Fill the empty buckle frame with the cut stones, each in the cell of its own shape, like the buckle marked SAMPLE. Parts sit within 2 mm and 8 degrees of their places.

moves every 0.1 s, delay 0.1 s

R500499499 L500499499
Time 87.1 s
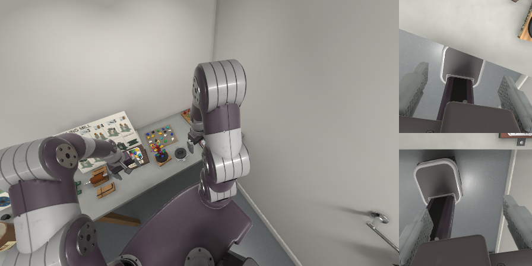C553 R499655345500600500574500568094e510540307 L409675316500600499574500567094e425562277

R500497499 L500497499
R500494498 L500495498
R500491498 L500491498
R500488498 L500487498
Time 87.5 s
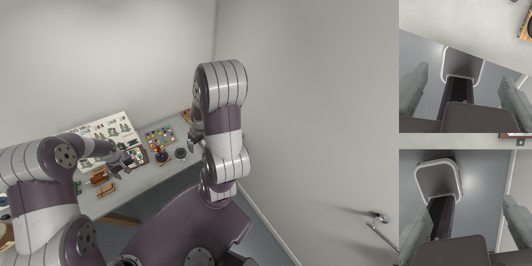C553 R499653345500600500574500568094e511540306 L409674316500600499574500567094e425562276

R500487499 L501487498
R500490499 L500490499
R500494499 L500494499
hold
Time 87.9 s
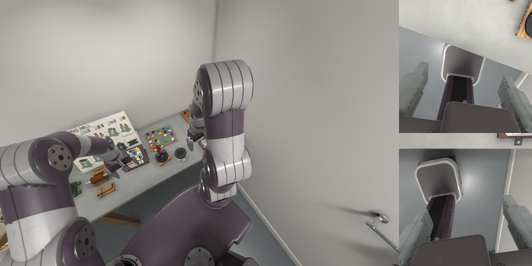C553 R499649345500600500574500568094e511538303 L409669316500600499574500567094e425559274

hold
hold
hold
hold
hold
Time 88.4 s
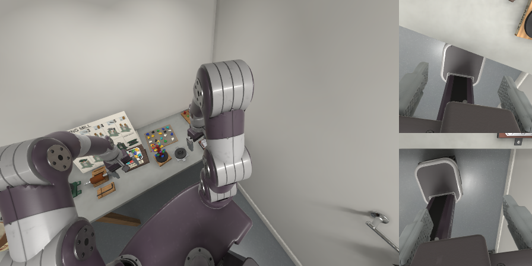C553 R499649345500600500574500568094e512538302 L409669316500600499574500567094e426559274

R501498497 L500498498
L500498497
hold
hold
hold
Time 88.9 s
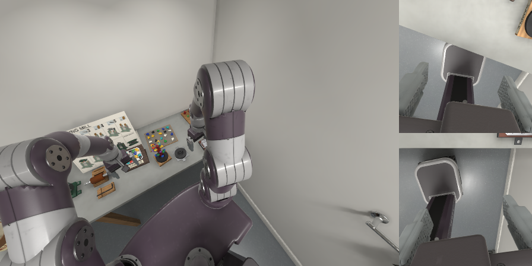C553 R499648345500600500574500568094e512538302 L409668316500600499574500567094e426559274

B504501501
B513503505
L499500500 B525507509
B537510513
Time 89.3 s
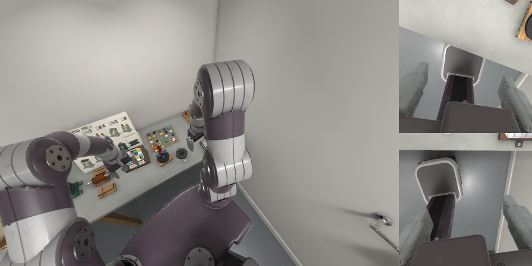C552 R498648345500600500574500568094e509538303 L408668316500600499574501567094e423559275

B546513516
B552515519
B555516520
B554515519
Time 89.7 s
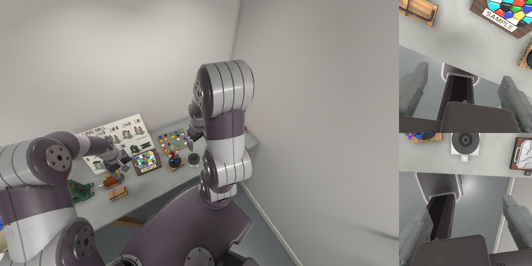C553 R499648345500600500574500568094e512538301 L409669315500600499574500567094e426559273

B549513518
B543512516
B533509512
B521506507
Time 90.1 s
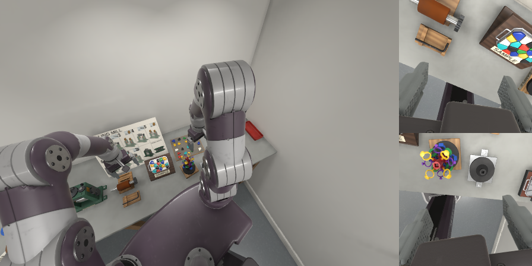C553 R500648344501600500574500568094e514538300 L410669315501600499574500567094e428558272

B509502503
hold
hold
hold
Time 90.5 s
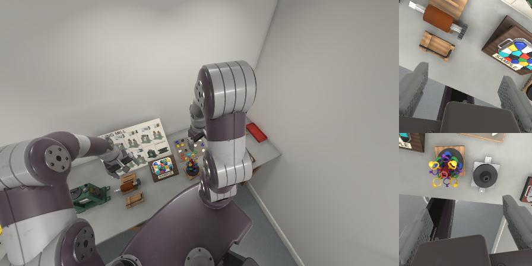C553 R500648344500600500574500567094e512538301 L409668315500600499574500567094e426558274

hold
R496500501
hold
hold
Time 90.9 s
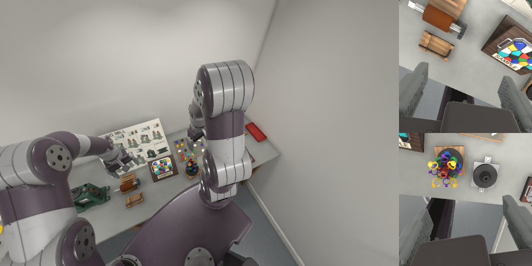C553 R500648345500600500574500568094e512538302 L409669316501600499574500567094e426559273

hold
hold
R500500499 L500500499
R499504499e500505501 L499504499e500505500
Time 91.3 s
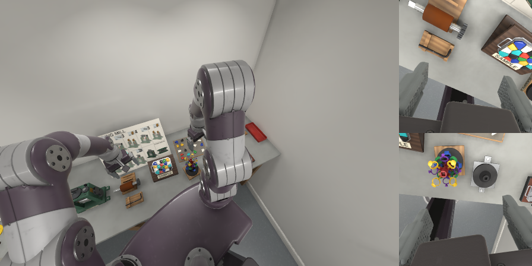C553 R499648345500600500574500568094e512538302 L409668316500600499574500567094e425559274

R499511499e500512500 L499511499e500512500
R500518499e500518500 L500518499e500519501
R501523499e499522503 L501524499e499523502
R501524498e499522503 L501524499e499523502
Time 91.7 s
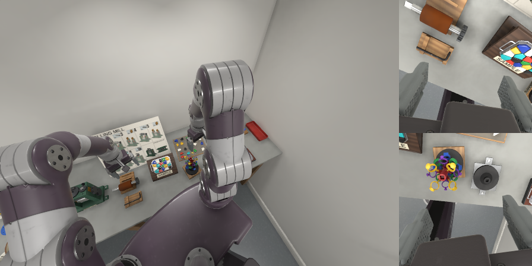C553 R499649345500600500574500568094e512537302 L409669316500600499574500567094e426558274

R500522498e499521502 L500522498e499522501
R500519498e500520500 L500519498e500520500
R500519498e500520500 L500519499e500520500
R500518499e500520500 L500518499e500520500
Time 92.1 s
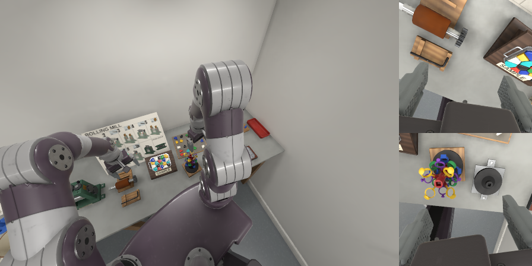C553 R499650345500600500574500568094e511538303 L409670316500600499574500567094e425559275

R500515499e501519496 L500515498e501518498
R501507499e502513494 L500507498e501511497
hold
R500499498
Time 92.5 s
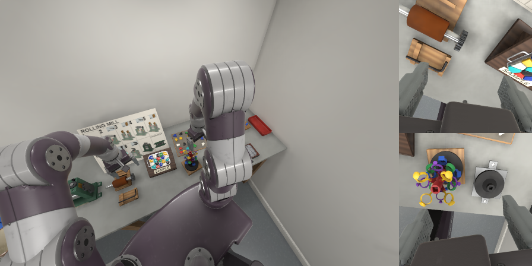C553 R500648345500600500574500568094e512538301 L409668316500600499574500567094e426558274

hold
hold
R502502507500496500500
R505504516500491500500
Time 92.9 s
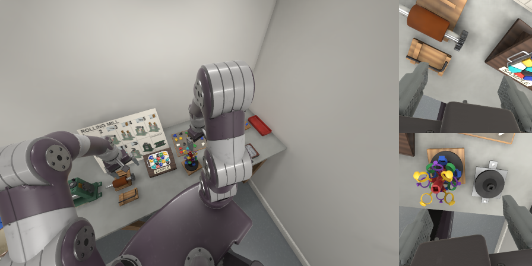C553 R499648345500600500573500568094e512538302 L409669316500600499574500567094e426559274

R508507528501484500500
R511510541501478500500
R514513552501475500500
R516515559501473500500
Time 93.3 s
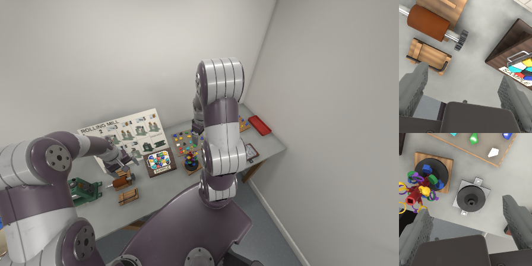C553 R503652361500600499552501585094e511542314 L409668316500600499574500567094e426559274

R516516559501471500500
R515516554501470500500
R512515542502470499500
R509513530502471499500
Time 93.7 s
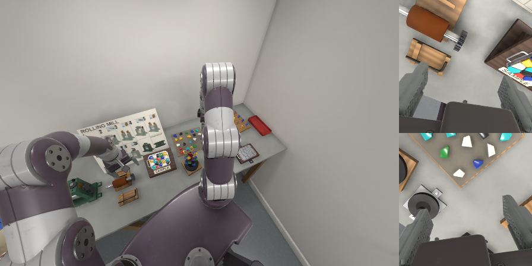C553 R509661387500600498504502600094e514556337 L409669315500600499574500567094e426558273

R505510516502478500500
R502507507502486500500
R501504502502493500500
R500501500501498500500
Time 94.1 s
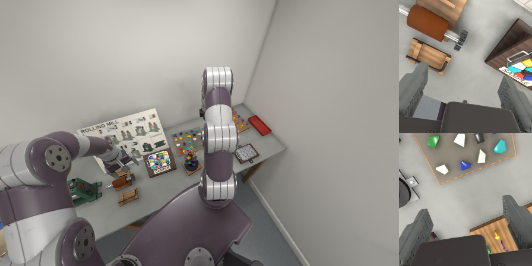C553 R511664392500600499481500598094e514560341 L409668315500600499574500567094e426558273

hold
hold
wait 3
R499498498
hold
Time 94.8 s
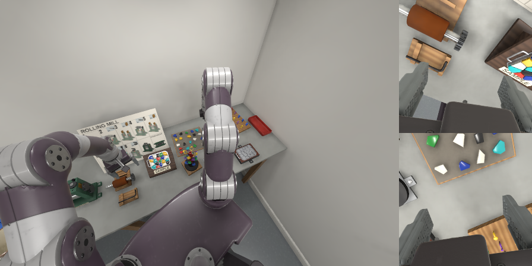C553 R511664392500600500480500598094e514560341 L409669315500600499574500567094e426558273

hold
hold
R500503497500506500460
R499507494500514500460
R497513491500525499460
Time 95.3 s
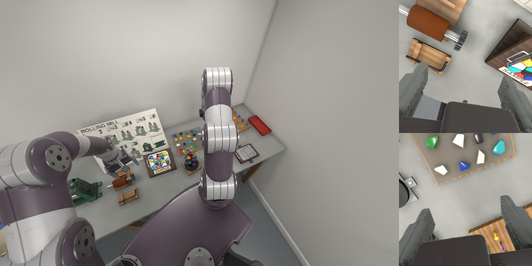C553 R511665392500600500484500599073e514560341 L409669315500600499574500567094e426558273

R496519488500535499473
R495526484500539500500 L500500499
R495532481501540500500
R494534481501540500500
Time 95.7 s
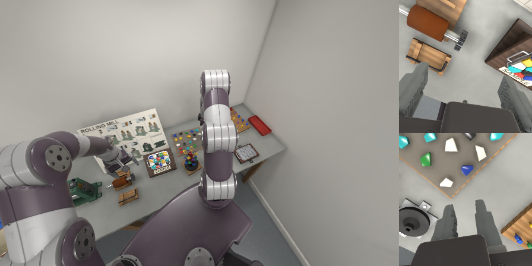C553 R509676387501600500539500592027e512565344 L409669316500600499574500567094e426559274

R494535482500540500500
R496531486500538500500
R498527490501536500500
R499520494501526500500
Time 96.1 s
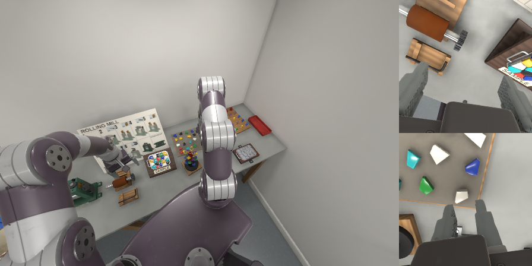C553 R507691380501600499584500554027e510573349 L409669316500600499574500567094e426559273

R499513497501515501500
R499508498
R500505498500501500500
R500502498
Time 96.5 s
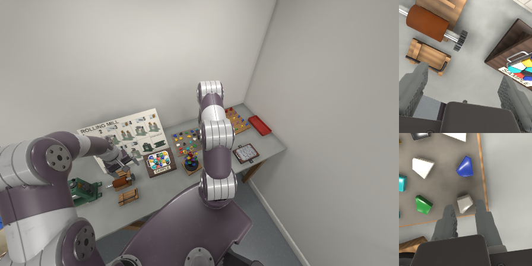C553 R507697379500600500593500536027e510577350 L409669315500600499574500567094e426559273

hold
hold
hold
R500502499
R500505500
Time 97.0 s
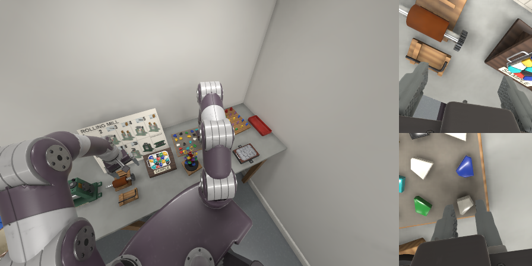C553 R507698379500600500593500536027e510577351 L409669315500600499574500567094e426559273

R500506500500501500500
R500507499
R500505498
R500502498
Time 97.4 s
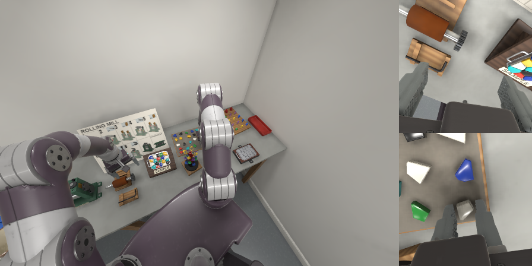C553 R507702379500600500594500535027e510580352 L409669315500600499574500567094e426559273

hold
hold
hold
R500499499500500500488
hold
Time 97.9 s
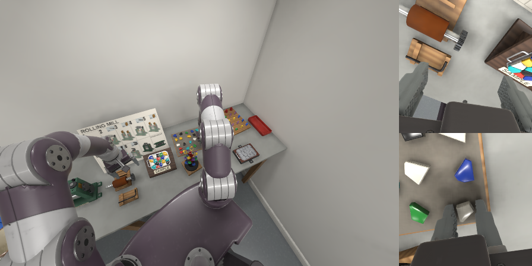C553 R507702379500600500594500535027e510581352 L409669315500600499574500567094e426559274

hold
hold
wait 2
R500491499
R502483498
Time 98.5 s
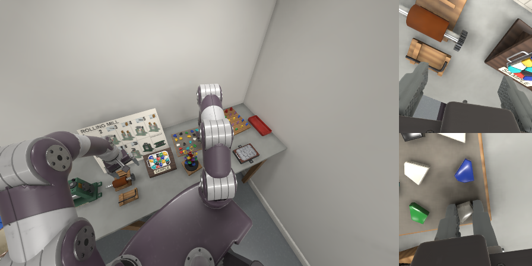C553 R507702379500600500594500535021e510581352 L409669315500600499574500567094e426559273

R512475496500501500500
R526472494500504500500
R543478491500506500500
R557486489500507500500
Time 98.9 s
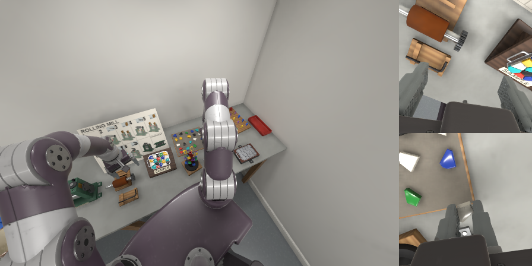C553 R515691378500600500595500532021e515573348 L409669315500600499574500567094e426559274

R563493488500507499500
R564497487500507499500 L500499499
R564498487500506499500
R563498488499506499500
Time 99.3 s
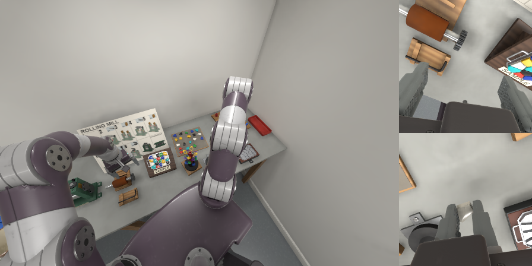C553 R542689374499600501598501522021e532569344 L409669316500600499574500567094e425559273

R564499487499505498500
R564499487500504498500
R561498488500504499500
R555498489
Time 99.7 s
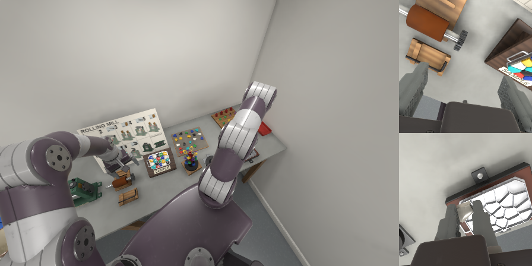C553 R570688369499600500599501515021e549571339 L409669316500600499574500567094e425559274

R545499490500502499500
R532500493
R519502496500501499500
R508504497500501499500
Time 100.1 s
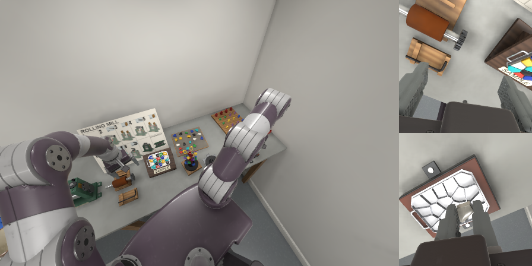C553 R587688367499600500599501512021e560575335 L409669316500600499574500567094e425559274

R503503498
hold
hold
hold
R500502501
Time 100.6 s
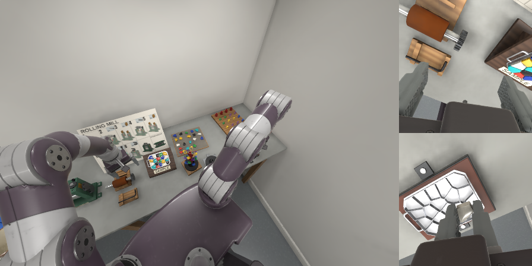C553 R588690366500600500599500511021e561577335 L409669316500600499574500567094e425559274

R500505503
R500508504
R501510503
R501508502
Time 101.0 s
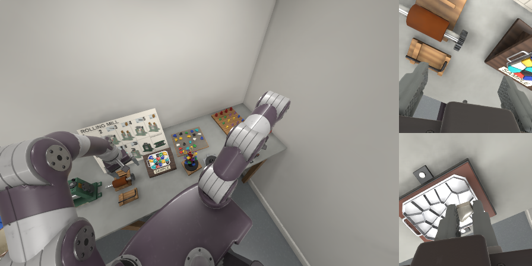C553 R588692368500600500599500511021e562579336 L409669316500600499574500567094e425559274

R500505500
R499502499
hold
R500499499
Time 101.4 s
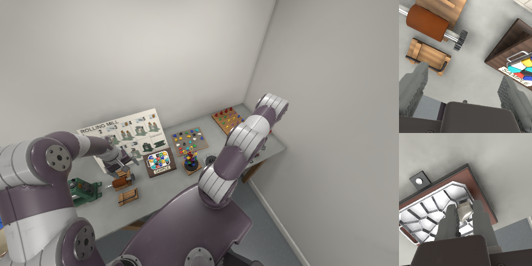C553 R589695369500600500599500511021e562582337 L409669316500600499574500567094e425559274

hold
hold
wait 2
R500501498
R500502499
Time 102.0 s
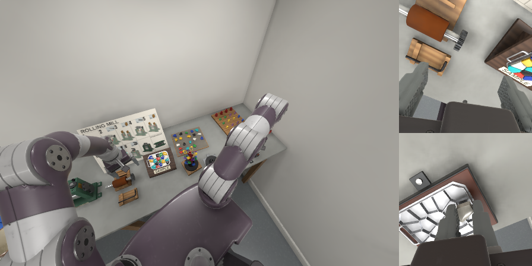C553 R589695369500600500599500511021e563582337 L409669316500600499574500567094e425559274

R500502499
R499502499
R499502498
hold
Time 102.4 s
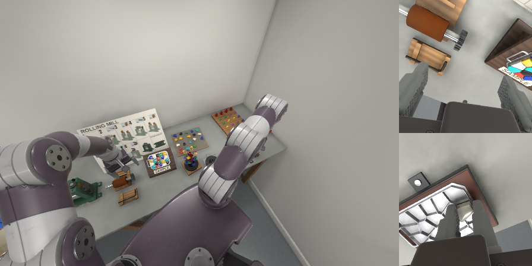C553 R589697369500600500599500511021e563583337 L409669316500600499574500567094e425559274

R500500499
hold
R500499499
hold
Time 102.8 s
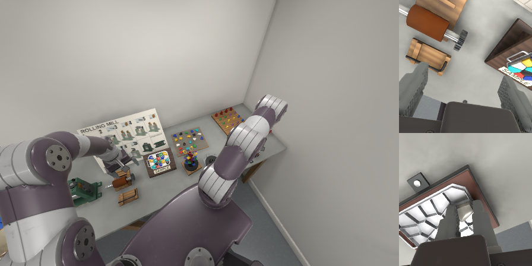C553 R589697369500600500599500511021e563583338 L409669316500600499574500567094e425559274

hold
R500499499500500500510
R500499499500500500505
hold
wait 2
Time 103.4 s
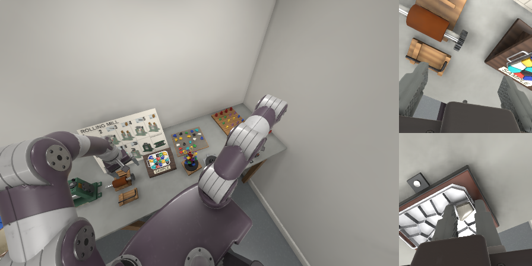C553 R589697369500600500599500511026e563584338 L409669316500600499574500567094e425559274

hold
R499491499
R496483500
R481482504500498500500
R463484509500496500500
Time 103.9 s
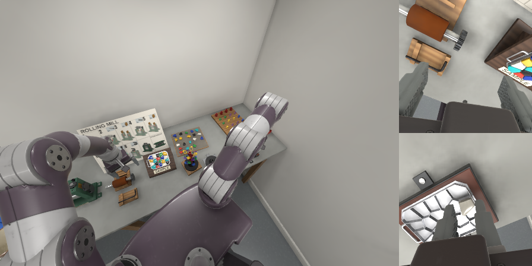C553 R585692370500600500599500513026e559579337 L408669316500600499574501567094e425559274

R449489513500495500500
R440495516500496500500
R436498517500496501500
R436499517500496501500
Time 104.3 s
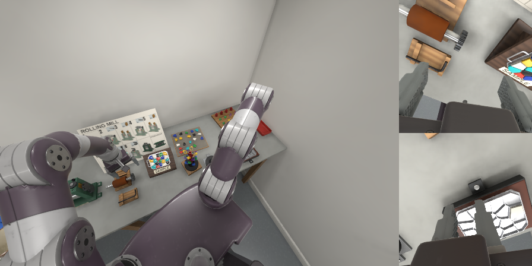C553 R560689377501600500598499519026e545573343 L409669316500600499574501567094e425559274

R437499517500496501500
R436499517500496501500
R436499517501496501500
R436500518501496501500
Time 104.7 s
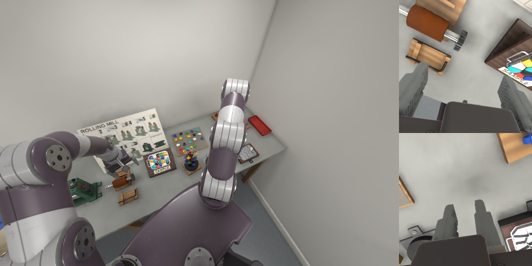C553 R536689383501600500597499524026e531573347 L409669316500600499574501567094e425559274

R437503517500495501500
R441507516500495502500
R454515512500496502500
R468522508501497501500
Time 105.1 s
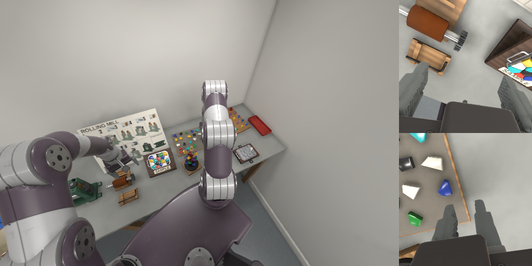C553 R510692390501600500595499531026e514576351 L409669316500600499574500567094e426559273

R484522504
R495517500
R499510498
R500505499
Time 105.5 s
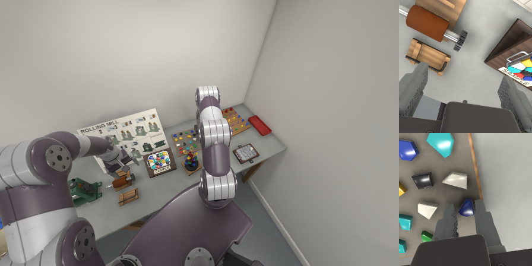C553 R504701392501600500595499533026e509584354 L409669315500600499574500567094e426559273

R500502499
R500500499
hold
hold
R500499499500500500489
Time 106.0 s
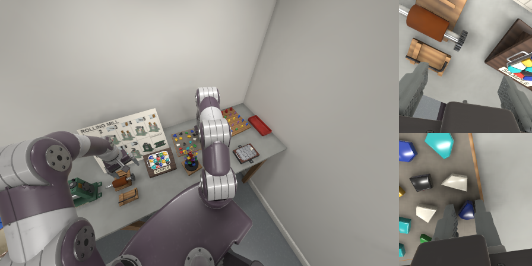C553 R504702392500600500595500533026e509586355 L409669315500600499574500567094e426559273

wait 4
R500498498500500500494
hold
hold
hold
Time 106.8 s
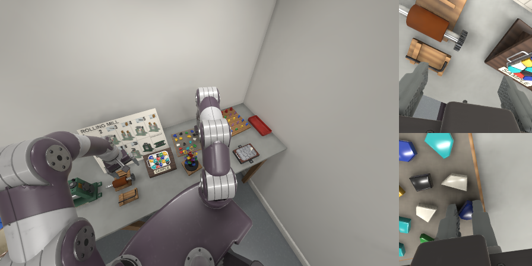C553 R504702392500600500595500533020e509586355 L409669315500600499574500567094e426559273

R500491499
R502483498
R513475494500501500500
R526472490500503500500
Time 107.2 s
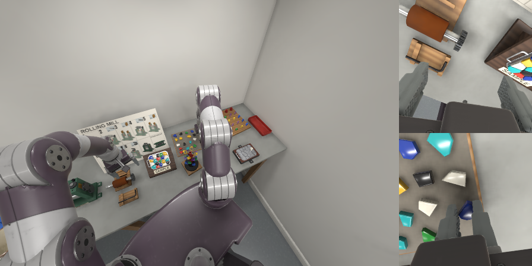C553 R505697392500600500595500533020e509583354 L409669315500600499574500567094e426559273

R543478485500505500500
R556488480499506500500
R561495479499506499500
R562498479500506499500
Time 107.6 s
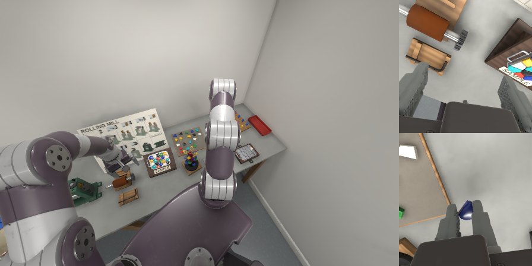C553 R525690386499600501597501525020e521574349 L409669316500600499574500567094e426559274

R562499478500506499500
R562499478500506499500
R562499478499506499500
R562499479499506499500
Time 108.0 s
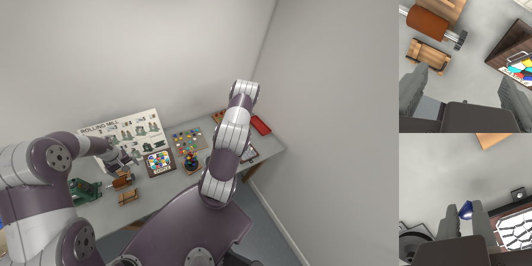C553 R552689377499600501599501517020e538572344 L409669316500600499574500567094e425559274

R560501480500505499500
R554503481500504498500
R542505484500504498500
R530508489500503499500
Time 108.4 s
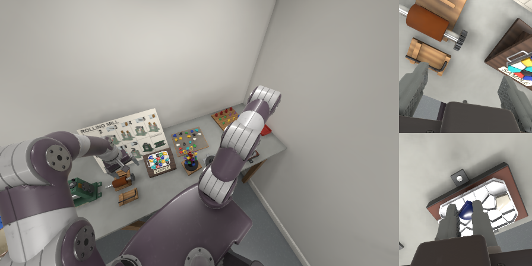C553 R578691369499600500600500509020e556576337 L409669316500600499574500567094e425559274

R516509494
R506509497
hold
R500501498
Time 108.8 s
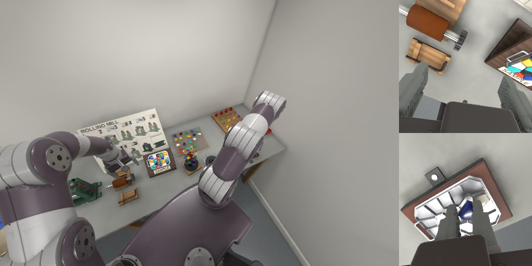C553 R583695368500600500600500508020e559579337 L409669316500600499574500567094e425559274

hold
hold
R500499499
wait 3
R500500499500499500500
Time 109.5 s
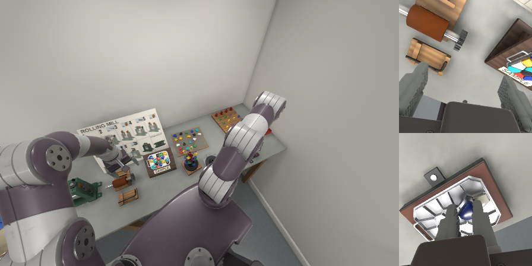C553 R583695367500600500600500508020e559579337 L409669316500600499574500567094e425559274

R500501499
R500502499500499500500
R500503499
R499503499
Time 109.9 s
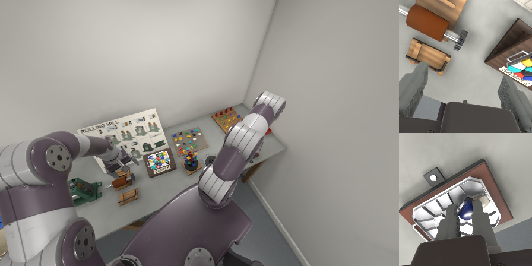C553 R583696368500600500600500509020e560580337 L409669316500600499574500567094e425559274

R499502499
R500501498
R500501498
hold
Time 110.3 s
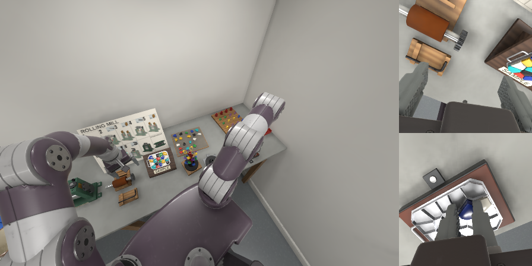C553 R583697367500600500600500509020e560581338 L409669316500600499574500567094e425559274

hold
hold
R500499499500500500510
R500499499500500500505
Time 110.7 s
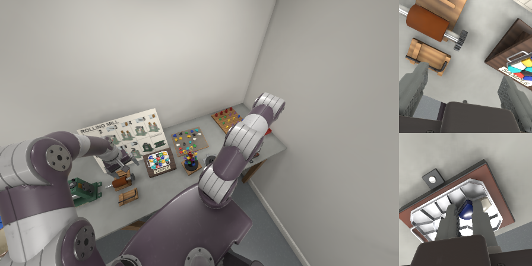C553 R583697368500600500600500509031e560582338 L409669316500600499574500567094e425559274

hold
hold
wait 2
R500491499500500500503
R499482499
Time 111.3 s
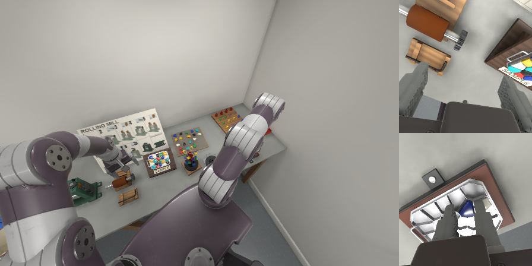C553 R583697368500600500600500509027e560581337 L409669316500600499574500567094e425559274

R498469499
R494461499
R475462499500501500500e480467494 Le500500499
R455469500500503500500
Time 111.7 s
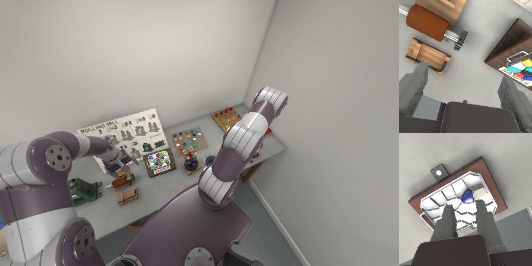C553 R580683368501600500600499509028e553568334 L409669316500600499574501567094e425559274

R443482501500508501500
R438493502500513501500
R436498501500516501500
R436499501500518501500
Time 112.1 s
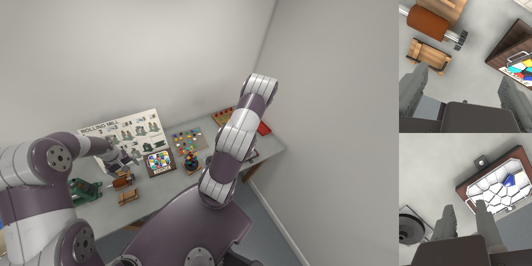C553 R559677368501600501600499498028e542561334 L409669316500600499574500567094e425559274

R436499500500518501500
R436499500500517502500
R436499500500517502500
R436500501500517501500
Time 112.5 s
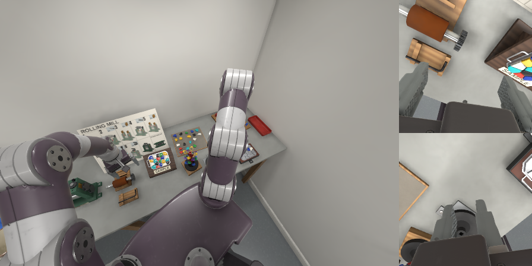C553 R531677369502600500596499471028e526559336 L409669316500600499574501567094e426559274

R436500501500516501500
R436500500500515502500
R436503500500513502500
R439510501500509502500
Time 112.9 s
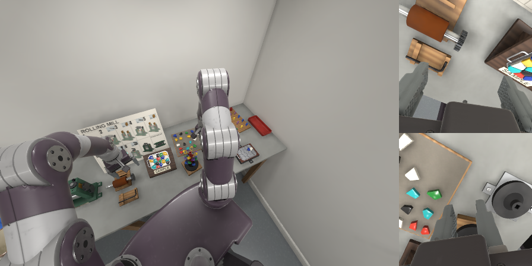C553 R503677370502600500586499449028e508559336 L409669316500600499574501567094e426559273

R450525501500505502500
R463538500
R481541499
R494538498
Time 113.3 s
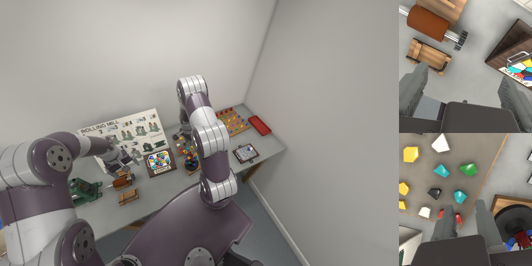C553 R482688370501600500581499441028e494569341 L409669316500600499574500567094e426559274

R499527498
R500517497
R500510498
R500506499
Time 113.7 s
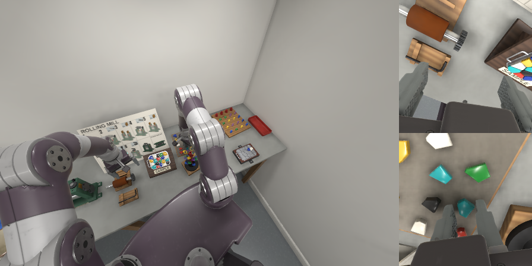C553 R480701370500600499581499441028e491580346 L409669315500600499574500567094e426559273

hold
R500500499
hold
hold
R500499499500500500488
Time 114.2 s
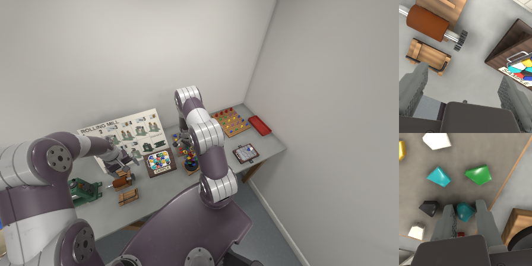C553 R480702370500600500581500441028e491580347 L409669316500600499574500567094e426559273

hold
hold
hold
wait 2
R500490498
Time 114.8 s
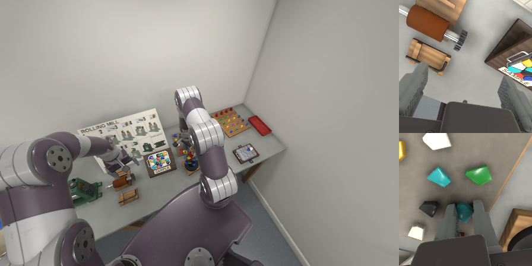C553 R480702370500600500581500441022e491580347 L409669316500600499574500567094e426559273

R500480498
R501467498
R505456499500499500500
R522454497500497499500
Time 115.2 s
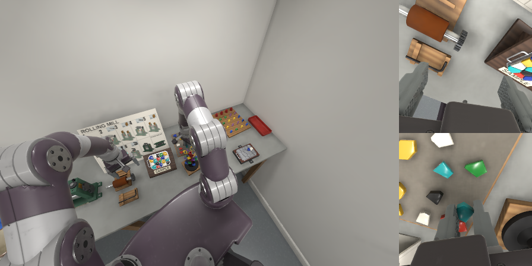C553 R481691370500600500581500442022e492573343 L409669315500600499574500567094e426559273

R541461494500495499500
R556475493499491500500
R564489492499486499500
R567496493500484498500
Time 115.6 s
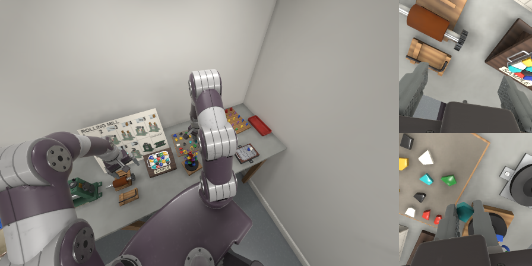C553 R500678368499600501587501451022e505560336 L409669316500600499574500567094e426559274

R567499492500483498500
R567500491500483498500
R567499491500483498500
R567499491500483498500
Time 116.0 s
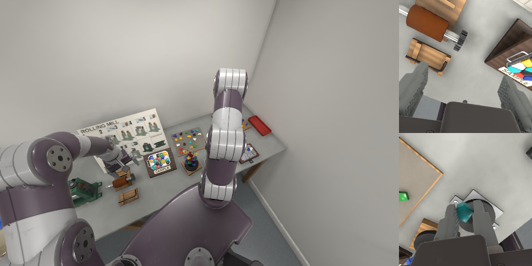C553 R533677365499600501598501478022e527558334 L409669316500600499574500567094e426559273

R567500492500483498500
R568501491499484499500
R566505491500487499500
R558516492500493498500
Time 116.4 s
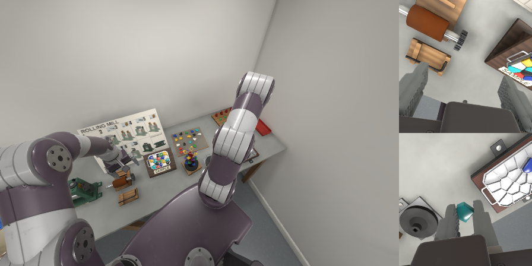C553 R561678363498600501600502501022e545561332 L409669316500600499574500567094e425559274

R545528493
R525532496
R508530497
R501522498
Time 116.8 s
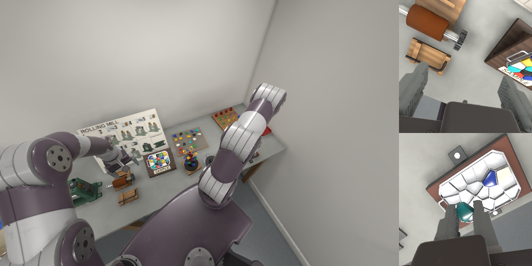C553 R573690362500600500600500503022e553570334 L409669316500600499574500567094e425559274

R500513498
R500506498
hold
hold
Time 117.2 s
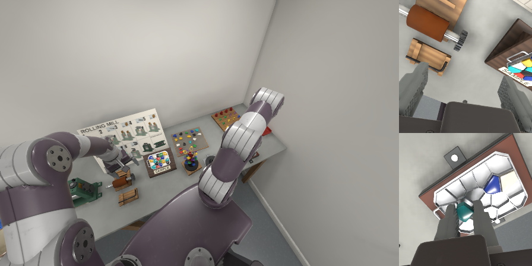C553 R574695362500600500600500503022e556575336 L409669316500600499574500567094e425559273

hold
R499500499
R499502499
R500503499
R500503499
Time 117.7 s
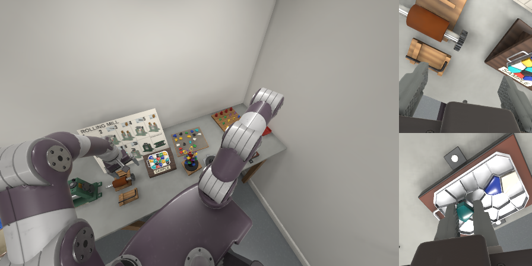C553 R574696362500600500600500503022e556576336 L409669316500600499574500567094e425559274

R500502498
R500502498
hold
R500501499
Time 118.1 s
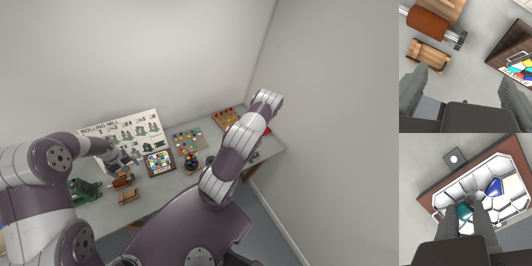C553 R574697362500600500600500503022e556577337 L409669316500600499574500567094e425559274

hold
hold
hold
R499498499500500500510
R499498499500500500505
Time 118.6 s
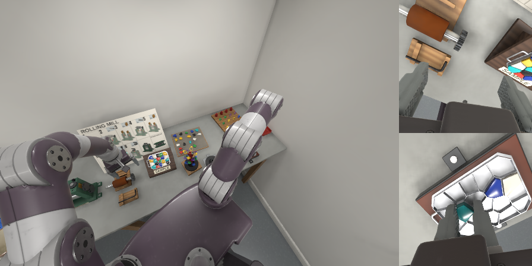C553 R574698362500600500600500503022e556578337 L409669316500600499574500567094e425559274

R500499499
hold
hold
hold
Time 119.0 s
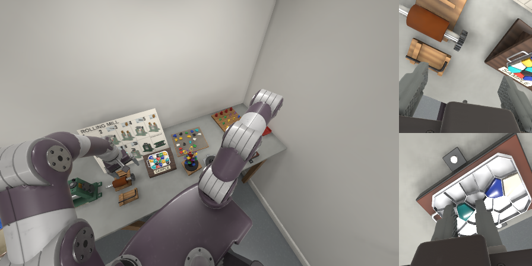C553 R574698362500600500600500503027e556578337 L409669316500600499574500567094e425559274

R499491499
R496484499500499500500
R483483502500494500500
R468484507500488500500
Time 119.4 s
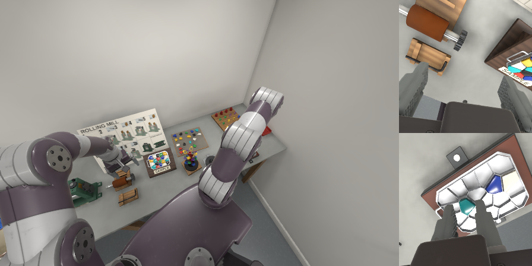C553 R572694362500600500600500505027e555575336 L409669316500600499574501567094e425559274

R454489511500481500500
R444494513500475501500
R440497514500472501500
R439499514500471501500
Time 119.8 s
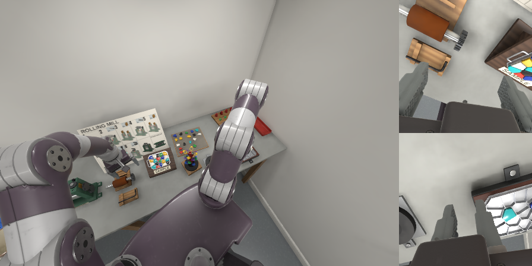C553 R551690367501600500593499535027e542569339 L409669316500600499574501567094e425559274

R439499513500471501500
R439499513500470501500
R439499514501470501500
R439499514501471501500
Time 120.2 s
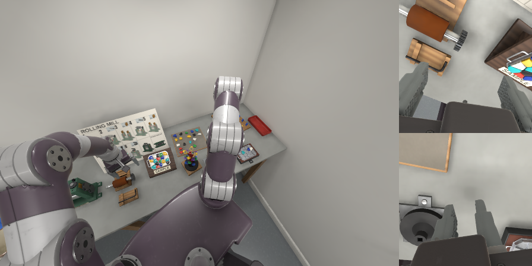C553 R524690373501600500569499573027e524569344 L409669316500600499574501567094e426559273

R439500514500472501500
R439501514500472501500
R441504514500475502500
R445509513500478502500
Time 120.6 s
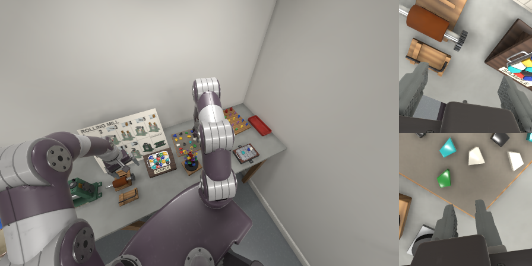C553 R495691380501600500529500596027e503573347 L409669316500600499574500567094e426559273

R459517509500484501500
R474523505501491501500
R488520502501496501500
R497514499
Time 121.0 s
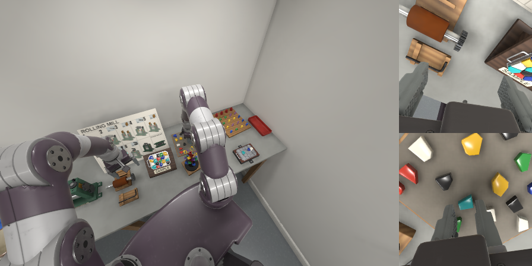C553 R483699383501600500513500599027e495582350 L409669315500600499574500567094e426559273

R500509498
R500505499
R499502499
hold
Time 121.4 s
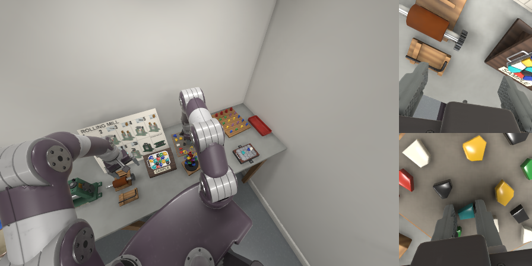C553 R482702383500600500513500599027e494584351 L409669315500600499574500567094e426559273

hold
hold
R501499499500500500488
hold
hold
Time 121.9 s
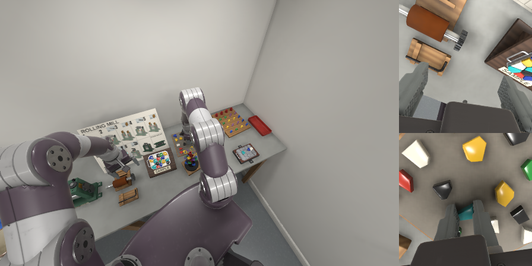C553 R482702383500600500513500599020e494585351 L409669315500600499574500567094e426559273

hold
hold
R500499498500500500494
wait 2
R500491499
R502482499
R512475496500503500500
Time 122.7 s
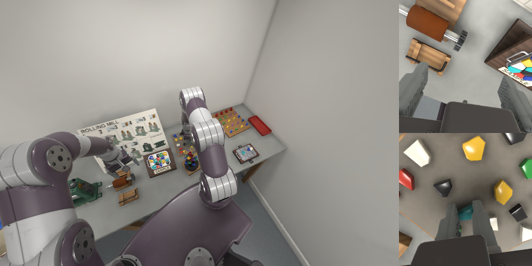C553 R482700383500600500513500599020e494583350 L409669315500600499574500567094e426559273

R526472494500507500500
R543478491500511500500
R557487489500515500500
R563494488500517500500
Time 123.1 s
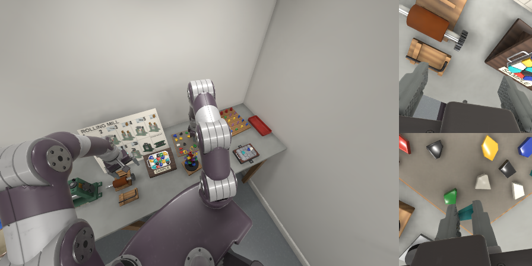C553 R497690381499600501526500597020e503574347 L409669316500600499574500567094e426559273

R564498487499517499500
R564499487499518499500e540496500 Le500502501
R563499487500519499500e541498498
R563500487500518498500e541501494
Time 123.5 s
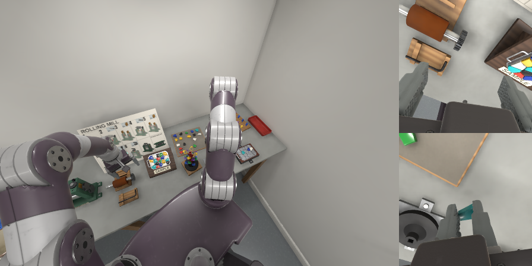C553 R524690376498600500551501586020e521570346 L409669315500600499574500567094e426559273

R563499487500518498500e540503492
R564499487500519499500e541504490
R564499487500518499500e541506489
R564500488500517499500e539508489
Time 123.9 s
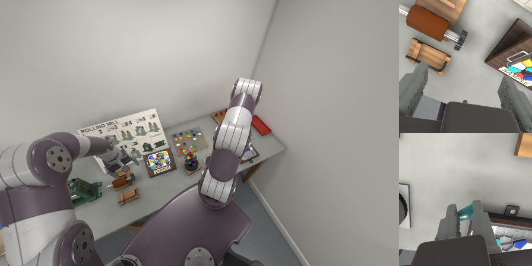C553 R556689371499600501575500567020e543571341 L409669316500600499574500567094e425559273

R563500488499516499500e536509489
R560501488499515498500e534511489
R555503489500513498500
R543506490500510499500
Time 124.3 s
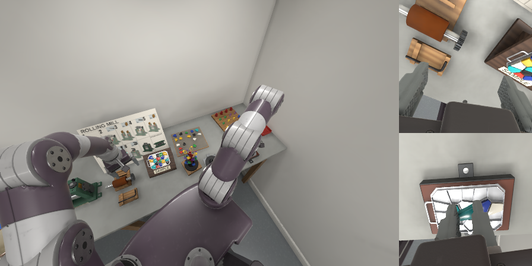C553 R579690367499600500587501550020e555574337 L409669316500600499574500567094e425559273

R530508493500506499500
R516510496500503499500
R505509498
R501505499
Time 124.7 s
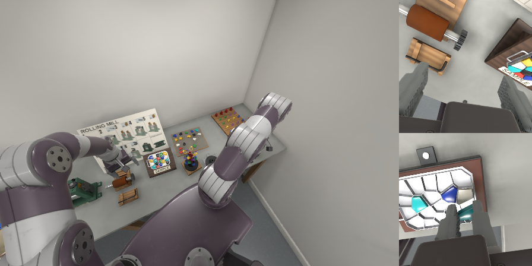C553 R590694365500600500590500543020e563580335 L409669316500600499574500567094e425559273

hold
hold
hold
R500500499500501500500
R500501499
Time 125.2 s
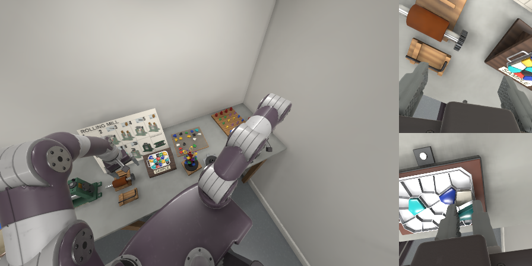C553 R590695365500600500590500543020e564581335 L409669316500600499574500567094e425559273

R500502499
R499502499
R499502499
R500502499
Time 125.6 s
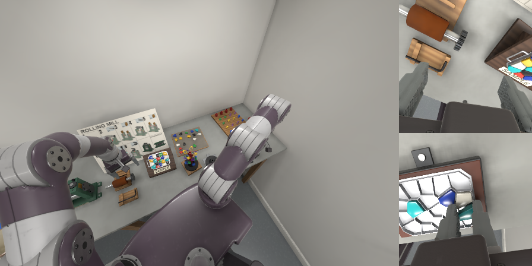C553 R590697365500600500591500542020e564582336 L409669316500600499574500567094e425559273

R500501499
hold
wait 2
R500500498
hold
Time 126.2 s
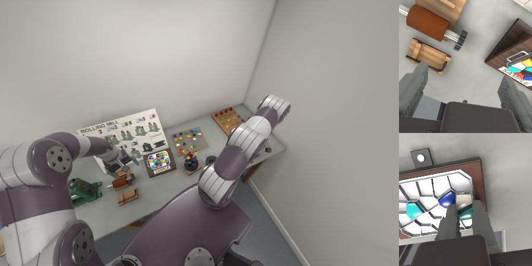C553 R590697366500600500591500542020e564582336 L409669316500600499574500567094e425559273

hold
hold
R499499499500500500510
R499499499500500500505
hold
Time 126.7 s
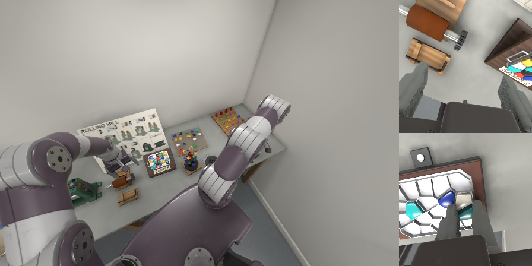C553 R590697365500600500591500542030e564583336 L409669316500600499574500567094e425559273

hold
hold
hold
R500491499501500500504
R496483500501499500500
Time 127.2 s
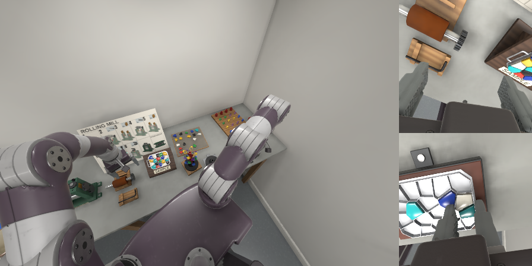C553 R590697365500600500591500542025e564583336 L409669316500600499574500567094e425559273

R481482503500495500500
R463484508499491500500
R449489512500486500500
R440495514500483500500
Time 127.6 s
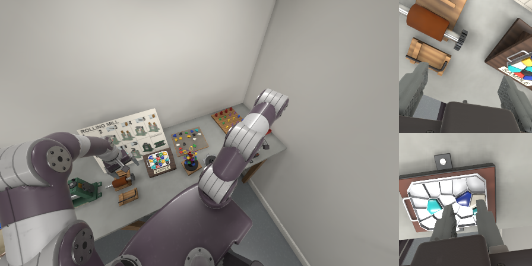C553 R579690368501600500586499551029e554574338 L409669316500600499574501567094e425559273

R436498515500481500500
R437499515500480501500
R436499514500480501500
R436499515500479501500
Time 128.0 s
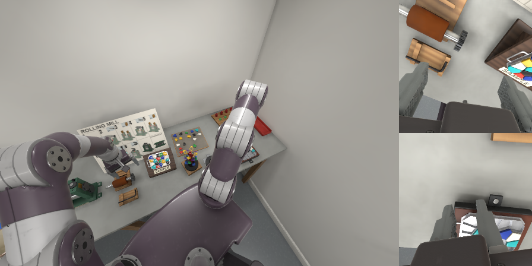C553 R555690374501600500570499571029e542571343 L409669316500600499574501567094e426559273

R436499515500479501500
R436500515500479502500
R436500515500479502500
R436500515501480501500
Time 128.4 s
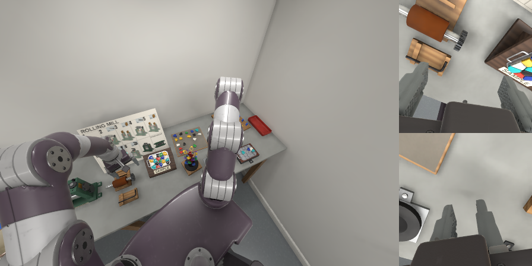C553 R527690381501600500545500589029e524571347 L409669316500600499574501567094e426559273

R437502515501481501500
R440506514500483501500
R453515510500487501500
R469522506501491502500
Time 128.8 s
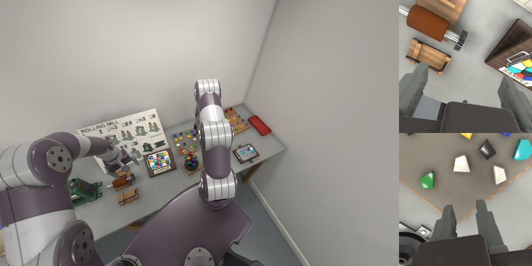C553 R500691387501600500518500598029e506575350 L409669316500600499574500567094e426559273

R484522503
R495517500
R499510499
R500505499
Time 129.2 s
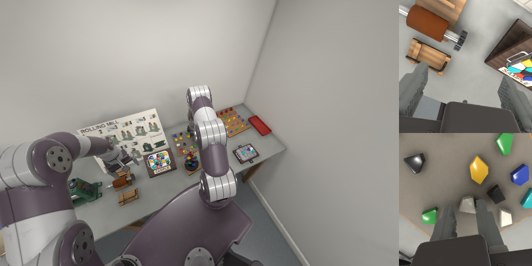C553 R491700389500600500510500600029e501584353 L409669315500600499574500567094e426559273

R500502499
hold
hold
hold
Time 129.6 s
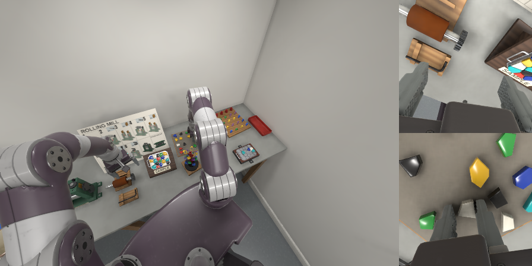C553 R491702389500600500510500600029e501585354 L409669315500600499574500567094e426559273

R500499498500499500488
hold
hold
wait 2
R500498499500501500494
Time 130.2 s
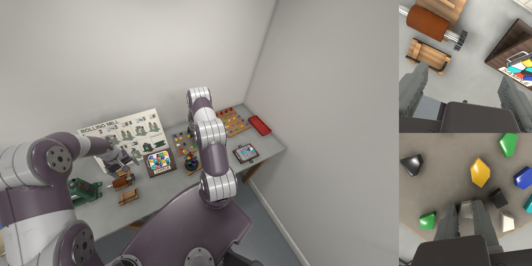C553 R491702389500600500509500600023e501585354 L409669315500600499574500567094e426559273

hold
hold
hold
R500493499
R501485498
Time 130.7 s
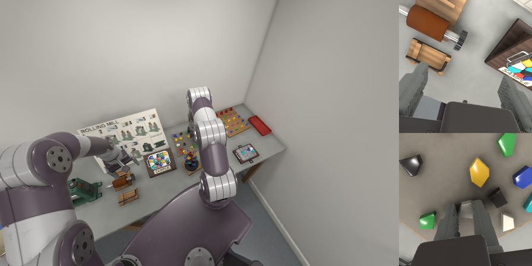C553 R491702389500600500510500600022e501585354 L409669315500600499574500567094e426559273

R508477495500505500500
R518472491500512500500
R534477484500523499500
R547486478499533499500
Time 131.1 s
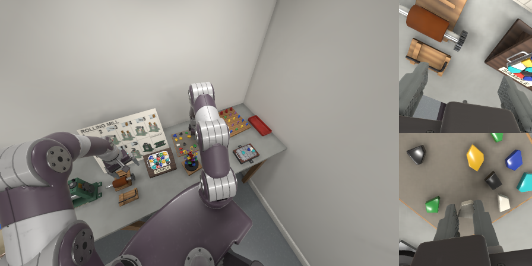C553 R495693387499600501518499598022e504577350 L409669315500600499574500567094e426559273

R553493475499540500500
R555497475500545500500
R555499474499547499500
R554499474499548499500
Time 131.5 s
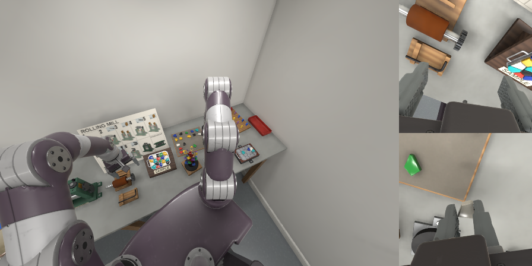C553 R517689378499600501570500572022e518570346 L409669316500600499574500567094e426559273

R554499474500549499500
R555499474500550499500
R555500474499550500500
R554500475499549500500
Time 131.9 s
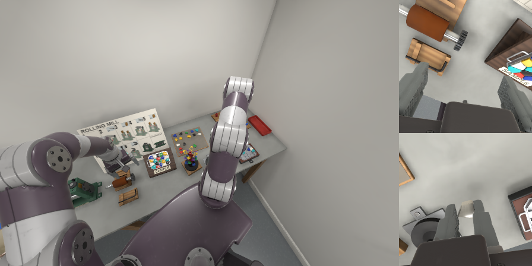C553 R541689368500600501600500506022e534568341 L409669316500600499574500567094e426559273

R551501477499546499500
R545503479499541499500
R533507484500530499500
R522509489500519499500
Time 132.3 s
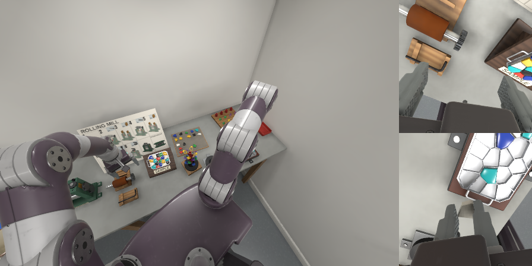C553 R563690359499600500581501441022e549569335 L409669316500600499574500567094e425559273

R512509494500510499500
R504508497
R500504498
hold
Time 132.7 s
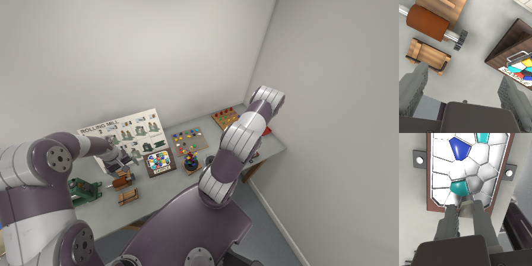C553 R569695356500600500569500428022e554573334 L409669316500600499574500567094e425559273

R500499499
hold
hold
hold
hold
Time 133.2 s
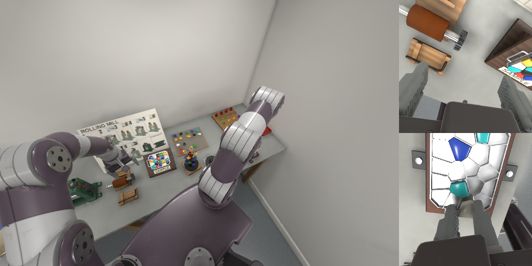C553 R569695356500600500569500428022e554573334 L409669316500600499574500567094e425559273

R499500499
R499502499
R500503499
R500503499
R500502498
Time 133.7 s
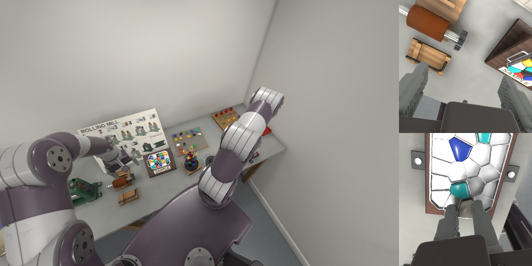C553 R569696356500600500569500428022e555574335 L409669316500600499574500567094e425559273

R500502498
hold
R500501499
hold
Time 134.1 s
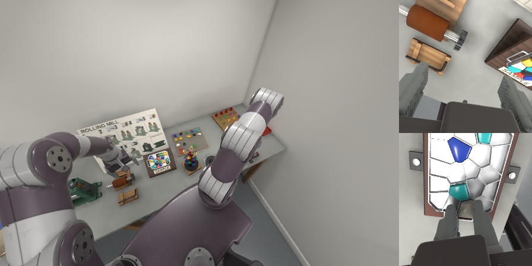C553 R569697356500600500569500428022e555575335 L409669316500600499574500567094e425559273

hold
hold
R499499498500499500510
R499499498500499500505
R500499499500500500500
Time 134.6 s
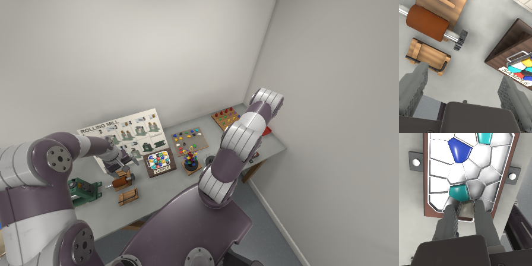C553 R569698356500600500570500428033e555575335 L409669316500600499574500567094e425559273

R500499499
hold
hold
R500490499500500500497
R500480499
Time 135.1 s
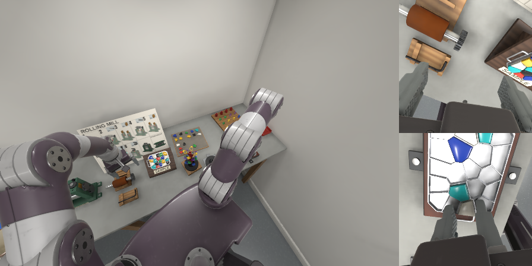C553 R569696356500600500570500428024e554574335 L409669316500600499574501567094e425559273

R499467499
R497457500
R484452503500496500500
R468455507500491500500
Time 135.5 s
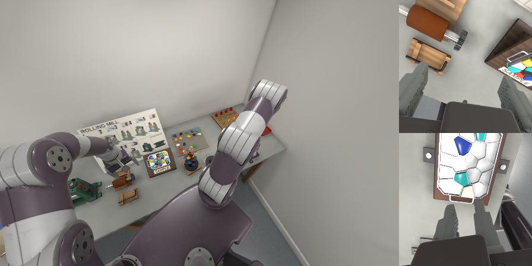C553 R568682356501600500570500429024e550565330 L409669316500600499574501567094e425559273

R452469511500487501500
R441486514499485501500
R437495516499484501500
R437499515500484501500
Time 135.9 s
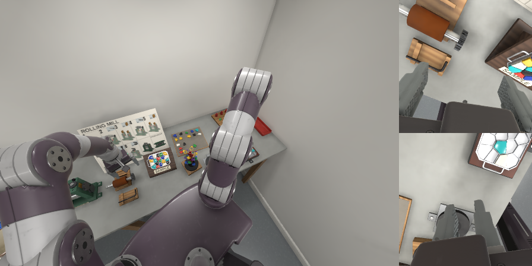C553 R546671362501600500583499444024e535554328 L409669316500600499574500567094e426559274

R436499514500484501500
R436499514500484501500
R436499514500485502500
R435499515501485502500
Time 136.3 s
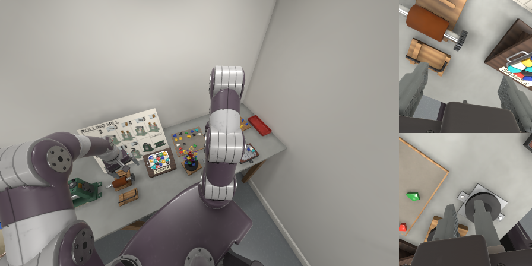C553 R514671369502600500595498468024e515555332 L409669316500600499574501567094e426559273

R436500515500486502500
R436501515500488502500
R437508515500489502500
R441518513501489501500
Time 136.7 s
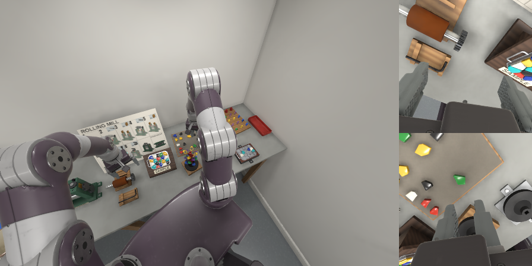C553 R490671375501600500599499485024e504558335 L409669316500600499574501567094e426559273

R456536509501492501500
R473549505501495502500
R488550502
R497543499
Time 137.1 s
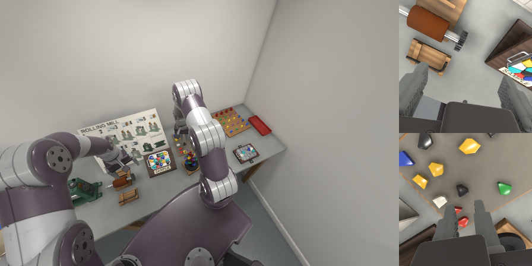C553 R474691379501600500600499495024e490575344 L409669315500600499574500567094e426559273

R500531498
R500519498
R500511498
R500506499
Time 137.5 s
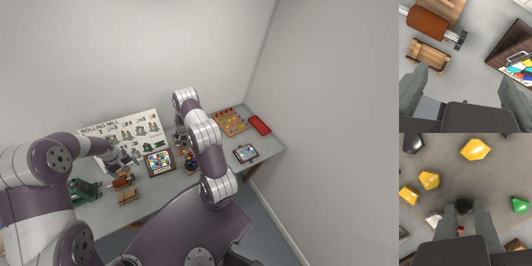C553 R473701379500600500600500495024e488582347 L409669315500600499574500567094e426559273

R500502499500500500500
hold
hold
R500499499500500500489
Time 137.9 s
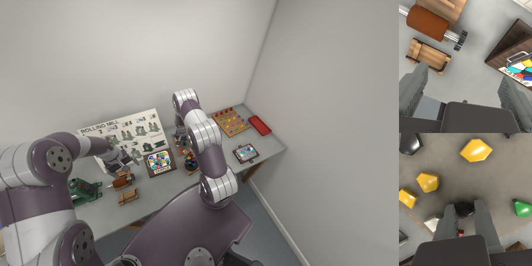C553 R473702379500600500600500495024e488584348 L409669315500600499574500567094e426559273

hold
hold
hold
R500499499501500500494
hold
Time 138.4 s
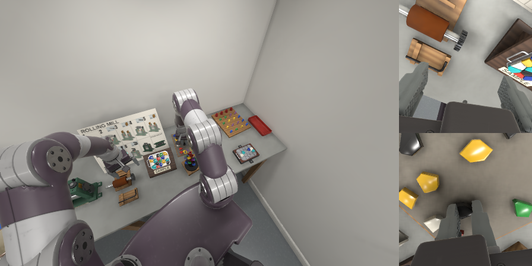C553 R473702379500600500600500495019e488584348 L409669315500600499574500567094e426559273

R500499498500500500500
hold
hold
R500490499
R500480499
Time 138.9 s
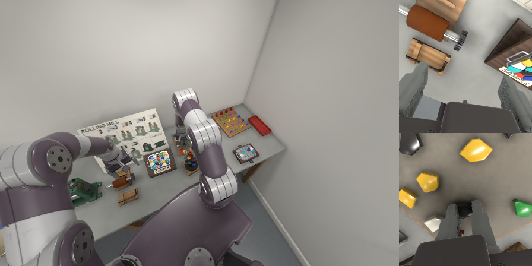C553 R473701379500600500600500495019e488583348 L409669315500600499574500567094e426559273

R500468499
R501457499
R510448497499502500500
R522447495499505500500
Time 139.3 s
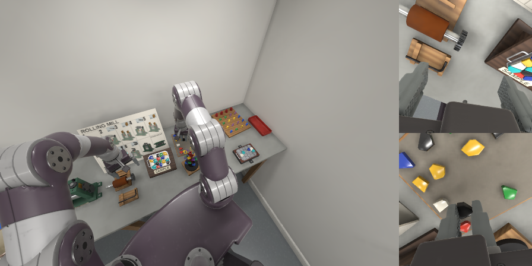C553 R475683378500600501600500494019e493569341 L409669315500600499574500567094e426559273

R539459492499509499500
R554474490499513499500
R561488489500515499500e533482495 Le500502501
R564496488500516499500
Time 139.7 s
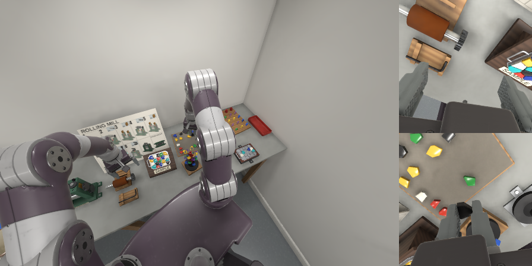C553 R496671375499600501597501477019e506557336 L409669316500600499574500567094e426559273

R564499487499517499500
R564500487499518499500
R564499488500519498500
R564499487500519498500
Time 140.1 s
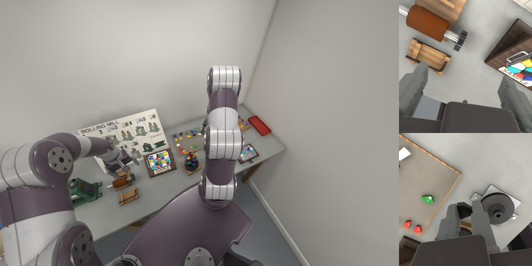C553 R521671372499600500589501455019e518556334 L409669316500600499574500567094e426560273

R565499487500519499500
R564499487500519499500
R564500487499518498500
R564500487499517498500
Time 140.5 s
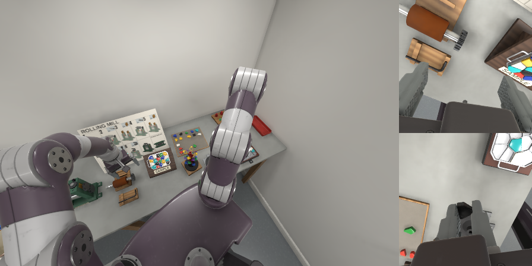C553 R548671367499600500573501432019e534556331 L409669316500600499574500567094e426560273

R565499488500517499500
R564501488500516499500
R563508487500515498500
R559517488500513498500
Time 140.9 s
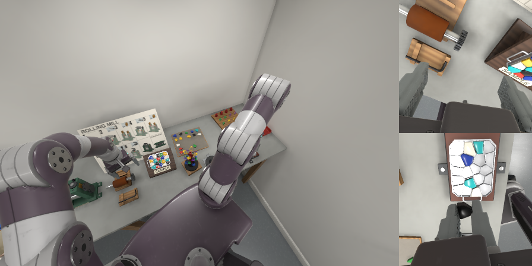C553 R580673362499600500552501414019e553562328 L409669316500600499574500567094e425560273

R541531491500509499500
R523543494500505499500
R510541496
R502532498
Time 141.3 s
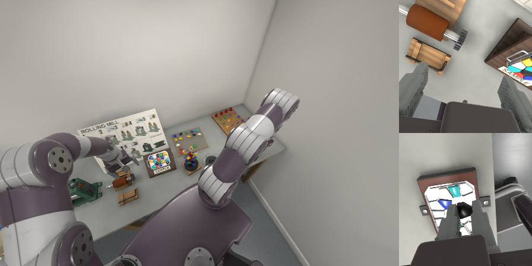C553 R592689360499600500544500410019e564575331 L409669316500600499574500567094e425560273

R499521499
R499513498
R500505498
hold
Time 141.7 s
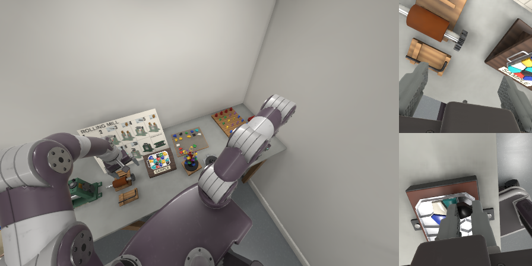C553 R592695360500600500544500410019e565580332 L409669316500600499574500567094e425560273

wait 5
R500499500
hold
hold
hold
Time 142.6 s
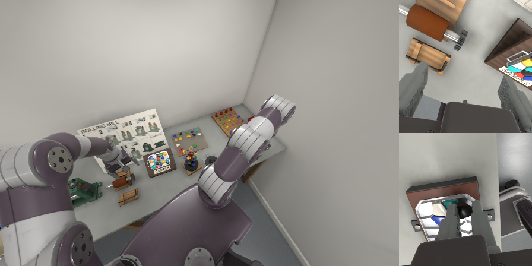C553 R592695360500600500544500410019e565580333 L409669316500600499574500567094e425560273

R499500498
R500502498
R500503499
R500502499
R499502499
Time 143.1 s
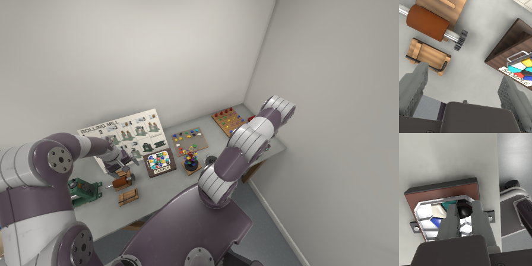C553 R592697360500600500544500410019e566581333 L409669316500600499574500567094e425560273

R499502498
R500501498
R500501498
hold
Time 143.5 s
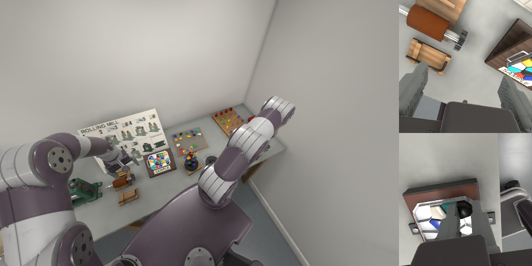C553 R592698360500600500544500410019e566582333 L409669316500600499574500567094e425560273

R499500499
hold
hold
R499499499500500500510
R499499499500500500505
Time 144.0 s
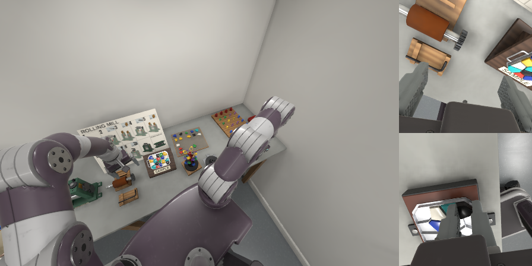C553 R592698360500600500544500410027e566582333 L409669316500600499574500567094e425560273

hold
hold
hold
hold
R500491499500500500505
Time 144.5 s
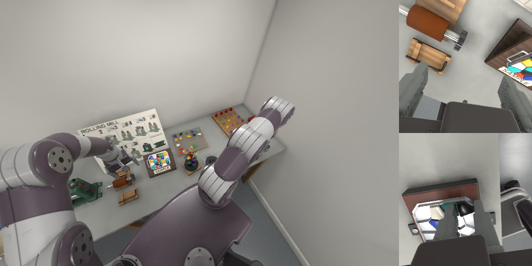C553 R592698360500600500544500410024e566582333 L409669316500600499574500567094e425560273

R500481499
R498469499
R493461500500499500500
R475462503500494500500
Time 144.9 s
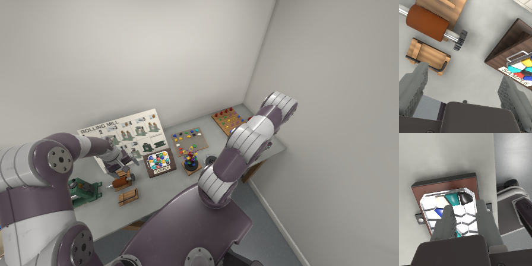C553 R591686360501600500545500410029e562572330 L409669316500600499574501567094e425560273

R455470506500489500500
R443483507500485501500
R438493508500483501500
R437498508499481501500
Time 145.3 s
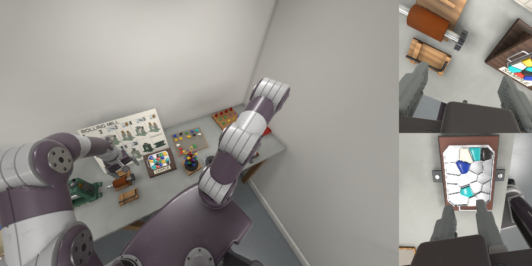C553 R572678363501600500560500420029e551563330 L409669316500600499574500567094e425560273

R437499508499480501500
R436499508500479501500
R436499508500478501500
R437499508500477501500
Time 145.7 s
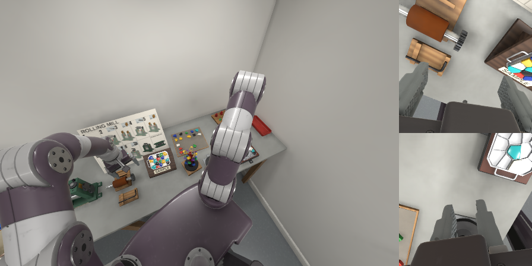C553 R544678367502600500581499441029e535560334 L409669316500600499574501567094e426560273

R437499507500477501500
R436499508500477502500
R436500508500477502500
R436500508500477502500
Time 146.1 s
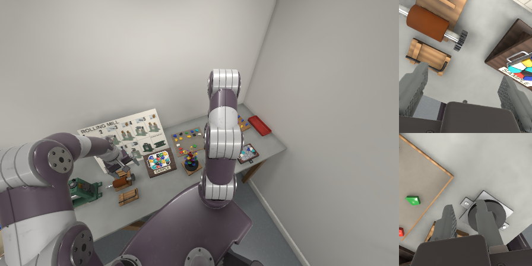C553 R517678370502600500596498472029e519559337 L409669316500600499574501567094e426560273

R436499508500478501500
R436499508501479501500
R436500508501480502500
R437503508500482502500
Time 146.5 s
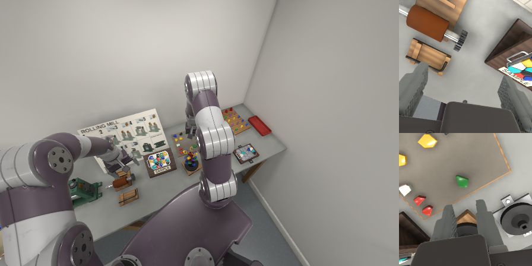C553 R489678374502600500600498505029e502562338 L409669316500600499574501567094e426560273

R439509508500484501500
R449524506500487501500
R461538504500491502500
R479541502501495502500
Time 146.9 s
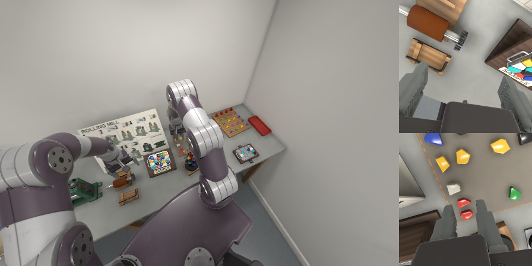C553 R465685377502600500596499526029e487570341 L409669316500600499574500567094e426560273

R494538500501498501500
R500528498
R501517498
R500510499
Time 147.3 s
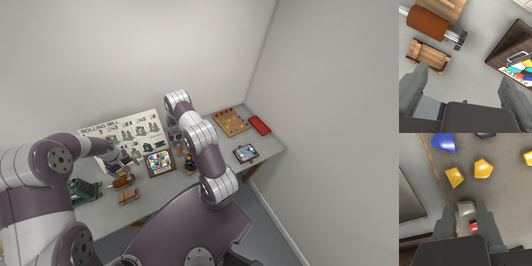C553 R462700377501600500596499529029e481584345 L409669315500600499574500567094e426560273

R500506499
hold
R500500499
hold
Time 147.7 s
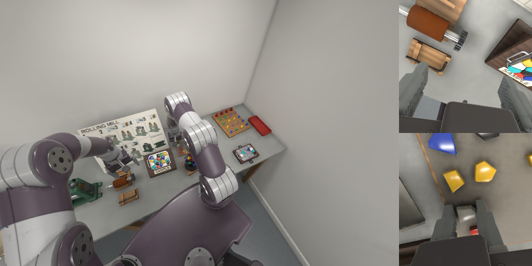C553 R462703378501600500596499529029e481586346 L409669315500600499574500567094e426560273

hold
hold
R500499499500500500488
hold
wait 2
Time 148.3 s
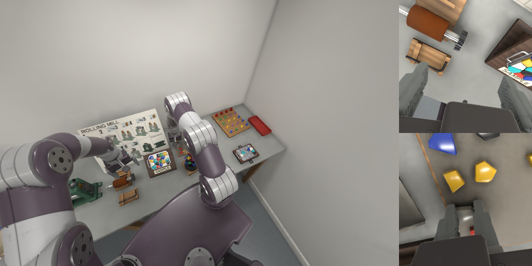C553 R462703378501600500596500529022e481586346 L409669315500600499574500567094e426560273

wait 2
R500491499
R500482499
R501470498
R504460498500501500500
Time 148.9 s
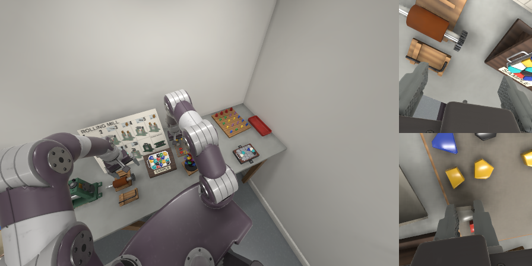C553 R462695377500600500596500529022e482580344 L409669315500600499574500567094e426560273

R517456497500505500500
R533458496499510500500
R548471494499515500500
R558485493499518499500
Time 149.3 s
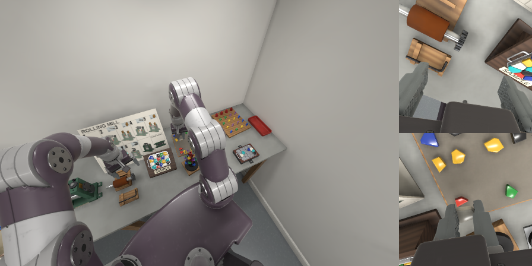C553 R475679377499600501599501515022e493566339 L409669316500600499574500567094e426560273

R562494493500521499500
R562498493500523499500
R563499492500525499500
R563499492500526499500
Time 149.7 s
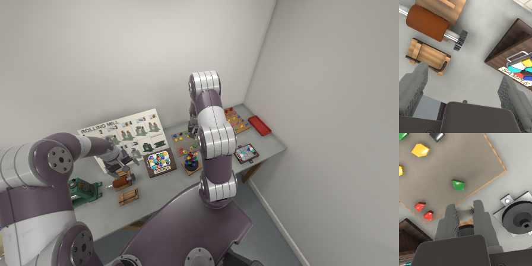C553 R499678375499600500599501486022e505562338 L409669316500600499574500567094e426560273

R563499491499526498500
R563499492499526498500
R563500492500526499500
R562500492500526499500
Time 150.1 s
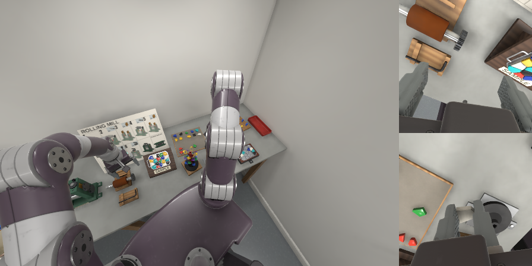C553 R530678372499600500583501445022e525560337 L409669316500600499574500567094e426560273

R562499492500526499500
R563499492500525499500
R563502492500524498500
R561508492499521498500
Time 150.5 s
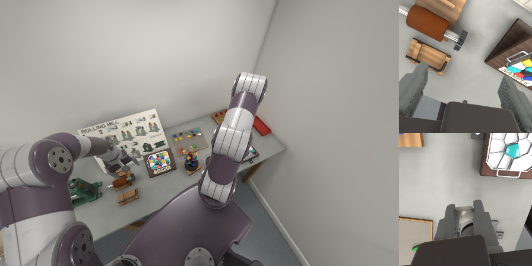C553 R557678369499600500557501418022e541563335 L409669316500600499574500567094e426560273

R550520494500516499500
R535530495500511499500
R518532496
R505527498
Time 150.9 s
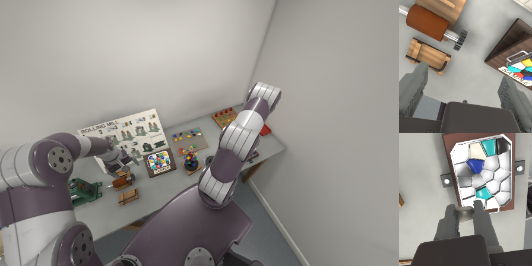C553 R572688368499600499542500409022e551571336 L409669316500600499574500567094e425560273

R500518499
R499511498
R500505498
hold
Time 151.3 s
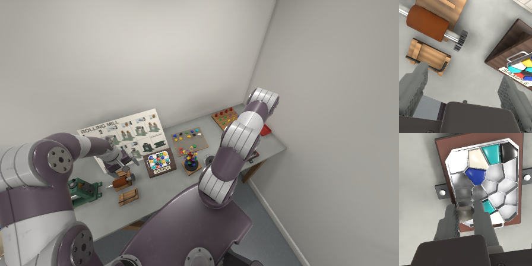C553 R573696368500600500542500409022e554578339 L409669316500600499574500567094e425560273

hold
R500499499
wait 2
R500500498500501500500
R500502498
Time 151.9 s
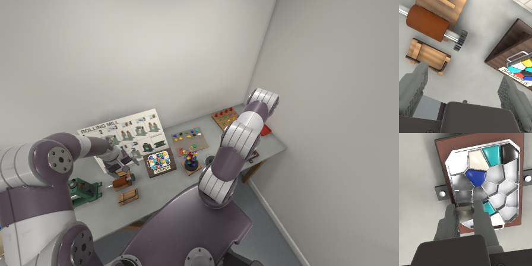C553 R573696368500600500542500409022e554578339 L409669316500600499574500567094e425560273

R500502499501501500500
R500502499
R499502498
R499502498
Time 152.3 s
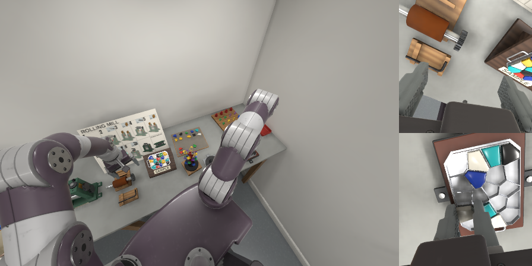C553 R573697368500600500541500409022e554579339 L409669316500600499574500567094e425560273

R500501499
R500500499
R500500499
hold
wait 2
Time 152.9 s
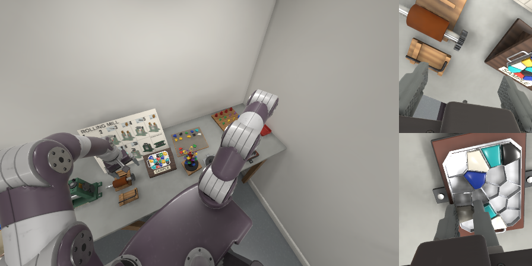C553 R573698368500600500541500409022e555580340 L409669316500600499574500567094e425560273

R500499499500500500510
R500499499500500500505
hold
hold
hold
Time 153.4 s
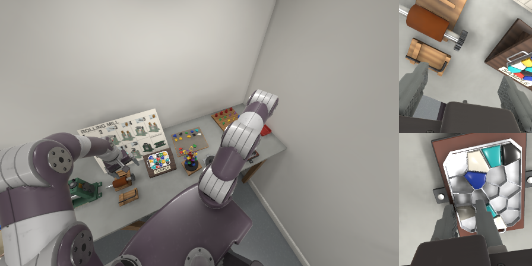C553 R573698368500600500541500409027e555580340 L409669316500600499574500567094e425560273

hold
R499492499500500500494
R497485500
R485483506
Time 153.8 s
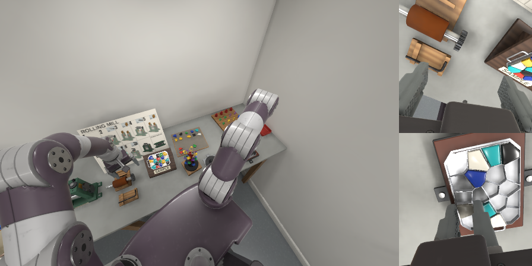C553 R572696368500600500541500409021e554579339 L409669316500600499574501567094e425560273

R472484513500502500500
R459488519500505500500
R449494524500509500500
R445498526500512500500
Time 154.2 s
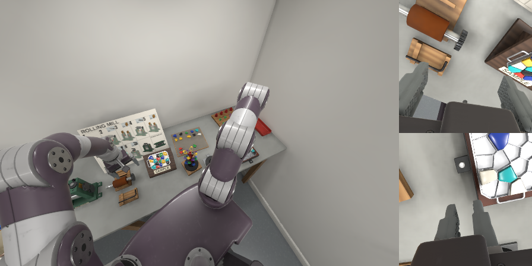C553 R558690375501600500536500407021e545573341 L409669316500600499574500567094e425560273

R444499526500514501500
R445499526501515501500
R444499526501515501500
R444499526501515501500
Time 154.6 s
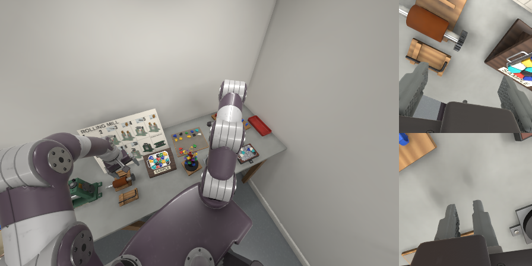C553 R534690386501600500515499401021e530574348 L409669315500600499574501567094e426560273

R444500526501516501500
R446504526501515501500
R451509524501513501500
R464517517501509501500
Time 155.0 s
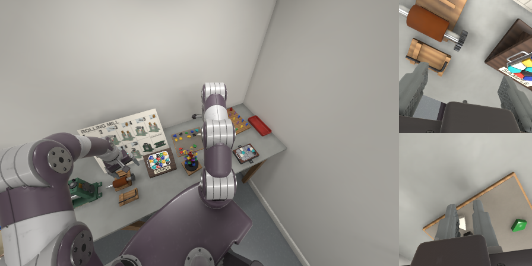C553 R507692399501600500490500400021e511582354 L409669315500600499574500567094e426560273

R478523509501505501500
R489520504
R497514500
R500509499
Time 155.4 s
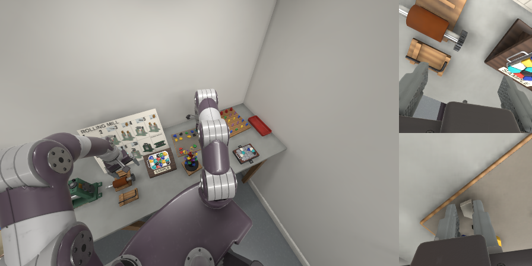C553 R501700402501600500486500401021e508589357 L409669315500600499574500567094e426560273

R500505499
hold
hold
hold
hold
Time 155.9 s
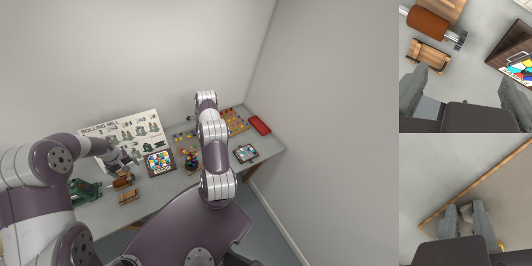C553 R501702402501600500486500401021e508592358 L409669315500600499574500567094e426560273

R501499498
hold
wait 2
R500499499500500500489
hold
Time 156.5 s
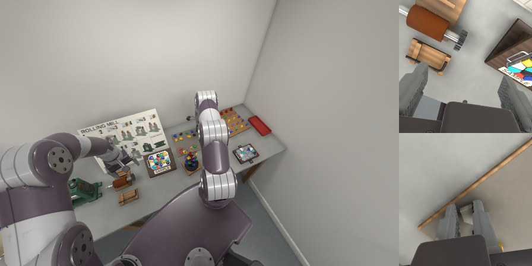C553 R501703402501600500486500401021e508592358 L409669315500600499574500567094e426560273

hold
R500498498
R500498498500500500494
hold
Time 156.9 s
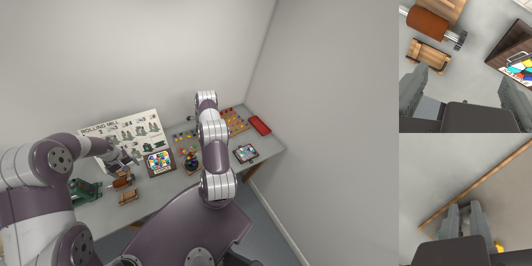C553 R501703402500600500486500401015e508592358 L409669315500600499574500567094e426560273

hold
R500491499
R502482498
R512474492500499500500
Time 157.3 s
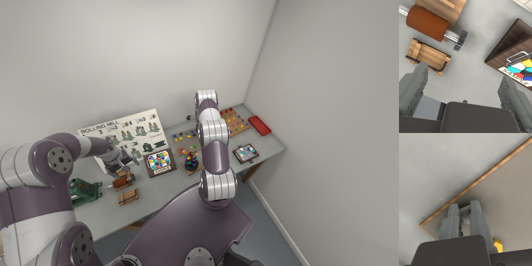C553 R502699401500600500486500401015e508589356 L409669315500600499574500567094e426560273

R526472485500497500500
R541479477499494500500
R553488472499492500500
R557494469499490500500
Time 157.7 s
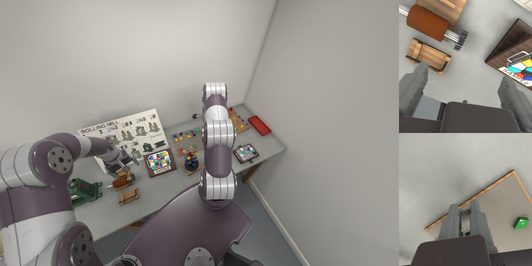C553 R516691395500600501492500400015e515579353 L409669315500600499574500567094e426560273

R558498469499487499500
R559499468500487499500
R559499468500488499500
R558499468499488499500
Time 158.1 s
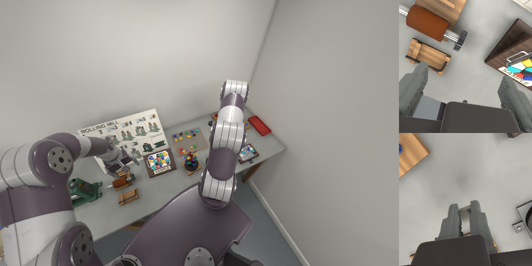C553 R544690381499600501512501401015e535573345 L409669315500600499574500567094e426560273

R559499468499488499500
R559499468500488499500
R558500469500489499500e537500484 Le500501500
R556501470499490498500
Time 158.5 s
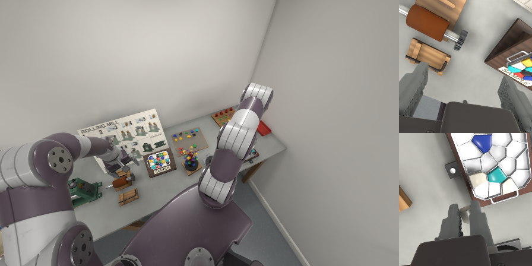C553 R570690368499600501530501405015e552573338 L409669316500600499574500567094e425560273

R551503472499491498500
R540506477500494499500
R528508484500496499500
R515510491
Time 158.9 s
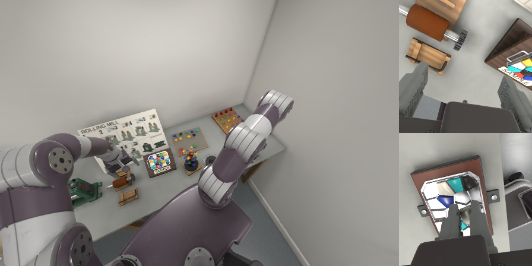C553 R586692360499600500538501408015e561575333 L409669316500600499574500567094e425560273

R506509497
R501505498
hold
hold
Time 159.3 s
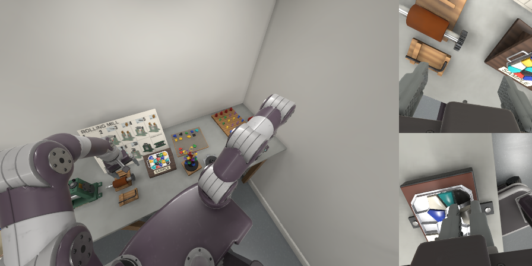C553 R589696358500600500539500408015e564579332 L409669316500600499574500567094e425560273

R500499499
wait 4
R500500499
R500501499
R499502499
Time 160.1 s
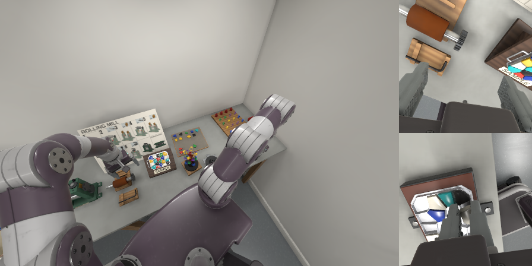C553 R589696358500600500539500408015e564579332 L409669316500600499574500567094e425560273

R499503499
R500503499
R500502498
hold
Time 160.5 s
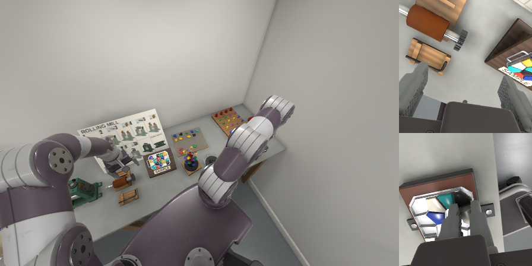C553 R589698358500600500540500408015e565580333 L409669316500600499574500567094e425560273

R500500499
hold
hold
hold
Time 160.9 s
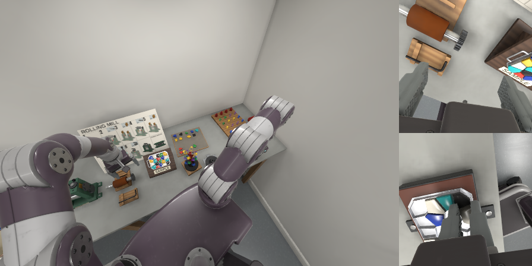C553 R589698358500600500539500408015e565581333 L409669316500600499574500567094e425560273

R499499499500500500510
R499499499500500500505
hold
hold
hold
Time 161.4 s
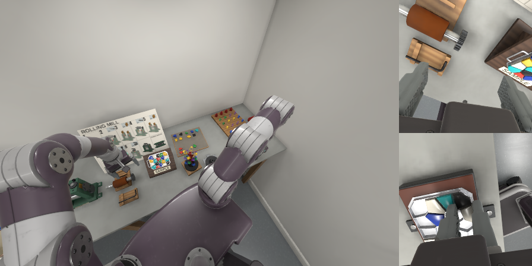C553 R589698358500600500539500408020e565581333 L409669316500600499574500567094e425560273

R500499498
hold
hold
hold
R499491499500500500505
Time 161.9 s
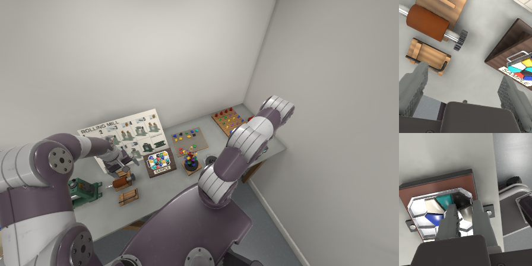C553 R589698358500600500539500408020e565581333 L409669316500600499574500567094e425560273

R496484500500498500500
R481482503500492500500
R464484506500484500500
R449489509500474500500
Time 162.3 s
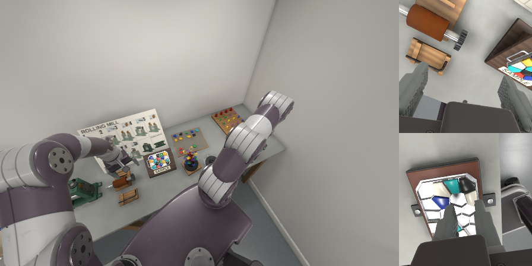C553 R583692359501600500547500412025e561576332 L408669316500600499574501567094e425560273

R440495510500466500500
R436498511500460501500
R436499511500457501500
R436499511500456501500
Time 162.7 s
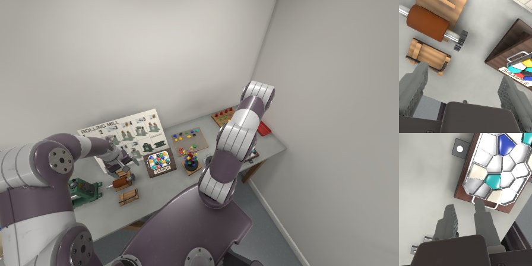C553 R558690364501600500586499448025e547570337 L409670316500600499574501567094e426560273

R436499511500455501500
R436500510500454501500
R435499510500454501500
R436499511500454501500
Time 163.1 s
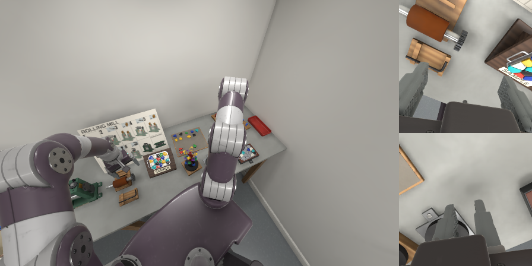C553 R526690369501600500597499523025e523569343 L409670316500600499574501567094e426560273

R436500512500455501500
R437503511500458501500
R440507510500463502500
R453516507500473502500
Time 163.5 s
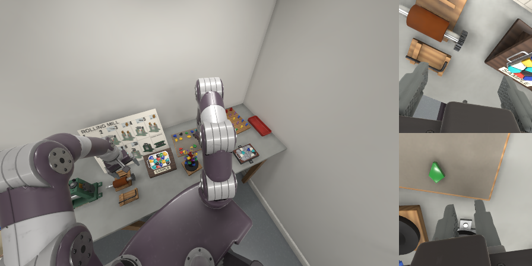C553 R502691374502600500570499572025e509570345 L409670316500600499574501567094e426560273

R469523505500483501500
R484521502501492501500
R495516500
R500510499
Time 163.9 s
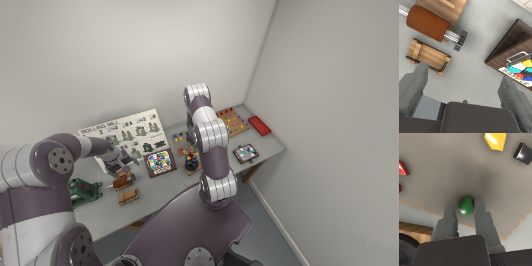C553 R491700376501600500552499585025e499579348 L409670315500600499574500567094e426560273

R500505499
R500502498
hold
hold
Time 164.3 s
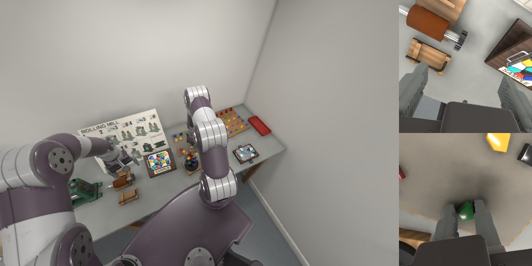C553 R491703376500600501553499585025e499581350 L409670316500600499574500567094e426560273

R500499499
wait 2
R500499499500499500489
hold
R500499499500500500500
hold
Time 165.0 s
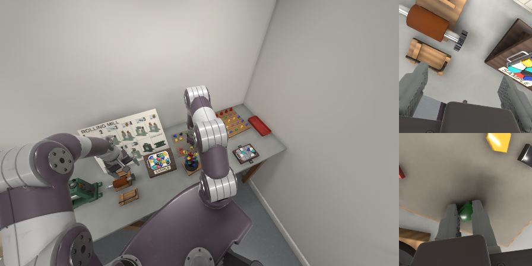C553 R491703376500600500552500585019e499581350 L409670316500600499574500567094e426560273

R499499499500500500494
hold
R500498498
hold
R500499499
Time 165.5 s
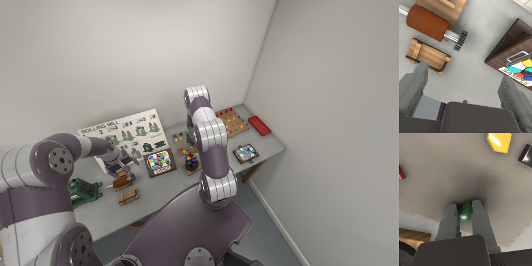C553 R491703376500600500552500585020e499581350 L409670316500600499574500567094e426560273

R500498499
R500494499
R500489499500501500500
R501485498500502500500
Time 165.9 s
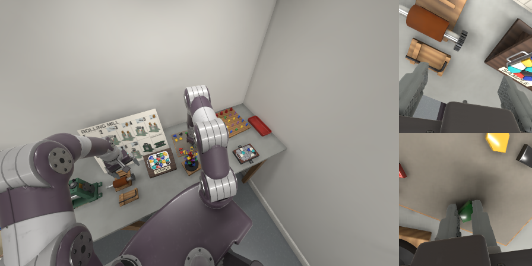C553 R491701376500600500552500585019e499581349 L409670315500600499574500567094e426560273

R505482498500506500500
R512480498500512500500
R521482497500520500500
R530486497500529500500
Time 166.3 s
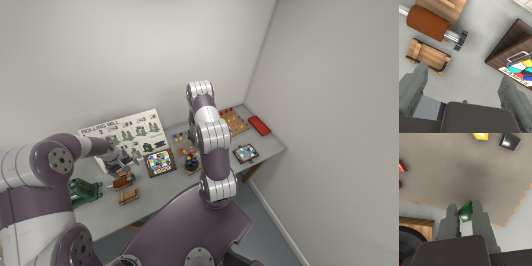C553 R495694376500600501564500577020e502574347 L409670316500600499574500567094e426560273

R535490497500537500500
R538494496499543500500
R538497496499547499500
R538499496500550499500
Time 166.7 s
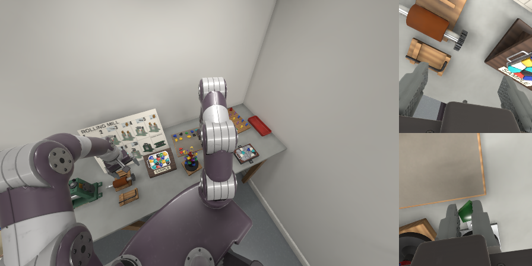C553 R510690375499600500596501528019e512570345 L409669316500600499574500567094e426560273

R539499496500551499500
R539499496500551499500
R539499496500552499500
R538500496500551500500
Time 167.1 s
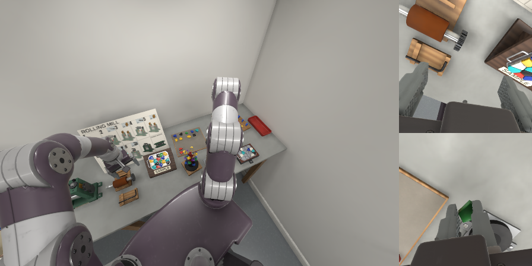C553 R527690374500600500588500453020e523570345 L409670316500600499574500567094e426560273

R538500496500551500500
R539499496500551499500
R539499496500550499500
R539499496500550499500
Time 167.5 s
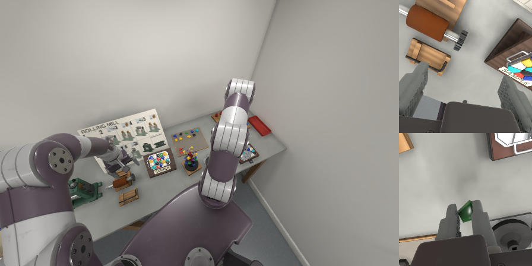C553 R544690373500600500529500404020e534571343 L409669316500600499574500567094e426560273

R539499496500550499500
R539499497500550499500
R538500497500549500500
R537500497500547500500
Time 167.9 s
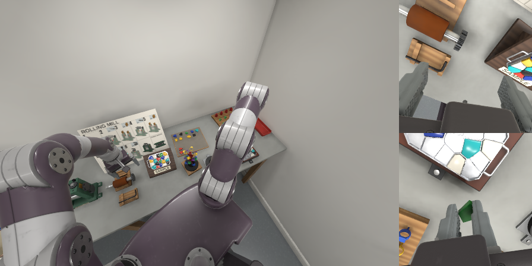C553 R563690372499600500446499416020e547573340 L409670316500600499574500567094e426560273

R534501496500542499500
R530502496500537499500
R525503497500530499500
R521505498500522499500
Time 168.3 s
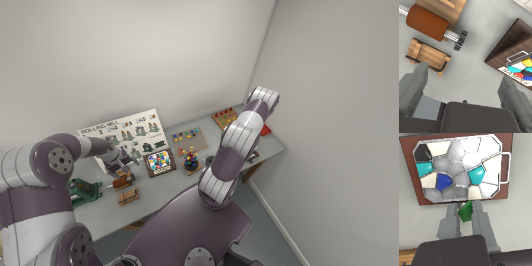C553 R576691371499600500409499458020e555577338 L409669316500600499574500567094e425560273

R514506498500515499500
R508506498500508500500
R503505499500503500500
R501505499
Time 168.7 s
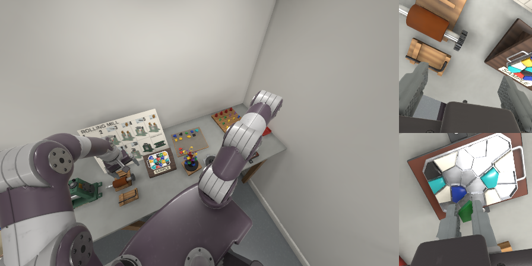C553 R581694371499600499404499472019e558580339 L409669316500600499574500567094e425560273

R500503499501500499500
hold
hold
hold
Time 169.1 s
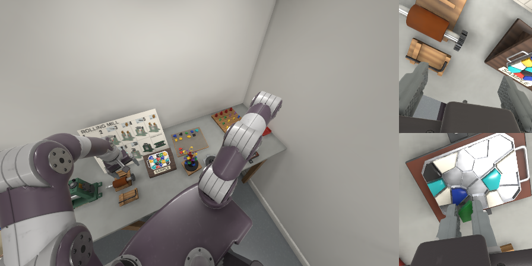C553 R581696371500600500404500473020e558581339 L409670316500600499574500567094e425560273

R500500498
R500502497
R500503498500499500500
R500502499
R500502499
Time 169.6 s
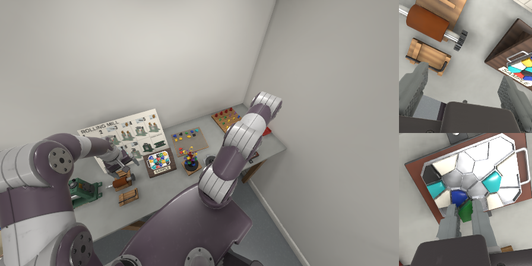C553 R581697371500600500404500472020e558582339 L409669316500600499574500567094e425560273

R500503498
hold
R500500499
hold
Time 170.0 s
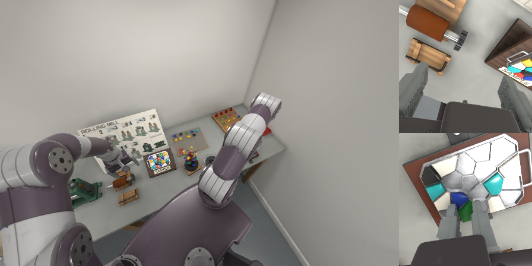C553 R581698371500600500404500472019e558583339 L409669316500600499574500567094e425560273

hold
hold
R500499499500500500510
R500499499500500500505
hold
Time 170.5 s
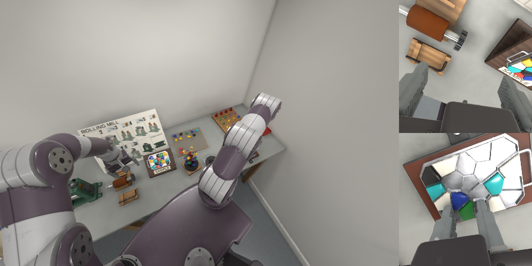C553 R581698371500600500404500472029e559583340 L409669316500600499574500567094e425560273

R499499498
hold
hold
hold
R500492499500500500507
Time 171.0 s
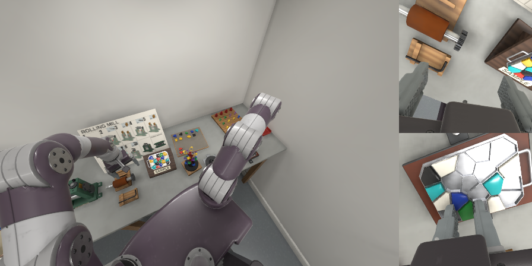C553 R581698371500600500404500472025e558583339 L409669316500600499574500567094e425560273

R497484501500499500500
R484482506500493500500
R470484513500486500500
R457489520500479500500
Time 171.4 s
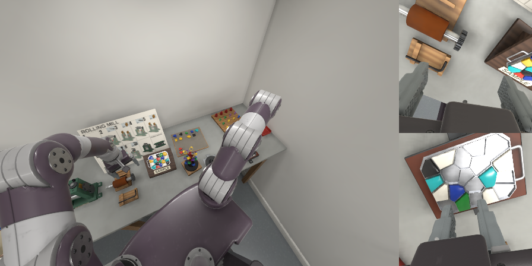C553 R576692373500600500407500464032e552577340 L409669316500600499574501567094e425560273

R448494524500473501500
R444498526500469501500
R443499526500468501500
R444499526500468501500
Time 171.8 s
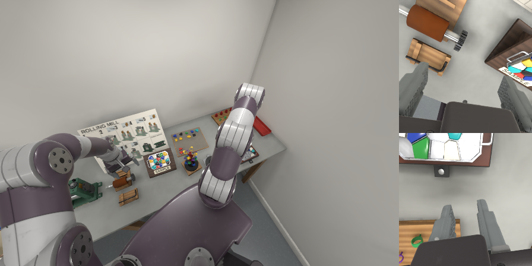C553 R556690382501600500425500434032e542576345 L409670316500600499574501567094e426560273

R444499526501467501500
R444499526501467501500
R444499526500469501500
R443499526500469501500
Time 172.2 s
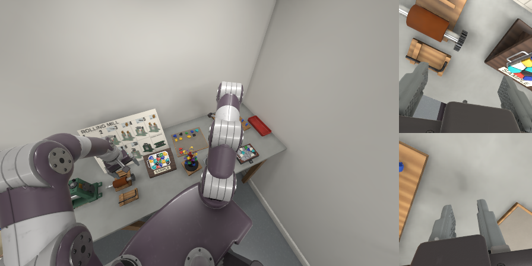C553 R532690394501600500466500406032e526578351 L409669315500600499574501567094e426560273

R443500526501470501500
R446504526501473501500
R449509524501476501500
R462516517501484501500
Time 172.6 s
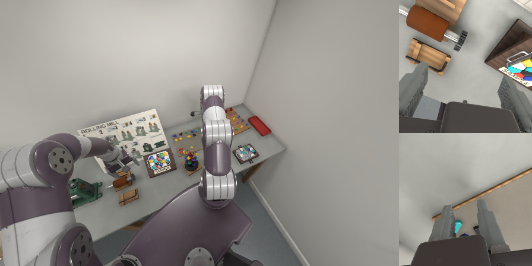C553 R504692407501600499514499401032e508588357 L409670315500600499574500567094e426560273

R475522511501490501500
R488520505
R497515501
R500509499
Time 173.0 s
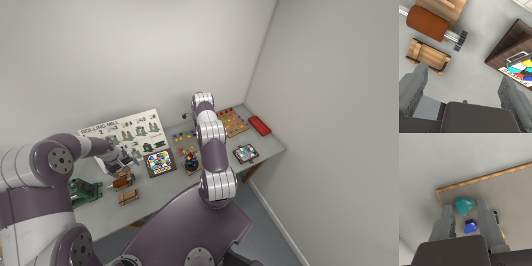C553 R495700411500600499527499404032e505597359 L409670315500600499574500567094e426560272

R500505498
hold
R500500499
hold
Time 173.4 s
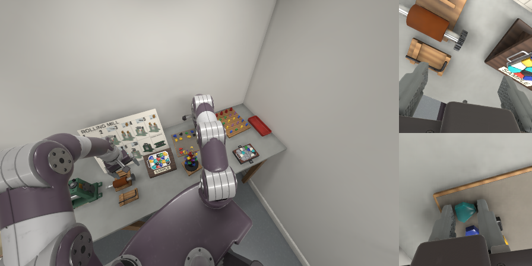C553 R495703411500600500526500404032e504599360 L409669315500600499574500567094e426560273

hold
hold
R500498499500500500489
hold
hold
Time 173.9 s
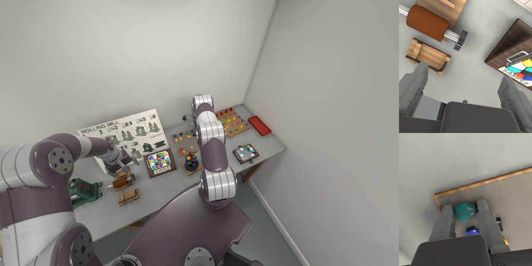C553 R495703411500600500526500404032e505599360 L409670315500600499574500567094e426560273

hold
hold
R500499498500500500494
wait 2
R500498499
R500494499
R500487499
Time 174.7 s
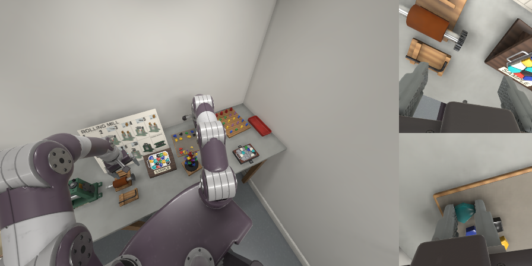C553 R495703411500600500526500404026e505599360 L409670315500600499574500567094e426560273

R506479494500502500500
R516472485500507500500
R530474475500514500500
R542483464499520500500
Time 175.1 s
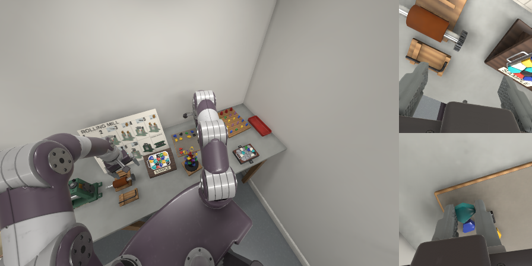C553 R498695408500600501522501402026e507590357 L409670315500600499574500567094e426560272

R550492459499526500500
R552497458499530499500
R552498457499532499500
R551499456499533499500
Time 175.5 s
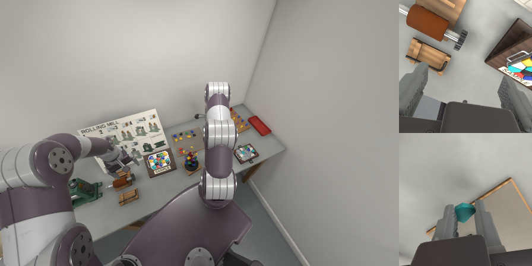C553 R521690391499600501479501402026e522575349 L409669315500600499574500567094e426560273

R552499456499535499500e534487487 Le500501500
R552499457499536500500
R551499458499537500500
R552499457499538499500
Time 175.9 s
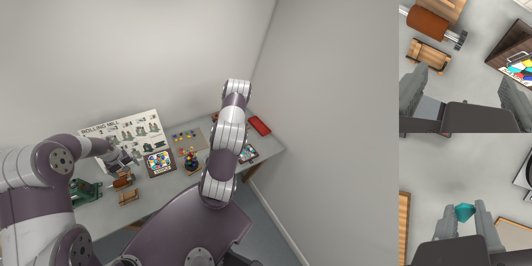C553 R542691375499600501437500422026e534571344 L409670316500600499574500567094e426561273

R550500458499537499500
R547502460499535499500
R540504466499530499500
R530508474499523499500
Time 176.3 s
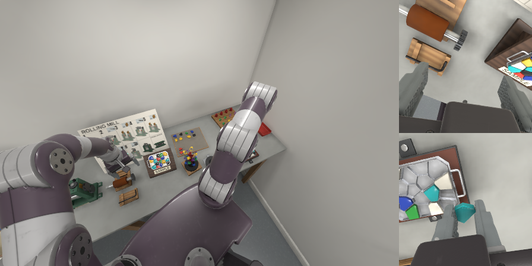C553 R566691357499600501404499472026e553570333 L409670316500600499574500567094e425561273

R519510483499514499500
R508510492
R502507497
R500503499
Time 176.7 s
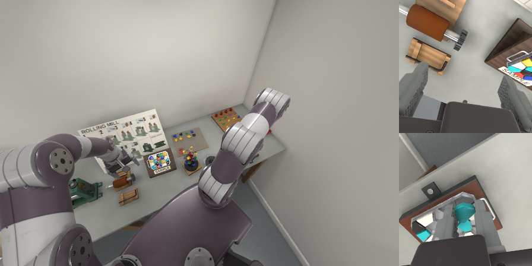C553 R572695351499600500401499489026e557573332 L409670316500600499574500567094e425561273

hold
hold
hold
R500500498500501500500
R500501498
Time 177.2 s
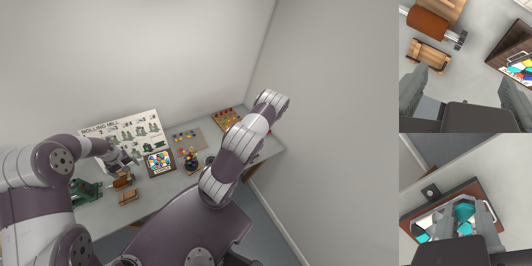C553 R573696351500600500401500489026e557574332 L409670316500600499574500567094e425561273

R500502498
R500503498
R500503499
R499502499
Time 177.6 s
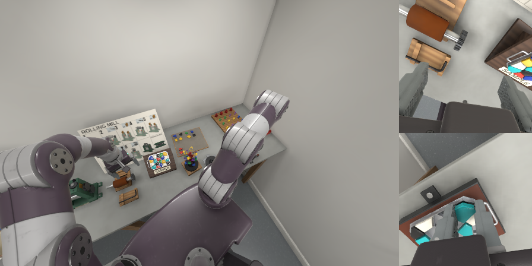C553 R573698351500600500401500490026e558575332 L409670316500600499574500567094e425561273

R499501499
hold
hold
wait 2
R500499499500500500510
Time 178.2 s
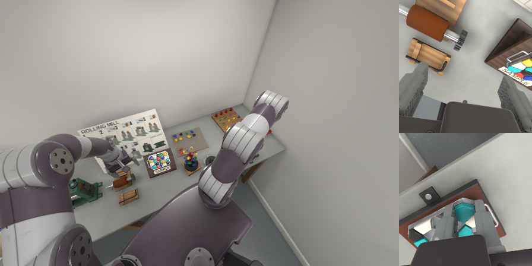C553 R573699351500600500401500490026e558576333 L409670316500600499574500567094e425561273

R500499499500500500505
hold
hold
hold
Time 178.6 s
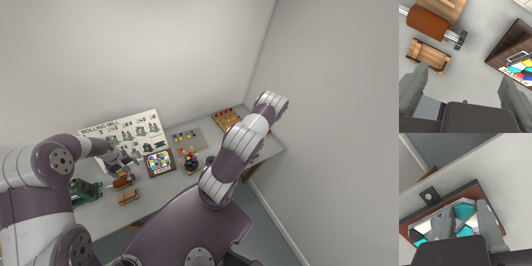C553 R573699351500600500401500490031e558576333 L409670316500600499574500567094e425561273

hold
R499492499501500500492
R497484500501499500500
R485482507500492500500
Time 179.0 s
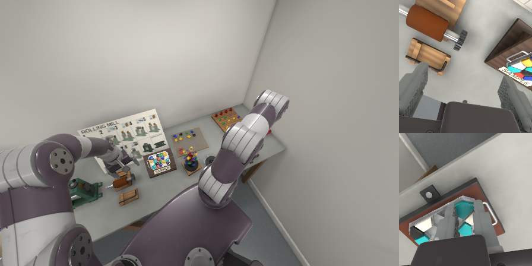C553 R572696351500600500401500490023e557575332 L409670316500600499574501567094e425561273

R471484516500483500500
R458489525500475500500
R449494530500468500500
R445498531500464501500
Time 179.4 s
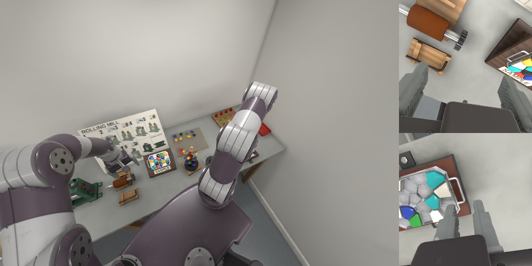C553 R558691360501600500408501461023e548569335 L409670316500600499574500567094e425561273

R445499532500462501500
R446499532500462501500
R446499531500463501500
R445499531501464501500
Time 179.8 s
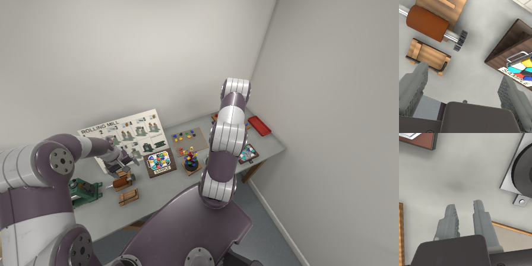C553 R534691374501600499444500417023e531570344 L409670316500600499574501567094e426561273

R445500532501465502500
R444500532500466502500
R445500532501468501500
R447503531501471501500
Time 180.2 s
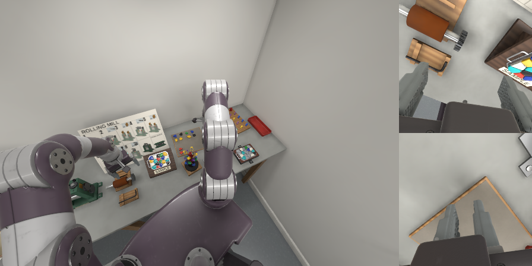C553 R510691388501600499492499400023e515575349 L409670316500600499574501567094e426561273

R450508528500475501500
R462516521501482501500
R476522514501490501500
R488520506501495501500
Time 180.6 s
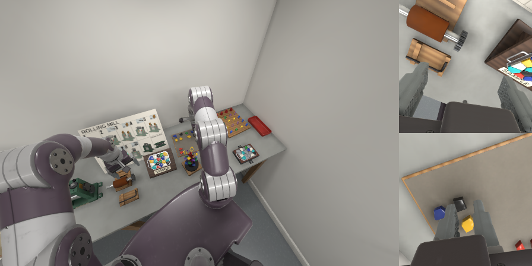C553 R491696398501600499525499403023e502585354 L409670315500600499574500567094e426560273

R497516501
R500510499
R500505499
hold
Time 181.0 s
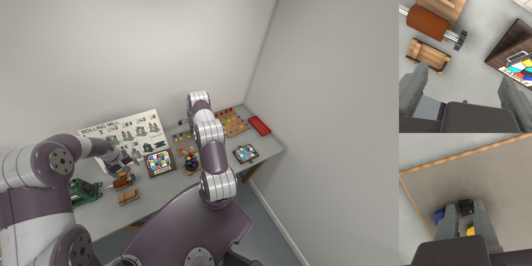C553 R489703400501600500528500404023e500592357 L409670315500600499574500567094e426560273

hold
hold
R500499498500500500488
hold
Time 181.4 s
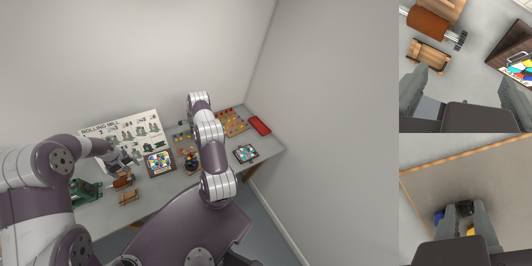C553 R489703400500600500528500404018e500592357 L409670315500600499574500567094e426560273

hold
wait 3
R500491499
R502483498500501500500
R511476495500505500500
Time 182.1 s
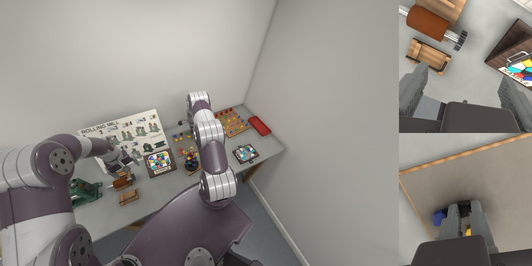C553 R489702399500600500528500404016e500591356 L409670315500600499574500567094e426560272

R523472491500510500500
R539478485500517500500
R552487480500523500500
R558494479499527500500
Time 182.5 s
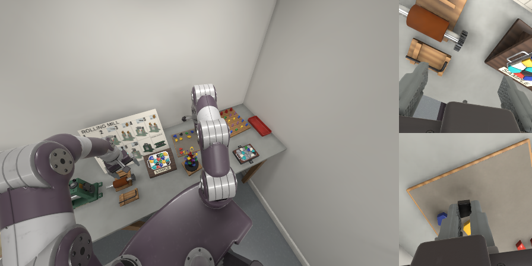C553 R502692395500600501508501400016e511578352 L409670315500600499574500567094e426561273

R559498478499530499500
R559499478500531499500
R559499477500532499500
R559499477499533499500
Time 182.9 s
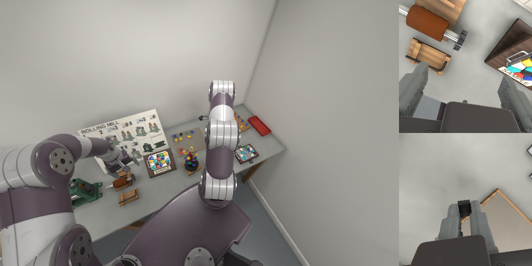C553 R525691388499600500469500405016e523575349 L409670315500600499574500567094e426561273

R559499477499533499500
R559499479500533499500
R559499479500532499500
R556501479500530499500
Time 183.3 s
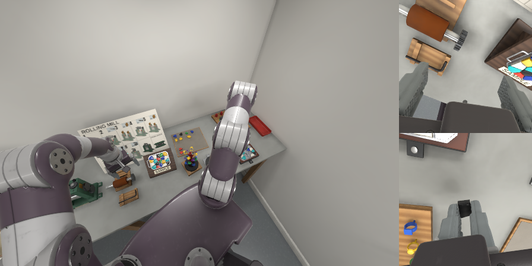C553 R551691379499600500427499432016e539574344 L409670316500600499574500567094e426561273

R550503481500527499500
R538506485499520499500
R526508490499514499500
R514510494500507499500
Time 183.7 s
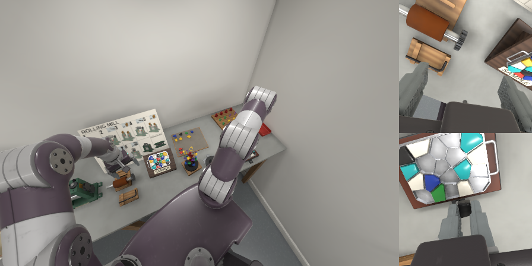C553 R573693371499600500406499467016e554578339 L409670316500600499574500567094e425561273

R505509497
hold
R500500499
R500499499
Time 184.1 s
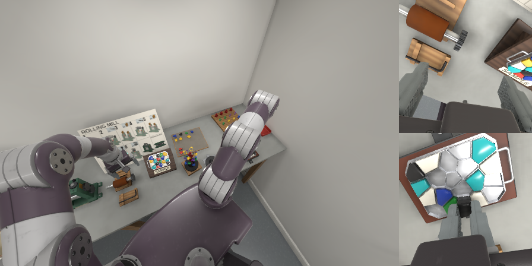C553 R576696370500600500404500471016e555580339 L409670316500600499574500567094e425561273

hold
hold
R500500499500501500500
R500501498
R500502498
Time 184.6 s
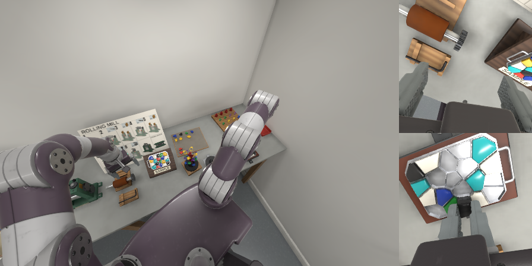C553 R576697371500600500404500472016e555580340 L409670316500600499574500567094e425561273

R499503498
R499503499
R500502499
R500501499
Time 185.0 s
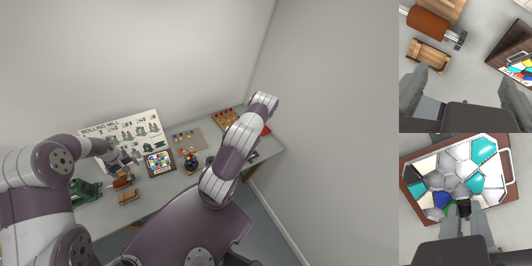C553 R576698370500600500404499472016e556581340 L409670316500600499574500567094e425561273

R500500499
hold
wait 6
R499500499500500500510
R499500499500500500506
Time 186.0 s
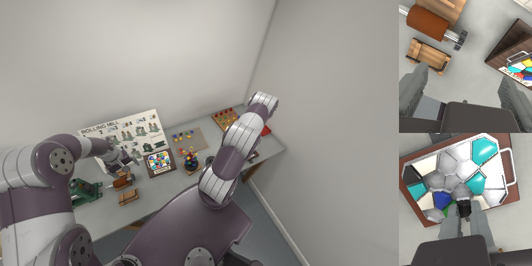C553 R576699371500600500404500472025e556582340 L409670316500600499574500567094e425561273

hold
hold
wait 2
R500492499
R497485500501499500500
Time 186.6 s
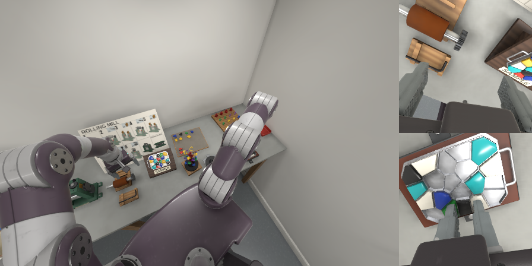C553 R575698370500600499404500472022e556581340 L409670316500600499574500567094e425561273

R484482505501494500500
R469484509500488500500
R456488514500481500500
R446494518500476500500
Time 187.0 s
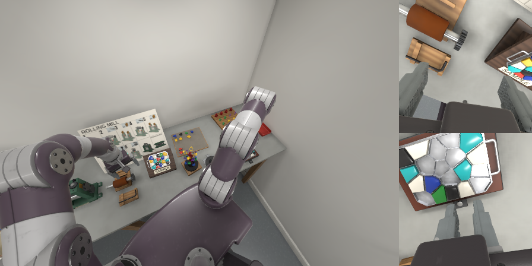C553 R566692374500600500409500459022e546575342 L409670316500600499574501567094e425561273

R443498520500472500500
R442499520500470501500
R441499519500470501500
R441499520500470501500
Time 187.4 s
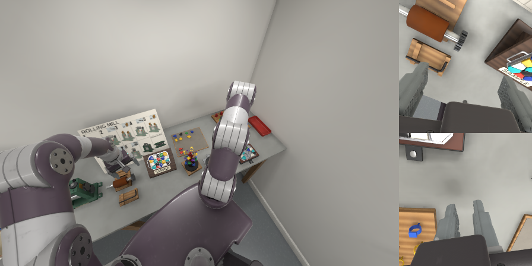C553 R544691381501600500429501429022e535574346 L409670316500600499574501567094e426561273

R442499520500470501500
R442499519500471501500
R441499520500472501500
R441499520500472501500
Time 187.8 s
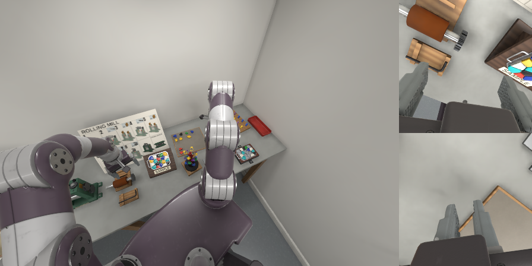C553 R519691390501600500467500405022e518576350 L409670316500600499574501567094e426561273

R441499520501473501500
R441500520501474501500
R444504519500477501500
R448509518500481501500
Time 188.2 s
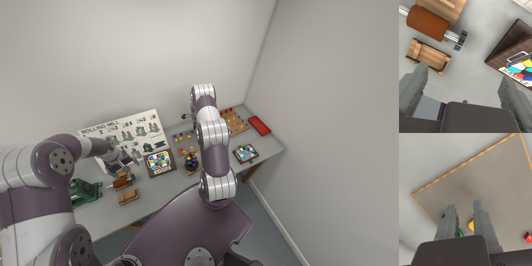C553 R490691400501600500512500401022e499585354 L409670315500600499574500567094e426560273

R461516513501486501500
R476522507501492501500
R489520503
R497514500501499501500
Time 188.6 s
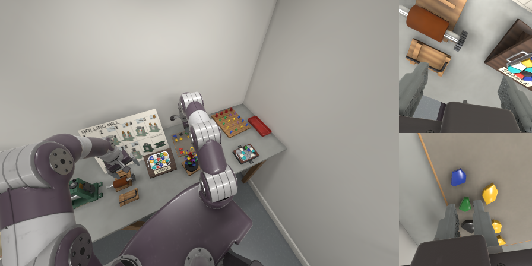C553 R475699404501600499529499404022e493596356 L409670315500600499574500567094e427560272

R500509499
R500505499
hold
hold
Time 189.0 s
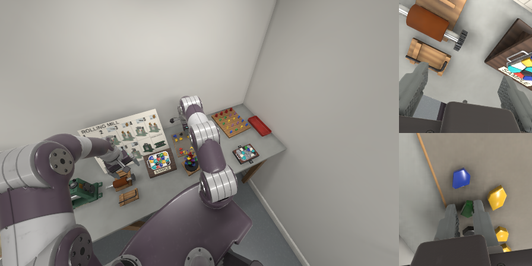C553 R475703405500600500530500405022e492598357 L409670315500600499574500567094e426560273

hold
R500499498500500500490
hold
hold
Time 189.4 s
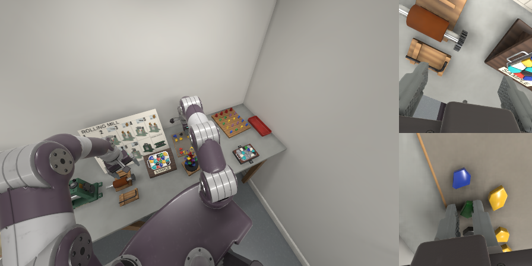C553 R475703405500600500530500404018e492599357 L409670315500600499574500567094e426560273

hold
R500499499500500500494
hold
hold
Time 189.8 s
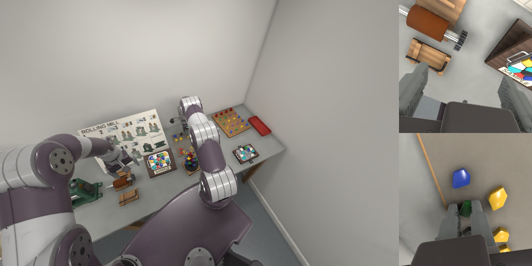C553 R475703405500600500530500405018e492599357 L409670315500600499574500567094e426560273

R500491499
R502482498
R514474492500497500500
R528472486500494500500
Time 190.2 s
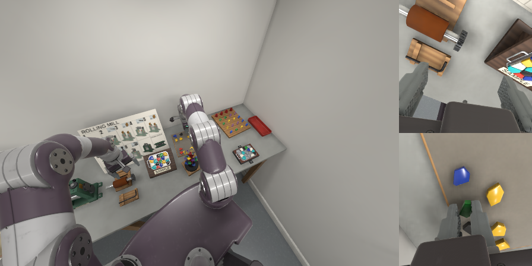C553 R476698404500600500530500405018e493596356 L409670315500600499574500567094e426560272

R544478480499490500500
R556488475499486500500
R561495473499481499500
R561498473500477499500
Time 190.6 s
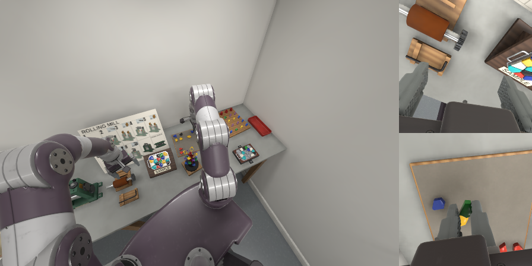C553 R496691396499600501547501412018e503581353 L409670315500600499574500567094e426560273

R561499472500476499500
R562499472499476499500
R562499472499477498500
R561499472500478498500
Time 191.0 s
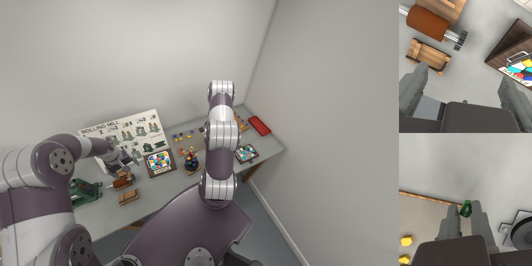C553 R523691385499600500575501434018e520575349 L409670315500600499574500567094e426561273

R561499472500479499500
R562499472499479499500
R561499473499479499500
R561499473500480499500
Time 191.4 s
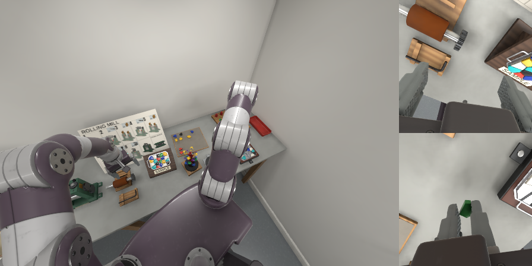C553 R550691374499600500592501462018e537573343 L409670316500600499574500567094e426561273

R558500474500483498500
R554502475500487498500
R543506480499491499500
R530509486499494499500
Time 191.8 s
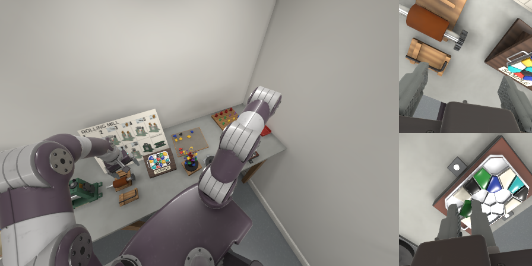C553 R574692365499600501599501484018e553574336 L409670316500600499574500567094e425561273

R517510492
R506509496
Re504503504 Le500501500
R500500499
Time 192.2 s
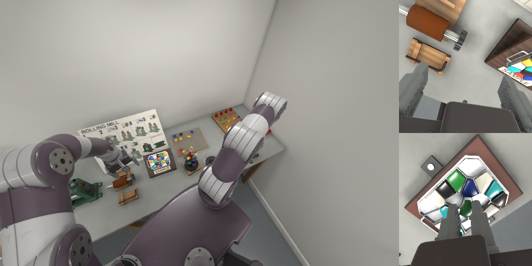C553 R580696362500600500599500488018e559578335 L409670316500600499574500567094e425561273

hold
hold
hold
R500500498500499500500
R500502498500498500500
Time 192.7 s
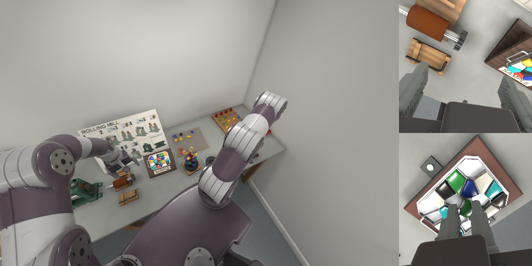C553 R580696362500600500599500488018e559578335 L409670316500600499574500567094e425561273

R500503498501498500500
R500503498
R499502499
R499502499
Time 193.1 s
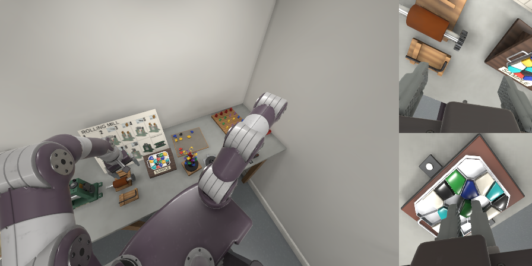C553 R580698362500600500600500490018e560580335 L409670316500600499574500567094e425561273

R500501499
R500500499
hold
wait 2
R500499499500500500510
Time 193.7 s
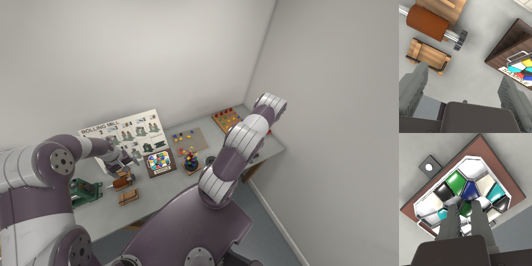C553 R580699362500600500600500490018e560580336 L409670316500600499574500567094e425561273

R500499499500500500505
hold
hold
hold
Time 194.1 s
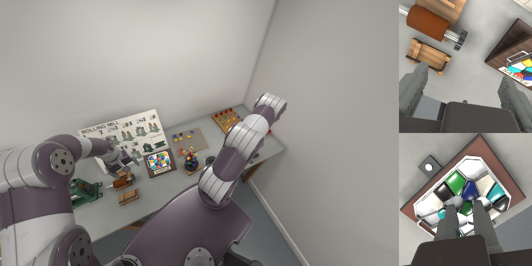C553 R580699362500600500600500490023e560580336 L409670316500600499574500567094e425561273

hold
R499492499500500500506
R497485500500499500500
R485482504500496500500
R470484510500492500500
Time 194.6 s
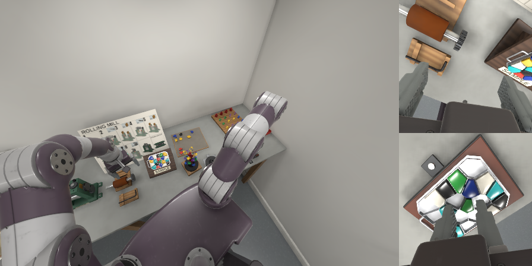C553 R580696362500600500600500491029e559578335 L409670316500600499574501567094e425561273

R455489515500488500500
R446494518500486500500
R442498519500485500500
R441499519500485501500
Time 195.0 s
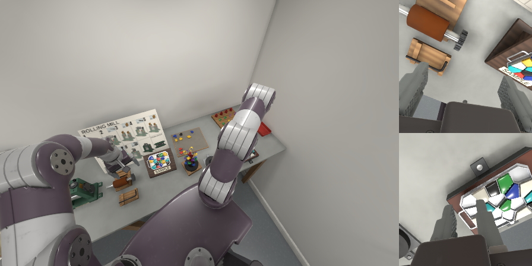C553 R559691369501600500599499510029e543572341 L409670316500600499574501567094e426561273

R441499519500485501500
R442499520500485501500
R442499520500485501500
R442499519500485502500
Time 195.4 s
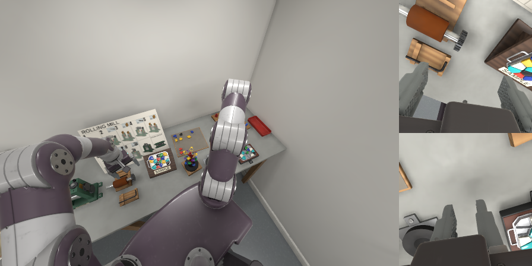C553 R536691377502600500595499530029e530572345 L409670316500600499574501567094e426561273

R442500519501486502500
R441500520501487501500
R441500520500487501500
R442500519500488501500
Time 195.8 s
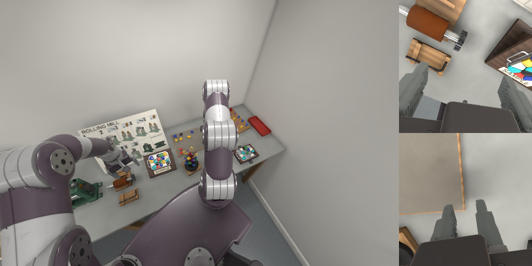C553 R511691386501600500587499549029e513575349 L409670316500600499574501567094e426561273

R443504519501489501500
R448509517501490501500
R461517513501493501500
R476522508501496501500
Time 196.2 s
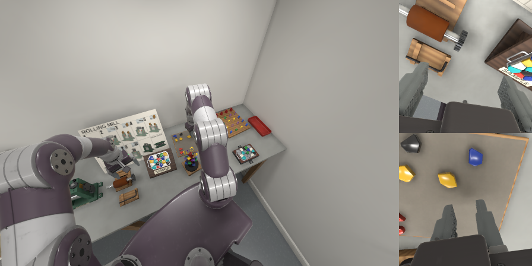C553 R484694395501600500577499564029e496585353 L409670315500600499574500567094e426561273

R489520503500498501500
R497514500
R500509498
R500505498501500501500
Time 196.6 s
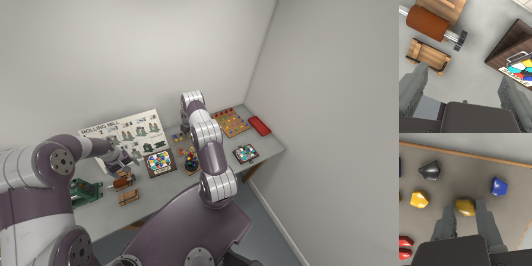C553 R480702396501600500575500566029e494591354 L409670315500600499574500567094e426561272

R500502499
hold
R500499499
hold
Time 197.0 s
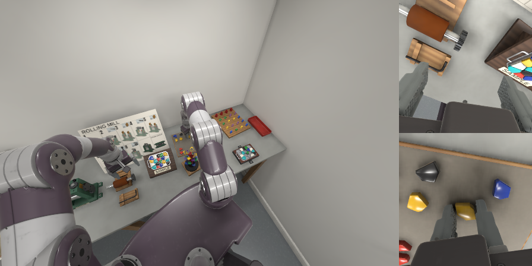C553 R480703396500600500575500566029e494592355 L409670315500600499574500567094e426561272

hold
R500499499500500500488
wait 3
R500498498
R500498498500500500494
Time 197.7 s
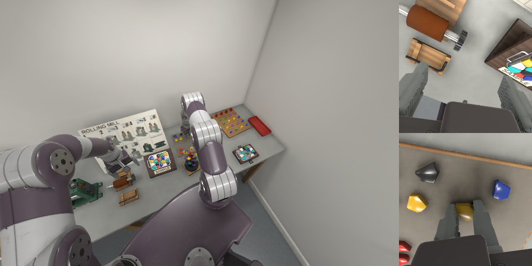C553 R480704396500600500575500566022e494592355 L409670315500600499574500567094e426561272

hold
hold
R500493499
R501487499
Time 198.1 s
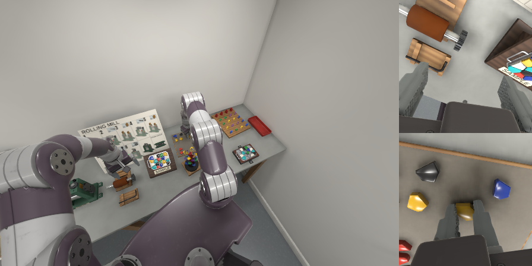C553 R480703396500600500575500566022e494592355 L409670315500600499574500567094e426561272

R506479497500504500500
R514475495500510500500
R528477492500519500500
R542483489500529500500
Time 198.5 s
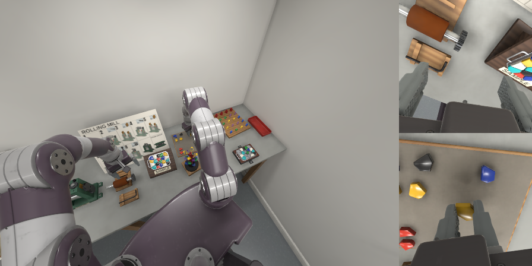C553 R485694395500600501582500558022e497585353 L409670315500600499574500567094e426561272

R549490488499538500500
R552496487499544499500
R553499487499549499500
R553499486500552499500
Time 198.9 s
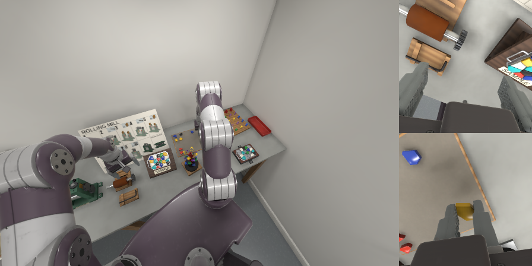C553 R506691391500600500600500501022e509577351 L409670316500600499574500567094e426561273

R553499486500553499500
R553499486500553500500
R553499486500553500500
R553499486499553499500
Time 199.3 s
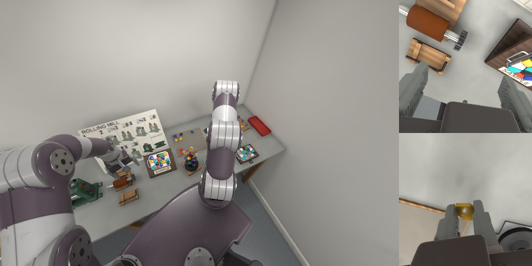C553 R529691386499600501570501429022e524575349 L409670315500600499574500567094e426561273

R553499487499554499500
R553499488500554499500
R553499487500552499500
R553499487500552499500
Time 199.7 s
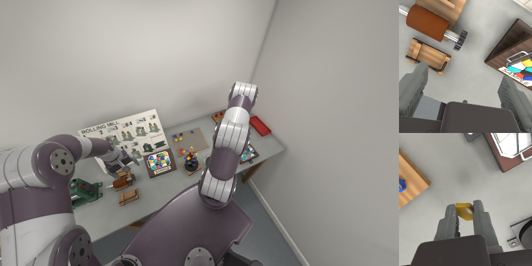C553 R553691381499600500496500400022e538575345 L409670316500600499574500567094e426561273

R552500487500551499500
R550501487500547499500
R545502489500540499500
R538504490500532500500
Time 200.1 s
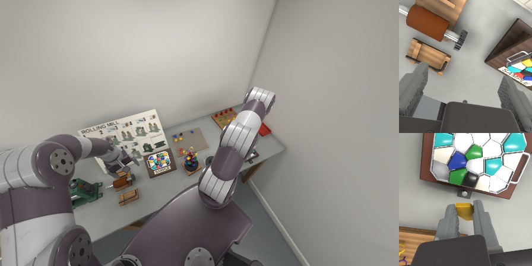C553 R575691376499600500430500429022e552578341 L409670316500600499574500567094e425561273

R528506492500522499500
R518508495500514499500
R509508497500507499500
R503507498
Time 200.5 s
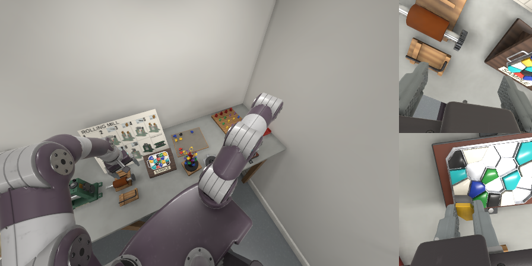C553 R586695374500600500411500453022e560583339 L409670316500600499574500567094e425561273

hold
hold
hold
R500500499
R500502499
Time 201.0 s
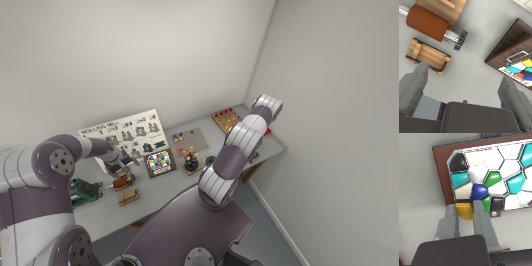C553 R586696374500600500411500453022e560584339 L409670316500600499574500567094e425561273

R500502499
R499502499
R499503498
R500503498
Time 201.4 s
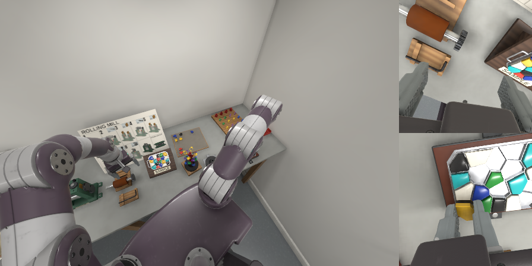C553 R586698374500600500412500453022e560585340 L409670316500600499574500567094e425561273

R500501499
R500500499
hold
hold
hold
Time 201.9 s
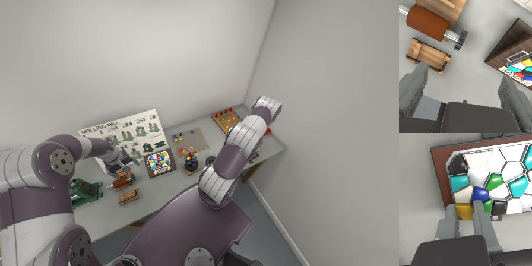C553 R586699374500600500412500453022e561586340 L409670316500600499574500567094e425561273

R500499499500499500510
R500499499500499500505
hold
hold
hold
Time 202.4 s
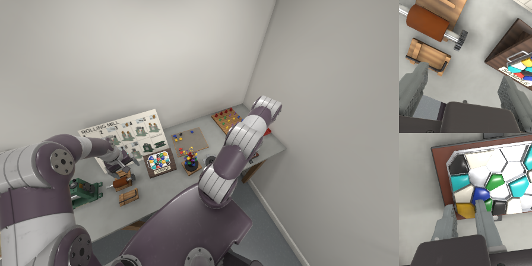C553 R586699374500600500412500453027e561586340 L409670316500600499574500567094e425561273

hold
R499491499501500500504
R495483500501498500500
R479482503500491500500
R461484506500483500500
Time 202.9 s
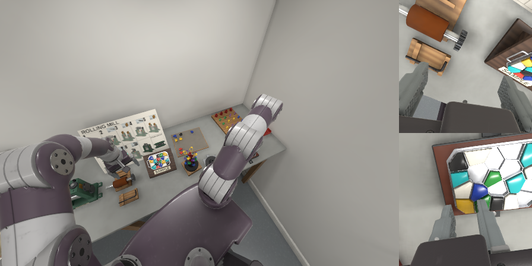C553 R585695374500600501412500452031e559583339 L409670316500600499574501567094e425561273

R446490509500473500500
R437495511499465500500
R434498512499458500500
R434499511500453501500
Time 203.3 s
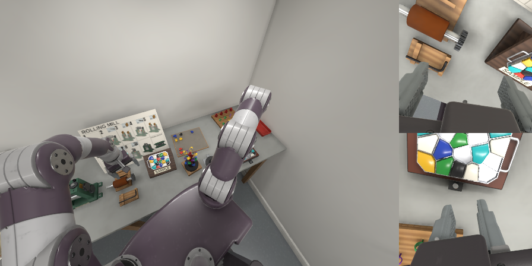C553 R560691378501600500444501417031e542575344 L409670316500600499574500567094e426561273

R434499511500451501500
R435499511500450501500
R434500511500449501500
R434500511500450501500
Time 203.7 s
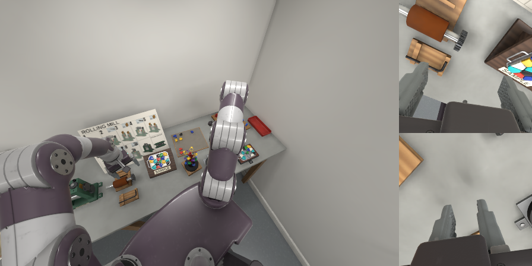C553 R535691383501600500506500400031e528574347 L409670316500600499574501567094e426561273

R434499511499451501500
R434499512499451501500
R433499512500451501500
R434500511500452502500
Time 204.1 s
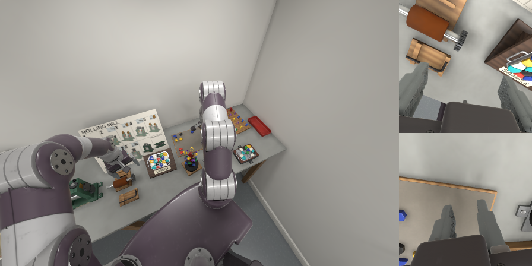C553 R506691388502600500573499431031e510576349 L409670316500600499574501567094e426561273

R434500511500454502500
R434500512500456501500
R435502512500461501500
R438506511500467501500
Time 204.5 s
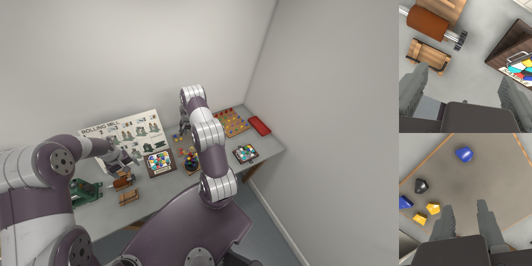C553 R473691394501600500600499502031e489585350 L409670315500600499574501567094e426561273

R450514508501476501500
R464521505501485501500
R481522503501492501500
R494518500
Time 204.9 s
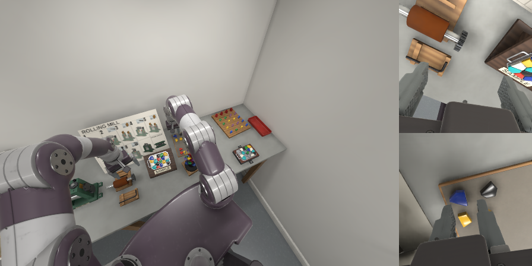C553 R455697397501600500595499532031e481595351 L409670315500600499574500567094e427561272

R499511499
R500506499
hold
hold
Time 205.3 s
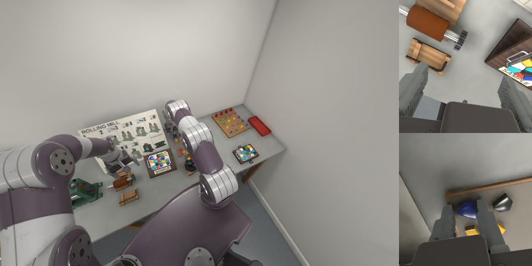C553 R453703397501600500594499534031e479600351 L409670315500600499574500567094e426561272

hold
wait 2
R501499499
R501499498
hold
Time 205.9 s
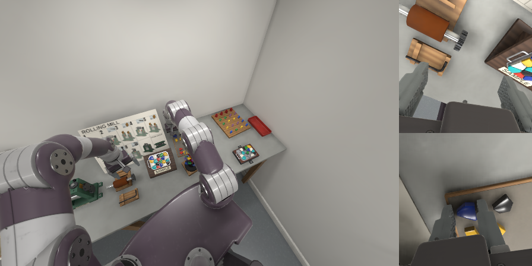C553 R453703397500600501594499534031e480600352 L409670315500600499574500567094e426561272

hold
hold
R500499499500500500488
hold
hold
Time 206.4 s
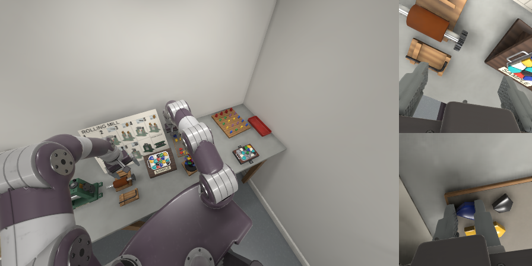C553 R453703397500600500594499534025e480600352 L409670315500600499574500567094e426561272

hold
R501499499500500500494
hold
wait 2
R500491498
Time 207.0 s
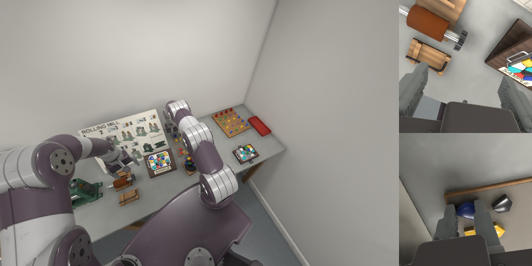C553 R453703397500600500594500534024e480600352 L409670315500600499574500567094e426561272

R502483498
R511476496
R524473491500499500500
R540478487499498500500
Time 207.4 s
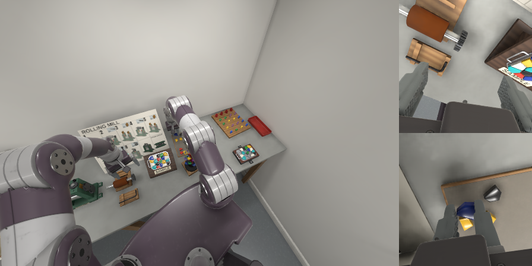C553 R457696396500600501594500535024e482594351 L409670315500600499574500567094e427561272

R553486483499497500500
R558494481499495499500
R560497481500492499500
R560499481500492499500
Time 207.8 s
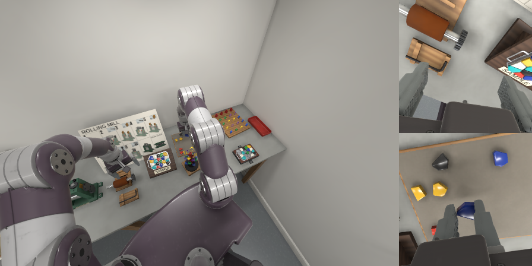C553 R480691390499600500591500541024e493581349 L409670315500600499574500567094e426561273

R559499480500493499500
R559499480500493499500
R560498480499494499500
R560499480499495499500
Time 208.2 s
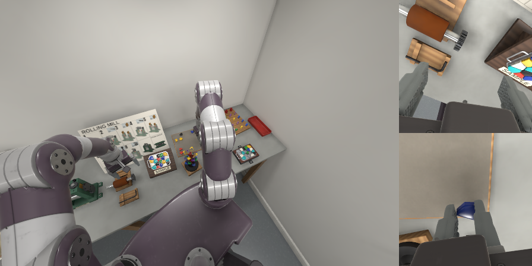C553 R509691381499600500586501552024e513573347 L409670316500600499574500567094e426561273

R560499481500495498500
R560499481500496498500
R560499481500497499500
R560499481500497499500
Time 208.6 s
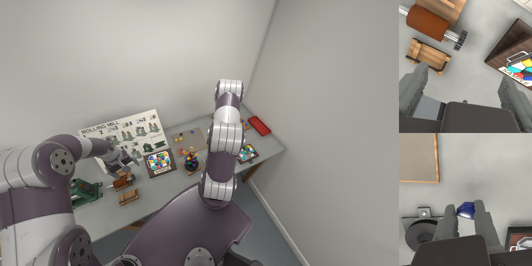C553 R532691375499600500583501556024e526572344 L409670316500600499574500567094e426561273

R559500481
R555501482
R550503483
R538506487500501499500
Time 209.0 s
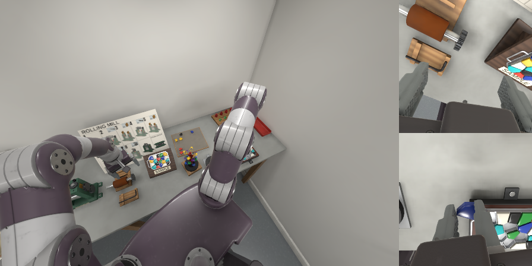C553 R557692368499600501581501558024e542572340 L409670316500600499574500567094e426561273

R527509491
R514510495
R505508498
R501504499500501499500
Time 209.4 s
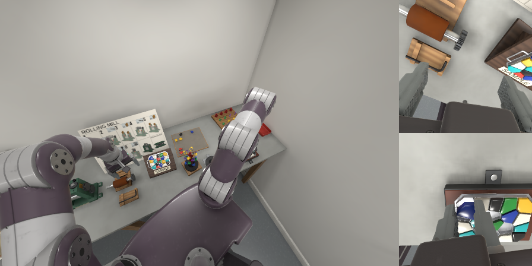C553 R566696365499600500582500557024e551577338 L409670316500600499574500567094e425561273

hold
hold
R500499498
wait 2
R499500498500498500500
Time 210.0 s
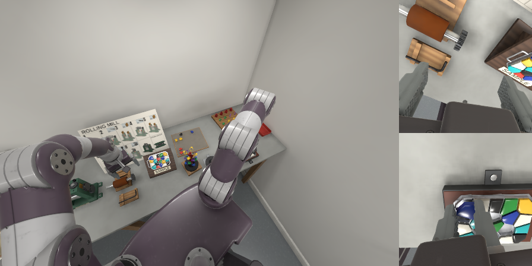C553 R567697365500600500582500557024e551577338 L409670316500600499574500567094e426561273

R499501498500496500500
R499502498
R499503499
R500503499
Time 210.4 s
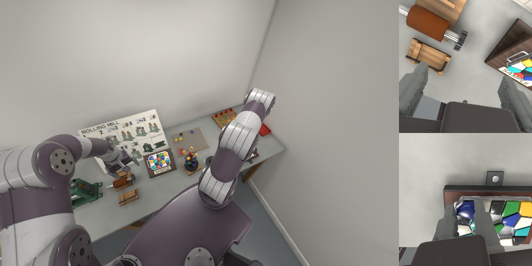C553 R566697365500600500580500560024e551578339 L409670316500600499574500567094e426561273

R500502499
R500501499
hold
hold
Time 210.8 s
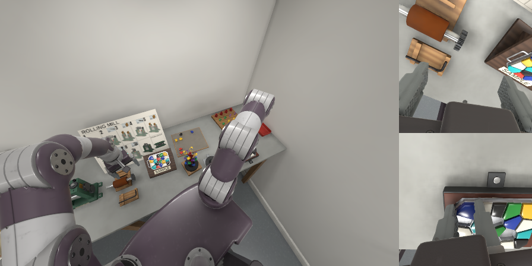C553 R566699365500600500580500560024e551579339 L409670316500600499574500567094e425561273

hold
hold
R500499499500500500510
R500499499500500500505
hold
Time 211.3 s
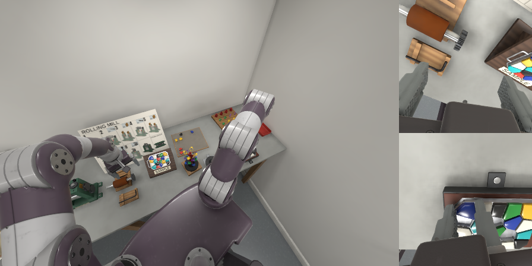C553 R566699365500600500580500560035e551579339 L409670316500600499574500567094e426561273

hold
hold
hold
R499492499500500500495
R497485500500499500500
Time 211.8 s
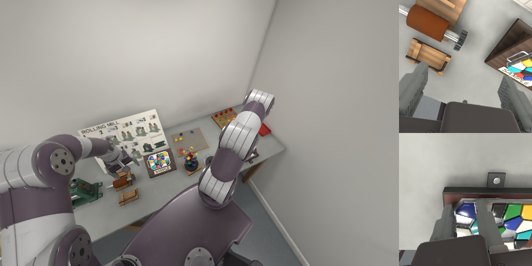C553 R566699365500600500580500560029e551579339 L409670316500600499574500567094e426561273

R486482506501495500500
R472484513500489500500
R459489521500485500500
R450494526500482500500
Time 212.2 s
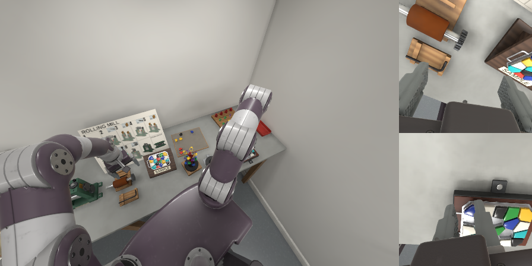C553 R560692368500600500575500566024e545574339 L409670316500600499574501567094e425561273

R447497528500480501500
R446499528500479501500
R446500528500480501500
R446499528501481501500
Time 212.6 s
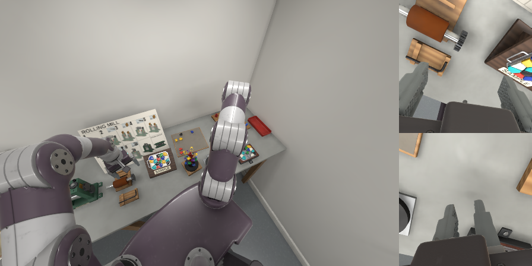C553 R534691382501600499550500587024e526575347 L409670316500600499574501567094e426561273

R445499529501482501500
R445500528500483501500
R445500528501483501500
R445500528501484501500
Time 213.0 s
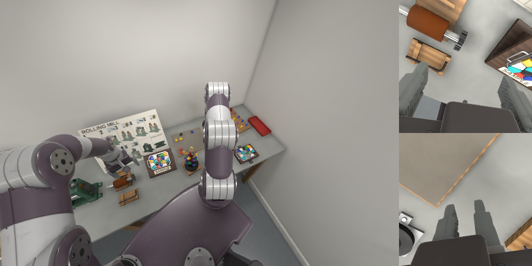C553 R510691394501600499525500597024e511580352 L409670316500600499574500567094e426561273

R447504528501486501500
R452509525501488501500
R464516518501491501500
R478522510501495501500
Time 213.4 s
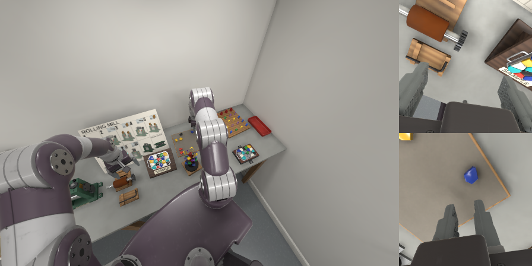C553 R490693405501600500507500600024e502588355 L409670315500600499574500567094e426561272

R490520504501498501500
R497514501
R500509499
R500505499
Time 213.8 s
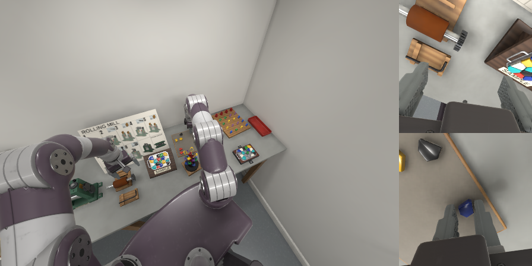C553 R484702407500600500502500600024e498598358 L409670315500600499574500567094e426561272

R500501499
hold
hold
R500499499500500500489
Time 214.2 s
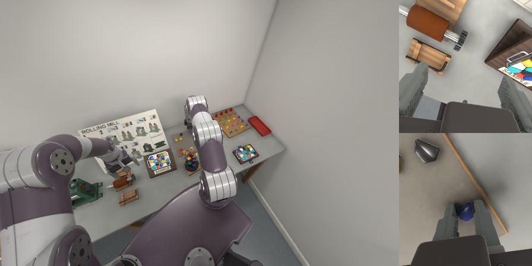C553 R484703408500600500502500600024e498599358 L409670315500600499574500567094e426561272

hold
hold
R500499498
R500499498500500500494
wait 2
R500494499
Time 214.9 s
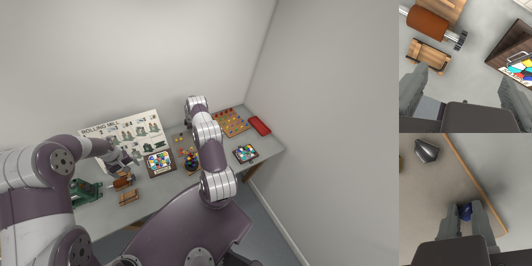C553 R484703408500600500502500600019e498599358 L409670315500600499574500567094e426561272

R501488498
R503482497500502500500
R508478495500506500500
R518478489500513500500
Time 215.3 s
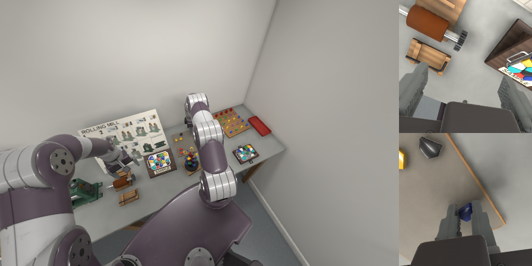C553 R485698407500600500505500600019e499595357 L409670315500600499574500567094e426561272

R528481483500520500500
R537487478499528500500
R541493476499534500500
R542497476499540500500
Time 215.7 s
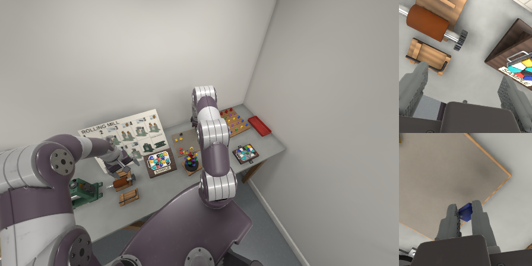C553 R499691400499600501539500592019e506584354 L409670315500600499574500567094e426561273

R542498476499545499500
R542499476499547499500
R542499475499548500500
R542499475499549500500
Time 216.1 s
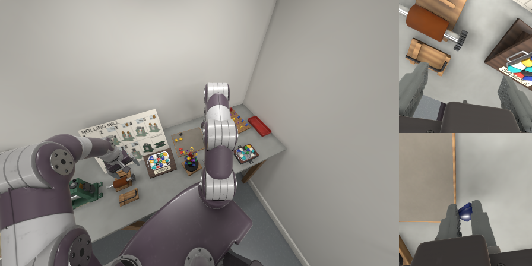C553 R517691391499600500588500547019e517578350 L409670315500600499574500567094e426561273

R542498476500549499500
R542499476500550499500
R543499476499551499500
R542499475499551500500
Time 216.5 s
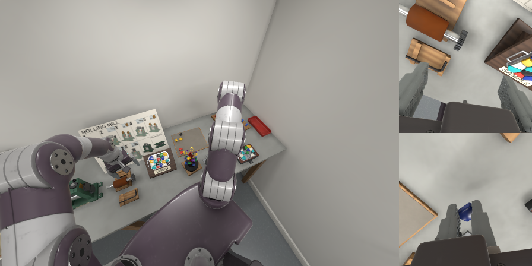C553 R536691381500600501596501473019e528574346 L409670316500600499574500567094e426561273

R542499476500550500500
R542499476500550499500
R542499476499551499500
R542499476499551500500
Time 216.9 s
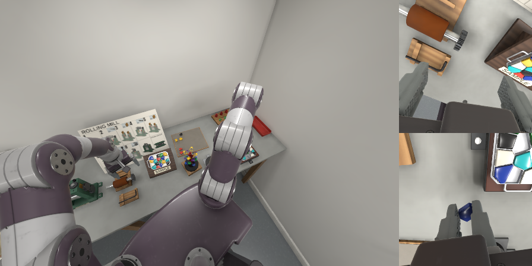C553 R555691371500600501550501413019e540573341 L409670316500600499574500567094e426561273

R542500477500550500500
R540501477500547499500
R537501478499541499500
R533503481499534499500
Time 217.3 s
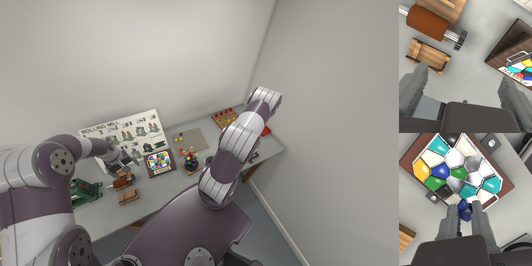C553 R573691362499600500479500402019e552573335 L409670316500600499574500567094e425561273

R527505485500527499500
R518507490500518499500
R510508494500510499500
R505507496
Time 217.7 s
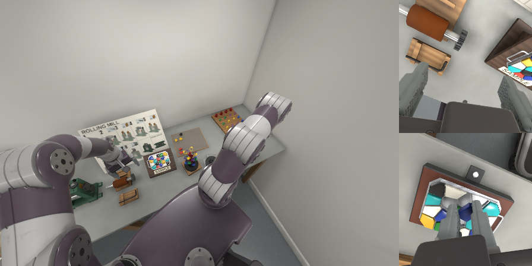C553 R583695356500600500445500416019e560577331 L409670316500600499574500567094e425561273

R502505498500501500500
R500503499
hold
hold
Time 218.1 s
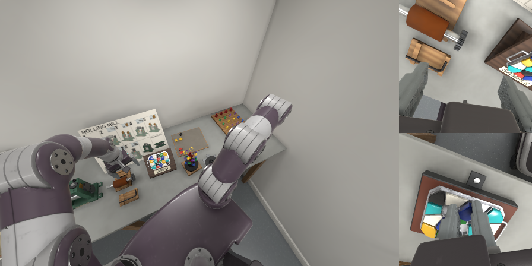C553 R584697356500600500445500417019e561578331 L409670316500600499574500567094e425561273

hold
hold
hold
R499499499
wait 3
R500500499
R500501499
R500502499
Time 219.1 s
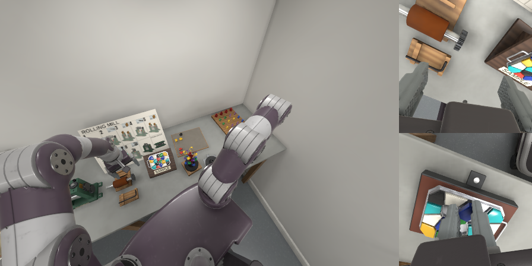C553 R583697356500600500445500417019e561579331 L409670316500600499574500567094e425561273

R499503499
R499503499
R500502499
R500501498
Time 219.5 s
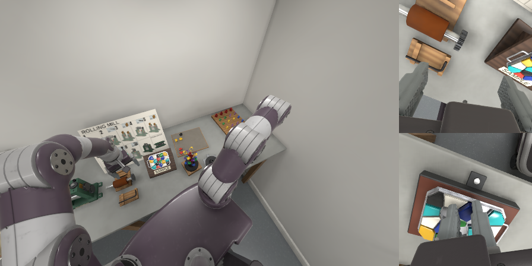C553 R583699356500600500445500417019e561580332 L409670316500600499574500567094e425561273

hold
hold
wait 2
R500499499500500500510
R500499499500500500505
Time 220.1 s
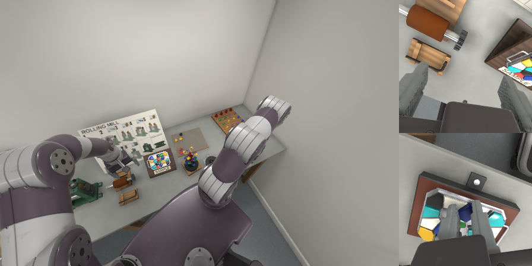C553 R583699356500600500445500417019e562580332 L409670316500600499574500567094e425561273

hold
hold
hold
hold
R499492499500500500506
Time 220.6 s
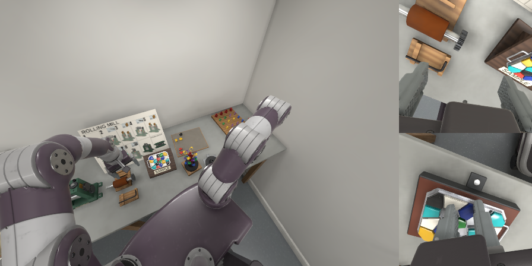C553 R583699356500600500445500417024e562580332 L409670316500600499574500567094e425561273

R496484501500498500500
R482482506500491500500
R466484512500482500500
R452490518500471500500
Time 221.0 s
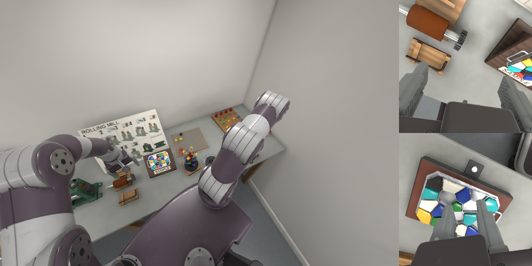C553 R576692359500600500457500410030e555574333 L409670316500600499574501567094e425561273

R443495521500462500500
R441498522500455501500
R441499523500450501500
R440499523500448501500
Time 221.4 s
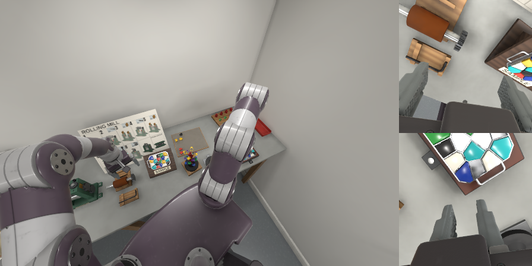C553 R554691368501600500511500401030e544572338 L409670316500600499574501567094e426561273

R439499522500447501500
R439499523500447501500
R439499523500448501500
R440500523500450502500
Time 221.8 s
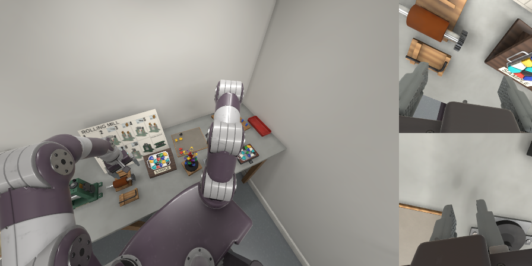C553 R524691379502600500585498447030e521573346 L409670316500600499574501567094e426561273

R440500522500450502500
R439499523501451501500
R439499523501452501500
R439500523500454501500
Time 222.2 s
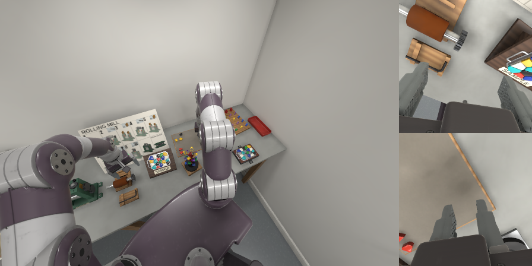C553 R497691389501600500598499518030e505577349 L409670316500600499574501567094e426561273

R440501523500456501500
R441503523500462501500
R444507521501469501500
R456515516501478501500
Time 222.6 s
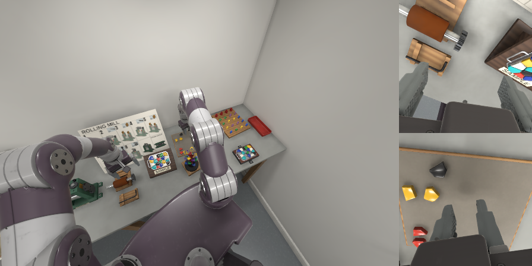C553 R472693399501600500572499569030e491588352 L409670315500600499574500567094e426561272

R471521510501486501500
R485521505
R495516501501498501500
R500510499
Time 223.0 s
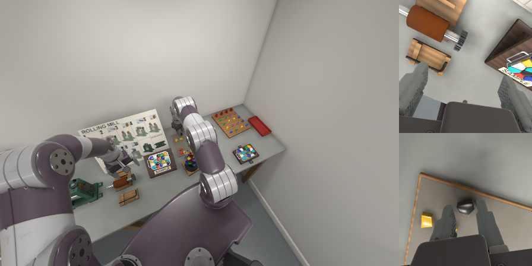C553 R464701402501600500563499578030e486597354 L409670315500600499574500567094e427561272

R500506499
hold
hold
hold
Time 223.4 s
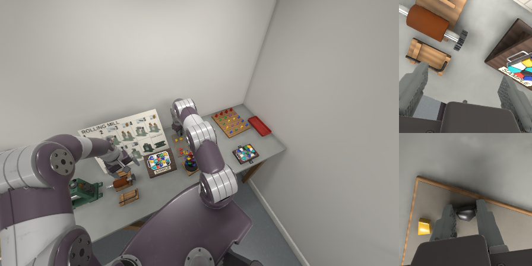C553 R464703402500600500563499578030e486600354 L409670315500600499574500567094e426561272

hold
hold
hold
R501499498
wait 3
R500498498500500500489
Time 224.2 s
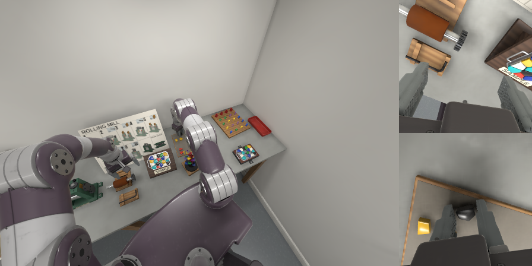C553 R464703402500600500563499578030e486600354 L409670315500600499574500567094e426561272

hold
R500499499
hold
hold
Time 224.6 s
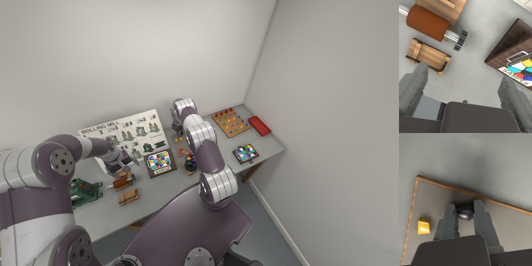C553 R464703402500600500563500578023e486600354 L409670315500600499574500567094e426561272

R500499498500500500494
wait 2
R500491499
R502482498
R512476493
R525473489500501500500
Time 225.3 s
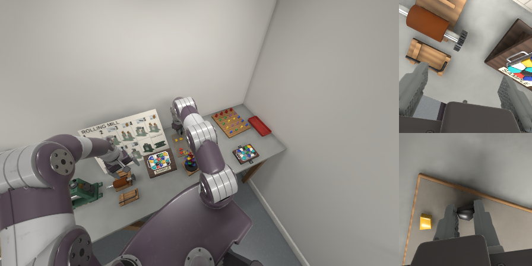C553 R465699401500600500563500578023e488594353 L409670315500600499574500567094e426561272

R540478483
R552487477
R558494475
R559497475499498499500
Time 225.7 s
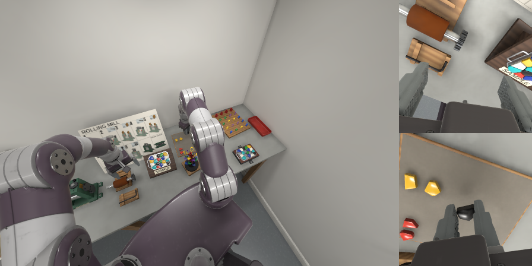C553 R484691394499600501563500577023e500580350 L409670315500600499574500567094e426561273

R559499475
R559499474500499499500
R559499474
R559499474
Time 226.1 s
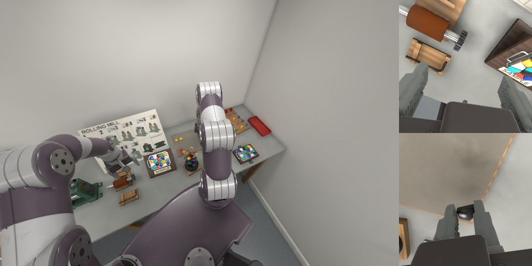C553 R507691385499600501562500579023e511575347 L409670315500600499574500567094e426561272

R559499475499501499500
R558499475499502499500
R559499475500503499500
R559499475500504499500
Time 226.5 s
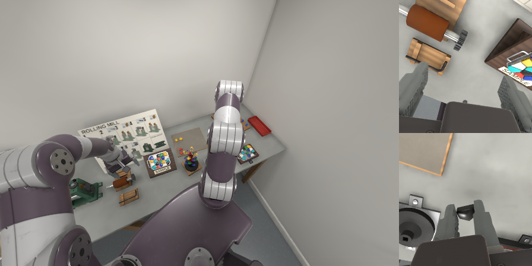C553 R535691374499600500563501578023e532572342 L409670316500600499574500567094e426561273

R559499474500504498500
R559499474500504498500
R556501476499505499500
R550503479499505499500
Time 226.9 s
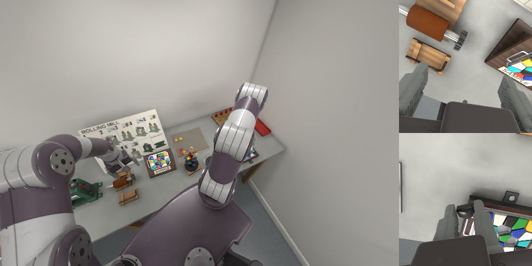C553 R558691365499600501567500574023e545572337 L409670316500600499574500567094e426561273

R539506483500504499500
R527509488500503499500
R515510493
R505509497500501499500
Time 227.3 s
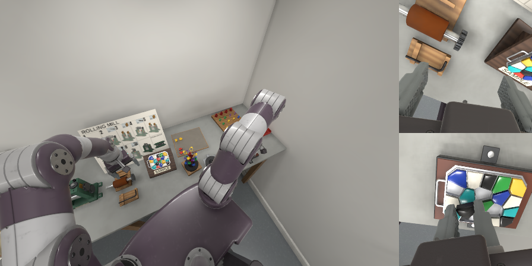C553 R576695358499600500572501570023e557576333 L409670316500600499574500567094e425561273

hold
hold
hold
R500501498
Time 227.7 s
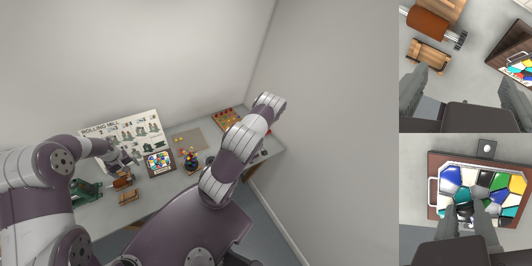C553 R577696358500600500572500569023e557577333 L409670316500600499574500567094e426561273

R501502497
R501502498
R500502499
R499503499
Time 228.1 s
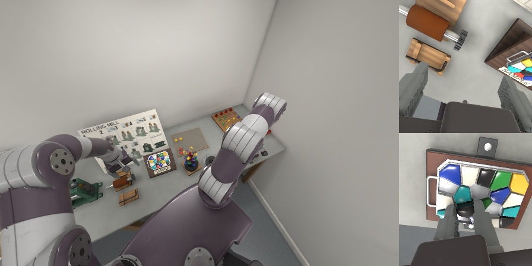C553 R577698358500600500572500569023e558578333 L409670316500600499574500567094e425561273

R499502499
R499502499
hold
hold
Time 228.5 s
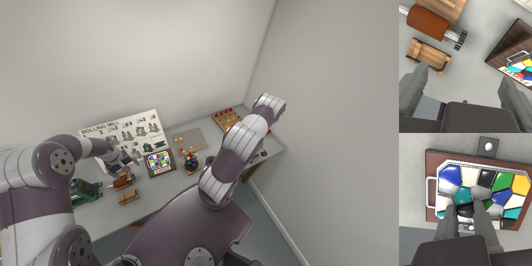C553 R577699358500600500572500569023e558579334 L409670316500600499574500567094e425561273

hold
hold
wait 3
R498499500
hold
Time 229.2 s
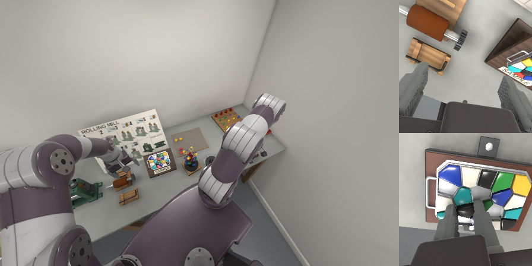C553 R577699358500600500572500569023e558579334 L409670316500600499574500567094e425561273

hold
hold
R498499500500501500510
R498499500500501500505
R499500500
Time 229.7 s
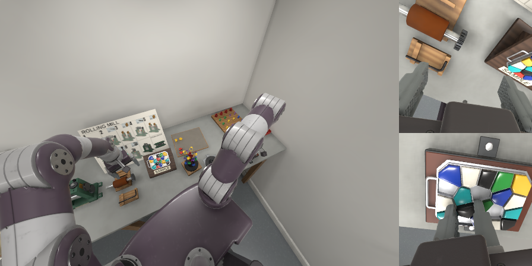C553 R576699358501600500573500569033e557579334 L409670316500600499574500567094e425561273

hold
hold
hold
R499492499
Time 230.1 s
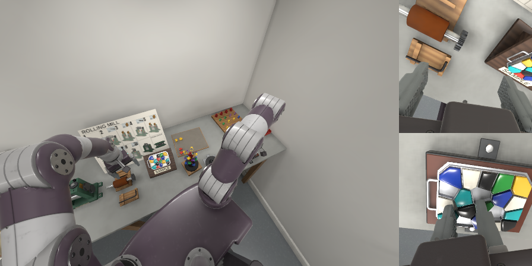C553 R577699358500600500573500569028e558579334 L409670316500600499574500567094e426561273

R496484500500498500500
R482481505500493500500
R464483510500488500500
R450490514500483500500
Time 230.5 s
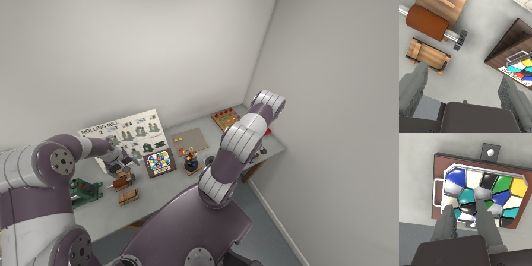C553 R573694359500600500569500572028e554575333 L409670316500600499574501567094e425561273

R442495517500478501500
R438498518500476501500
R437499518500475501500
R437499518500474501500
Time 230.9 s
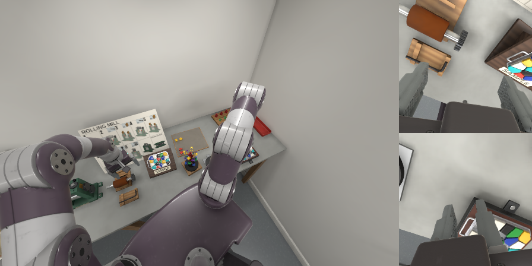C553 R549691366501600500544500590028e538571339 L409670316500600499574501567094e426561273

R437499518501474501500
R437500518501475501500
R436500518500475502500
R436499518500476502500
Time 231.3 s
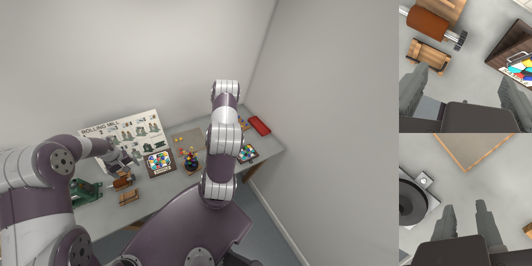C553 R521691374502600500507500600028e520571344 L409670316500600499574501567094e426561273

R437499518500477501500
R437499518500479501500
R437500519501480502500
R438503518501482502500
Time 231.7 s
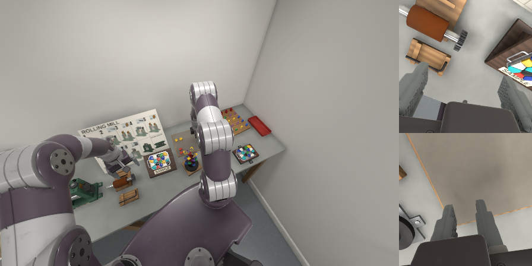C553 R493691382501600499473501596028e502575346 L409670316500600499574501567094e426561273

R441507517500484501500
R454515513500488501500
R468522509501492501500
R484521504501496501500
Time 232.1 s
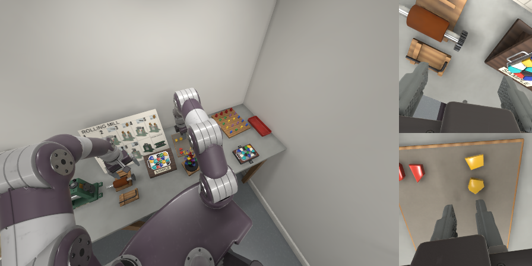C553 R468696390501600499450501587028e487588349 L409670315500600499574500567094e427561272

R495515500
R499510499
R500506499
R500502499
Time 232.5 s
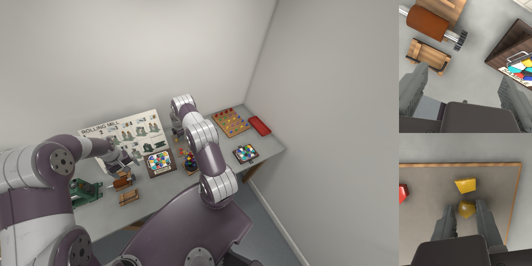C553 R465703390501600500448501585028e485592350 L409670315500600499574500567094e426561272

hold
hold
hold
R500499499500500500490
hold
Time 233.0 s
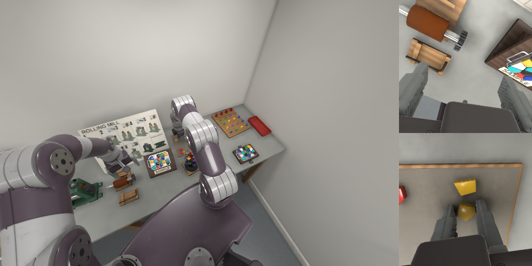C553 R465703390500600500448500585028e485593350 L409670315500600499574500567094e426561272

hold
hold
hold
R500499498500500500494
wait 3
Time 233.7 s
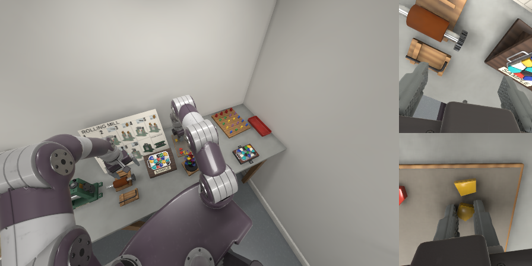C553 R465703390500600500448500585023e485593350 L409670315500600499574500567094e426561273

R500493499
R501488499
R504482498501502500500
R509477496500506500500
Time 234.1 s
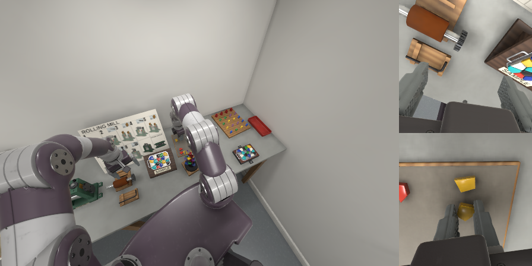C553 R465700390500600500448500586023e486591350 L409670315500600499574500567094e426561272

R521477493500514500500
R533482491500522500500
R541489488499529500500
R545494487499535500500
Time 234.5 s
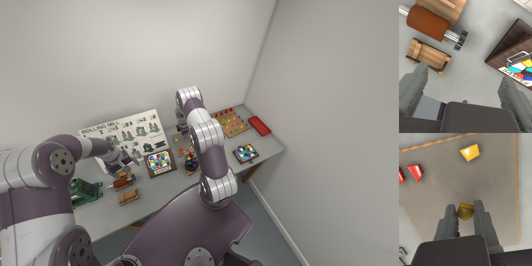C553 R476692388499600501472499596023e492581348 L409670315500600499574500567094e426561273

R547497487499542499500
R547498487499547499500
R547499486500550499500
R548499486500552499500
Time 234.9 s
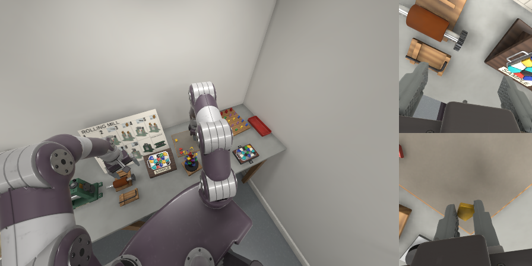C553 R499691382499600500546500589023e507575346 L409670316500600499574500567094e426561273

R547499486500552499500
R547499486499552500500
R547499486499553500500
R547499487500554499500
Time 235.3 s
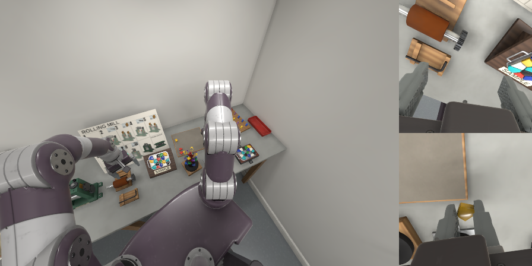C553 R517691378499600500592501539023e516573345 L409670316500600499574500567094e426561273

R547499487500554499500
R547499486499554499500
R546499486499554499500
R547500487500555499500
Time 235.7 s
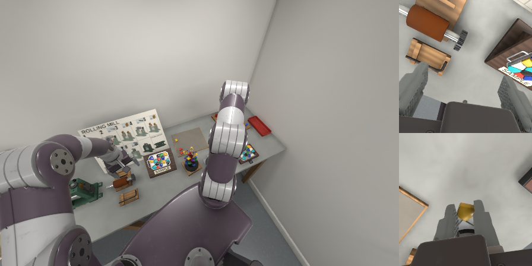C553 R538691373500600500591500458023e530572342 L409670316500600499574500567094e426561273

R547500487500554499500
R547499487500553500500
R547499487500552499500
R547499487500552499500
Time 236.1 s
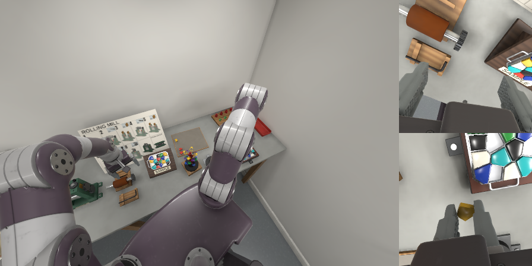C553 R561691367499600500522500402023e546573337 L409670316500600499574500567094e426561273

R545500487500547499500
R543502487500541499500
R538503489500533499500
R530505492500525500500
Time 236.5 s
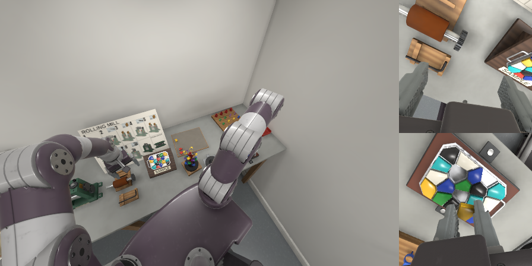C553 R578692363500600500465500406023e555575334 L409670316500600499574500567094e425561273

R521507494500516500500
R513508496500510499500
R505507497
R501506498
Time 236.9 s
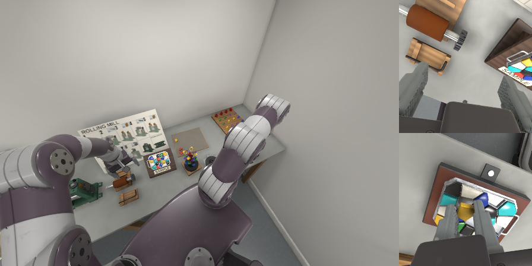C553 R586695361500600500445500416023e561579333 L409670316500600499574500567094e425561273

R500503499
hold
hold
R500500499
R500501499500501500500
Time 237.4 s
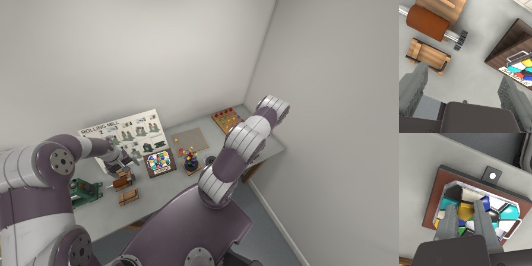C553 R586697361500600500445500416023e561581333 L409670316500600499574500567094e425561273

R500502499
R500502499
R500502499
R500502499
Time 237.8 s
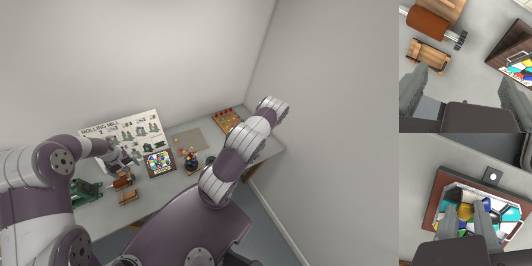C553 R586698361500600500445500417023e562582333 L409670316500600499574500567094e425561273

hold
R500500499
hold
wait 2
R500499498500500500510
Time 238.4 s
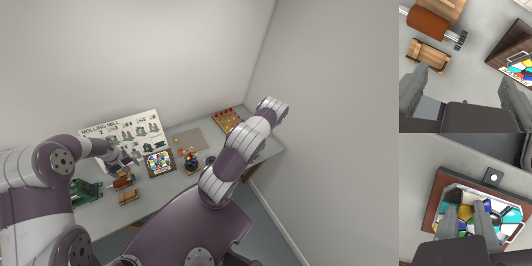C553 R586699361500600500445500417023e562583334 L409670316500600499574500567094e426561273

R500499498500500500505
hold
hold
hold
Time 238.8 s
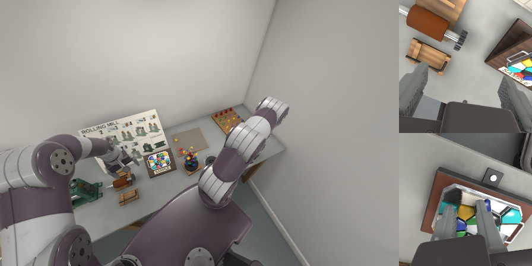C553 R586699361500600500445500417028e562583334 L409670316500600499574500567094e425561273

hold
R499491499500500500495
R498482500500499500500
R492471501500497500500
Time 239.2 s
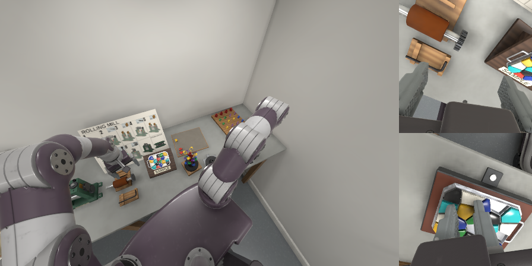C553 R586696361500600500445500417023e561580333 L409670316500600499574501567094e425561273

R482465502500493500500
R463472507500485500500
R446484510500476501500
R438493512499467501500
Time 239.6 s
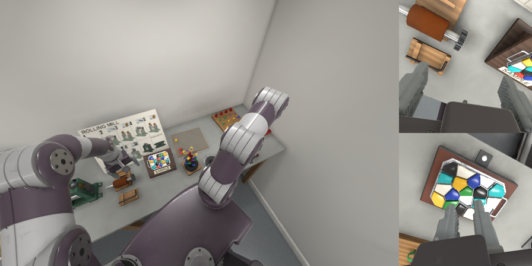C553 R577685363501600500456501410023e553571332 L409670316500600499574501567094e425561273

R436497513499462501500
R436499513500458501500
R436499512500456501500
R435499511500455501500
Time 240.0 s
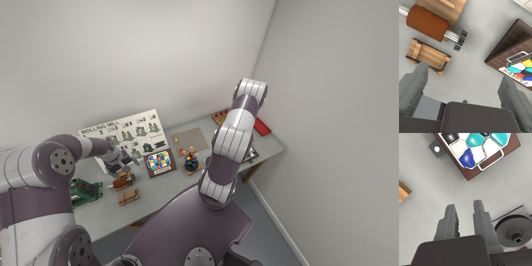C553 R550684369501600500509500400023e537566336 L409670316500600499574501567094e426561273

R435500512500454501500
R436500512500455501500
R437499512500455502500
R436499512500455502500
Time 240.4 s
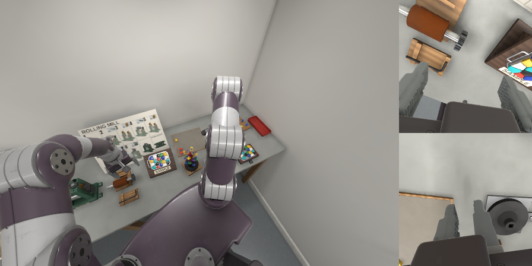C553 R522684374502600500570499428023e520566340 L409670316500600499574501567094e426561273

R436500512500457501500
R436500513500458501500
R435499513500458502500
R435500512500462502500
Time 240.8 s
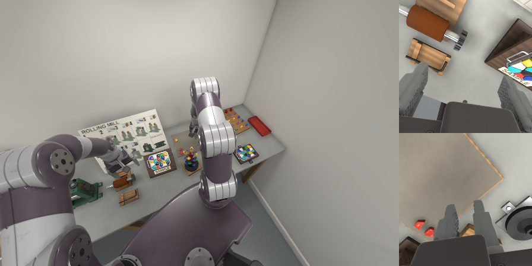C553 R494684380502600500599498487023e503569342 L409670316500600499574501567094e426561273

R436503512500466501500
R440512511500472501500
R447522510501478501500
R466531506501487501500
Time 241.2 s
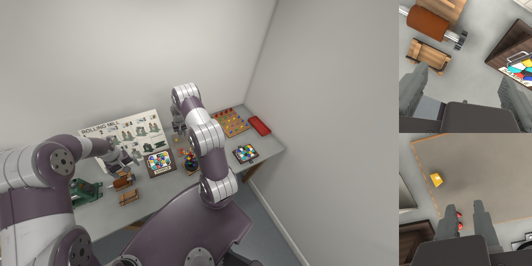C553 R464687386501600500591499540023e485581345 L409670316500600499574500567094e426561273

R485535502500495502500
R496529499501498502500
R500519498
R500511499
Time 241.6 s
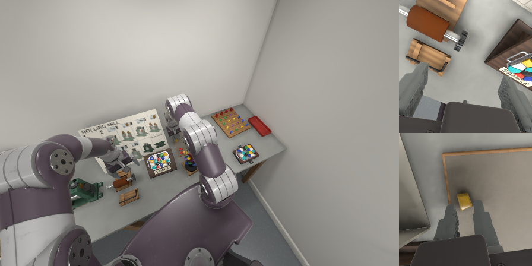C553 R458700387500600500588500548023e482590347 L409670315500600499574500567094e427561272

R499506499
R499502499500500500500
hold
hold
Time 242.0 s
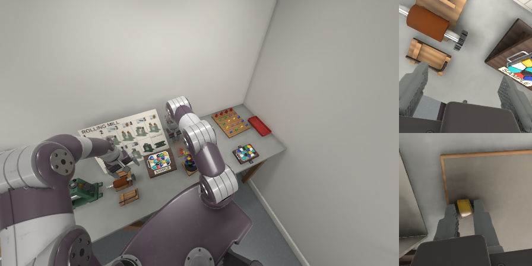C553 R458703387500600500588500548023e481593348 L409670315500600499574500567094e426561273

R501499499500500500488
hold
hold
hold
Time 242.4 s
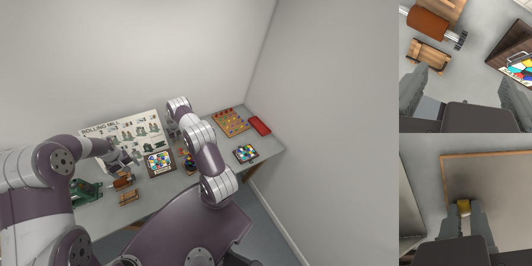C553 R458703387500600500588500548016e481593348 L409670315500600499574500567094e426561272

R500499498501500500494
hold
R500499499500500500500
R500499499
hold
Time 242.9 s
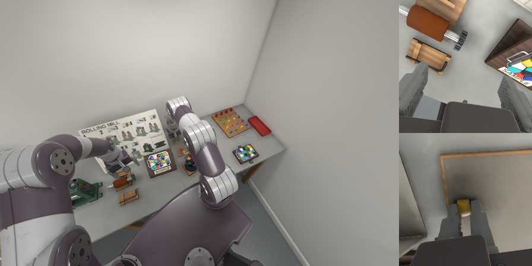C553 R458703387500600500588500548016e481593348 L409670315500600499574500567094e426561273

R500497499
R500491499
R500482499
R504469498500501500500
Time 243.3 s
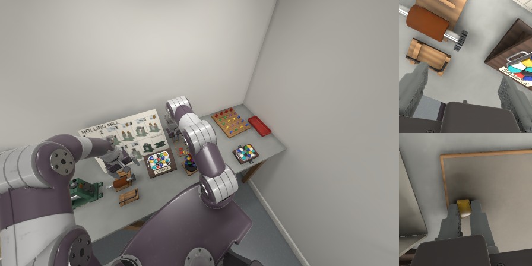C553 R458701387500600500588500548016e482590347 L409670315500600499574500567094e426561272

R511460495500504500500
R529463490499510500500
R548472486499517500500
R560484483499524499500
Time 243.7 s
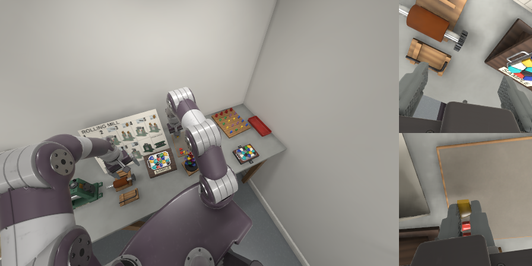C553 R464687385499600501591500541016e487579344 L409670315500600499574500567094e427561273

R563494482499528499500
R564499482499531499500
R563499482499533499500
R563499482499535499500
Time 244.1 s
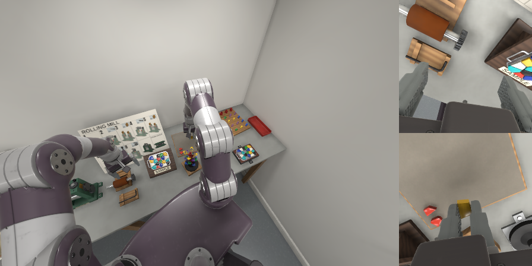C553 R490684379499600500600501502016e502569341 L409670316500600499574500567094e426561273

R563499481499536499500
R563499481500536498500
R563499481500537498500
R564500481499538499500
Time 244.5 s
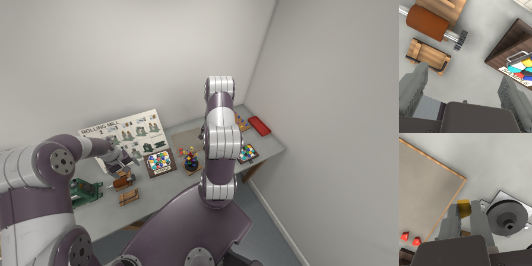C553 R518683372499600501587501450016e518565339 L409670316500600499574500567094e426561273

R564500481499538499500
R564500481499537499500
R563502482500535499500
R557508483500530498500
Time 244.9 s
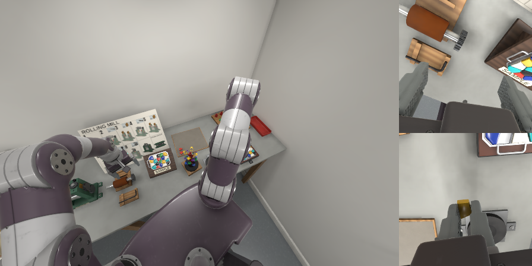C553 R546684365498600500546501411016e536565335 L409670316500600499574500567094e426561273

R549515485499523498500
R531522490499514499500
R513525495500506499500
R504520497
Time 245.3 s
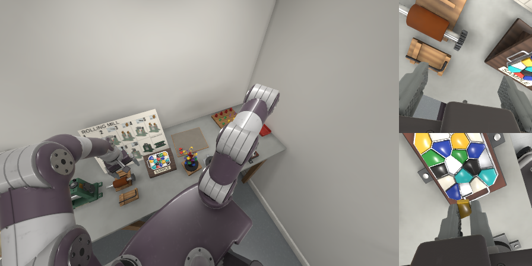C553 R566692360499600500512500401016e550574334 L409670316500600499574500567094e425561273

R500512497
R500505498
R500501499
hold
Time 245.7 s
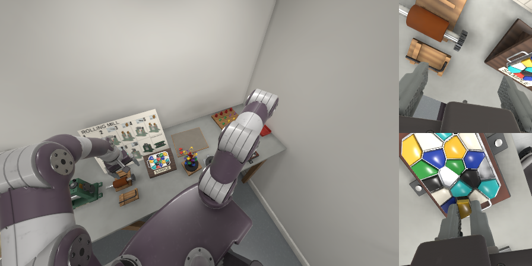C553 R567697360500600500512500401016e552576335 L409670316500600499574500567094e426561273

hold
hold
R500500499
R500501499500499500500
R500502499
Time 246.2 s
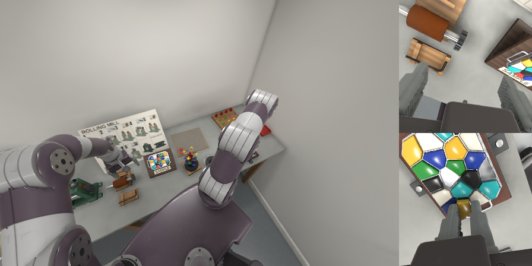C553 R567697360500600500512500401016e552576335 L409670316500600499574500567094e426561273

R500503499
R500503499
R499502498
R499501498
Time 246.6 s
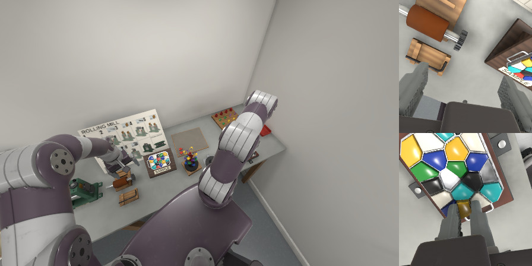C553 R567699360500600500513500401016e552578336 L409670316500600499574500567094e426561273

R500500499
hold
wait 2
R500499499500500500510
R500499498500500500505
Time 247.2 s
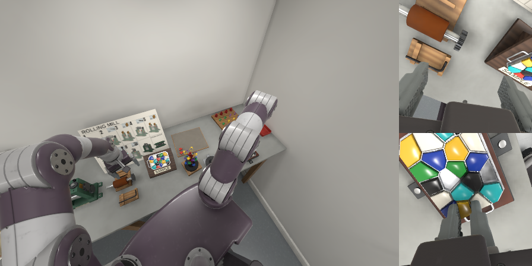C553 R567699360500600500513500401016e552578336 L409670316500600499574500567094e426561273

hold
R500500499
hold
hold
R499493500500500500506
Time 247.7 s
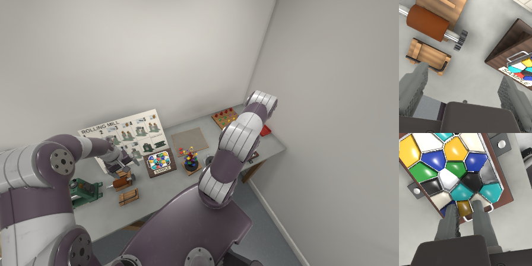C553 R567699360500600500513500401021e552578336 L409670316500600499574500567094e426561273

R497487501500499500500
R488484508501495500500
R477485517500491500500
R464488524500491500500
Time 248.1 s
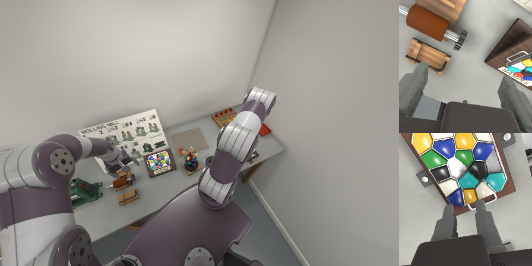C553 R563694363500600500518500402027e549575336 L409670316500600499574501567094e425561273

R456493528500495500500
R451496528500504501500
R449498527501513501500
R448498525501520501500
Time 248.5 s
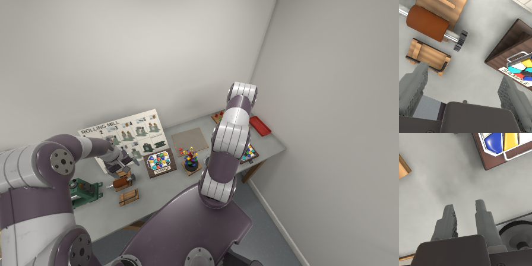C553 R541691377501600500515500401027e532573343 L409670316500600499574501567094e426561273

R447499521500525501500
R444499517500527501500
R443499513501527501500
R443499505501527501500
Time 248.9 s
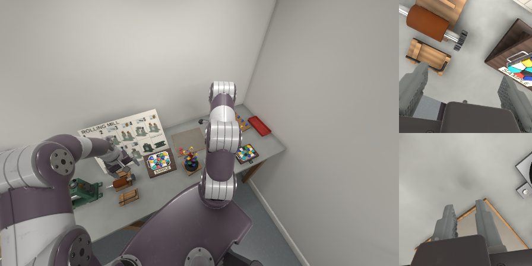C553 R517691385501600500476500403027e517575347 L409670315500600499574501567094e426561273

R441500498501528501500
R443500490501527501500
R444499482500526501500
R447499473500520501500
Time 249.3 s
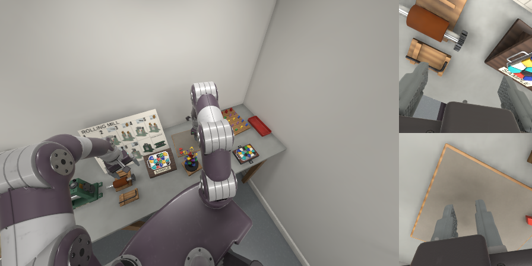C553 R495691382501600500443501418027e505575346 L409670315500600499574501567094e426561272

R451501468500511501500
R458507465500501501500
R465513464500495501500
R478518471500494501500
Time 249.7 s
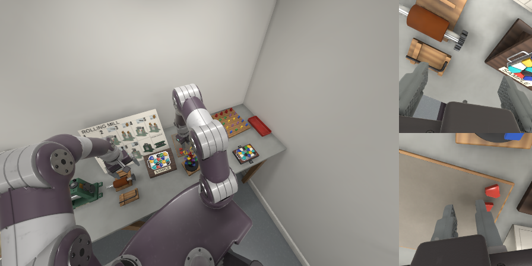C553 R475693368501600500434501425027e491574340 L409670316500600499574500567094e426561273

R490520480499495501500
R497518489
R500513496500499501500
R501508499
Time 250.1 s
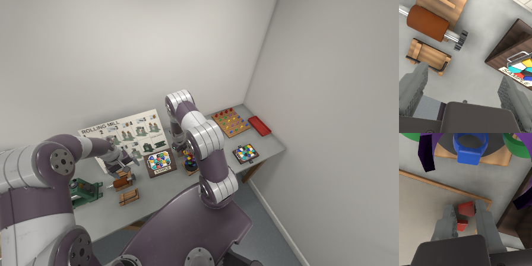C553 R470702361501600500439500421027e484579339 L409670316500600499574500567094e426561273

R501504499
R500501499
hold
hold
R500499499500500500489
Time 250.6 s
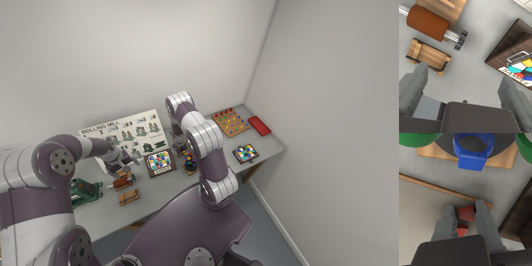C553 R470704362500600500439500421027e484582340 L409670316500600499574500567094e426561273

hold
hold
hold
R500499498500500500494
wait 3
R500491500
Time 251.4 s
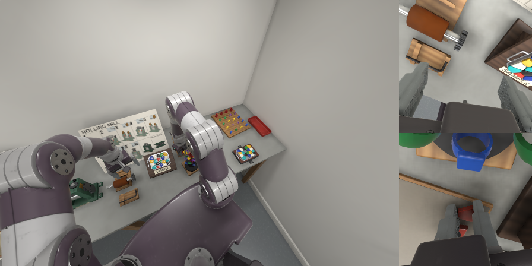C553 R470704361500600500439500421021e484582340 L409670316500600499574500567094e426561273

R501483502500501500500
R507477510500504500500
R516474519500507500500
R531479527500509500500
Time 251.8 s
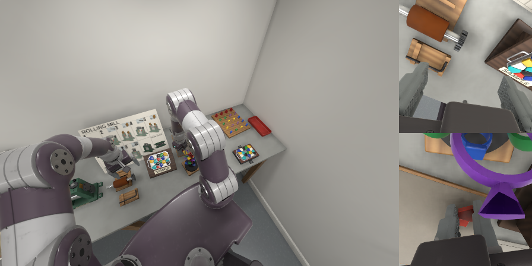C553 R472697364500600500437500423021e487577339 L409670316500600499574500567094e426561273

R544487532500509499500
R552494530500505499500
R556498527
R559499520501497499500
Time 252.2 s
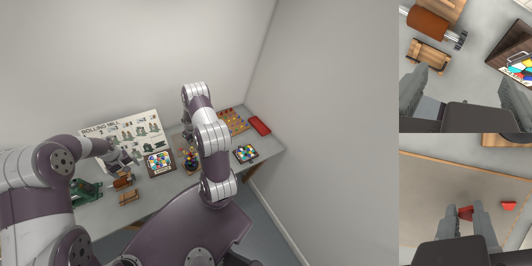C553 R492691379499600499428499430022e504574345 L409670316500600499574500567094e426561273

R560499513501495499500
R562499506501494499500
R562499499500494499500
R562499492500494499500
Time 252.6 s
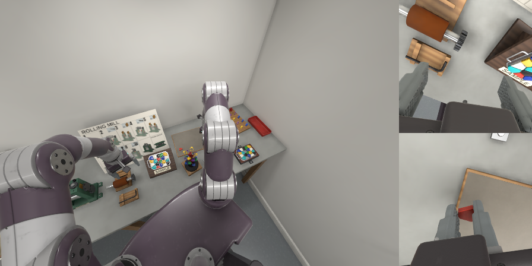C553 R518691384499600500434499425021e521575347 L409670315500600499574500567094e426561273

R562499487500494498500
R561500482500494498500
R560500478500495499500
R559499475500499499500
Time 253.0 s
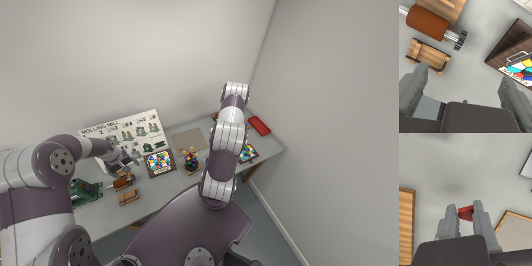C553 R542691380499600500440499420021e533575344 L409670315500600499574500567094e426561273

R557500474500503499500
R552502474500507499500
R546504475500510499500
R536506479500509499500
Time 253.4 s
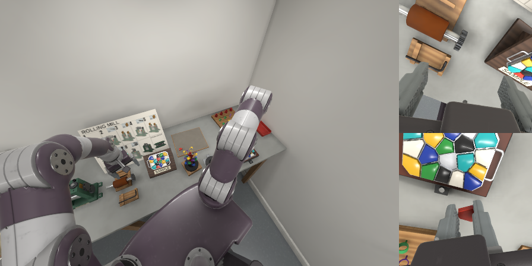C553 R567692370499600500437500423021e549575338 L409670316500600499574500567094e425561273

R525508485499507499500
R513509491499505499500
R504509495
hold
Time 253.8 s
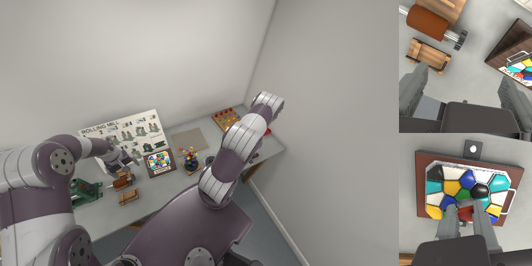C553 R579696364499600500428499431021e557579335 L409670316500600499574500567094e425561273

hold
R500499499
hold
hold
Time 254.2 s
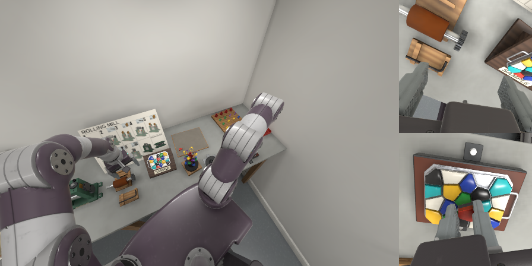C553 R579697364500600500428500430021e557580335 L409670316500600499574500567094e425561273

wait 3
R499499499
hold
hold
R500500498
R500502498500499500500
R500502499
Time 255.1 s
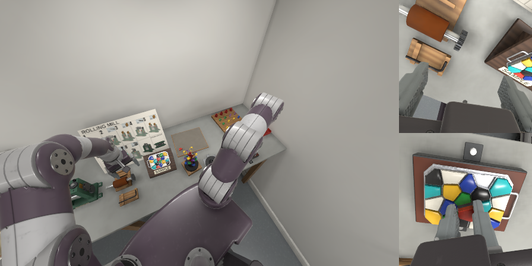C553 R579697364500600500428500430021e557580335 L409670316500600499574500567094e426561273

R500502499
R500502499
R500502499
R500501499
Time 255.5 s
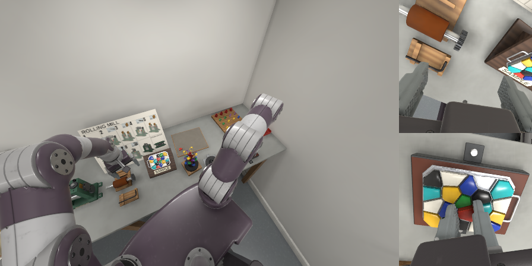C553 R579699364500600500429499430021e558581336 L409670316500600499574500567094e425561273

hold
R499500498
hold
hold
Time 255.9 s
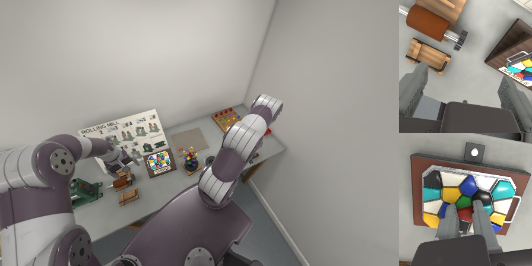C553 R579699364500600500429500430021e558581336 L409670316500600499574500567094e425561273

R499500498500500500500
hold
R499500498500500500510
R499500498500500500505
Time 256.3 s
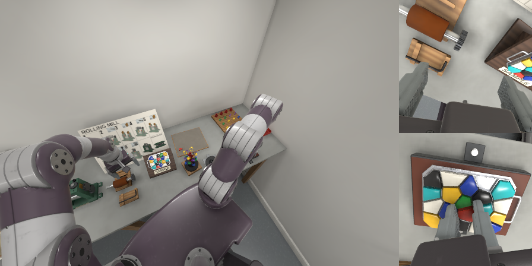C553 R579699364500600500429500430023e558581336 L409670316500600499574500567094e425561273

hold
hold
hold
hold
hold
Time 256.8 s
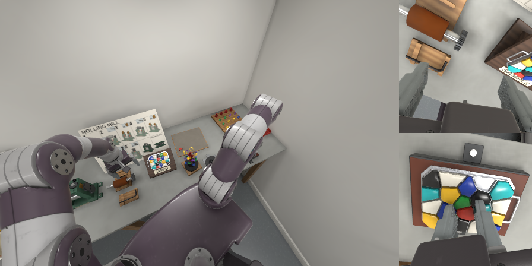C553 R579699364500600500429500430027e558581336 L409670316500600499574500567094e426561273

R500492500500500500495
R496484501500499500500
R482482504501494500500
R465484506500490500500
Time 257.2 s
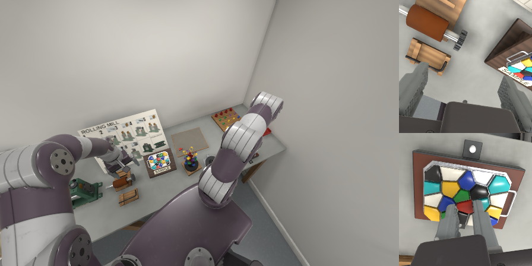C553 R577695364500600500430500429022e556579335 L409670316500600499574501567094e425561273

R450489508500485500500
R440494510500481500500
R436497510500478501500
R437499510500477501500
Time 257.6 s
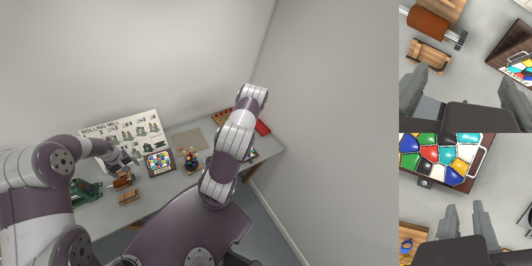C553 R554691368501600500450501414022e543573338 L409670316500600499574500567094e426561273

R436500508500476501500
R436499506500475501500
R435499505500475501500
R436499503500475501500
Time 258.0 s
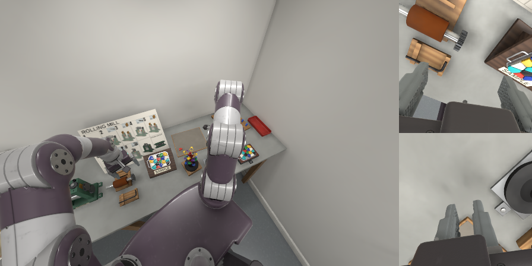C553 R526691372502600500484500401022e525571342 L409670316500600499574501567094e426561273

R436499501500475502500
R435499500500475502500
R435499498500476501500
R435500497500477501500
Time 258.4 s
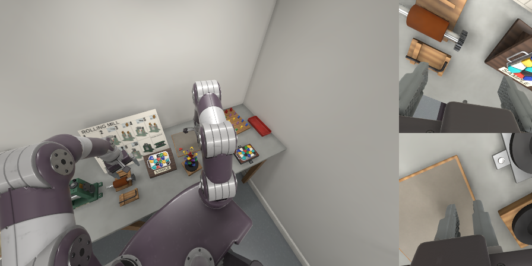C553 R498691372501600500522500402022e507571342 L409670316500600499574501567094e426561273

R436503496500478502500
R441507494500480502500
R454515494500486501500
R470522495500491501500
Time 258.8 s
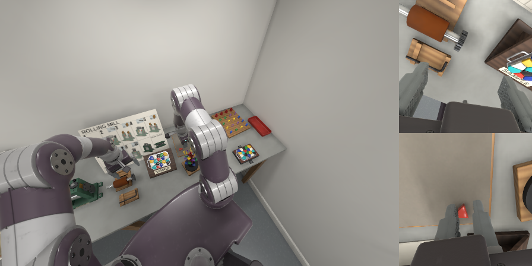C553 R472694370501600500551500414022e490575340 L409670316500600499574500567094e426561273

R485522496
R496516498
R500510499
R501506499
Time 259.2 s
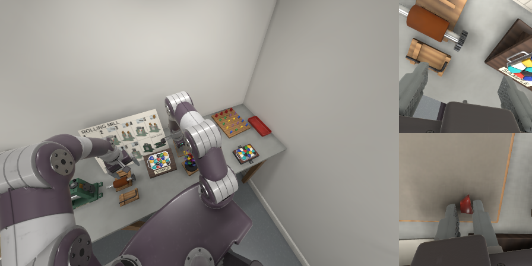C553 R466702369501600500555499417022e483583342 L409670315500600499574500567094e426561272

hold
hold
hold
R500499499500499500488
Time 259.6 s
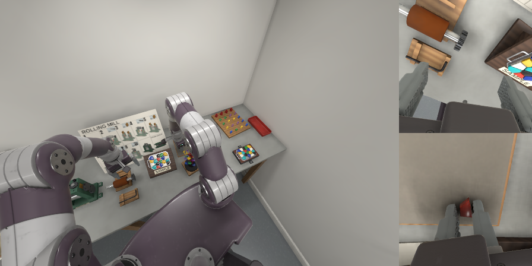C553 R466703369500600500555500417022e483584342 L409670316500600499574500567094e426561273

hold
hold
hold
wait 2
R500492499
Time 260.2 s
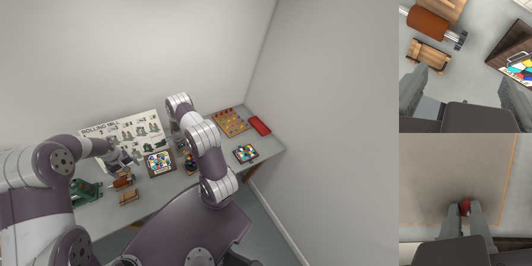C553 R466704369500600500556500417015e483584342 L409670316500600499574500567094e426561273

R502484500500501500500
R511476502500503500500
R522473506500504500500
R539479508500505500500
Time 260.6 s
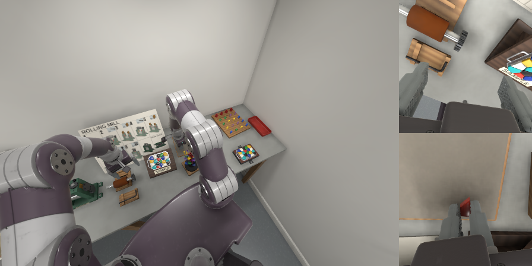C553 R469696370500600500553500415015e488577341 L409670316500600499574500567094e427561273

R553487509500506500500
R560494508
R562498505
R562499501500499498500
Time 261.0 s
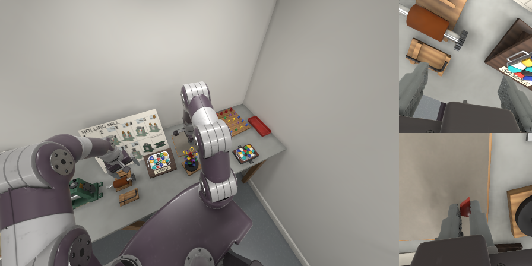C553 R489691374499600500548501412015e500573343 L409670316500600499574500567094e426561273

R562499497500498498500
R561499493500498499500
R561499491500498499500
R561499487500498498500
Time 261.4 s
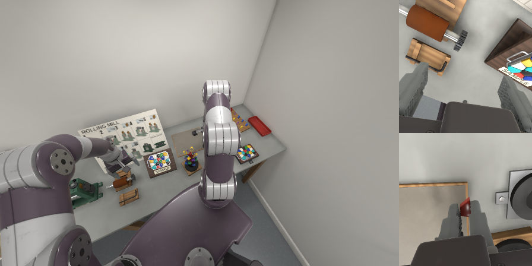C553 R516691374499600500550501413015e517572343 L409670316500600499574500567094e426561273

R561500484
R559500481500499499500
R558499478500499499500
R558499475
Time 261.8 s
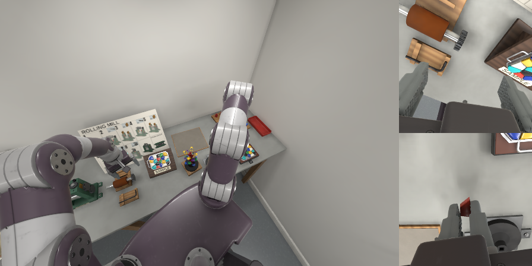C553 R542691369499600500552501415015e535571340 L409670316500600499574500567094e426561273

R556500474499502498500
R552502474499504499500
R546504476500506499500
R535506480500507499500
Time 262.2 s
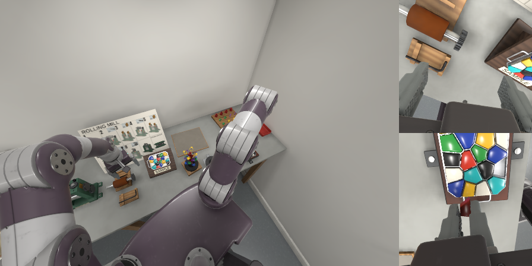C553 R566692359499600500550501413015e550572333 L409670316500600499574500567094e426561273

R524508485499506499500
R513509491499504499500
R504508496500502499500
R500505499
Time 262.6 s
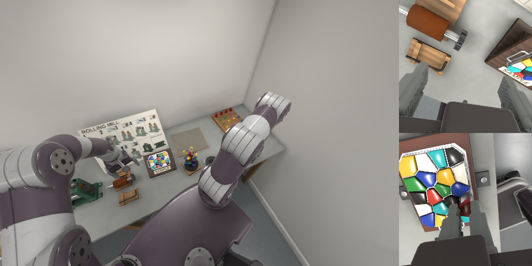C553 R578695353499600500542500409015e558576330 L409670316500600499574500567094e425561273

hold
hold
hold
R500500499
R500501499
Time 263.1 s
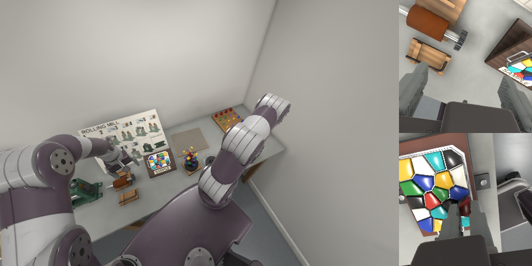C553 R578697353500600500542500409015e559577330 L409670316500600499574500567094e425561273

R499502499
R499503499
R500502499
R500502499
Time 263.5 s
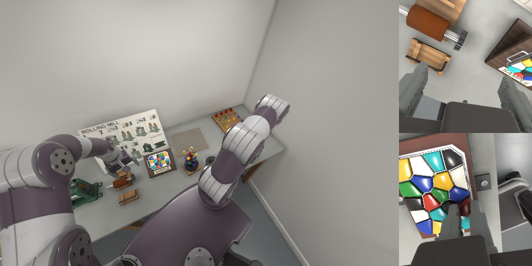C553 R578698353500600500542500409015e559578331 L409670316500600499574500567094e425561273

hold
R500500499
hold
hold
hold
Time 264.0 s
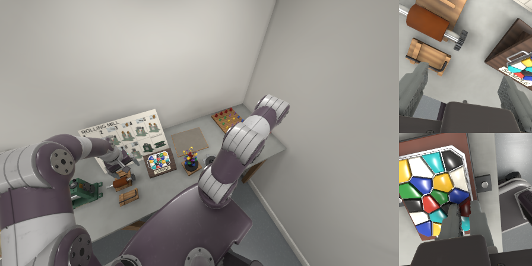C553 R578699353500600500542500409015e559579331 L409670316500600499574500567094e425561273

R500499498500500500510
R500499498500500500505
hold
hold
hold
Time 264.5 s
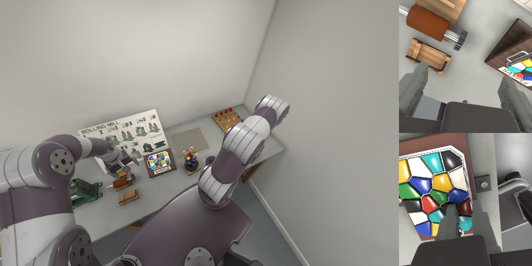C553 R578699353500600500542500409020e559579331 L409670316500600499574500567094e425561273

hold
R499494499500500500540 Le501503497
R499487499500500500540
R498477500500500500540
R495470501500500500535
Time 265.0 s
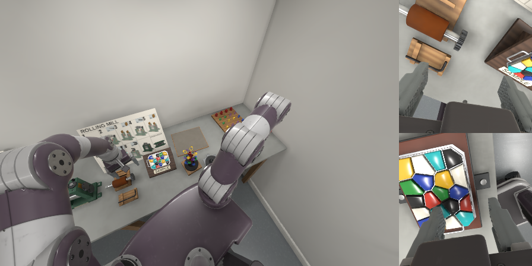C553 R578692353500600500542500409069e557573329 L409668316500600499574501567094e426560272

R486470504500498500500
R479473508500496500500
R479480508500496500500
R483487506
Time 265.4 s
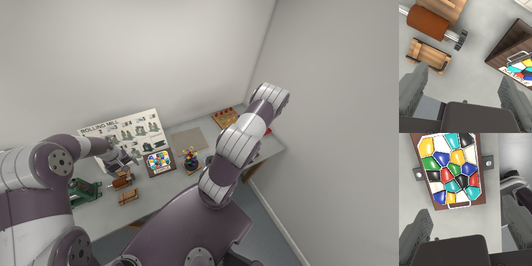C553 R570681356501600500546500411094e549564327 L409669316500600499574500567094e426560272

R488493504500499501500
R493496502500499501500
R496498500
hold
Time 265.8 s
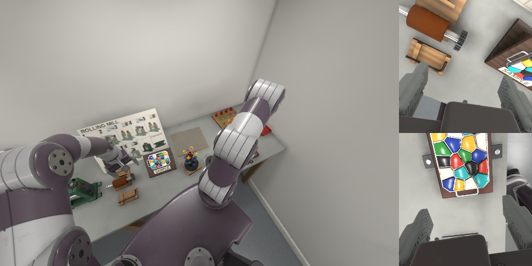C553 R567679357500600500547500412094e546562327 L409669316500600499574501567094e426560272

hold
hold
hold
hold
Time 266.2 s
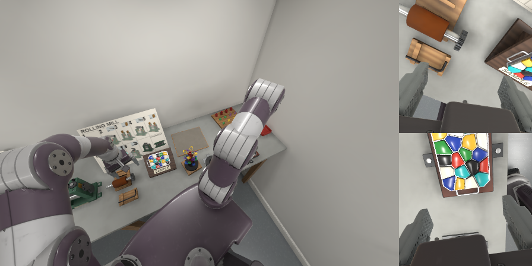C553 R567679357500600500547500412094e546562327 L409669316500600499574500567094e426560272

hold
hold
hold
hold
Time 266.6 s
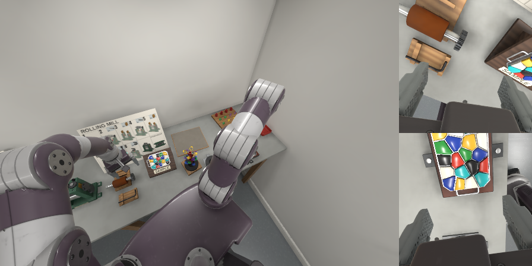C553 R567679357500600500547500412094e546562327 L409669316500600499574500567094e426560272

done
